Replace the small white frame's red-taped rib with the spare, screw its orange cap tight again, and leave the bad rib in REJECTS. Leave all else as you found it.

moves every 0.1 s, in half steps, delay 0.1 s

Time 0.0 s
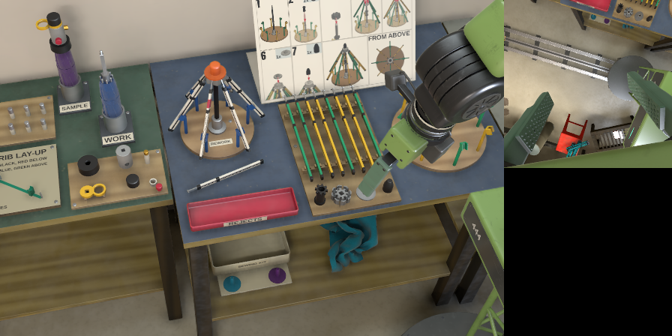C553 R558730419482597515573503568104e649586423

hold
B501500497
B505500489
B510500477
B515500465
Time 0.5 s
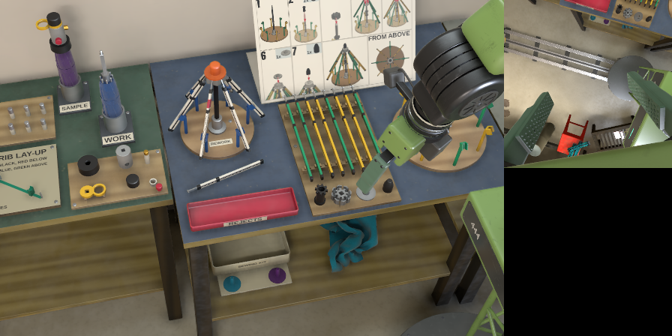C553 R556730422482597515575503566104e647586423

B520501454
B524502445
B528502437
B531504430
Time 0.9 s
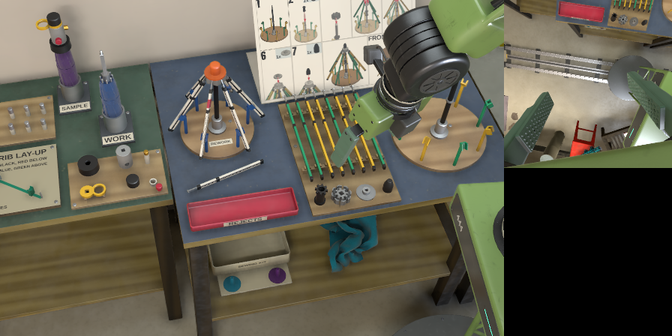C553 R547730435485597518584503553104e637586423

B533507425
B534508422
B535510421
B534513421
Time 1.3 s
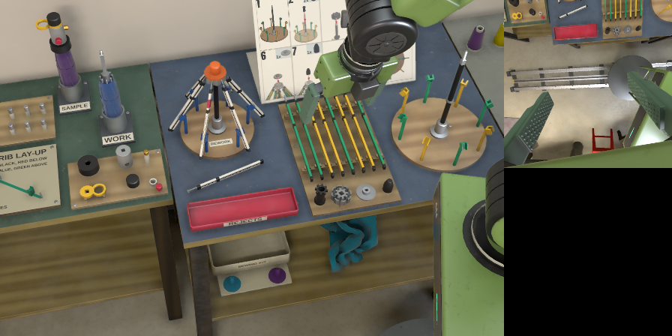C553 R538730455489597520594503533104e623586422

B532514423
B529515427
B525515432
B522514440
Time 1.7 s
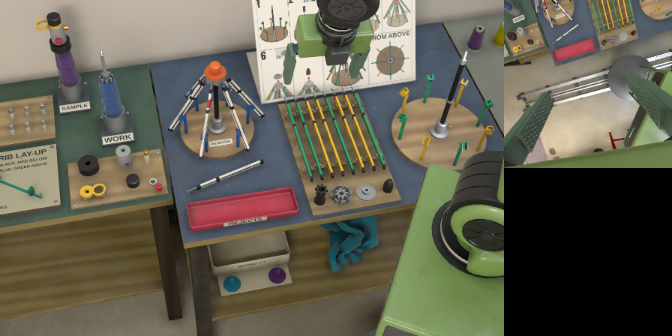C553 R534730472494597522599503511104e610586422

B518513449
B514512458
B510509469
B506505481
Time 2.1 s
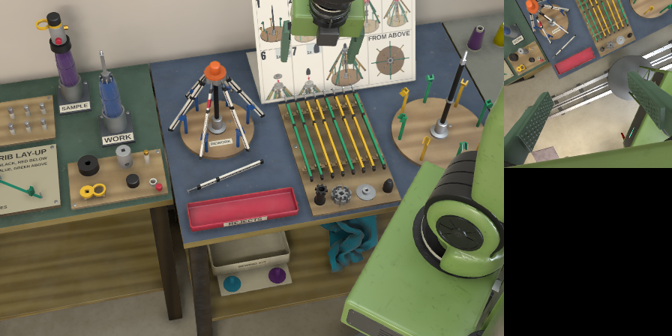C553 R534730481497597523600503498104e602586421

B502502492
hold
hold
hold
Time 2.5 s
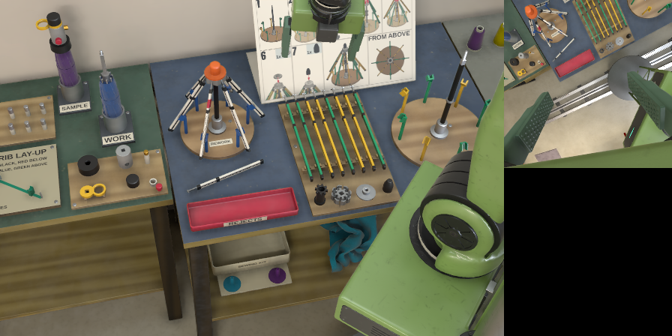C553 R534730482498597523600503497104e602586421

hold
hold
R496508507499502499500
R491518516496508496500
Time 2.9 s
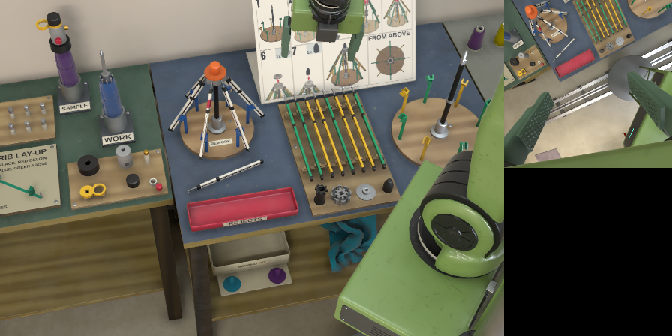C553 R534730482498597523600503497104e601586422

R481534532494522495500
R473546543493538496500
R471552549492556500500
R472550548493572505500
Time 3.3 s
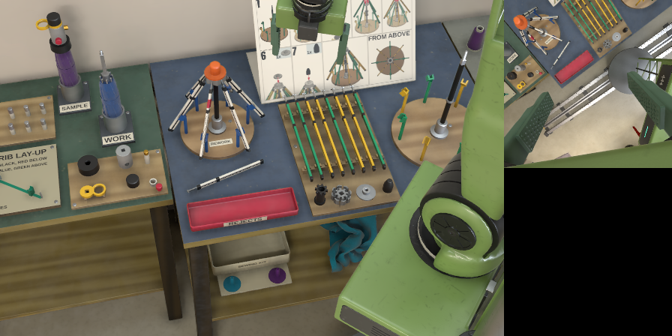C553 R529739490505598517595500470104e583587436

R476544541497580506500
R477538533500580508500
R479534532502580507500
R483532530502580507500
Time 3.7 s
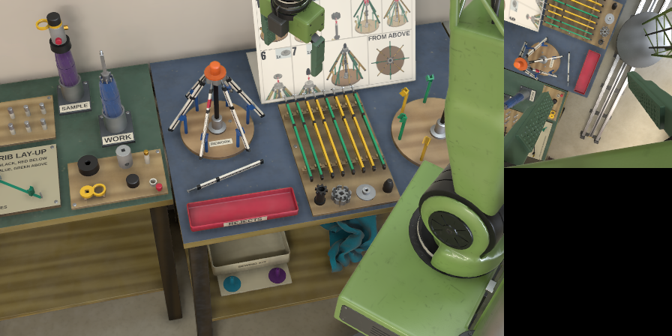C553 R524748498509599511562503422104e568590449

R480532530503580508500
R481532529503580508500
R481532529503580506500
R480532530503580506500
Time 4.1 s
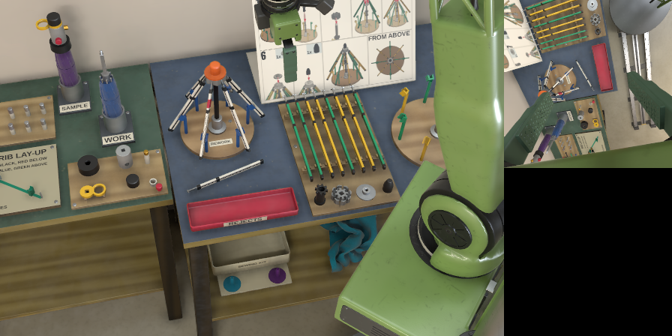C553 R520755505509599508507507400104e559594459

R480532530503582506500
R480530530503582506500
R480532530504580504500
R478532529504580504500
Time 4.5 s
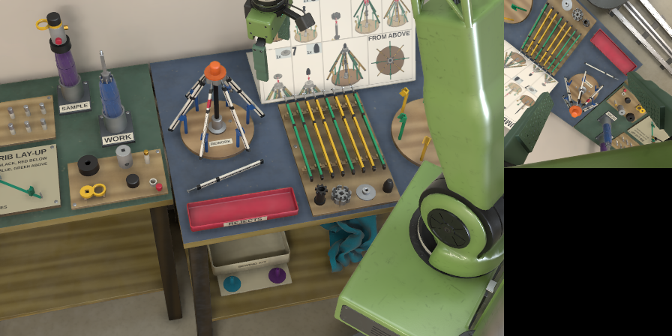C553 R516762511509599504449509415104e551599469

R480530530504580504500
R481532532504580504500
R480532530504580504500
R480532530504580504500
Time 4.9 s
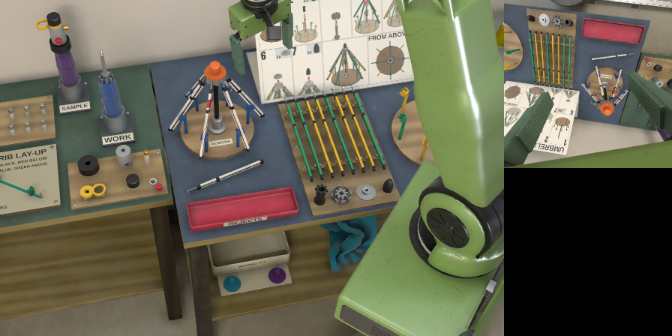C553 R511769518508600502409508459104e544604478

R480532530506580503500
R480530530506580503500
R478530529503580503500
R480532530503580503500
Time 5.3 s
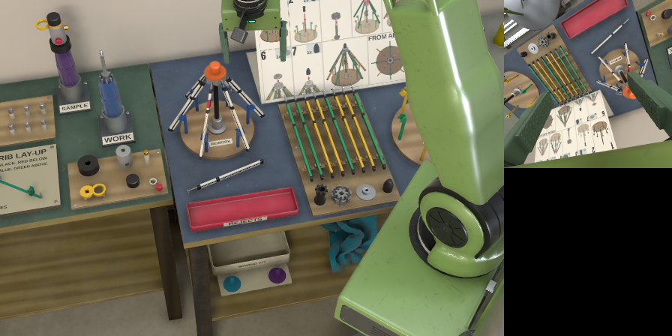C553 R507775524507600500402507517104e538609486

R480532533506580503500
R479532532506578503500
R480532530503578503500
R479532532503580503500
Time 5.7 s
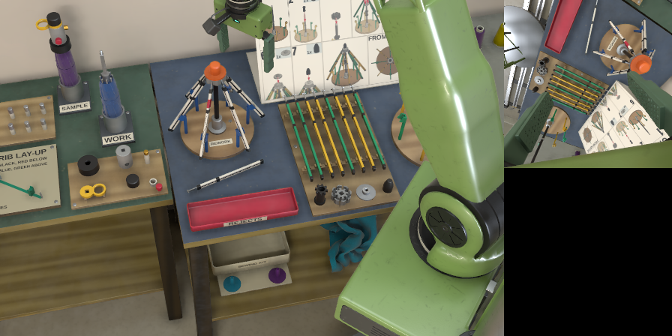C553 R502782531506600499428505569104e533615494

R480532530504580501500
R480530530504580501500
R479532532503580503500
R479532532503578503500
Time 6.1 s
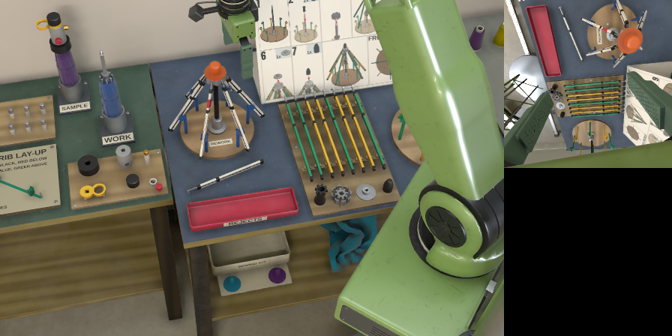C553 R498789538504600499479502598104e528621502

R477534533503578503500
R477536536503578503500
R472544545503576503500
R468550549503572503500
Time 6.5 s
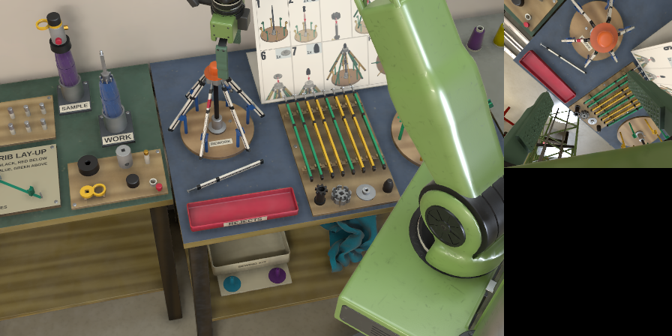C553 R493797546501600499536500593104e524629510

R467550551501556501500
R472544545501536501500
R480532530501518501500
R487520520
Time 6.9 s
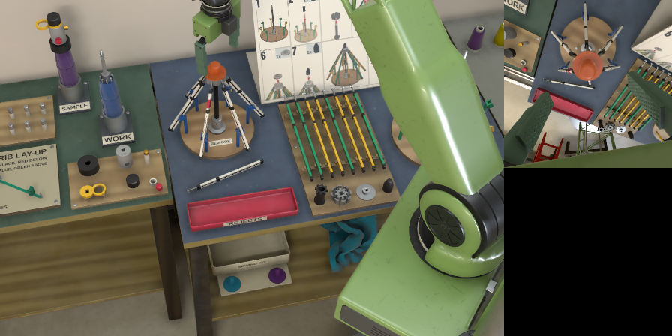C553 R487806555500600499562500578104e518638518

R495508509501502501500
hold
R500500500
hold
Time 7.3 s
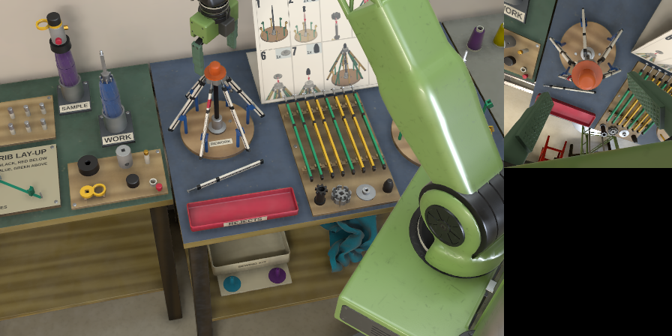C553 R486807556500600500563500578104e517639519

R500502500500500500460
R500510500500500500460
R499520501500500500460
R496534502500500500460
R496540502500500500460
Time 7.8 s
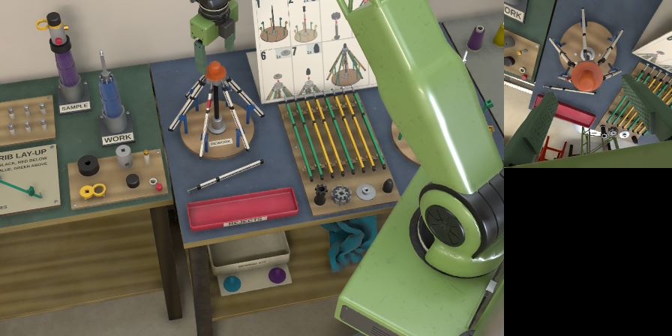C553 R486810556500600500563500578074e516642521

R497542500500498500466
R499536501
R500524500
R500516500
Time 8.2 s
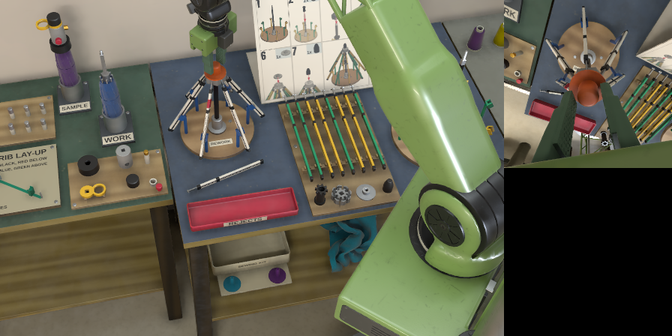C553 R485819557500600500562500578033e512648525

R500508500
hold
R500498500500500500467
hold
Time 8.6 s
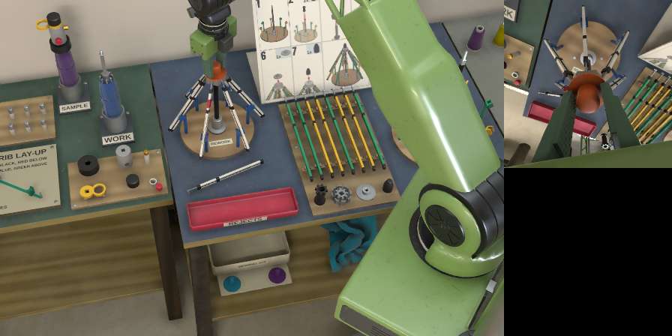C553 R485820557500600500562500578033e512649525

R500500500
hold
hold
hold
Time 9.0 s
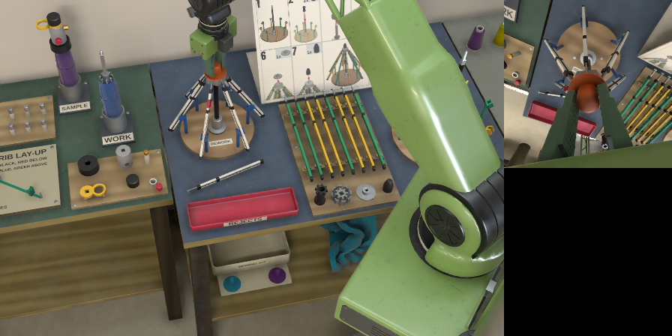C553 R485820557500600500562500578025e512649525

hold
hold
R500500500500468500500
R500500500500434500500
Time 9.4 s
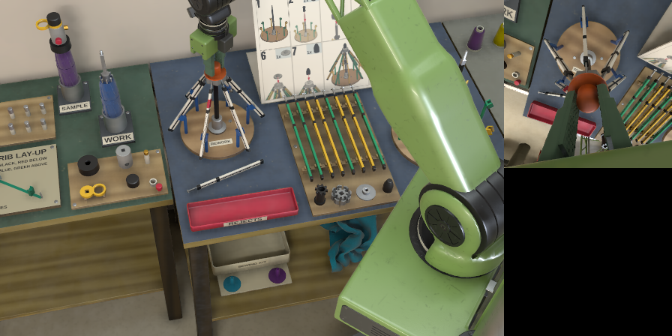C553 R485820557500600500560500580025e512649525

R500500500500418500500
R500500500500418500500
R500500500500418500500
R500500500500418500500
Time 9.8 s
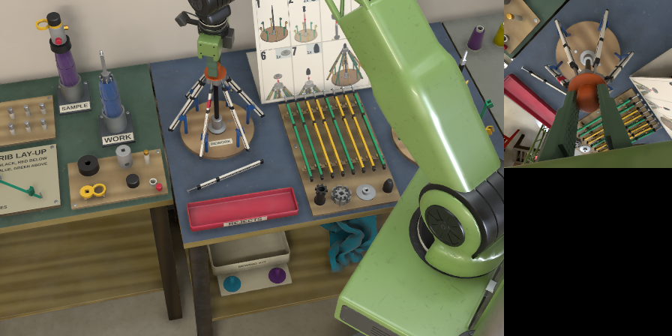C553 R485820556500600500506500600025e512649525

R500500500500418500500
R501500501500418500500
R501500501500418500500
R500500503500418500500
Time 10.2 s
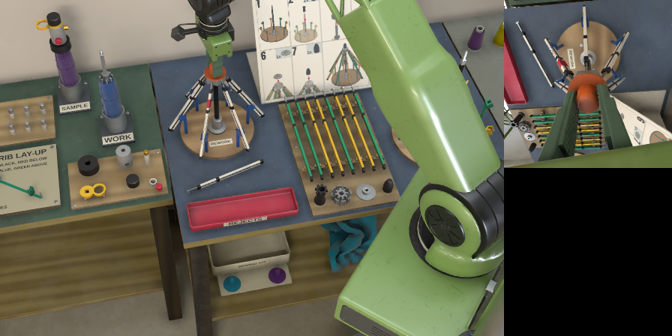C553 R485820556500600500448500585025e512649525

R499500501500418500500
R499500501500420500500
R500500503500420500500
R500500503500418500500
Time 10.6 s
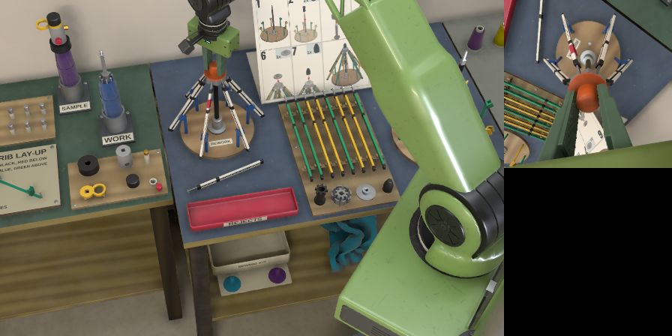C553 R485820556500600500409500541025e512649525

R500500503500418500500
R499500501500418500500
R499500501500418500500
R499500501500418500500
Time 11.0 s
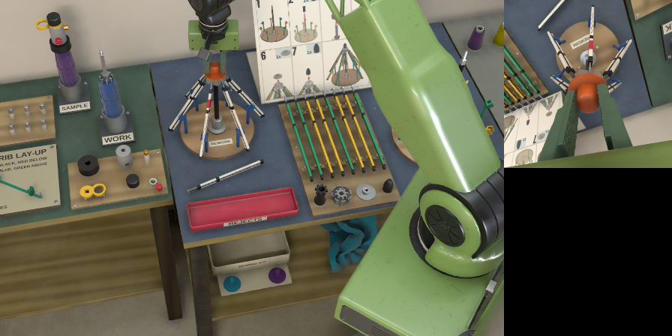C553 R485820556500600500402500482025e512649525

R500500503500420500500
R499500501500420500500
R499500501500418500500
R499500501500418500500
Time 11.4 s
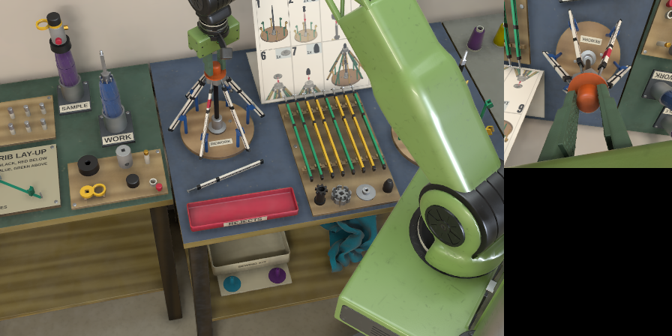C553 R485820556500600500429500429025e512649525

R499500501500418500500
R499500501500418500500
R499500501500418500500
R499500501500418500500
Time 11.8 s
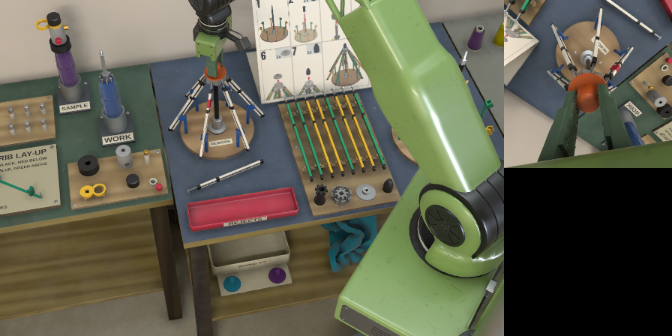C553 R485820556500600500482500402025e512649525

R499500501500418500500
R499500501500420500500
R497500500500420500500
R497500500500418500500
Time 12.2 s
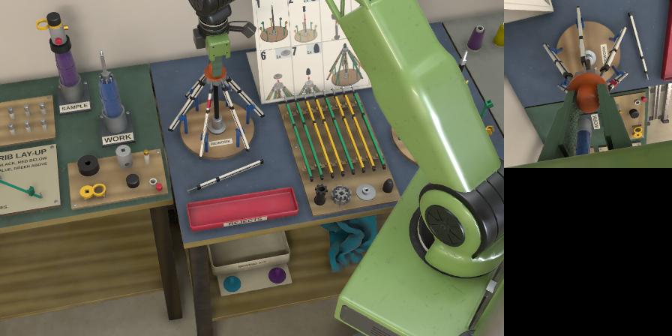C553 R485820557500600500541500409025e512649525

R497500500500418500500
R499500501500418500500
R499500501500418500500
R497500500500418500500
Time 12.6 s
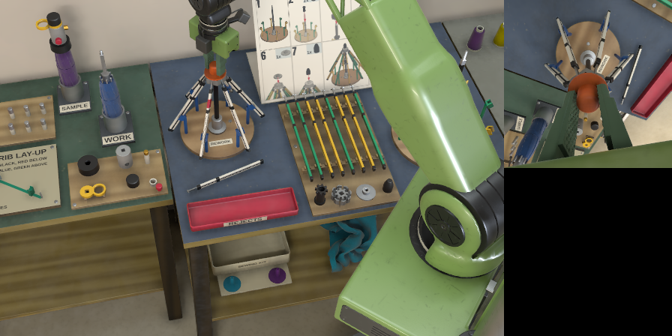C553 R485820557500600500586500449025e512649525

R499500499500418500500
R499500499500418500500
R500500500500420500500
R500500500500420500500
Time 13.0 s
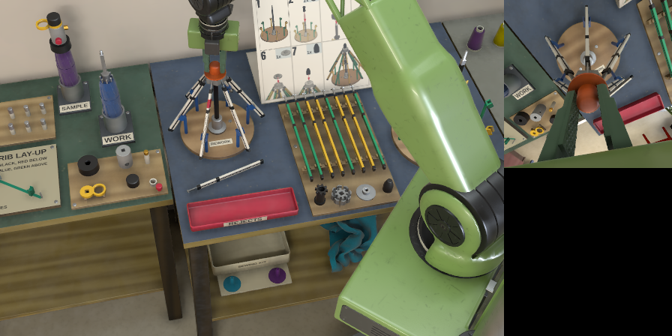C553 R485820557500600500600500507025e512649525

R500500500500424500510
R500500500500452500508
R500500500500482500500
hold
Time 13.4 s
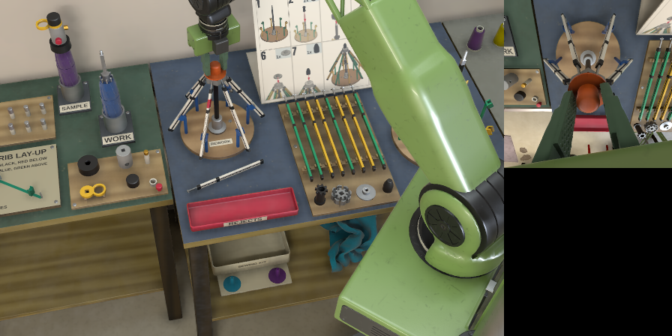C553 R485820557500600500588500548033e512649525

R500500500500506500500
R500500500500534500500
R500500500500564500500
R500500500500578500500
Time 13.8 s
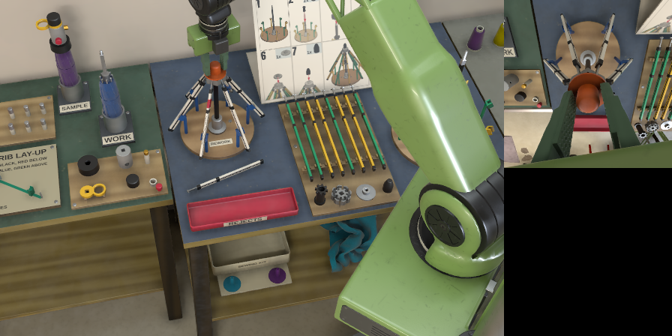C553 R485820557500600500594500533033e512649525

R500500500500582500500
R500500500500582500500
R500500500500582500500
R500500500500582500500
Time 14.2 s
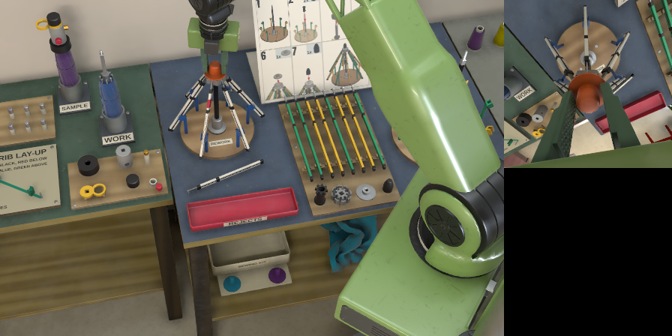C553 R485820557500600500597500474033e512649525

R500500500500582500500
R500500500500582500500
R500500500500580500500
R500500500500580500500
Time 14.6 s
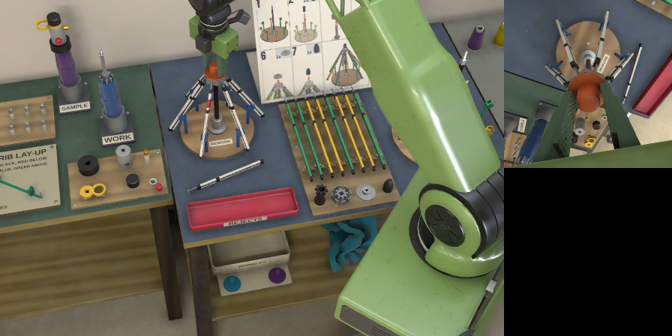C553 R485820557500600500564500423033e512649525

R500500500500582500500
R500500500500582500500
R500500500500582500500
R500500500500582500500
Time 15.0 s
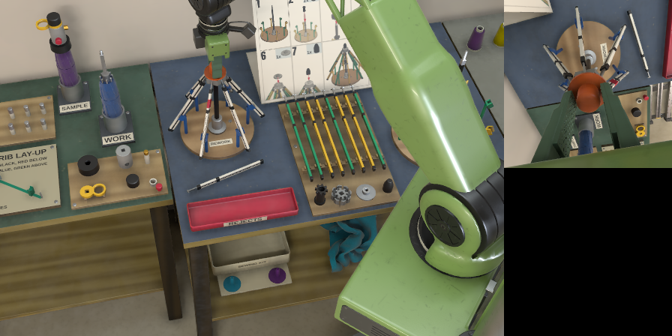C553 R485820557500600500510500400033e512649525

R500500500500582500500
R500500500500580500500
R500500500500580500500
R500500500500582500500
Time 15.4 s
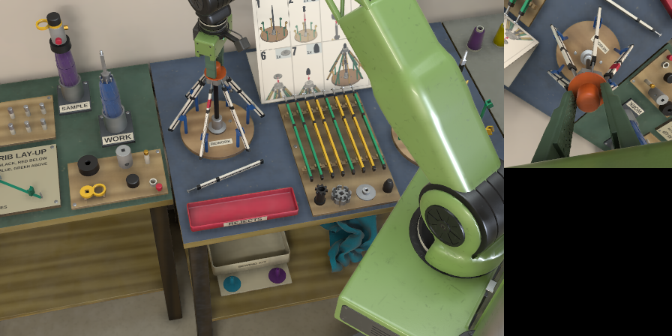C553 R485820557500600500452500412033e512649525

R500500500500582500500
R500500500500582500500
R500500500500582500500
R500500500500582500500
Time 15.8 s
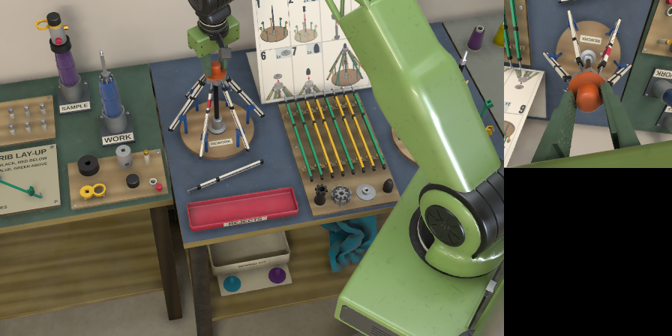C553 R485820557500600500410500456033e512649525

R500500500500582500500
R500500500500580500500
R500500500500580500500
R500500500500582500500
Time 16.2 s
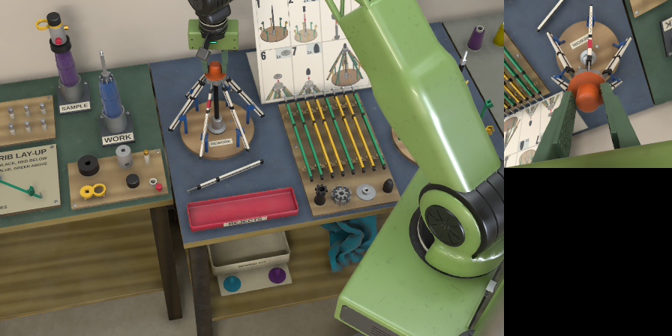C553 R485820557500600500401500514033e512649525

R500500500500582500500
R500500500500582500500
R500500500500582500500
R500500500500582500500
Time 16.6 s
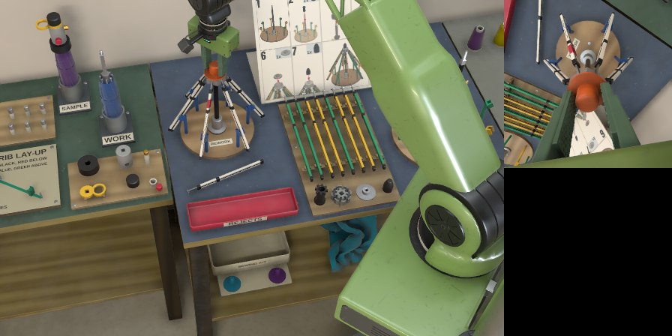C553 R485820557500600500427500569033e512649525

R500500500500582500500
R500500500500580500500
R500500500500580500500
R500500500500582500500
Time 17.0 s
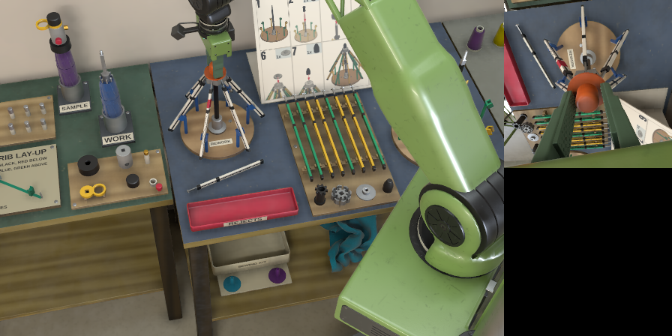C553 R485820557500600500479500598033e512649525

R500500500500582500500
R500500500500582500500
R500500500501582499500
R500500500501576499500
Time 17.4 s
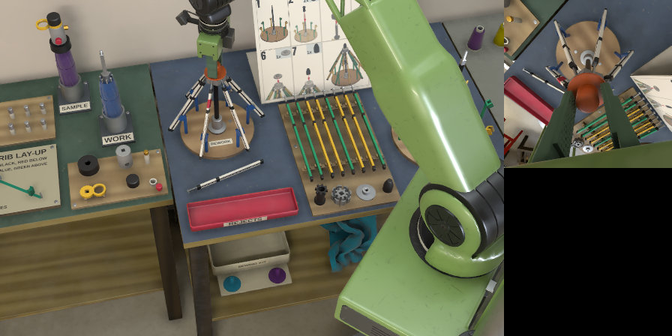C553 R485820557500600500539500592033e512649525

R499500499500548500500
R500500500
hold
R500500500500500500467
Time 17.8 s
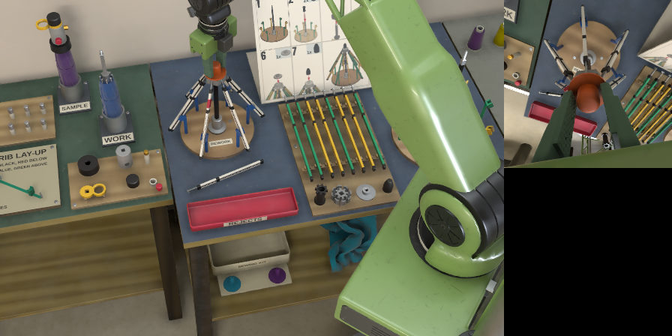C553 R485820557500600500563500577033e512649525

hold
hold
hold
hold
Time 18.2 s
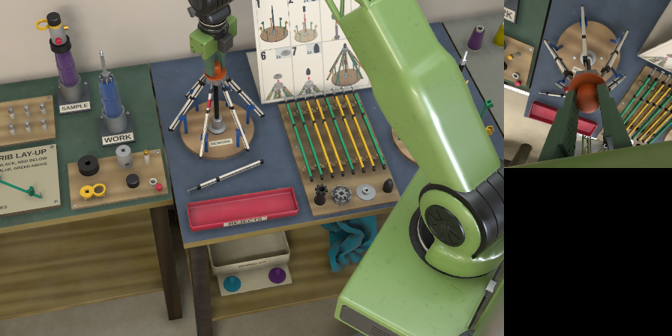C553 R485820557500600500563500577025e512649525

hold
hold
hold
R500498500500466500500
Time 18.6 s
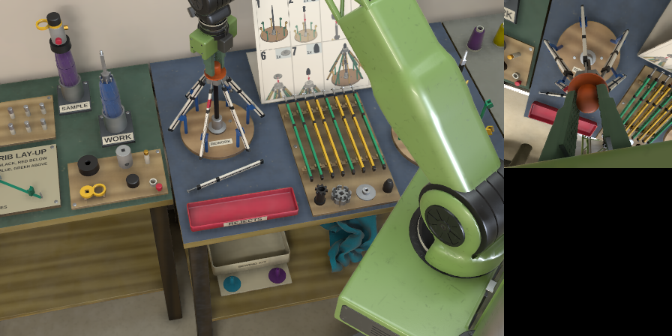C553 R485820557500600500563500577024e512649525

R500498500500432500500
R500498500500418500500
R500498500500418500500
R500498500500418500500
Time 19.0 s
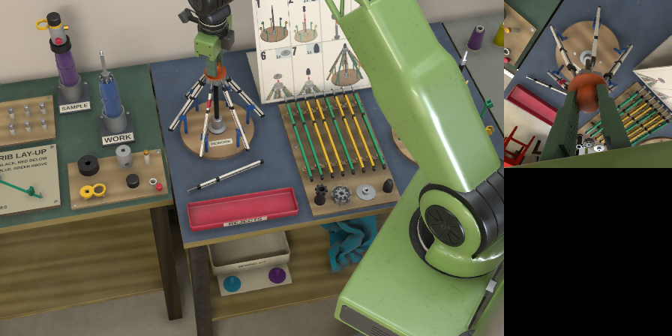C553 R485820557500600500521500598024e512649525

R500498500500418500500
R500498500500418500500
R500498500500418500500
R499498501500418500500
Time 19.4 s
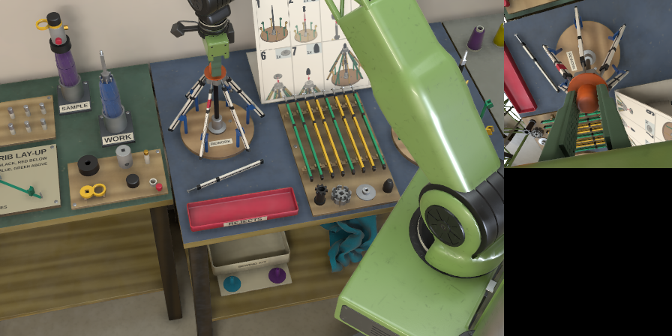C553 R485820556500600500462500592024e512649525

R499498501500418500500
R499498501500418500500
R499498501500418500500
R499498501500418500500
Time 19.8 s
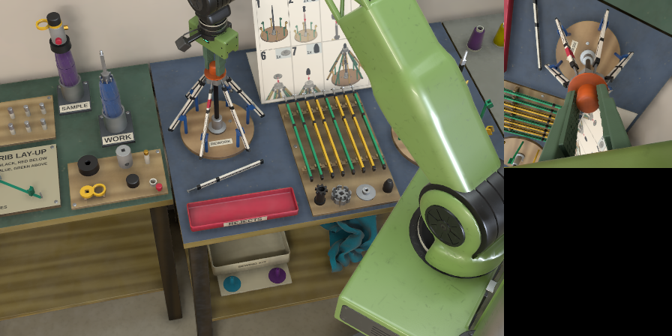C553 R485820556500600500416500554024e512649525

R499498501500418500500
R499498501500418500500
R499498501500418500500
R499498501500420500500
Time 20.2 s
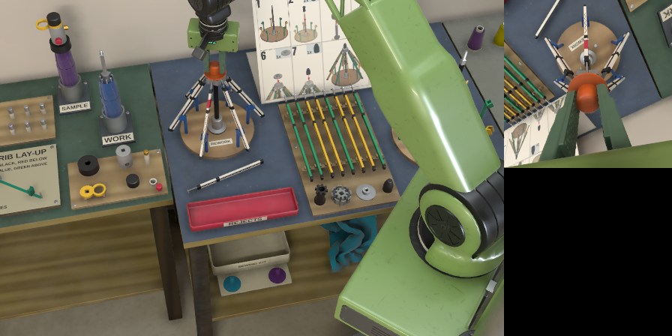C553 R485820556500600500400500496024e512649525

R499498501500420500500
R499498501500418500500
R499498501500418500500
R499498501500418500500
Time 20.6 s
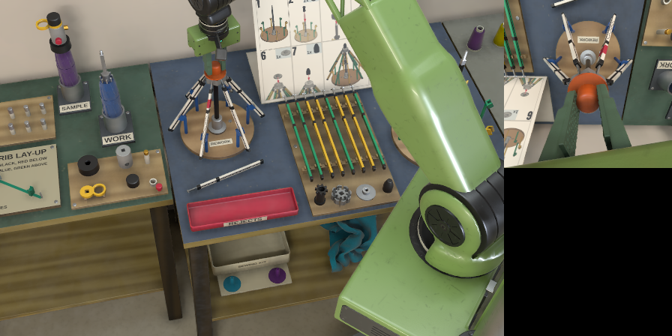C553 R485820556500600500420500440024e512649525

R499498501500418500500
R499498501500418500500
R499498501500418500500
R499498501500418500500
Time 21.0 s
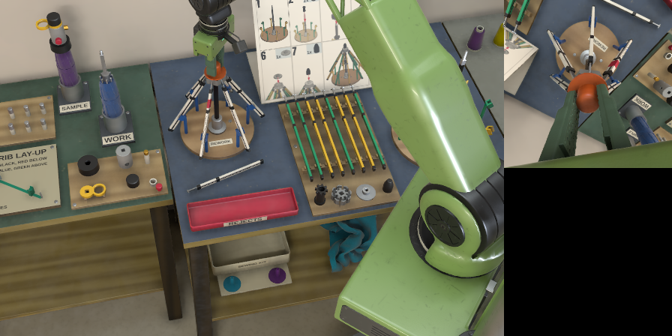C553 R485820556500600500468500405024e512649525

R499498501500418500500
R499498501500418500500
R499498501500418500500
R499498501500418500500
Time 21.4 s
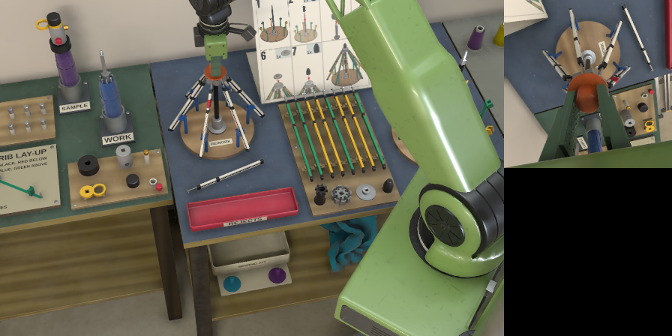C553 R485820557500600500528500404024e512649525

R499498501500420500500
R499498501500420500500
R499498501500418500500
R499498501500418500500
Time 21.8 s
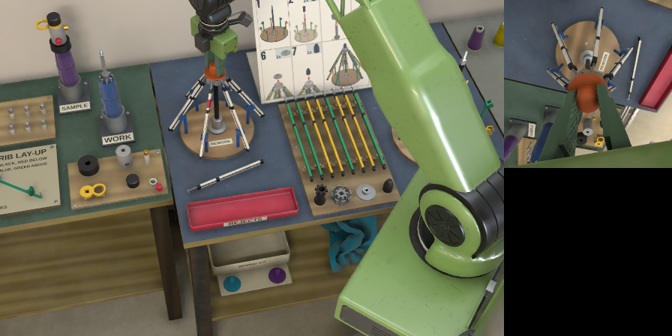C553 R485820557500600500577500437024e512649525

R499498501500418500500
R499498501500418500500
R499498501500418500500
R500498500500418500500
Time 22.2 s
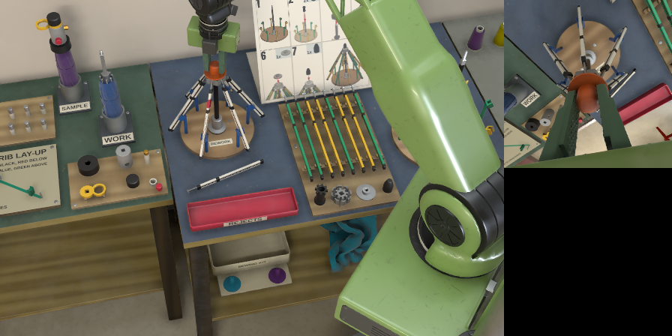C553 R485820557500600500600500492024e512649525

R500498500500418500500
R500498500500424500510
R500498500500452500509
hold
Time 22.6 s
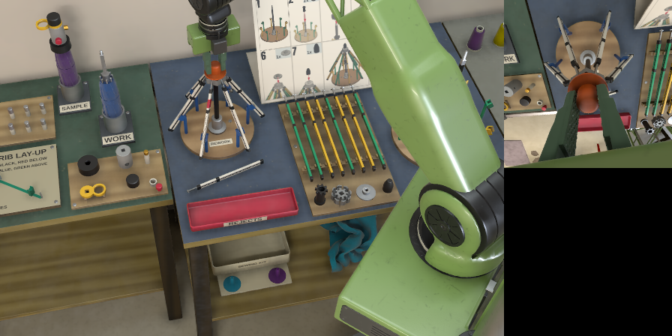C553 R485820557500600500588500547028e512648525

R500500500500498500500
R500502500500506500500
R500502500500534500500
R500500500500564500500
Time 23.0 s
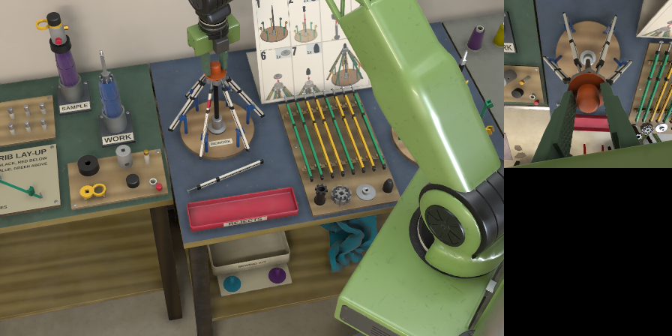C553 R485820557500600500589500546033e512649525

R500500500500578500500
R500500500500582500500
R500500500500582500500
R500500500500582500500
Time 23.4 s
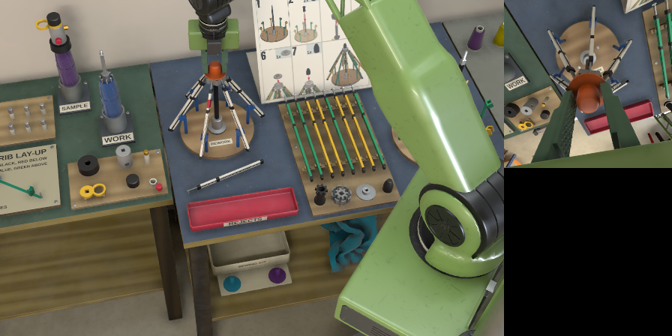C553 R485820557500600500599500490033e512649525

R500500500500582500500
R500500500500582500500
R500500500500580500500
R500498500500580500500
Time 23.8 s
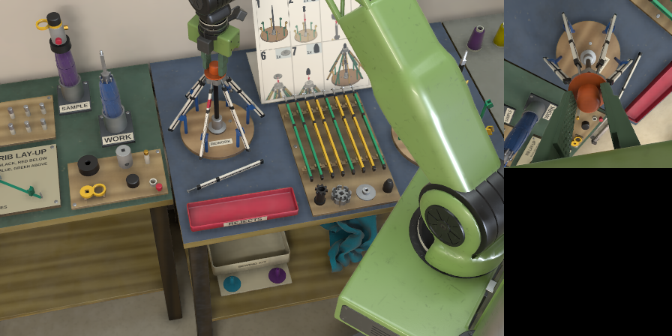C553 R485820557500600500576500435033e512648525

R500500500500582500500
R500500500500582500500
R500500500500582500500
R500500500500582500500
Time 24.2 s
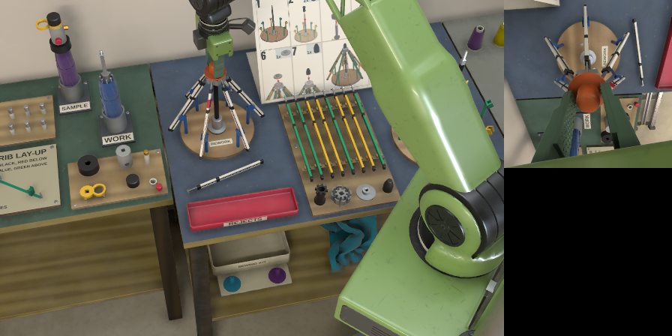C553 R485820557500600500526500403033e512648525

R500500500500582500500
R500500500500580500500
R500500500500580500500
R500500500500582500500
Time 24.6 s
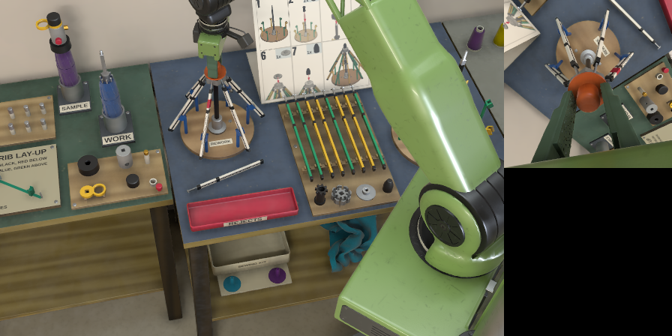C553 R485820557500600500467500406033e512648525

R499500501500582500500
R500500500500582500500
R500500500500582500500
R500500500500582500500
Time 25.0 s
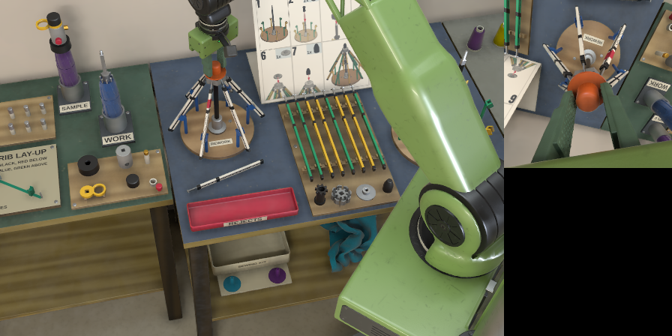C553 R485820557500600500419500442033e512648525

R500500500500582500500
R500500500500580500500
R500500500500580500500
R500500500500582500500
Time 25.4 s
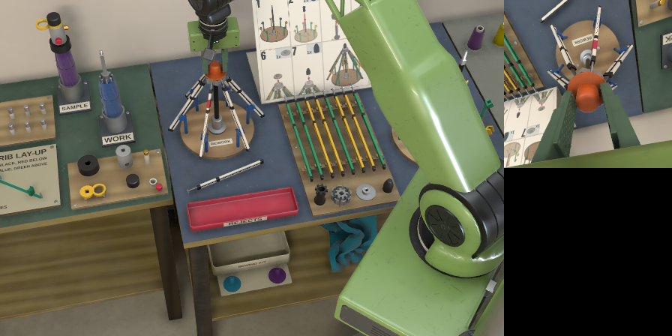C553 R485820557500600500400500498033e512648525

R500500500500582500500
R500500500500582500500
R500500500500582500500
R500500500500582500500
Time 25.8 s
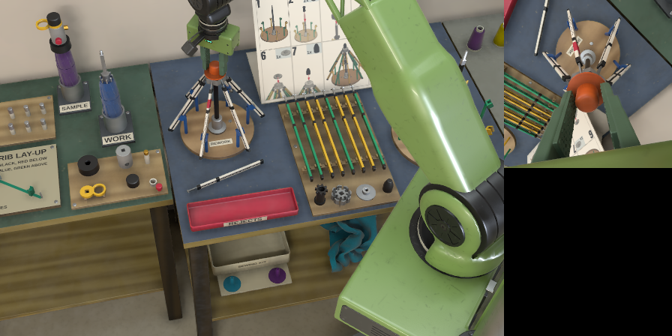C553 R485820557500600500417500556033e512649525

R500500500500580500500
R500500500500580500500
R500500500500582500500
R500500500500582500500
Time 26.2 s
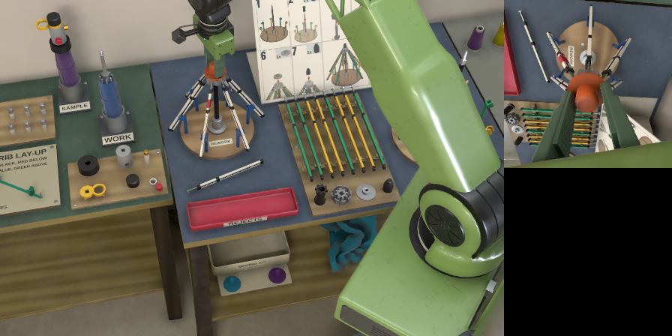C553 R485820557500600500463500593033e512649525

R500500500500582500500
R500500500500582500500
R500500500500582500500
R500500500500582500500
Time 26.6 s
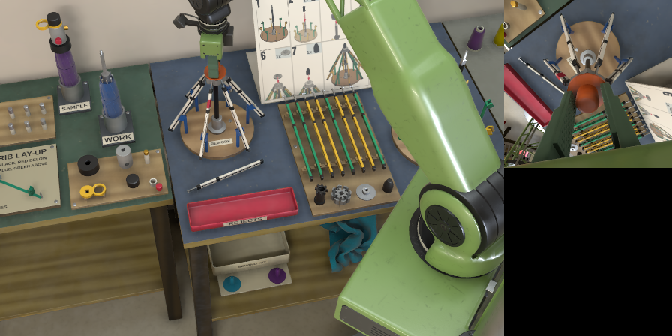C553 R485820557500600500523500597033e512649525

R500500500500576500500
R500500500500548500500
hold
hold
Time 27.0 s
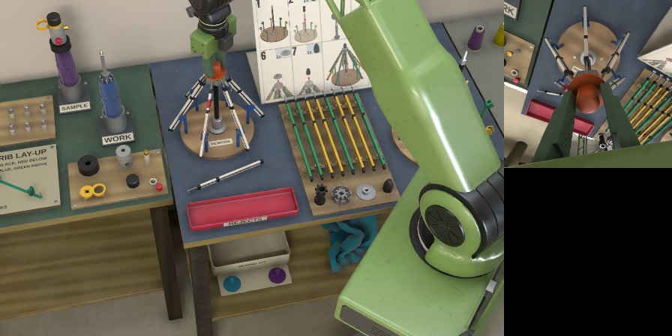C553 R485820557500600500562500578033e512649525

R500500500500498500467
hold
hold
hold
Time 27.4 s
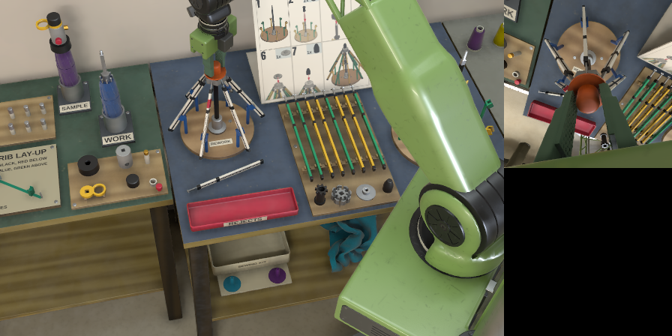C553 R485820557500600500562500579026e512649525

hold
hold
hold
hold
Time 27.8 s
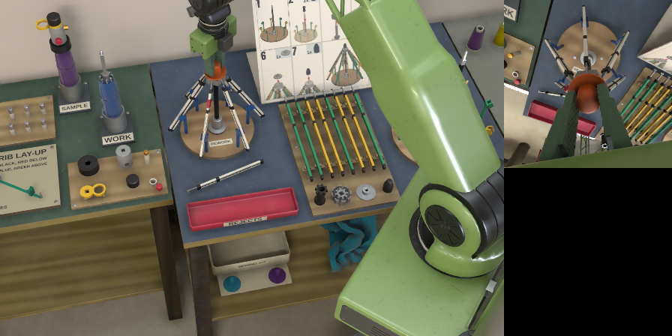C553 R485820557500600500562500579025e512649525

R500498500500466500500
R500498500500432500500
R500498500500420500500
R500498500500420500500
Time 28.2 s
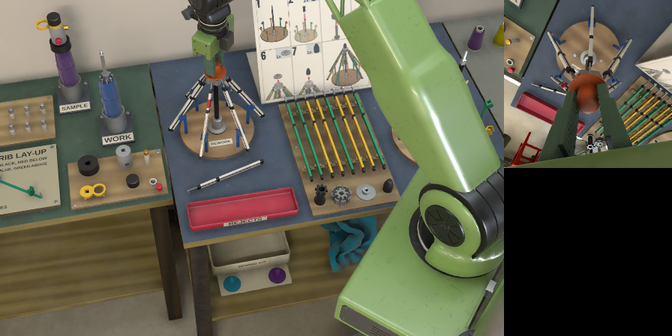C553 R485820557500600500534500594025e512649525

R500498500500418500500
R501498501500416500500
R501498501500418500500
R501498501500418500500
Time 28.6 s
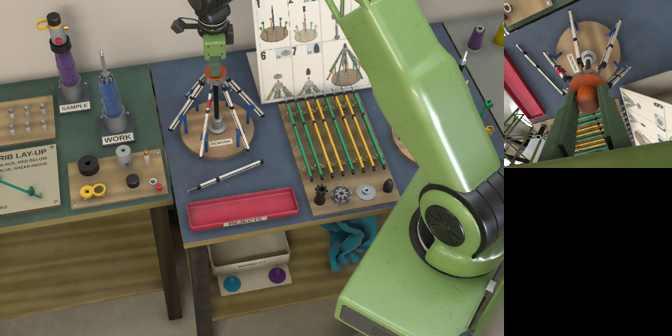C553 R485820556500600500474500597025e512649525

R501498501500418500500
R500498503500418500500
R500498503500418500500
R500498503500418500500
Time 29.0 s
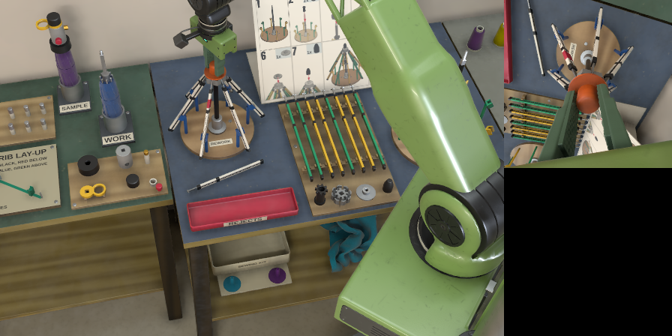C553 R485820556500600500424500565025e512649525

R500498503500418500500
R500498503500418500500
R500498503500418500500
R500498503500418500500
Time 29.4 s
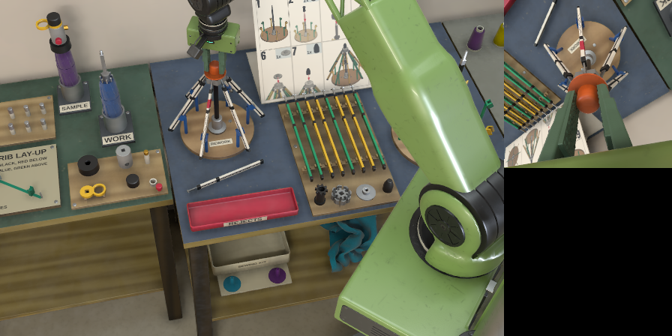C553 R485820556500600500400500510025e512648525

R500498503500416500500
R499498504500416500500
R499498504500418500500
R497498503500418500500
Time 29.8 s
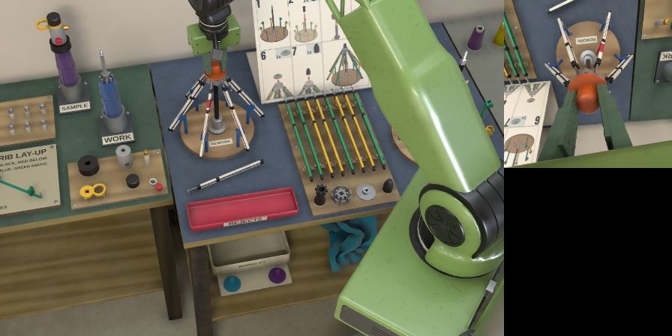C553 R485820556500600500413500450025e512648525

R497498503500418500500
R497498503500418500500
R497498503500418500500
R497498503500418500500
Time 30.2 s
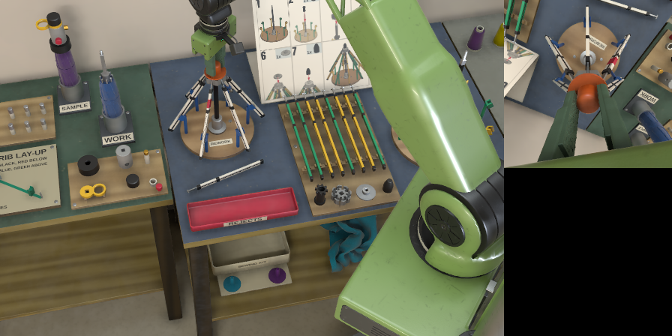C553 R485820556500600500457500410025e512648525

R497498503500418500500
R497498503500418500500
R499498501500418500500
R497498500500418500500
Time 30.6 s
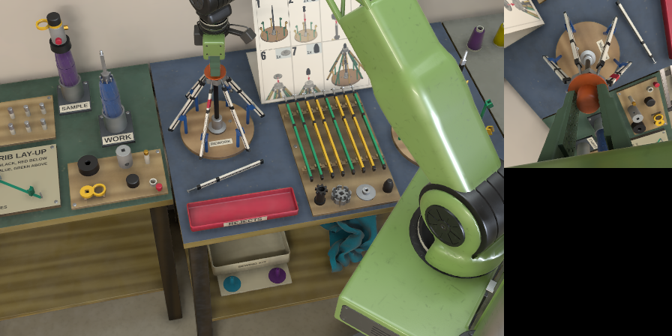C553 R485820557500600500516500401025e512648525

R497498500500418500500
R497498500500418500500
R497498500500418500500
R497500500501418501500
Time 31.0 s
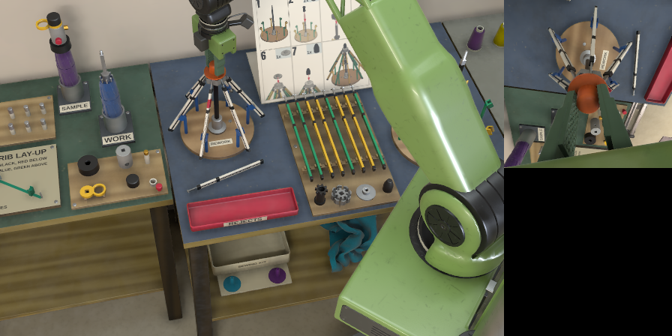C553 R485819557500600500570499428025e512648525

R499500499501416501500
R499500499500416500500
R499500499500418500500
R500500500500418500500
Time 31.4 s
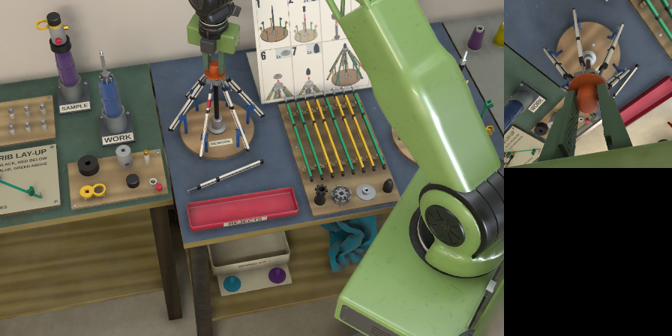C553 R485819557500600500598500482025e512648525

R500498500499440501500
R499496499499472501500
R500496500
hold
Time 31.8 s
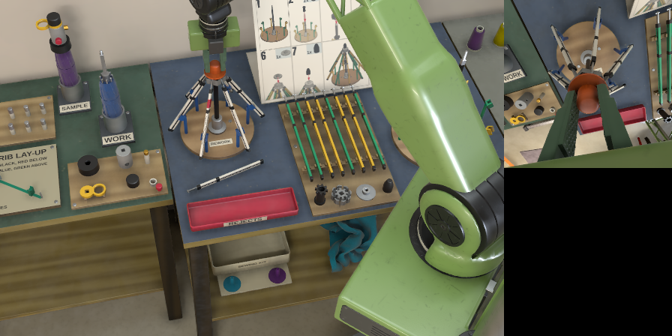C553 R485819557500600500599500517025e513648525

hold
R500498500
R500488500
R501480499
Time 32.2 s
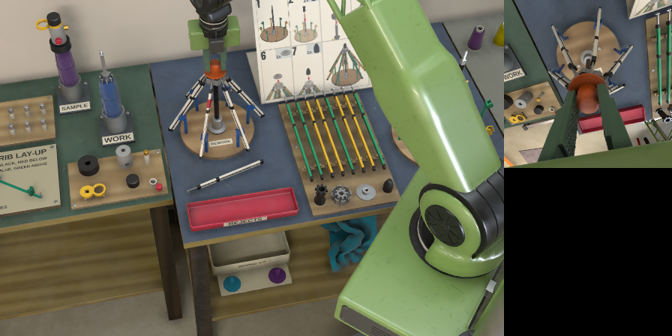C553 R485818557499600500599501517025e513647524

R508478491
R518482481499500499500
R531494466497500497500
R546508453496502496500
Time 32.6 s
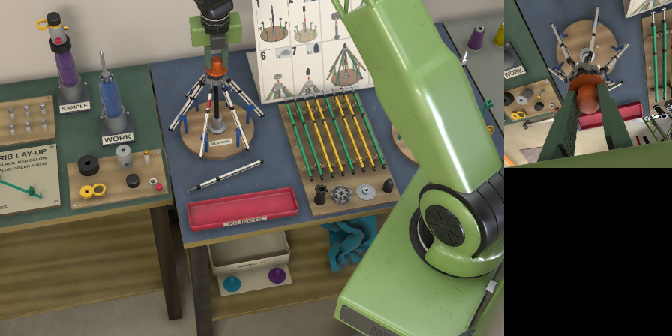C553 R488814554500600500599500517026e515643522

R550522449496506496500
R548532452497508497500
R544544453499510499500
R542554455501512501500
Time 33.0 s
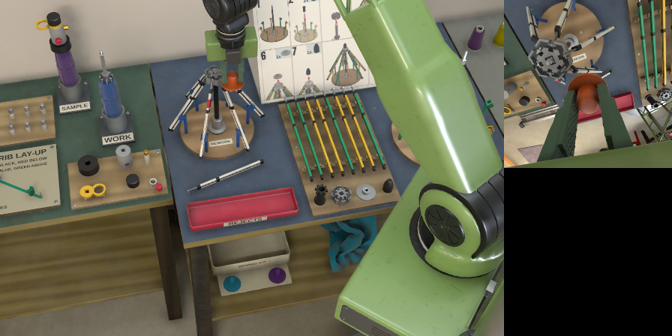C553 R498820543502600497599499512025e515645524

R544566453504514501500
R546578453504514501500
R544590453503516503500
R542598455503518503500
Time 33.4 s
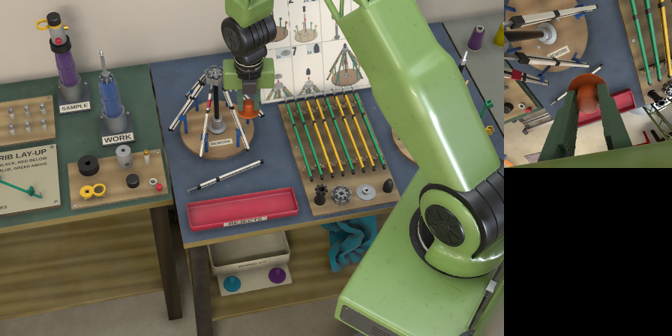C553 R507835534500600500600500502025e509658532

R542602455504518504500
R541602456504518504500
R538598459501514501500
R533590465497510497500
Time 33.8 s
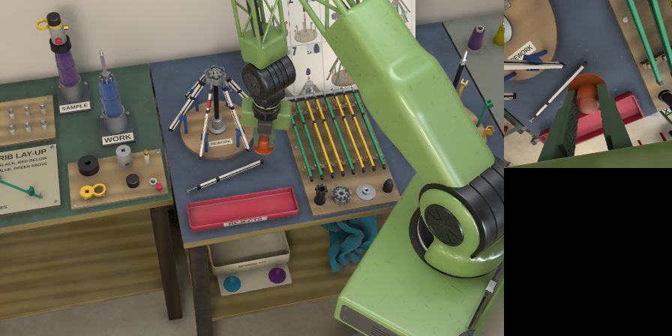C553 R516856524498600502599502489025e500684544

R524576474
R516560482497502497500
R508542491
R501526499
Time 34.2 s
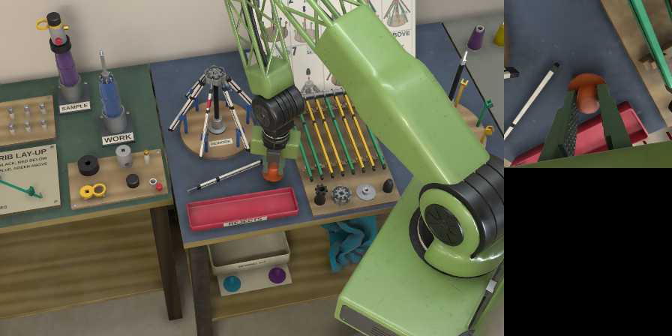C553 R521872519500600500599500485025e496701550

R500512500
hold
hold
hold
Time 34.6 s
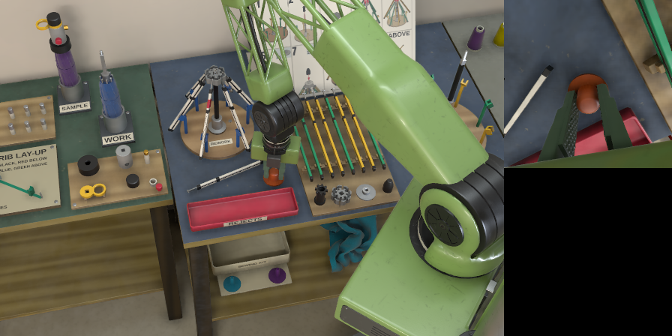C553 R521874519500600500599500485025e496702550

R500500500
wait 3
R500500500500500500510
R500500500500500500508
hold
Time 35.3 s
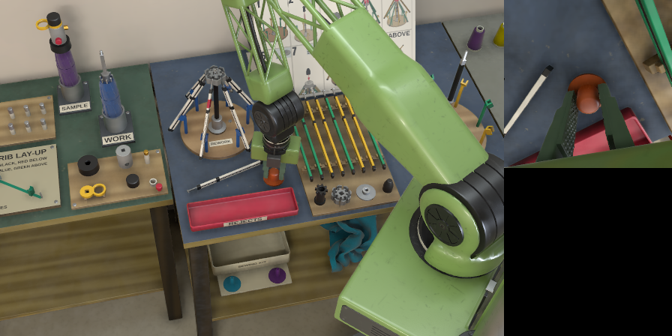C553 R521874519500600500599500485033e496702550

hold
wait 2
R500490500
R500478500
R499460501
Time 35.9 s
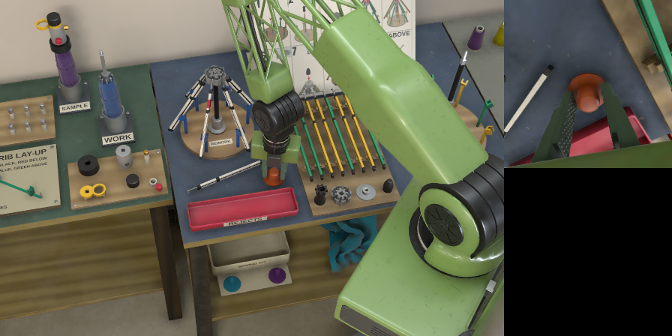C553 R521871519500600500599500485033e496700550

R496446502499500501487
R487436505496506502500
R481436509492512503500
R474446511487514502500
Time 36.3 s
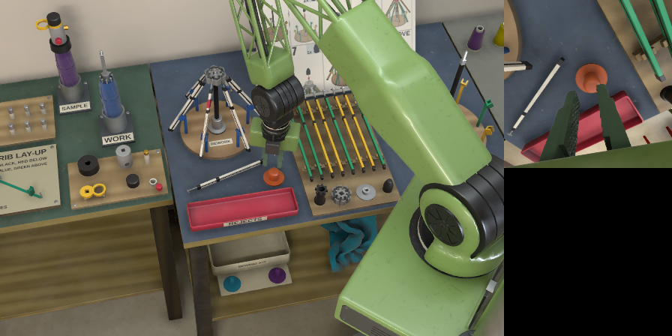C553 R519859520498600497598501481020e501684545

R474456511484514496500
R474466511488512489500
R476472508492508488500
R478478506494504486500
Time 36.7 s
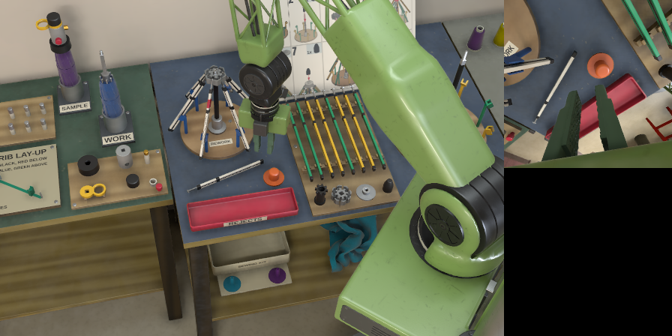C553 R513851522503599489596494473020e503673539

R485482508499502486500
R488486510502502486500
R488488510504500487500
R486486509507500487500
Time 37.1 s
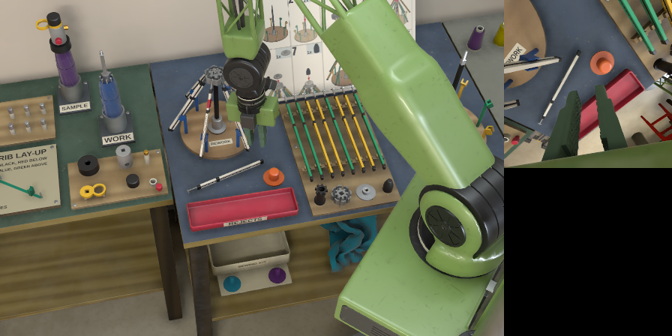C553 R510848524513598489595484472020e499670533

R482482511511500483500
R478480512515498478500
R475478518522496477500
R474476522527494476500
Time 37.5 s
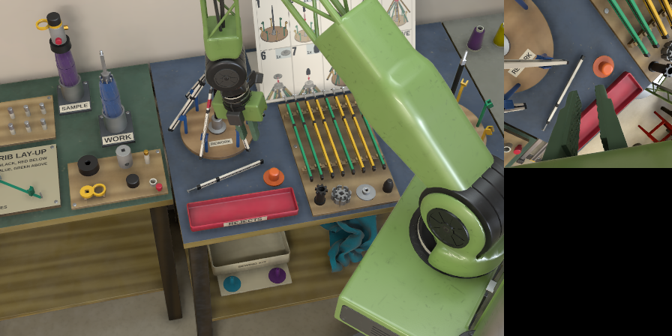C553 R506843527528596500592474471020e492667524

R474472522533494479500
R468472525539494482500
R467470527545492484500
R464468527549490488500
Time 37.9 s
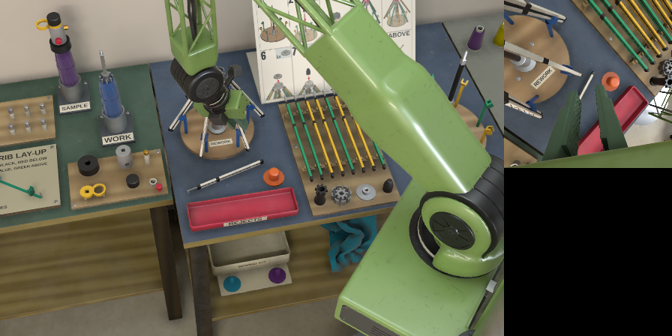C553 R500837532540588527589470467020e481667510

R460468528552488497500
R456466530553486505500
R450464530551486512500
R446464526543488518500
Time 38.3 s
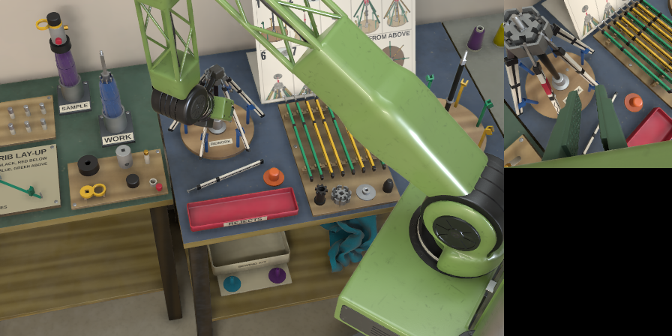C553 R490830539533572561593485467020e471669499

R446468520532490519500
R461476516517494514500
R475484509507496507500
R490492505503498503500
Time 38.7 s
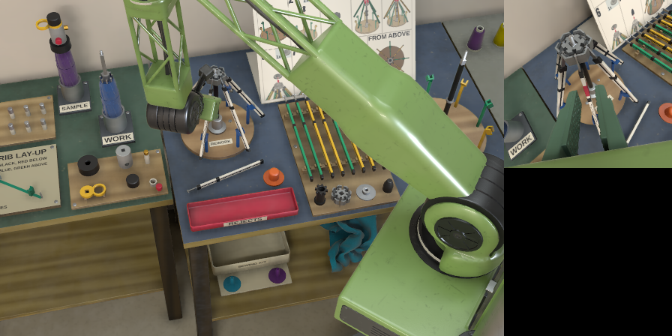C553 R481824542523565572595499470020e469668494

hold
hold
hold
R502506507
R505514515
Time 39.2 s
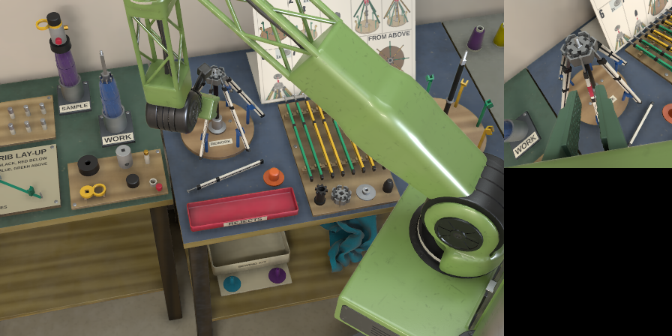C553 R481824542523565573596500470020e469668495

R508522524
R510524528
R510524528503502500500
R508520524
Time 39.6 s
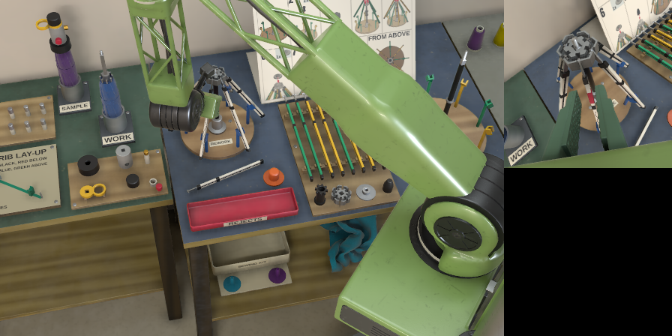C553 R482829547523564573595500470020e470673501

R505516515
R503508511
hold
hold
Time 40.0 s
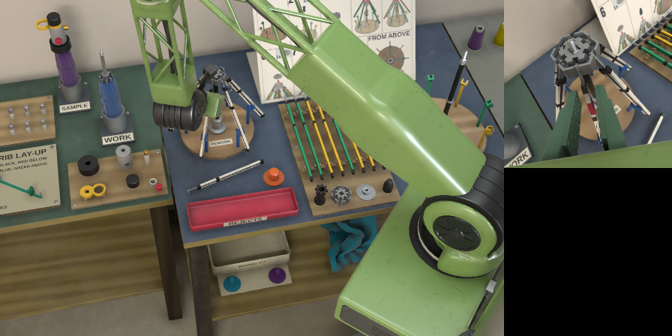C553 R483832551523564573595500470020e470676503

R500500500500500500480
hold
hold
hold
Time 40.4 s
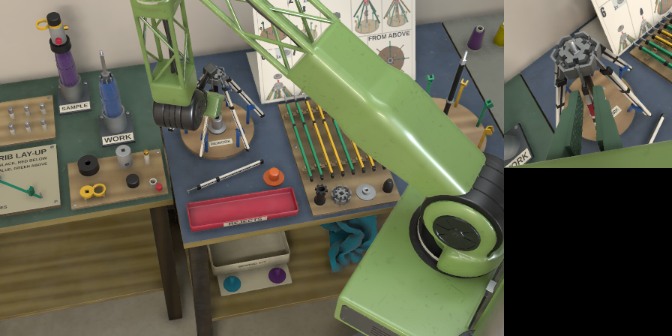C553 R483832551523564573595500470006e470676503

hold
hold
hold
hold
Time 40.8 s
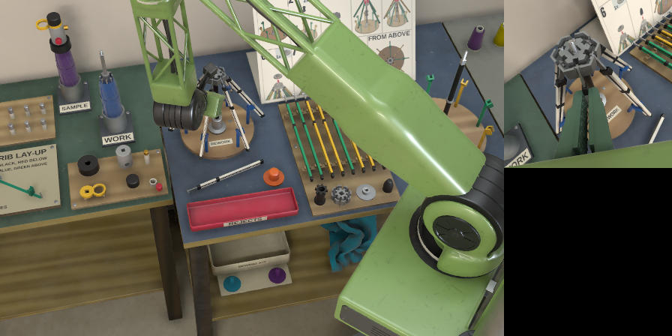C553 R483832551523564573595500470005e470676503

R500488500
R500478497
R497472486
R493476475
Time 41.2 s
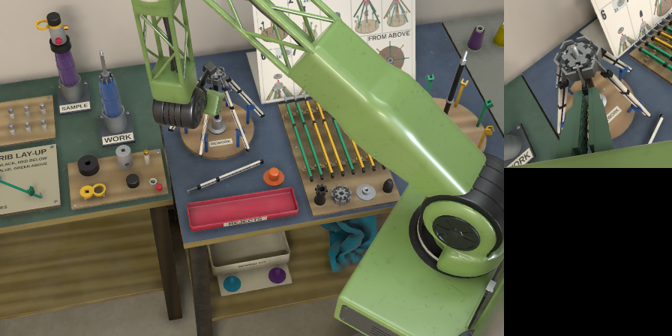C553 R483828550523564573595500469005e471672501

R493488463497496497500
R495502452493490493500
R499522442482476484500
R502534436472464474500
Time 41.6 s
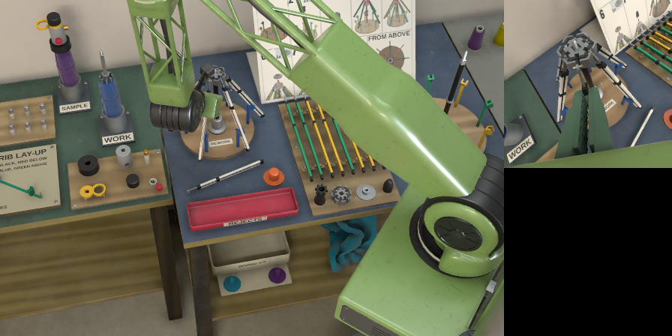C553 R482827541522566572597496475005e468670495

R503538440468456470500
R505538447465452470500
R505538450465450470500
R507536452464448472500
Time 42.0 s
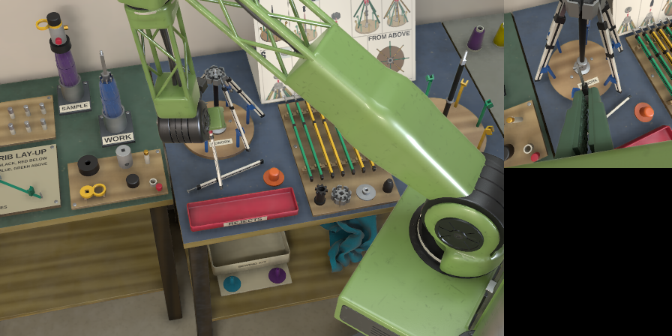C553 R483835529515577561595472511005e467671494

R505536450464448472500
R505538453465448473500
R504540452467446477500
R504538452465444479500
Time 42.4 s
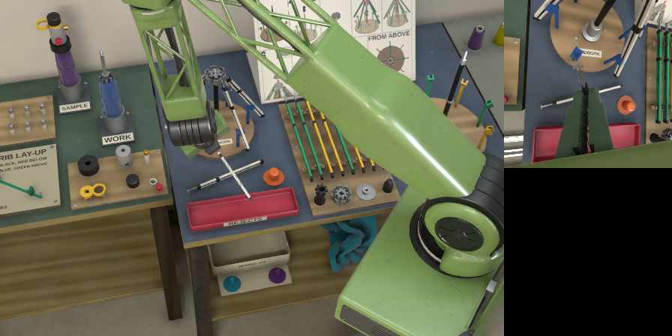C553 R484843519512588546575462554005e467673495

R504536452465444479500
R504538452467444480500
R505538453468444481500
R505538453468442484500
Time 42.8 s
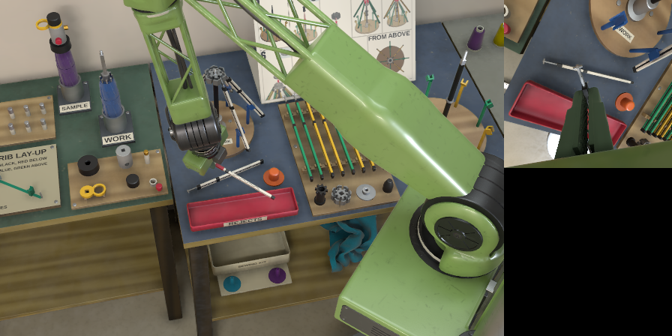C553 R485851508511596528539471587005e466677498

R505538450467442486500
R505540450468444487500
R507540449473450488500
R507540449477460490500
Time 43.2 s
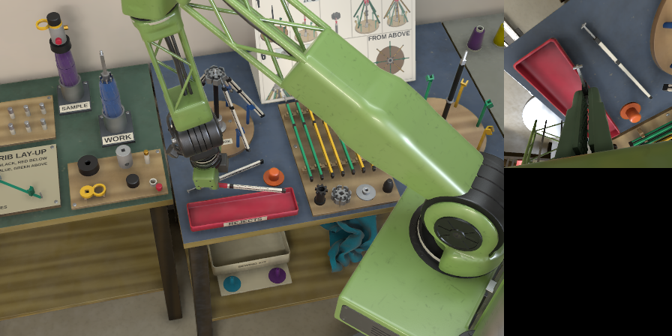C553 R486860498513599510497490599005e462684500

R504534460486474492500
R503522476493488496500
R502510489
R500502497499500499500
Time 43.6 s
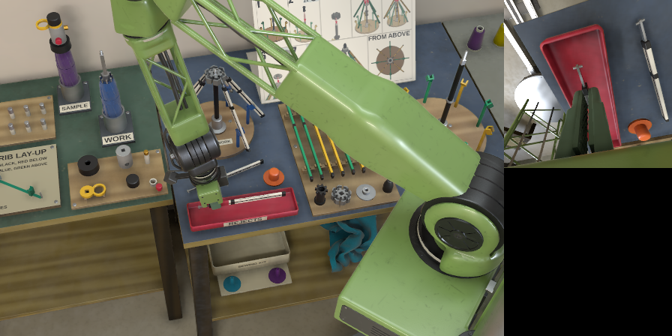C553 R487866490517599504480500598005e458690498

R500500500
hold
R500502500
R500512500
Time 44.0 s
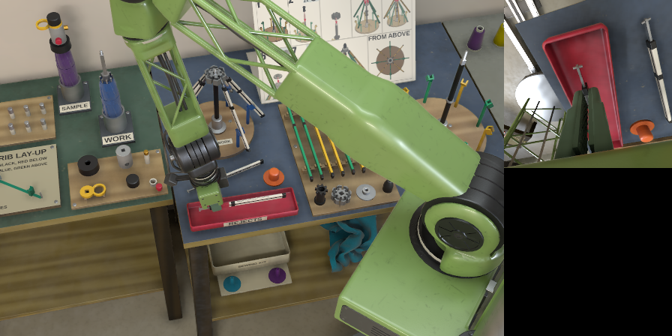C553 R487866490517598503480500598005e458690498

R500524500
R500530500
R500530500
R500522500
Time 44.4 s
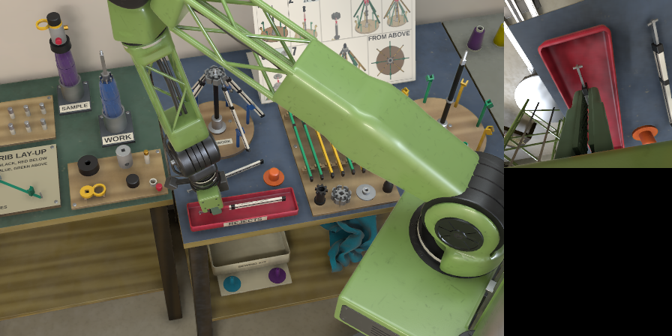C553 R487871490517598503480500598005e456696499

R500514500
R500506500
R500504500500500500510
R500500500500500500509
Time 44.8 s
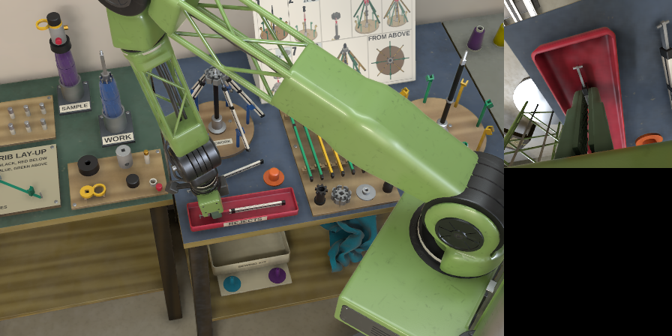C553 R487874490517598503480500598005e455699499

hold
hold
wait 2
R500490500
R500476500
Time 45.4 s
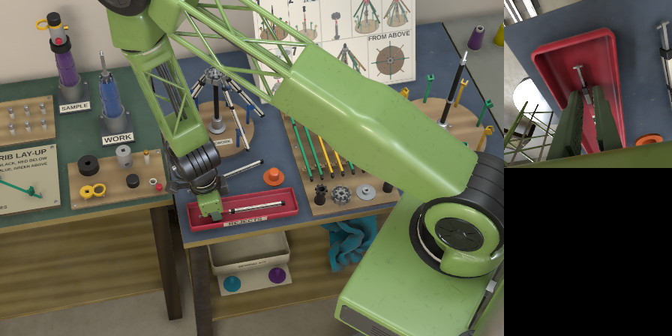C553 R487874490517598503480500598015e456698499

R500464500500498500500
R499458504501494501500
R496462513500480500500
R492472520500466500500
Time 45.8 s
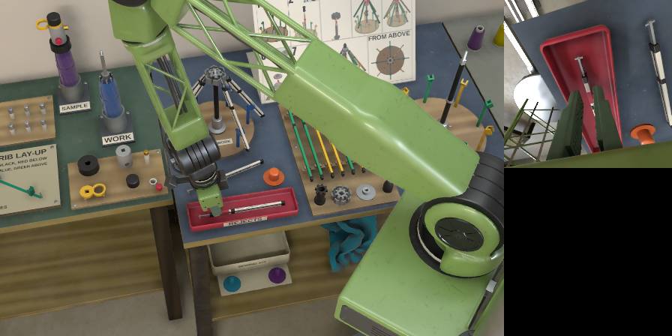C553 R487866491517599504476500597015e459689498

R487486532500464500500
R483496539500470500500
R476500549500482500500
R469502553
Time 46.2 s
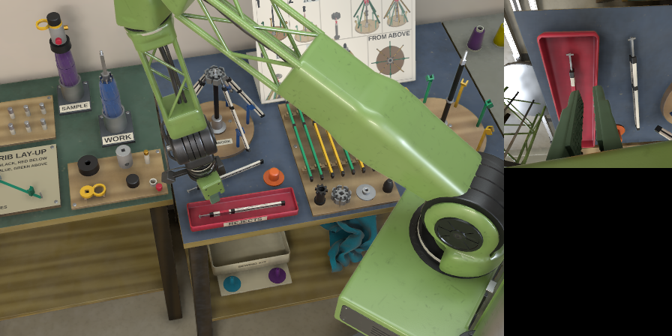C553 R484863498515599508454500589015e462686501

R468502549
R470502544
R476500535
R483500525
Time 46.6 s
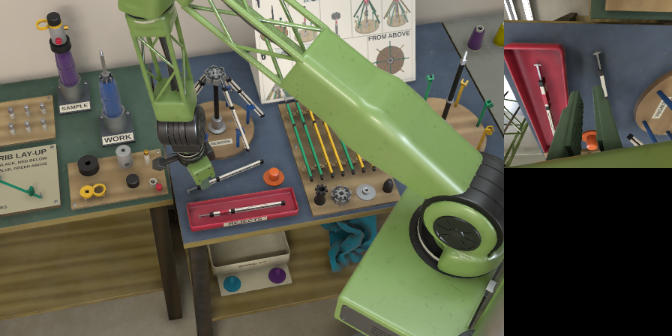C553 R478864508515599508453500589015e465686505

R492500512
hold
hold
R500508503
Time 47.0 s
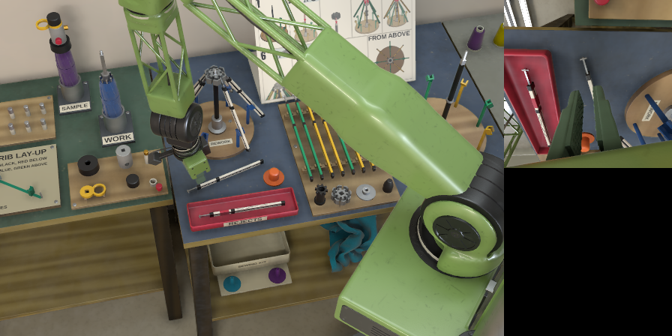C553 R476864510515599508453500588015e465686506

R503518506
R506530505500502500500
R507536507
R506536505
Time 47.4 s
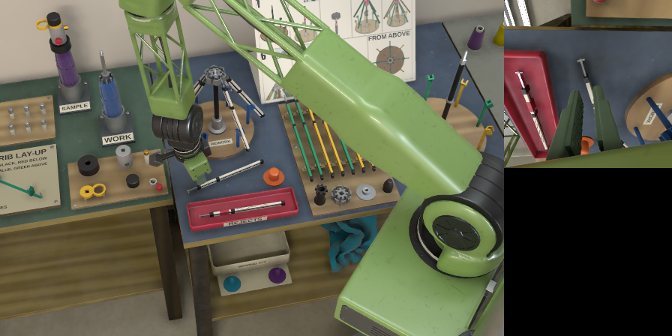C553 R477868511515599508454500589015e464692509

R506530503
R504522501
R501514501
R501506501
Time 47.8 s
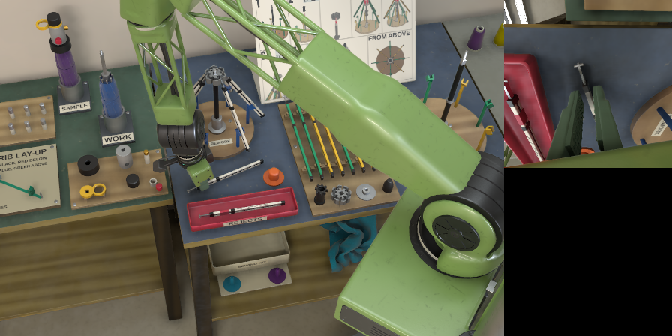C553 R478874512515598508454500589015e463697511

R500502500
hold
R499500499500500500485
hold
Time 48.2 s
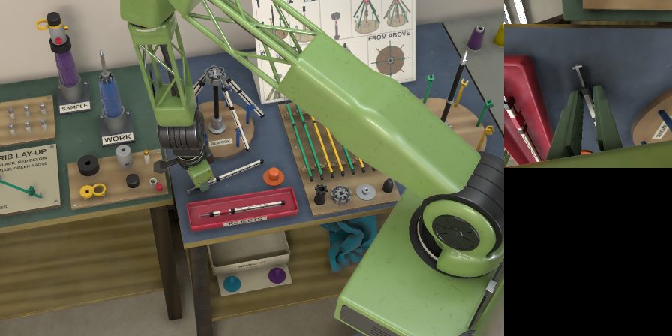C553 R478875512515599508454500589015e463697511

R500500500
hold
hold
hold
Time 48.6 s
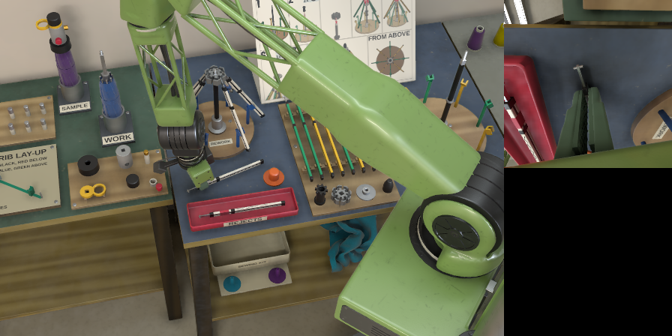C553 R478875512515599508454500589005e463697511

hold
hold
R503488500501502501500
R506474503504508501500
R507454510511524502500
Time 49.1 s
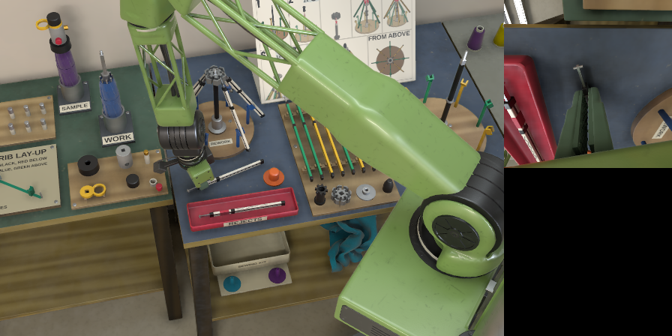C553 R478873512515599509455499589005e463694510

R508442515521540503500
R505444518527552506500
R502450518530558509500
R499456521533560512500
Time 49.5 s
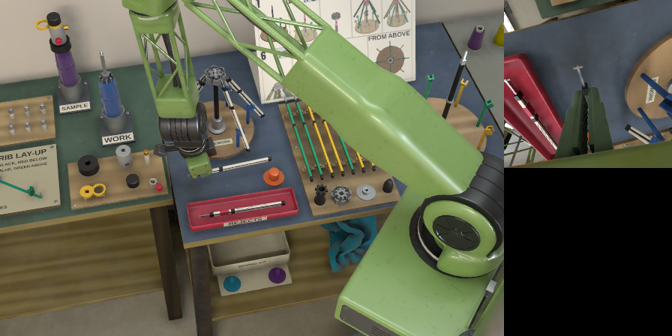C553 R480862515515597519485483597005e466684505

R499454521533558514500
R499456518532558516500
R498456520532558519500
R497456521532556521500
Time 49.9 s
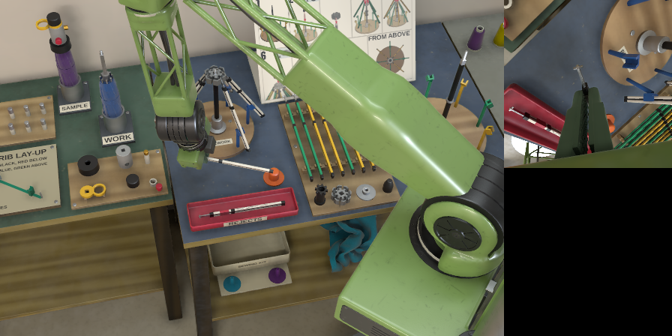C553 R479852520516592534530462587005e466677499

R498456523533556523500
R498456523534554526500
R498458523534554528500
R498458526532552530500
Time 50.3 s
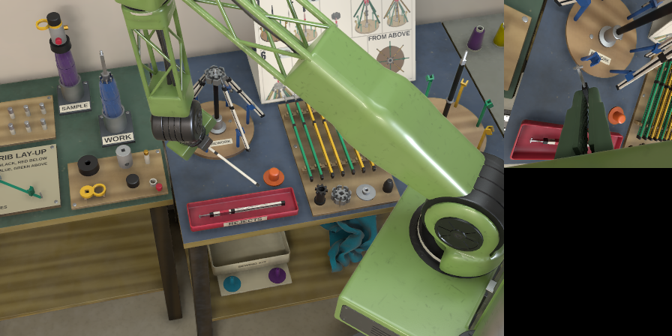C553 R479843524517585549568454557005e466673494

R500458527532552533500
R500460527532550533500
R500462530532550536500
R501462534532548536500
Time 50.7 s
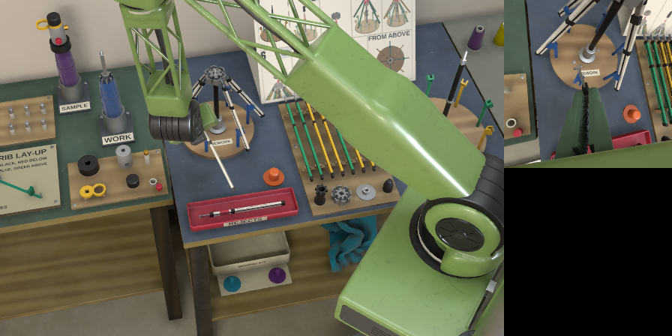C553 R479834530518577561593466516005e467670491

R504462537532546536500
R507466545530542536500
R512472552525536532500
R515484552516524521500
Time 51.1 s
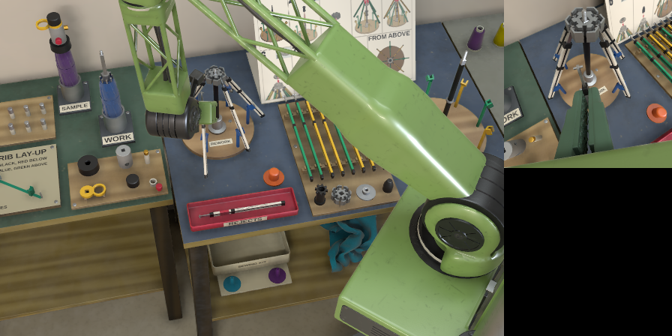C553 R480826539521567571597492479005e469668494

R513498545509514508500
R510506536
R508506527
R505504513
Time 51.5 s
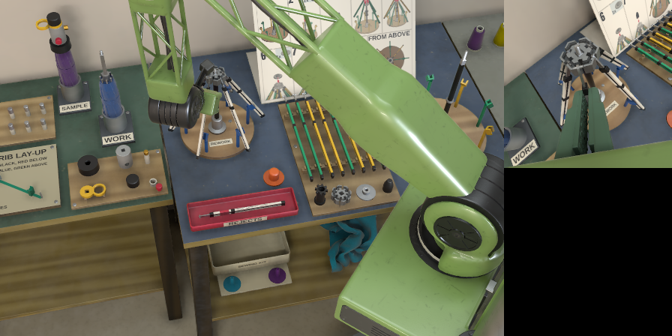C553 R482826548524564573595500469005e471670500

hold
hold
hold
R502504504499500501500
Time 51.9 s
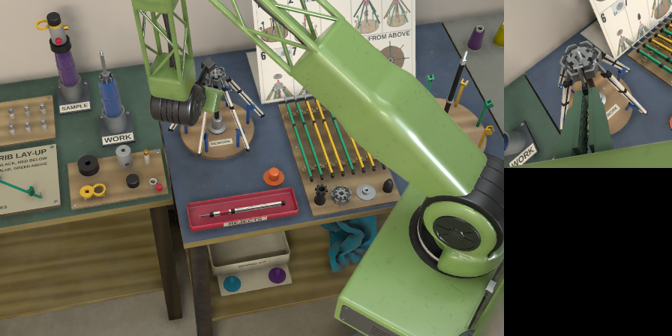C553 R483826549523564573595500470005e472670500

R503510506
R503514508
R502514507499500501500
R502514504
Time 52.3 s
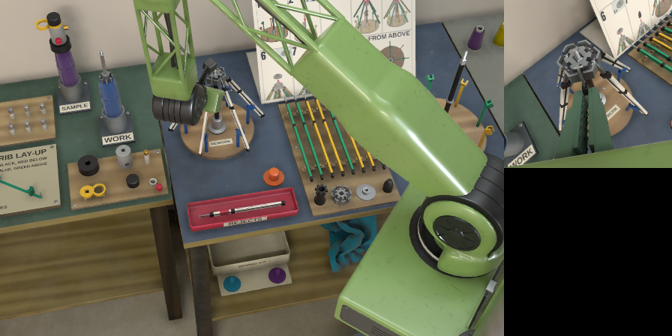C553 R483828550523565573595500470005e472672503

R501512501
R500510500
R500508500
hold
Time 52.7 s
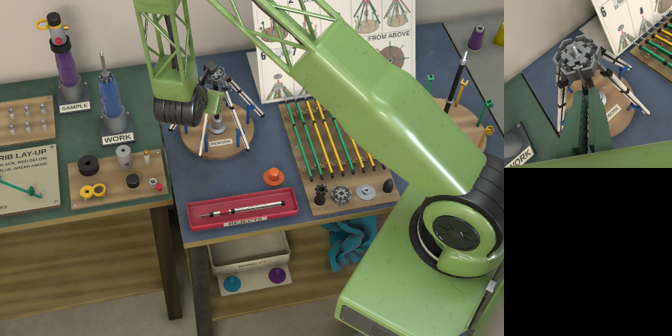C553 R483831550523565572595501470005e471674503

hold
hold
R500500500500500500510
hold
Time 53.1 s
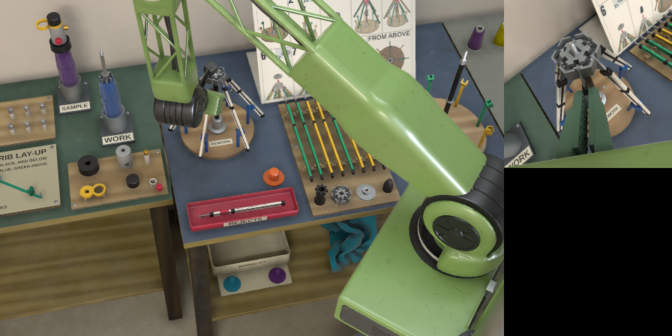C553 R483831550523565572595501470005e471674503

hold
hold
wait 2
R497492492
R495484482
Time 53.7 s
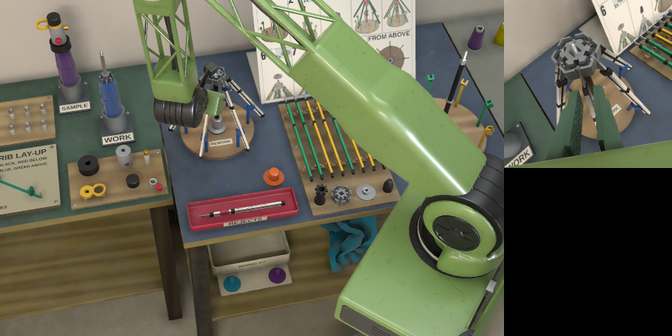C553 R483831550523565572595501470016e471674503

R495480473499500499500
R499484472497500497500
R510496468491500492500
R528510466483502486500
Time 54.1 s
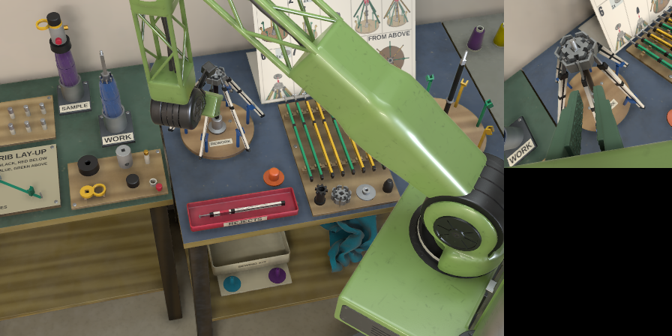C553 R483827545524566571595499470016e470670498

R543526466468508481500
R548536466457512482532
R544538467450512486500
R538538467447512495500
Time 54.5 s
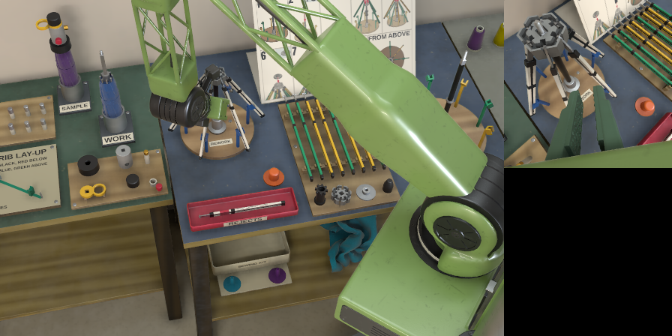C553 R492833537536578552592479467021e474668503

R534536469448510503500
R532532472451508509500
R527530474455506516500
R523530475461506521500
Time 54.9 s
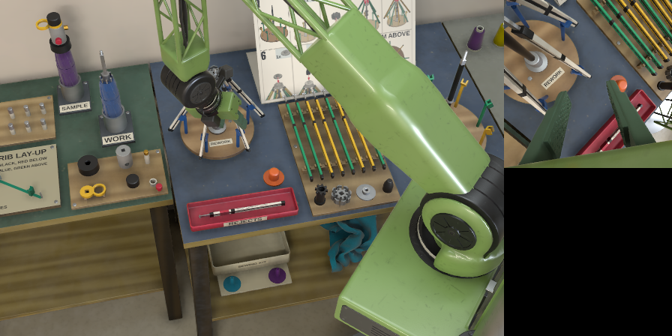C553 R499840531536591519591470471048e484667515

R522526479468506522500
R521524481475504521500
R519522482480502522500
R519524485484502523500
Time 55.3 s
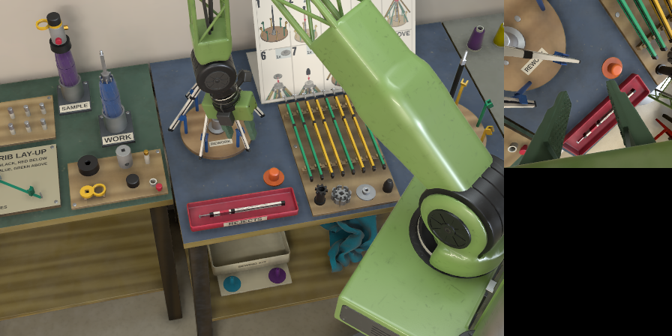C553 R503846526522598497594478474048e493669527

R522524485487500523500
R521522484491500522500
R518518487496498516500
R517516491502498513500
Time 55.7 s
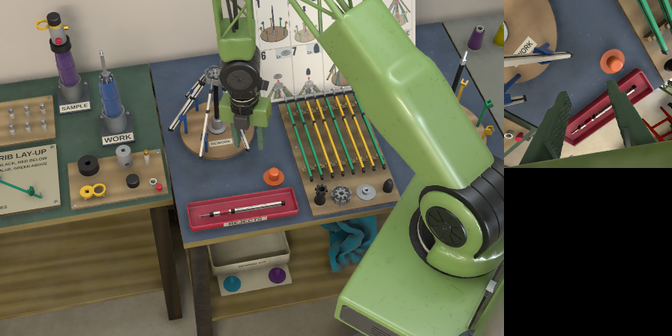C553 R507850523506599489596491475048e499673536

R514516494505496510500
R518518492505494510500
R524522492509492508500
R532526492513490507500
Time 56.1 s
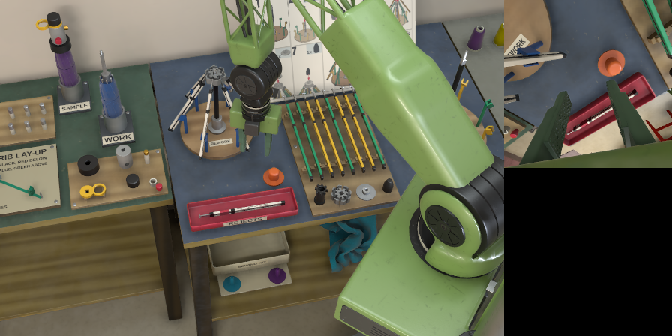C553 R511854522499600492598499478048e500677540

R541532489514488502500
R545534487510490498500
R533526487504494496500
R522516491
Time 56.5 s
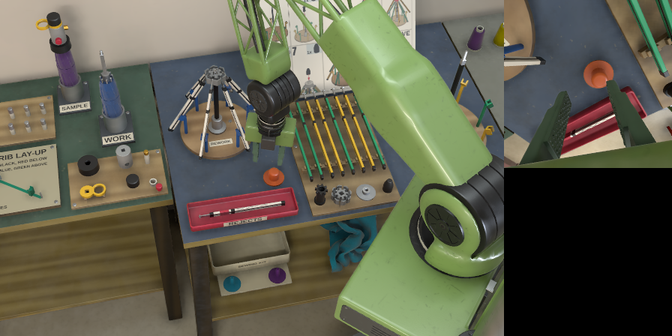C553 R519861519499600500599501486048e499687545

R510508495
R503504497
hold
hold
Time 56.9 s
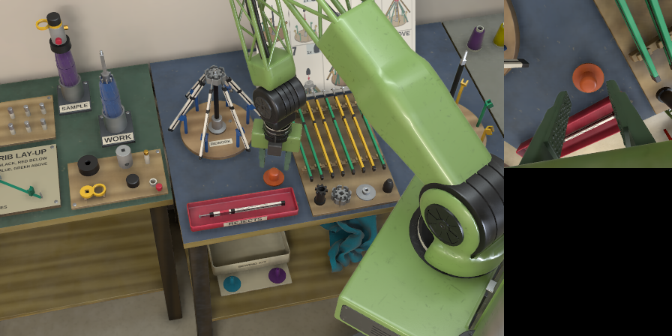C553 R521862518499600500599501486048e499689546

R500508500
R500518500
R500530500
R500538500500500497485
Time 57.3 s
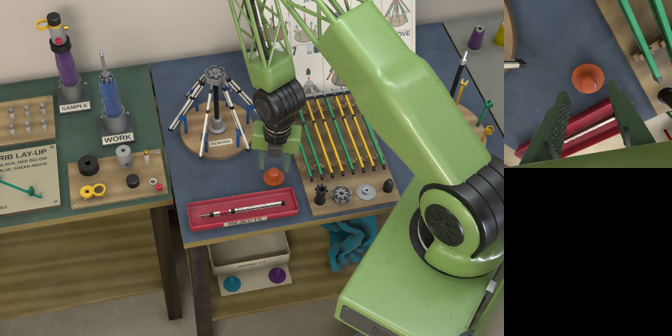C553 R521865518500600500599500486048e498693548

R500538500
R500532500500500500500
R500522500
R500514500
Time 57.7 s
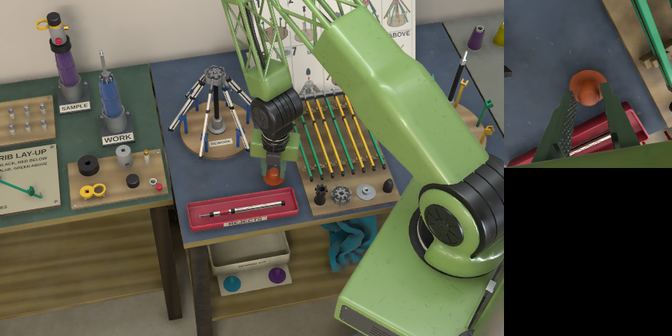C553 R521872518500600500599500486033e495701550

R500506500
hold
hold
R500500500500500500467
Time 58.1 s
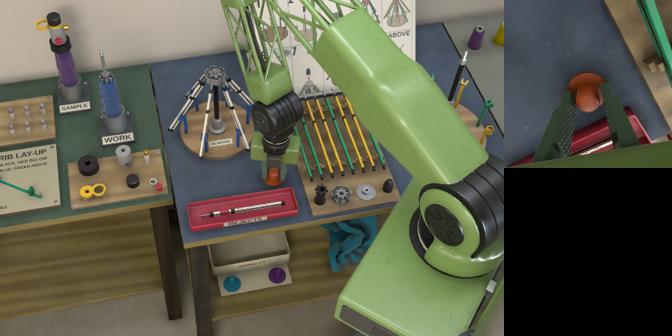C553 R521873518500600500599500486033e495702550

hold
hold
hold
hold
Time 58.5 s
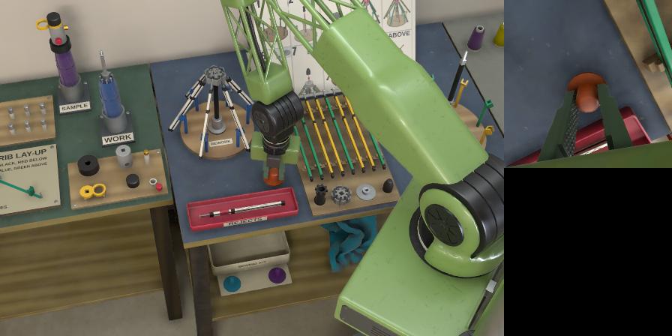C553 R521873518500600500599500486026e495702550

hold
hold
hold
R500486500
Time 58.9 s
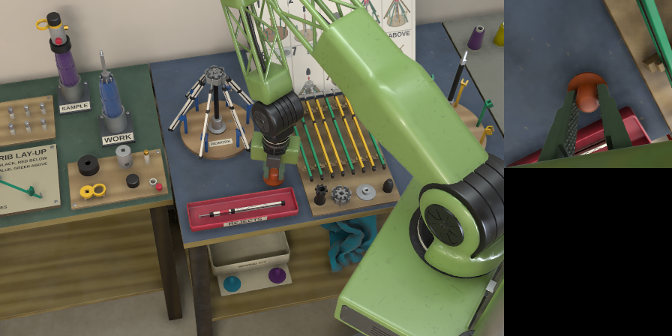C553 R521873518500600500599500486025e495702550

R499472501
R492452512
R485436525
R476416541501500501500
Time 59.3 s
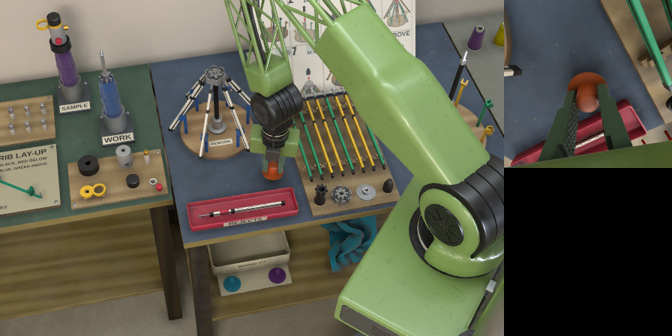C553 R519864521500600500599500486025e499690547

R468406552503498503500
R464402559503486503500
R463402561501474501500
R463402561500464500500
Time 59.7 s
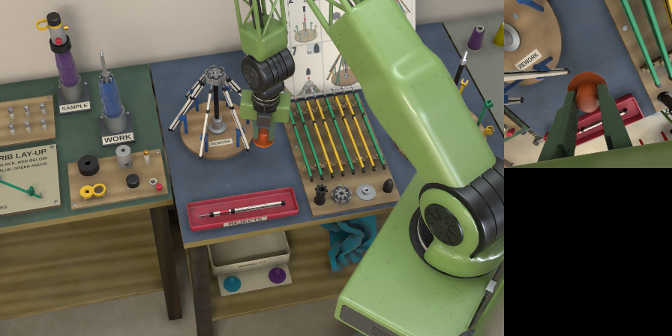C553 R512843533499600501600501496025e509665537

R460406561499458499500
R460414558497456497500
R457422553496458496500
R454434544496462499500
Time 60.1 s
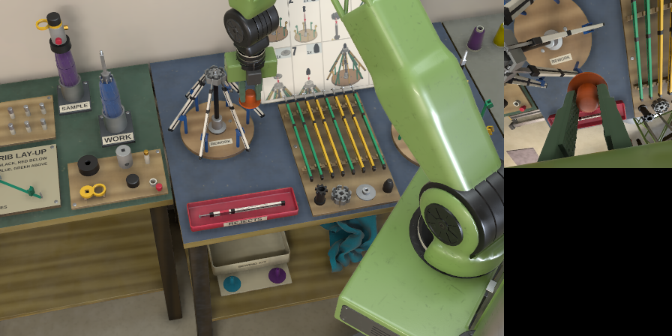C553 R503825545501600499596500527025e517648528

R452446540497466500500
R450460536499474499500
R446470532500480500500
R446482526503486503500
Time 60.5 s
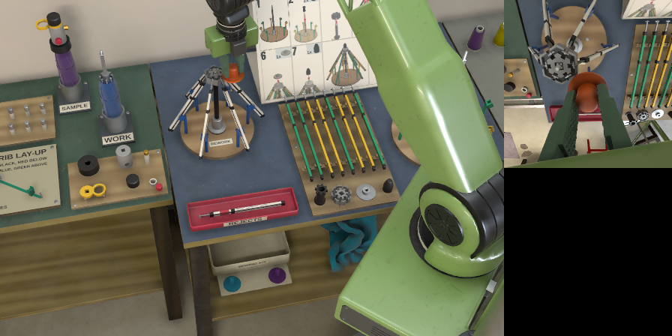C553 R493815553502600498589500546025e517643523

R450492525504492504500
R465504517
R482512508
R493508505
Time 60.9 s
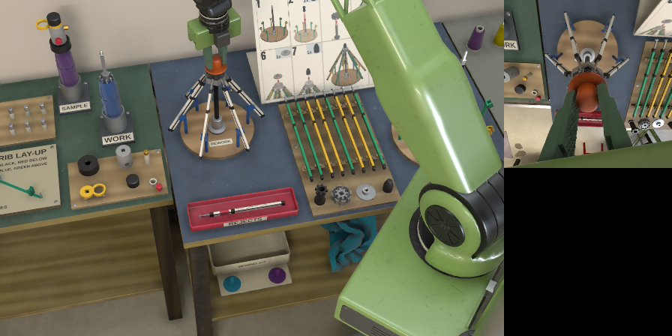C553 R485815556500600500587500549025e514645523

R499502501
hold
hold
R500508500
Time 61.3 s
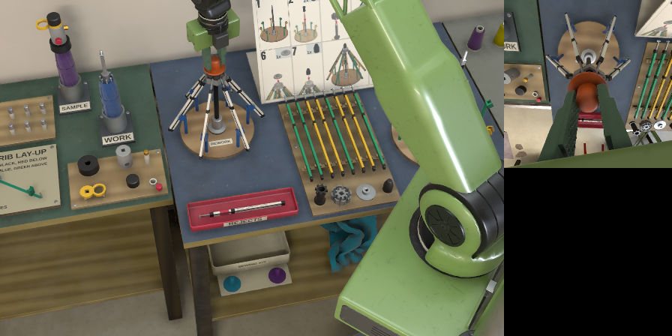C553 R485815556500600500587500549025e514645523

R500514500
R500518500
R501516499
R501516499
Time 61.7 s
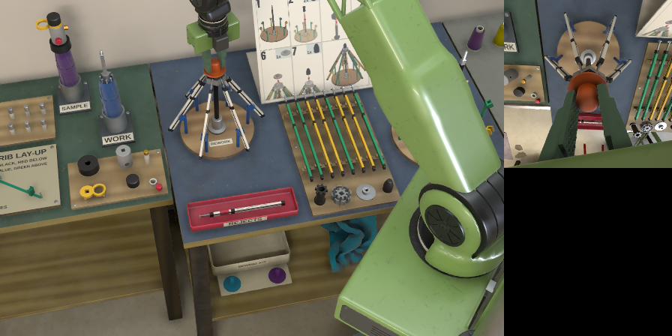C553 R485818556500600500587500549025e513647524

R499514499
R499504499
hold
hold
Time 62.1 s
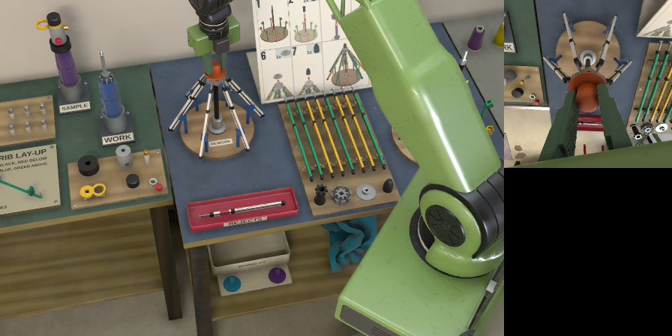C553 R485819556500600500587500549025e512648525

R499504499500534500500
R499504499500568500500
R497504497500580500500
R496504499500582500500
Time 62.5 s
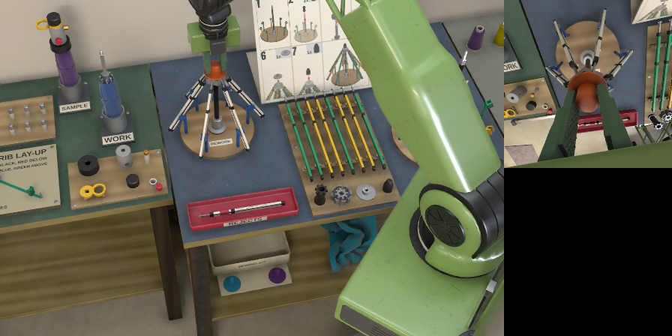C553 R485819556500600500599500513025e512648525

R496504499500584500500
R496504499500584500500
R496504499500582500500
R496504499500582500500
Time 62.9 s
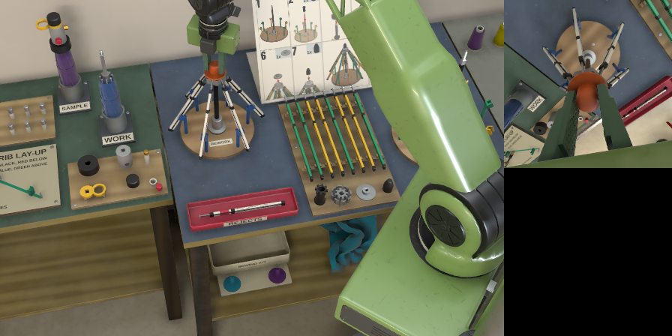C553 R485819556500600500589500454025e512648525

R496504499500582500500
R496504499500584500500
R496504499500584500500
R496504499500582500500
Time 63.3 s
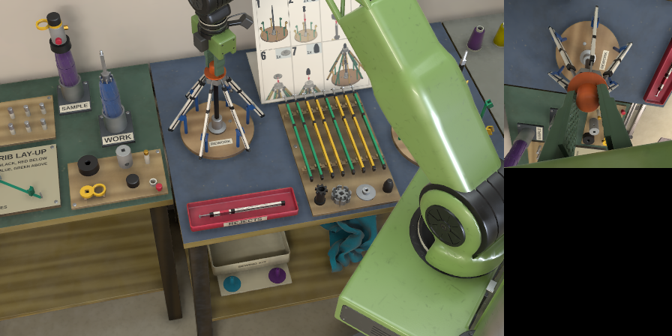C553 R485819556500600500547500412025e512648525

R496504502500582500500
R496504502500584500500
R496504502503584500500
R496504502503582500500
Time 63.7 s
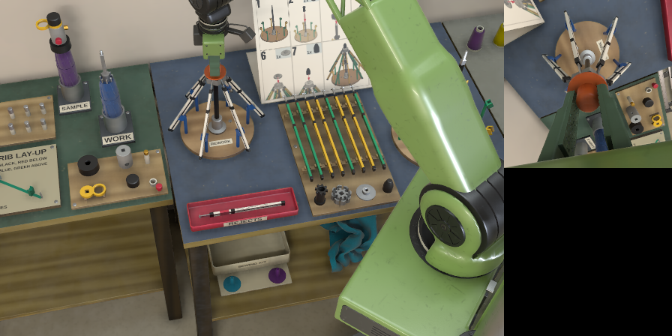C553 R485819556500600500488500401025e512649525

R496504502501582499500
R496504502501582499500
R496504502501584499500
R496504502501584499500
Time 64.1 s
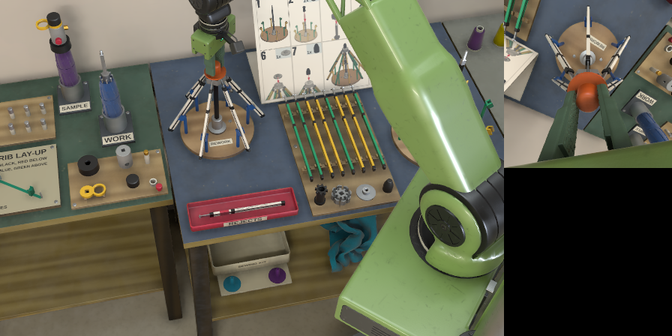C553 R485819557500600499434499425025e512649525

R496504502501582499500
R497504503501582499500
R497504503501584499500
R499504501501584499500
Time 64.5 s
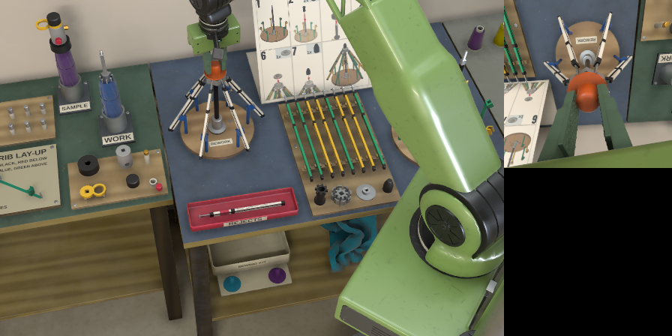C553 R485819557500600500403499476025e512649525

R499504501501582499500
R499504501501582499500
R499504501501584499500
R499504501500584497500
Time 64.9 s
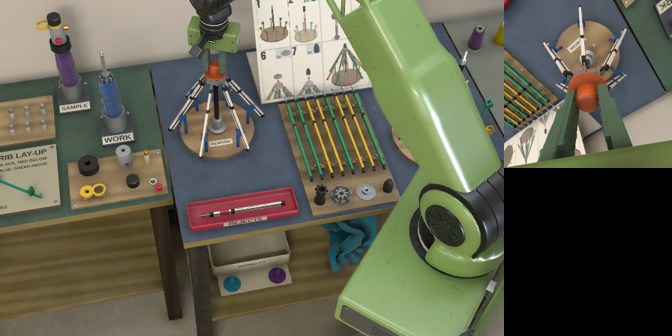C553 R485820557499600500406499535025e512648525

R499504501499582499500
R499504501499582499500
R499504501499582499500
R499504499499584499500
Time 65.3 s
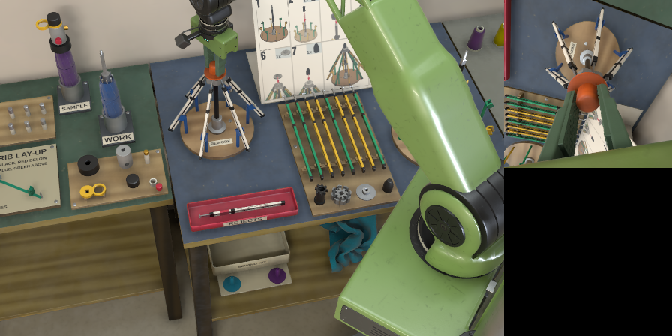C553 R485820557499600500443499582025e512648525

R499504499499584499500
R499504499499582499500
R499504499499582499500
R499504499497584500500
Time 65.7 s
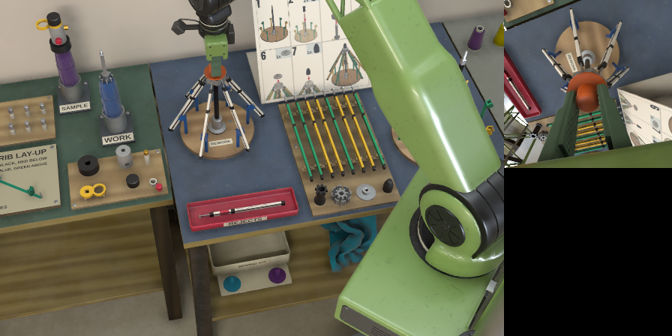C553 R485820557500600501500499600025e512648525

R499504499497584500500
R499504499497582500500
R499504499499576501500
R499504499499550501500
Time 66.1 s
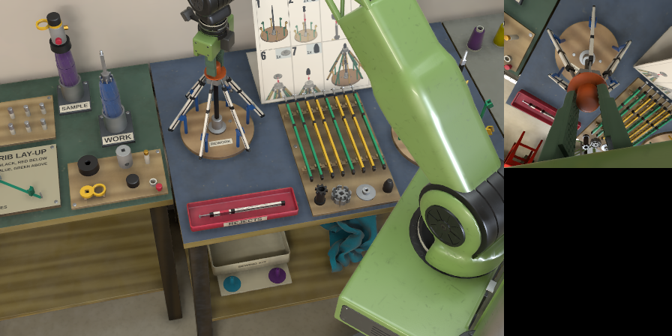C553 R485820556500600501555499583025e512648525

hold
hold
hold
R500500500500500500500
hold
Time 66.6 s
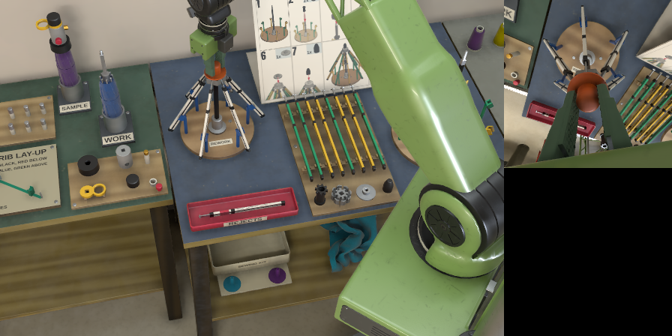C553 R485820556501600501562499578025e512648525

hold
hold
hold
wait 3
R500500500500500500510
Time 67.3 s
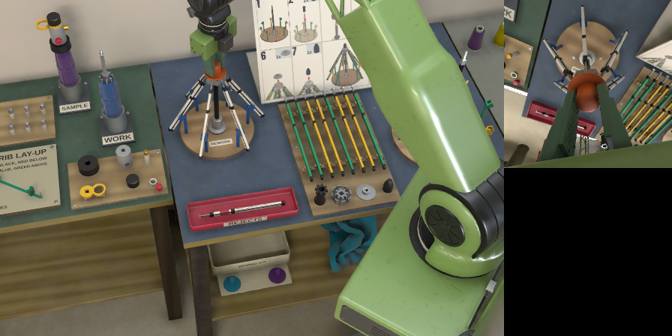C553 R485820556501600501562499578025e512648525

R500500500500500500508
hold
hold
R500500500500496500500
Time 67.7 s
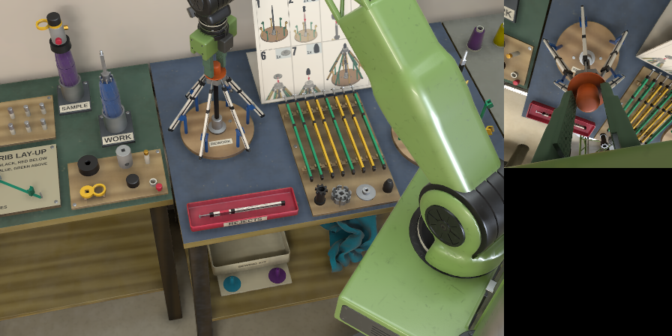C553 R485820556501600501562499578033e512648525

R499500499499476501500
R499502499499456501500
R500502500499448501500
R499502501500442500500
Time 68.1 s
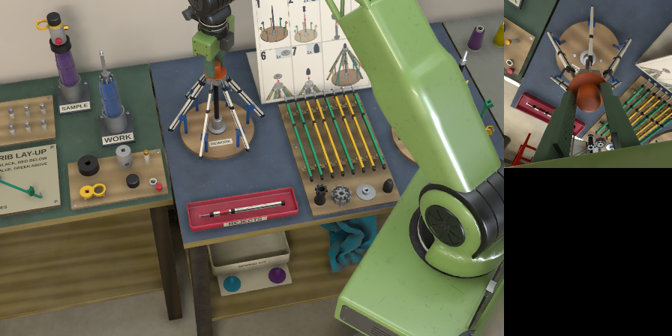C553 R485820556500600500539500592033e512649525

R499500501500432500500
R499500499500424500500
R500498500500420500500
R500498500500418500500
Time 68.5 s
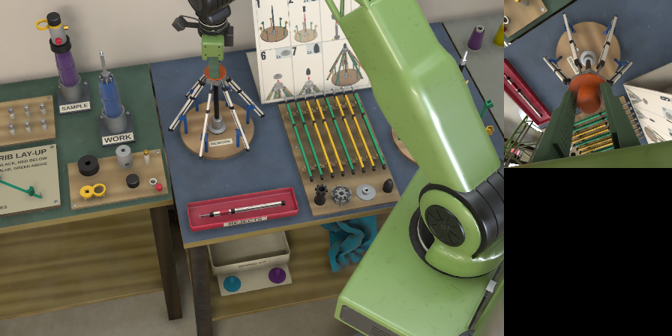C553 R485820556500600500486500599033e512649525

R499498501500418500500
R500500500500418500500
R500500500500418500500
R500500500500420500500
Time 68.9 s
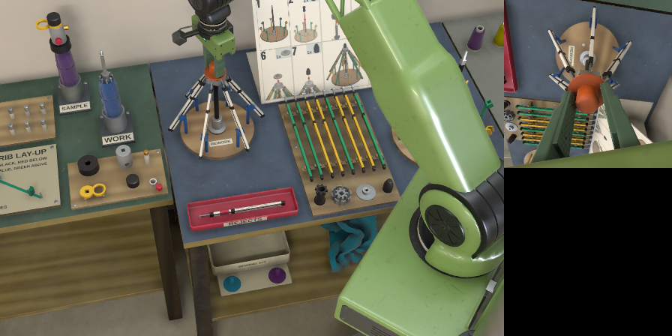C553 R485820556500600500432500573033e512648525

R500500500500420500500
R500500500500418500500
R500500500500418500500
R500500500500418500500
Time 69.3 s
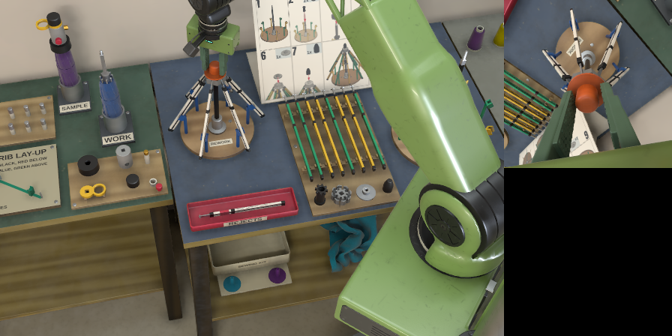C553 R485820556500600500402500522033e512648525

R500500500500418500500
R500500500500418500500
R500500500500418500500
R500500500500418500500
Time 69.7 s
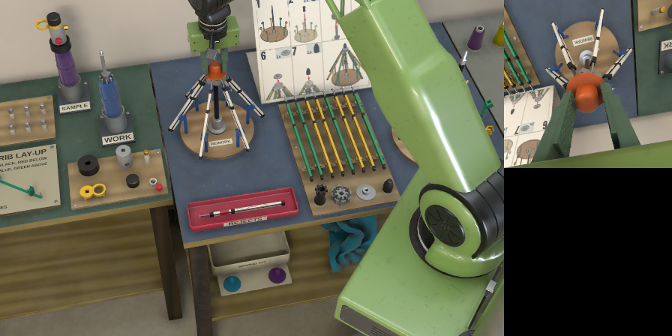C553 R485820556500600500407500462033e512648525

R500500500500420500500
R500500500500420500500
R500500500500418500500
R500500500500418500500
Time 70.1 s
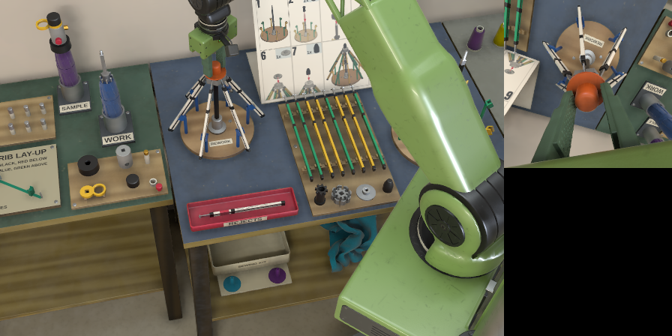C553 R485819556500600500445500416033e512648525

R500500500500418500500
R500500500500418500500
R500500500500418500500
R500500500500420500500
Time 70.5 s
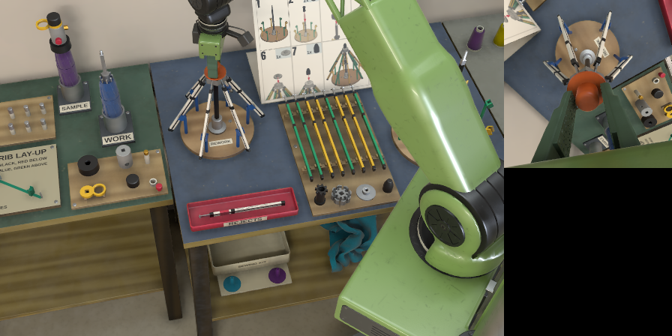C553 R485819556500600500503500400033e512648525

R500500500500420500500
R500500500500418500500
R500500500500418500500
R500500500500418500500
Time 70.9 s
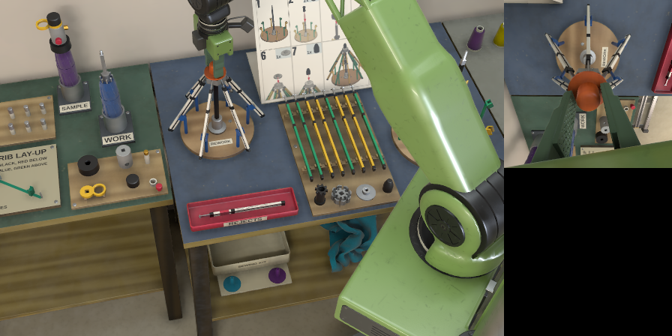C553 R485819556500600500559500419033e512649525

R500500500500418500500
R500500500500418500500
R500500500500420500500
R500500500500420500500
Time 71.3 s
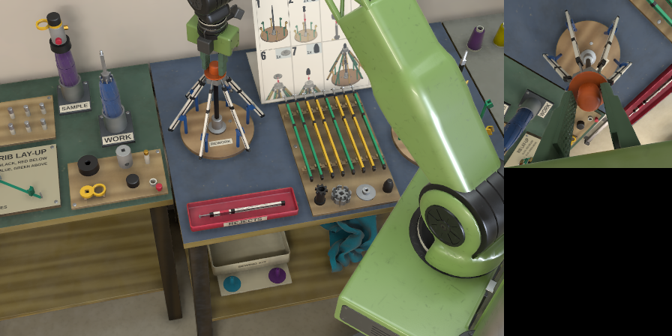C553 R485819556500600500594500467033e512649525

R500500500500418500500
R500500500500418500500
R500500500500418500500
R500500500500420500467
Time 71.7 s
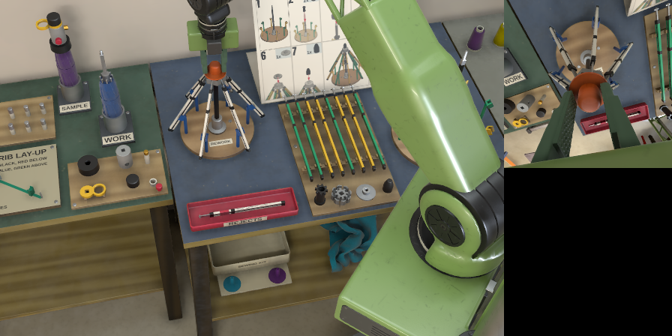C553 R485819556501600500596500527033e512649525

R500500500500446500500
R500500500500478500500
hold
hold
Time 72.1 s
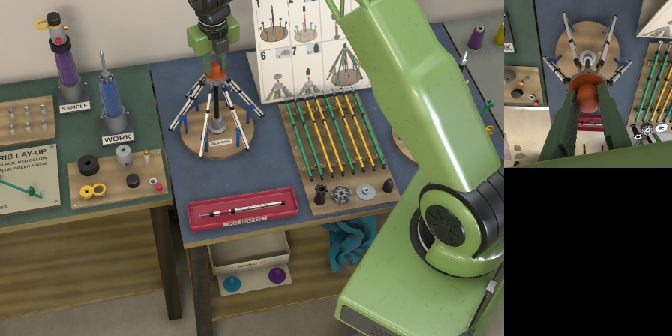C553 R485820557501600500587499550025e512649525

hold
R497498500500504500500
R497498500500528500500
R497498500501560501500
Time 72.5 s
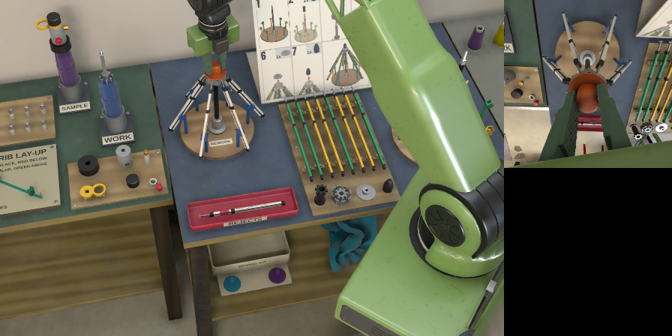C553 R485820557501600500590499543024e512649525

R497498500501578501500
R497498500500584500500
R497498500500584500500
R497498500501584501500
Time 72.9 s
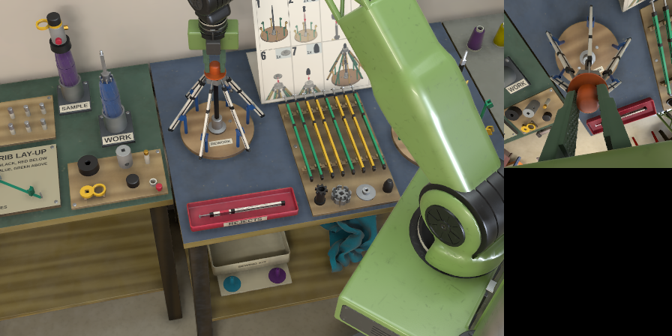C553 R485820557501600500599499486024e512649525

R497498500501584501500
R497498500500584500500
R497498500500584500500
R497498500501586501500
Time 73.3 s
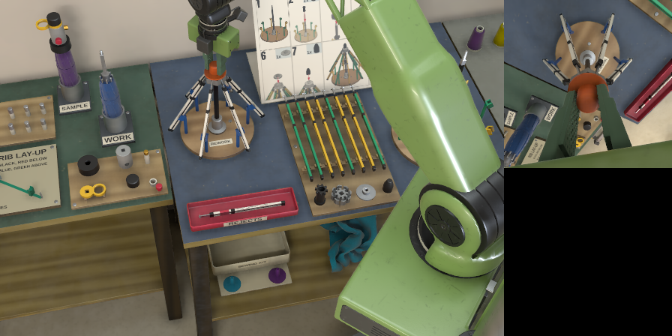C553 R485820557500600500574499433024e512649525

R496498499501586501500
R496498499500584500500
R497498500500584500500
R497498500500584500500
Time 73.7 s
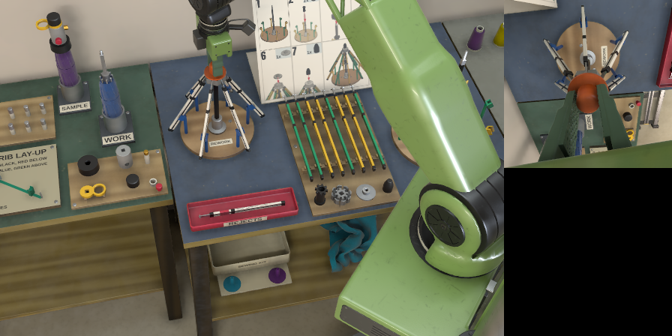C553 R485820556500600500522500402024e512649525

R497498500500584500500
R497498500500584500500
R497498500500584500500
R497498500501584499500
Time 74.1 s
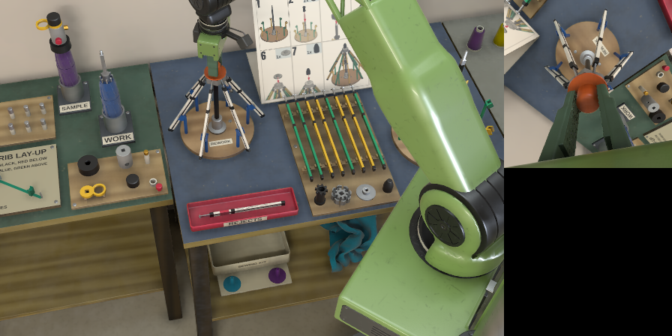C553 R485820556500600500463500407024e512649525

R497498500501584499500
R497498500500586500500
R497498500500586500500
R497498500501584499500
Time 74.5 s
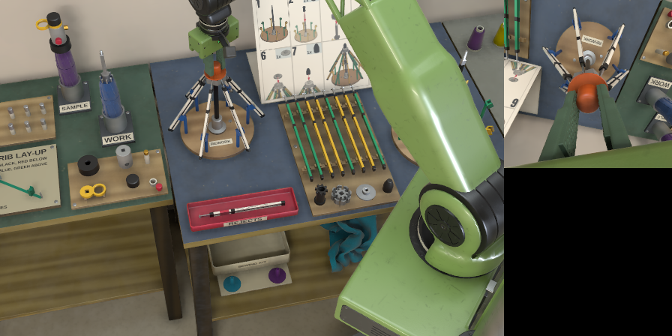C553 R485820556500600500416500445024e512649525

R497498500501584499500
R497498500500584500500
R497498500500584500500
R497498500501584499500
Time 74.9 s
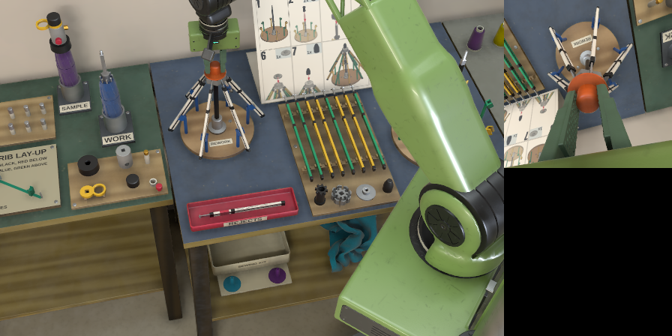C553 R485820556500600500400500502024e512649525

R497498500501584499500
R497498500500584500500
R497498500500584500500
R497498500500584500500
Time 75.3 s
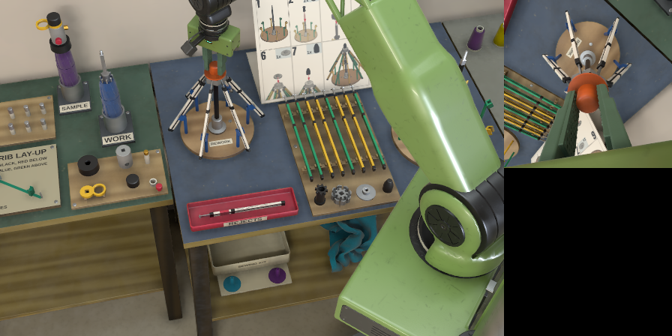C553 R485820556500600500419500559024e512649525

R497498500500584500500
R497498500500584500500
R497498500499584499500
R497498500499584499500
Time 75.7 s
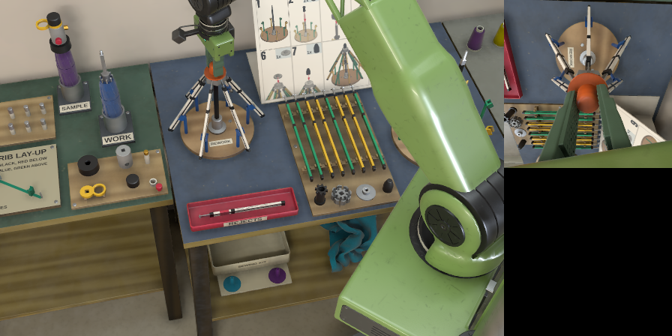C553 R485820556500600500466500594024e512649525

R497498500500586500500
R497498500500586500500
R497498500500584500500
R497498500500584500500
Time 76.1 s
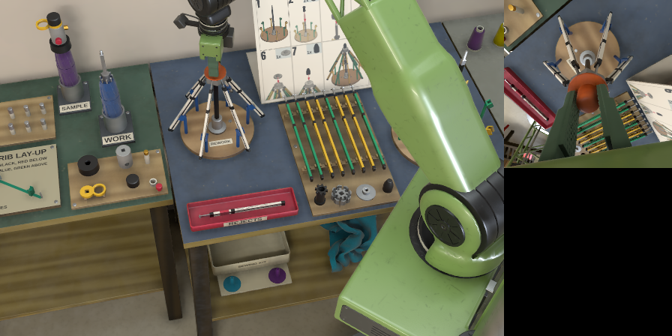C553 R485820557500600501526499596024e512649525

R497498500499582501500
R499498499499556501500
R499498499500524500500
hold
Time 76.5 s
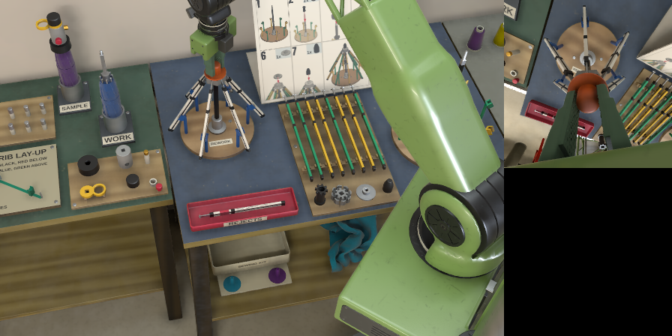C553 R485820557500600501561499579024e512649525

hold
R497498500499502501510
R499498499499502501509
hold
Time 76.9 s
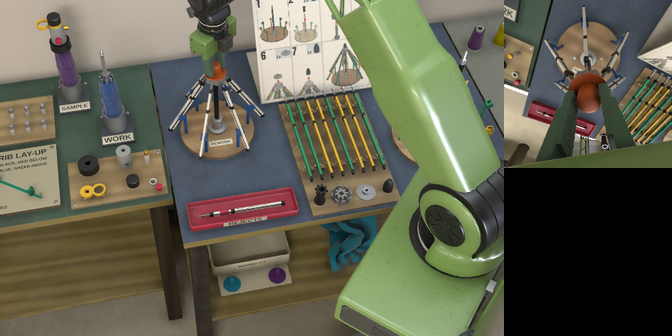C553 R485820556500600500562500579034e512649525

hold
R499500501500498500500
R499500501500474500500
R500500500500440500500
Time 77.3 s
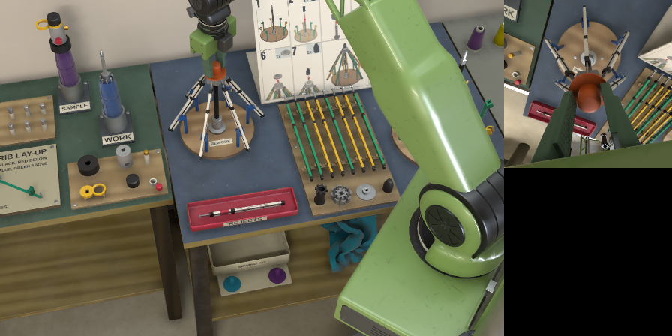C553 R485820557500600500556500583033e512649525

R500500500500422500500
R500500500500418500500
R500500500500416500500
R500500500500416500500
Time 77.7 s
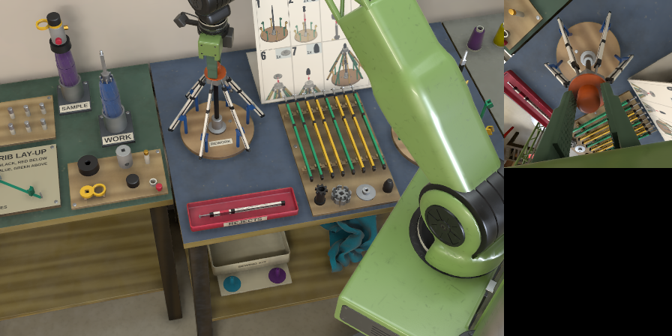C553 R485820556500600500500500600033e512649525

R500500500500416500500
R500500500500416500500
R500500500500418500500
R500500500500418500500
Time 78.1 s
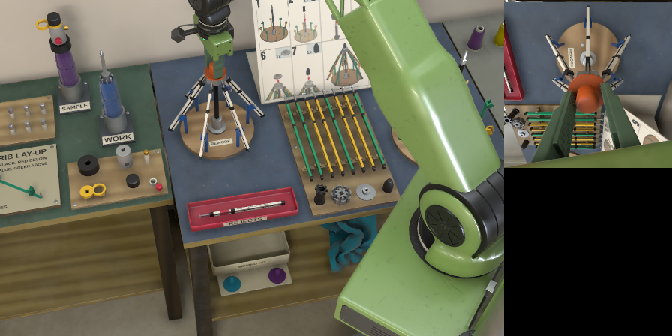C553 R485820556500600500442500581033e512649525

R500500500500416500500
R500500500500416500500
R500500500500418500500
R500500500500418500500
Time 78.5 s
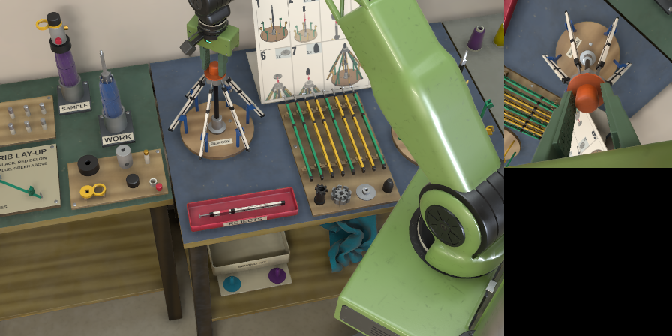C553 R485820556500600500406500533033e512649525

R500500500500416500500
R500500500500416500500
R500500500500418500500
R500500500500418500500
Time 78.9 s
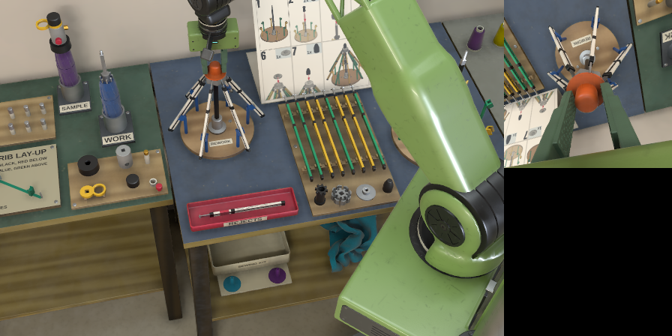C553 R485820556500600500404500472033e512649525

R500500500500416500500
R500500500500416500500
R500500500500416500500
R500500500500416500500
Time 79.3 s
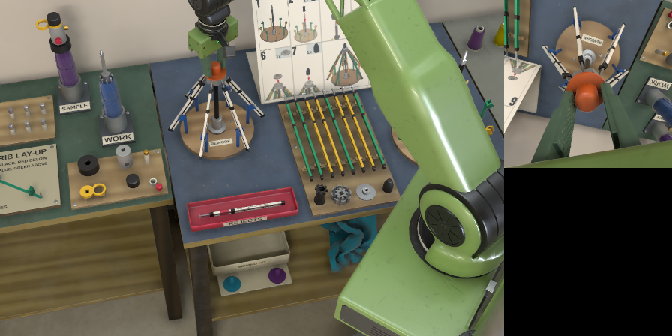C553 R485820556500600500438500421033e512649525

R500500500500418500500
R500500500500418500500
R500500500500416500500
R500500500500416500500
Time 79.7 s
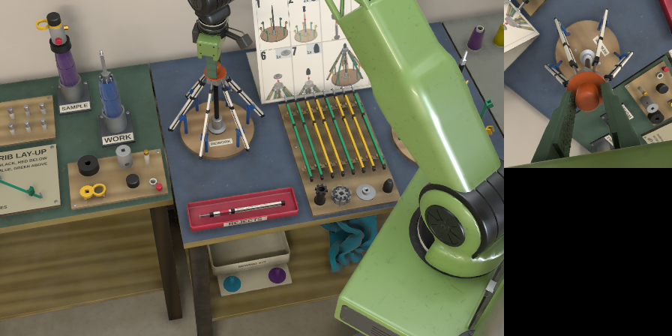C553 R485820556500600500495500400033e512649525

R500500500500418500500
R500500500500418500500
R500500500500416500500
R500500500500416500500
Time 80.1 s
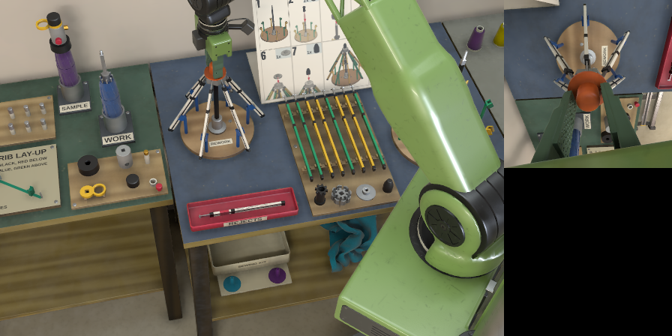C553 R485820556500600500554500416033e512649525

R500500500500416500500
R500500500500418500500
R500500500500418500500
R500500500500416500500
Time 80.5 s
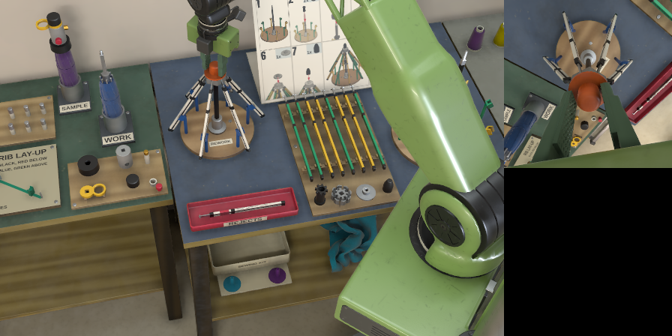C553 R485820556500600500592500462033e512649525

R500500500500416500500
R500500500500418500500
R500500500500418500500
R500500500500422500500
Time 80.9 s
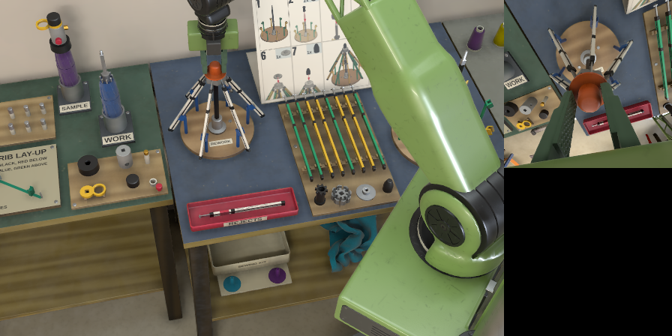C553 R485820556500600500597500522033e512649525

R500500500500450500500
hold
hold
R500500500500500500467
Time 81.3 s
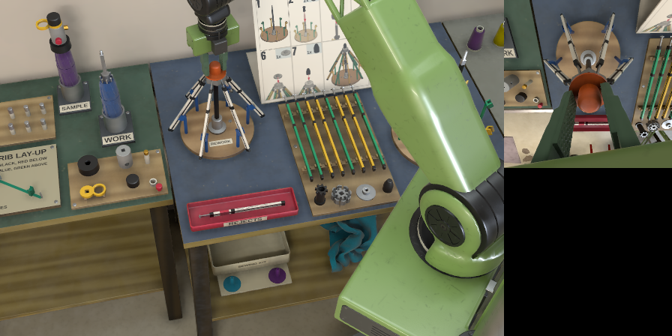C553 R485820556500600500590500543033e512649525

hold
hold
hold
hold
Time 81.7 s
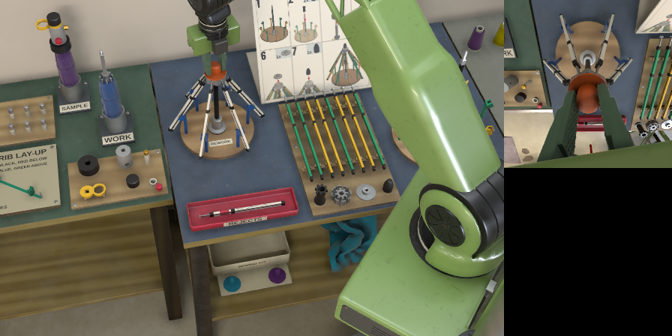C553 R485820557500600500590500544026e512649525

hold
R499498499500506500500
R499498499500534500500
R499498499500566500500
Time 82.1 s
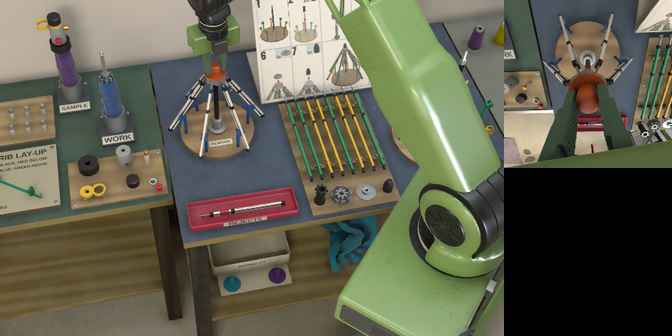C553 R485820557500600500594500534025e512649525

R499498499500582500500
R499498499500584500500
R499498499500584500500
R496498499500586500500
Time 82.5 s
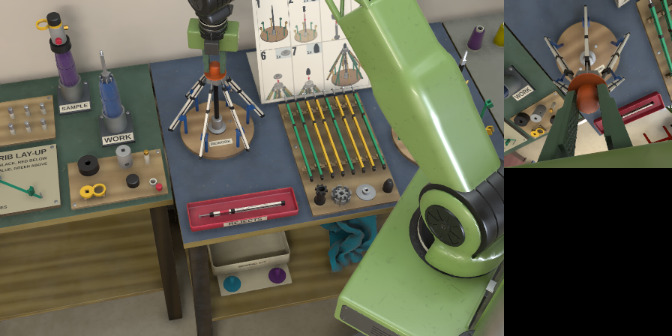C553 R485820557500600500597500475025e512649525

R496498499500586500500
R496498499500584500500
R497498500500584500500
R497498500500586500500
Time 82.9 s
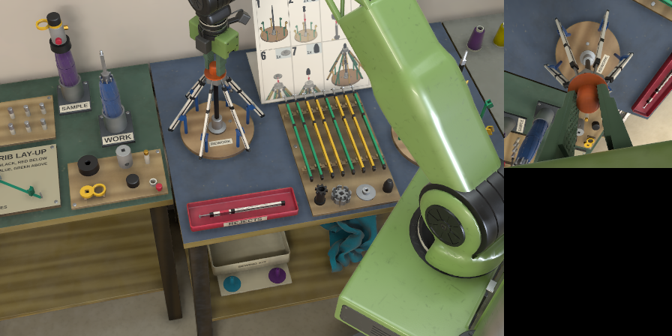C553 R485820557500600500565500424025e512649525

R496498499500586500500
R496498499500584500500
R496498499500584500500
R496498499500586500500
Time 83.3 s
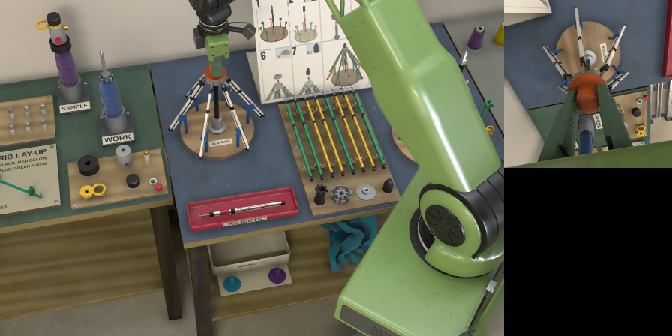C553 R485820556500600500509500400025e512649525

R496498499500586500500
R497498500500584500500
R497498500500584500500
R496498502500586500500
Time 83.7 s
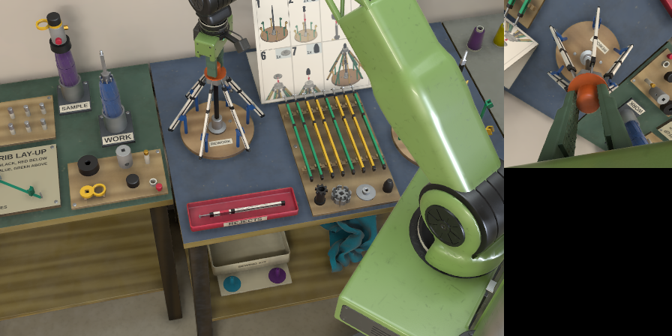C553 R485820556500600500449500414025e512649525

R494498500500586500500
R496498502500584500500
R496498502500584500500
R496498502500586500500
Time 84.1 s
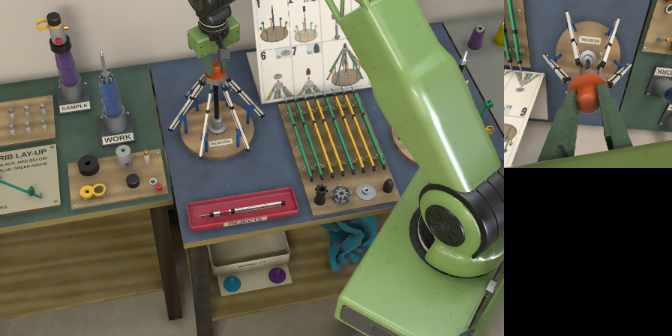C553 R485820556500600500409500459025e512649525

R496498502500586500500
R496498502500584500500
R497498500500584500500
R497498500500586500500
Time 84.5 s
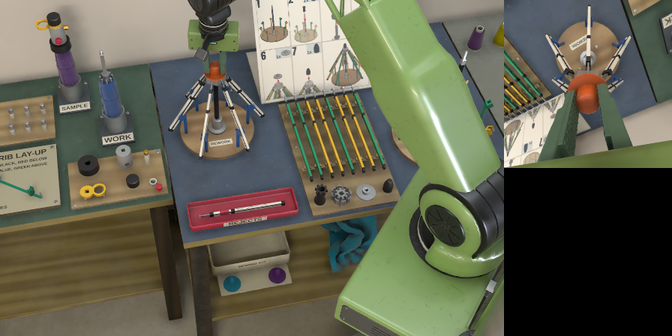C553 R485820556500600500402500519025e512649525

R497498500500586500500
R497498500500586500500
R499498501500586500500
R499498501500586500500
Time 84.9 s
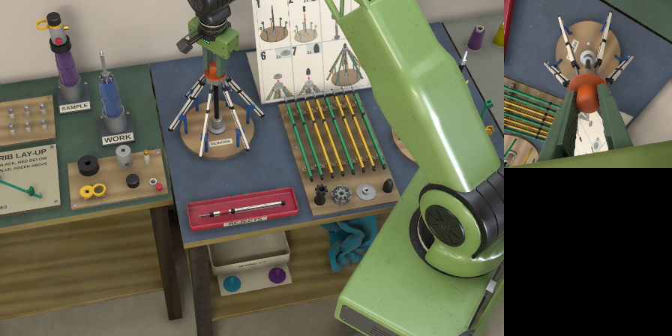C553 R485820556500600500430500571026e512649525

R499498501500590500500
R497498500500590500500
R497498500500594500500
R499500501500594500500
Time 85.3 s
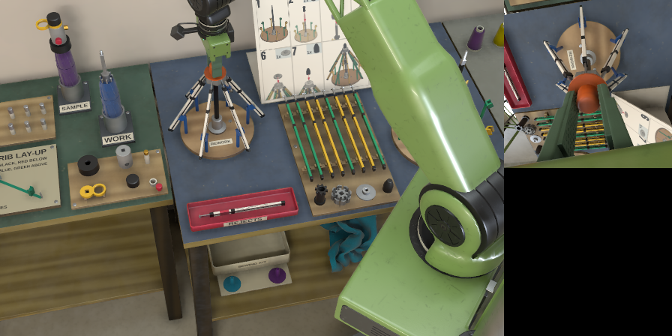C553 R485820556500600500483500599026e512649525

R500500500500592500500
R500500500500590500500
R500500500500590500500
R501500499500580500500
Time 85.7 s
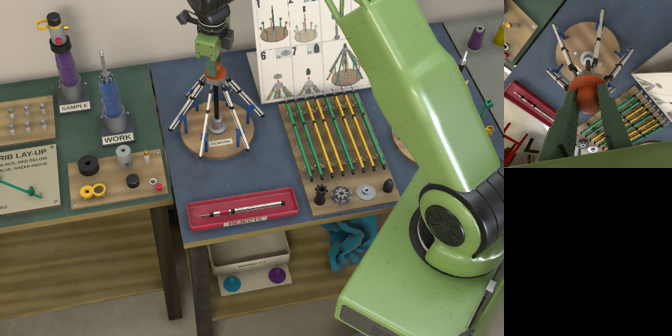C553 R485820557500600500543500590026e512649525

R501500499500552500500
hold
hold
R500500497500506500523
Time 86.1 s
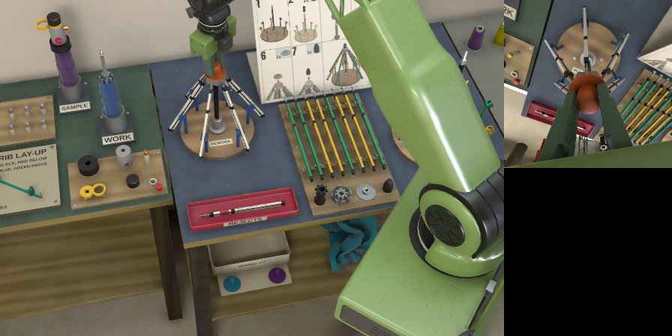C553 R485820557500600500561500580025e512649525

hold
hold
hold
hold
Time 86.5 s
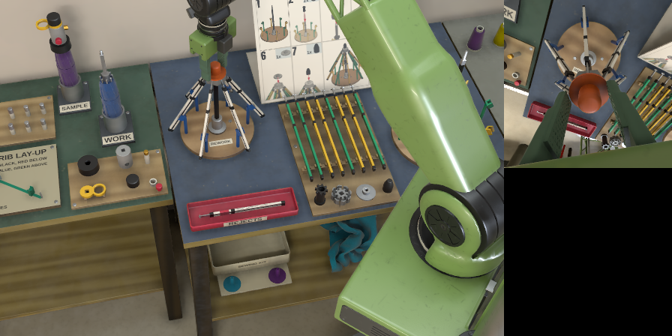C553 R485820556500600500562500578048e512649525

R500492500
R500480500
R504468498
R506462497
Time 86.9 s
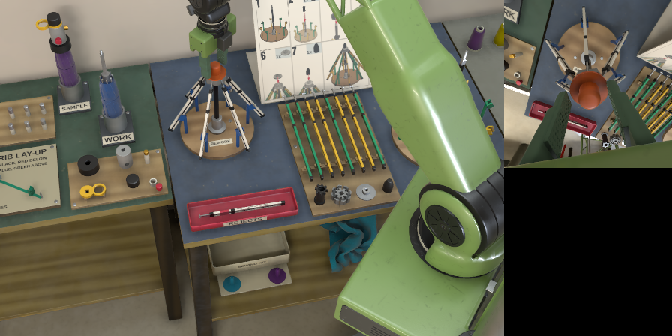C553 R485816556500600500563500578048e513646523

R508462494
R511462494
R514464491
R518464489
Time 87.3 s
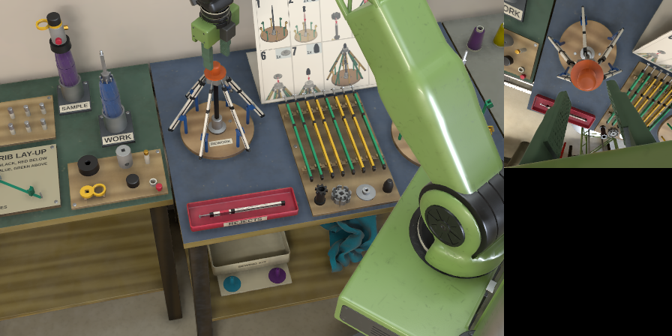C553 R487808555500600500563500578048e518639519

R521466486
R524468486
R521474486
R518480487
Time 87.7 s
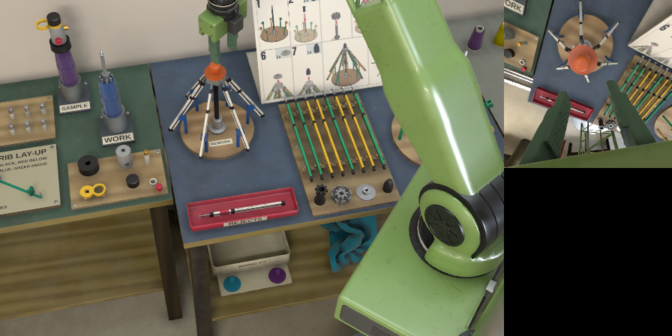C553 R492801552500600500563500578048e523633515

R510490493
R504496498
hold
hold
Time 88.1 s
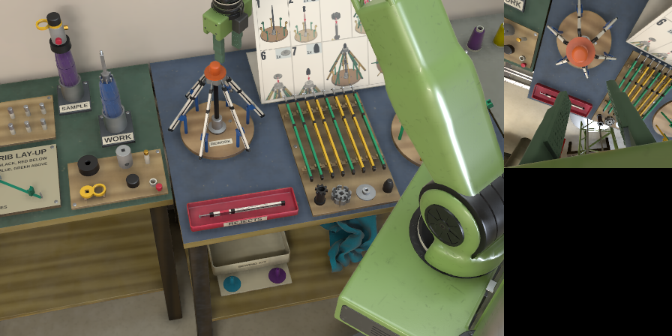C553 R493800551500600500563500578048e524632514

hold
hold
hold
hold
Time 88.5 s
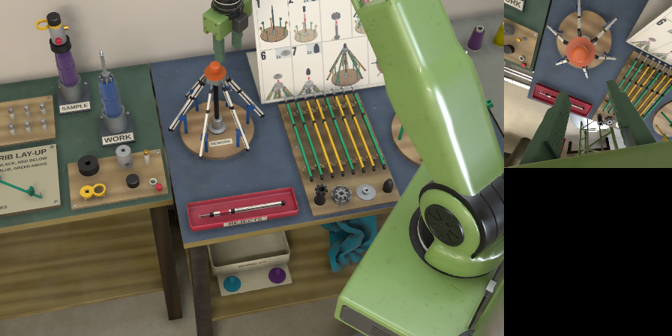C553 R493800551500600500563500578048e524632514

hold
hold
hold
hold
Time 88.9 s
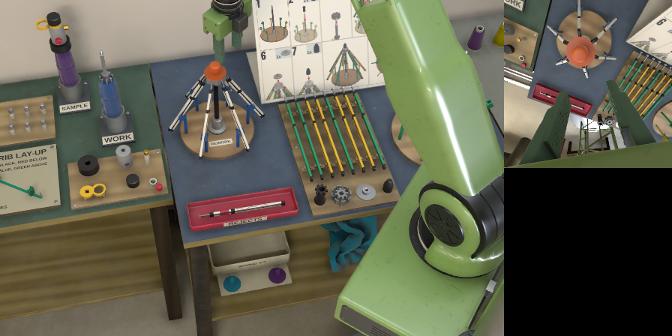C553 R493800551500600500563500578048e524632514

done
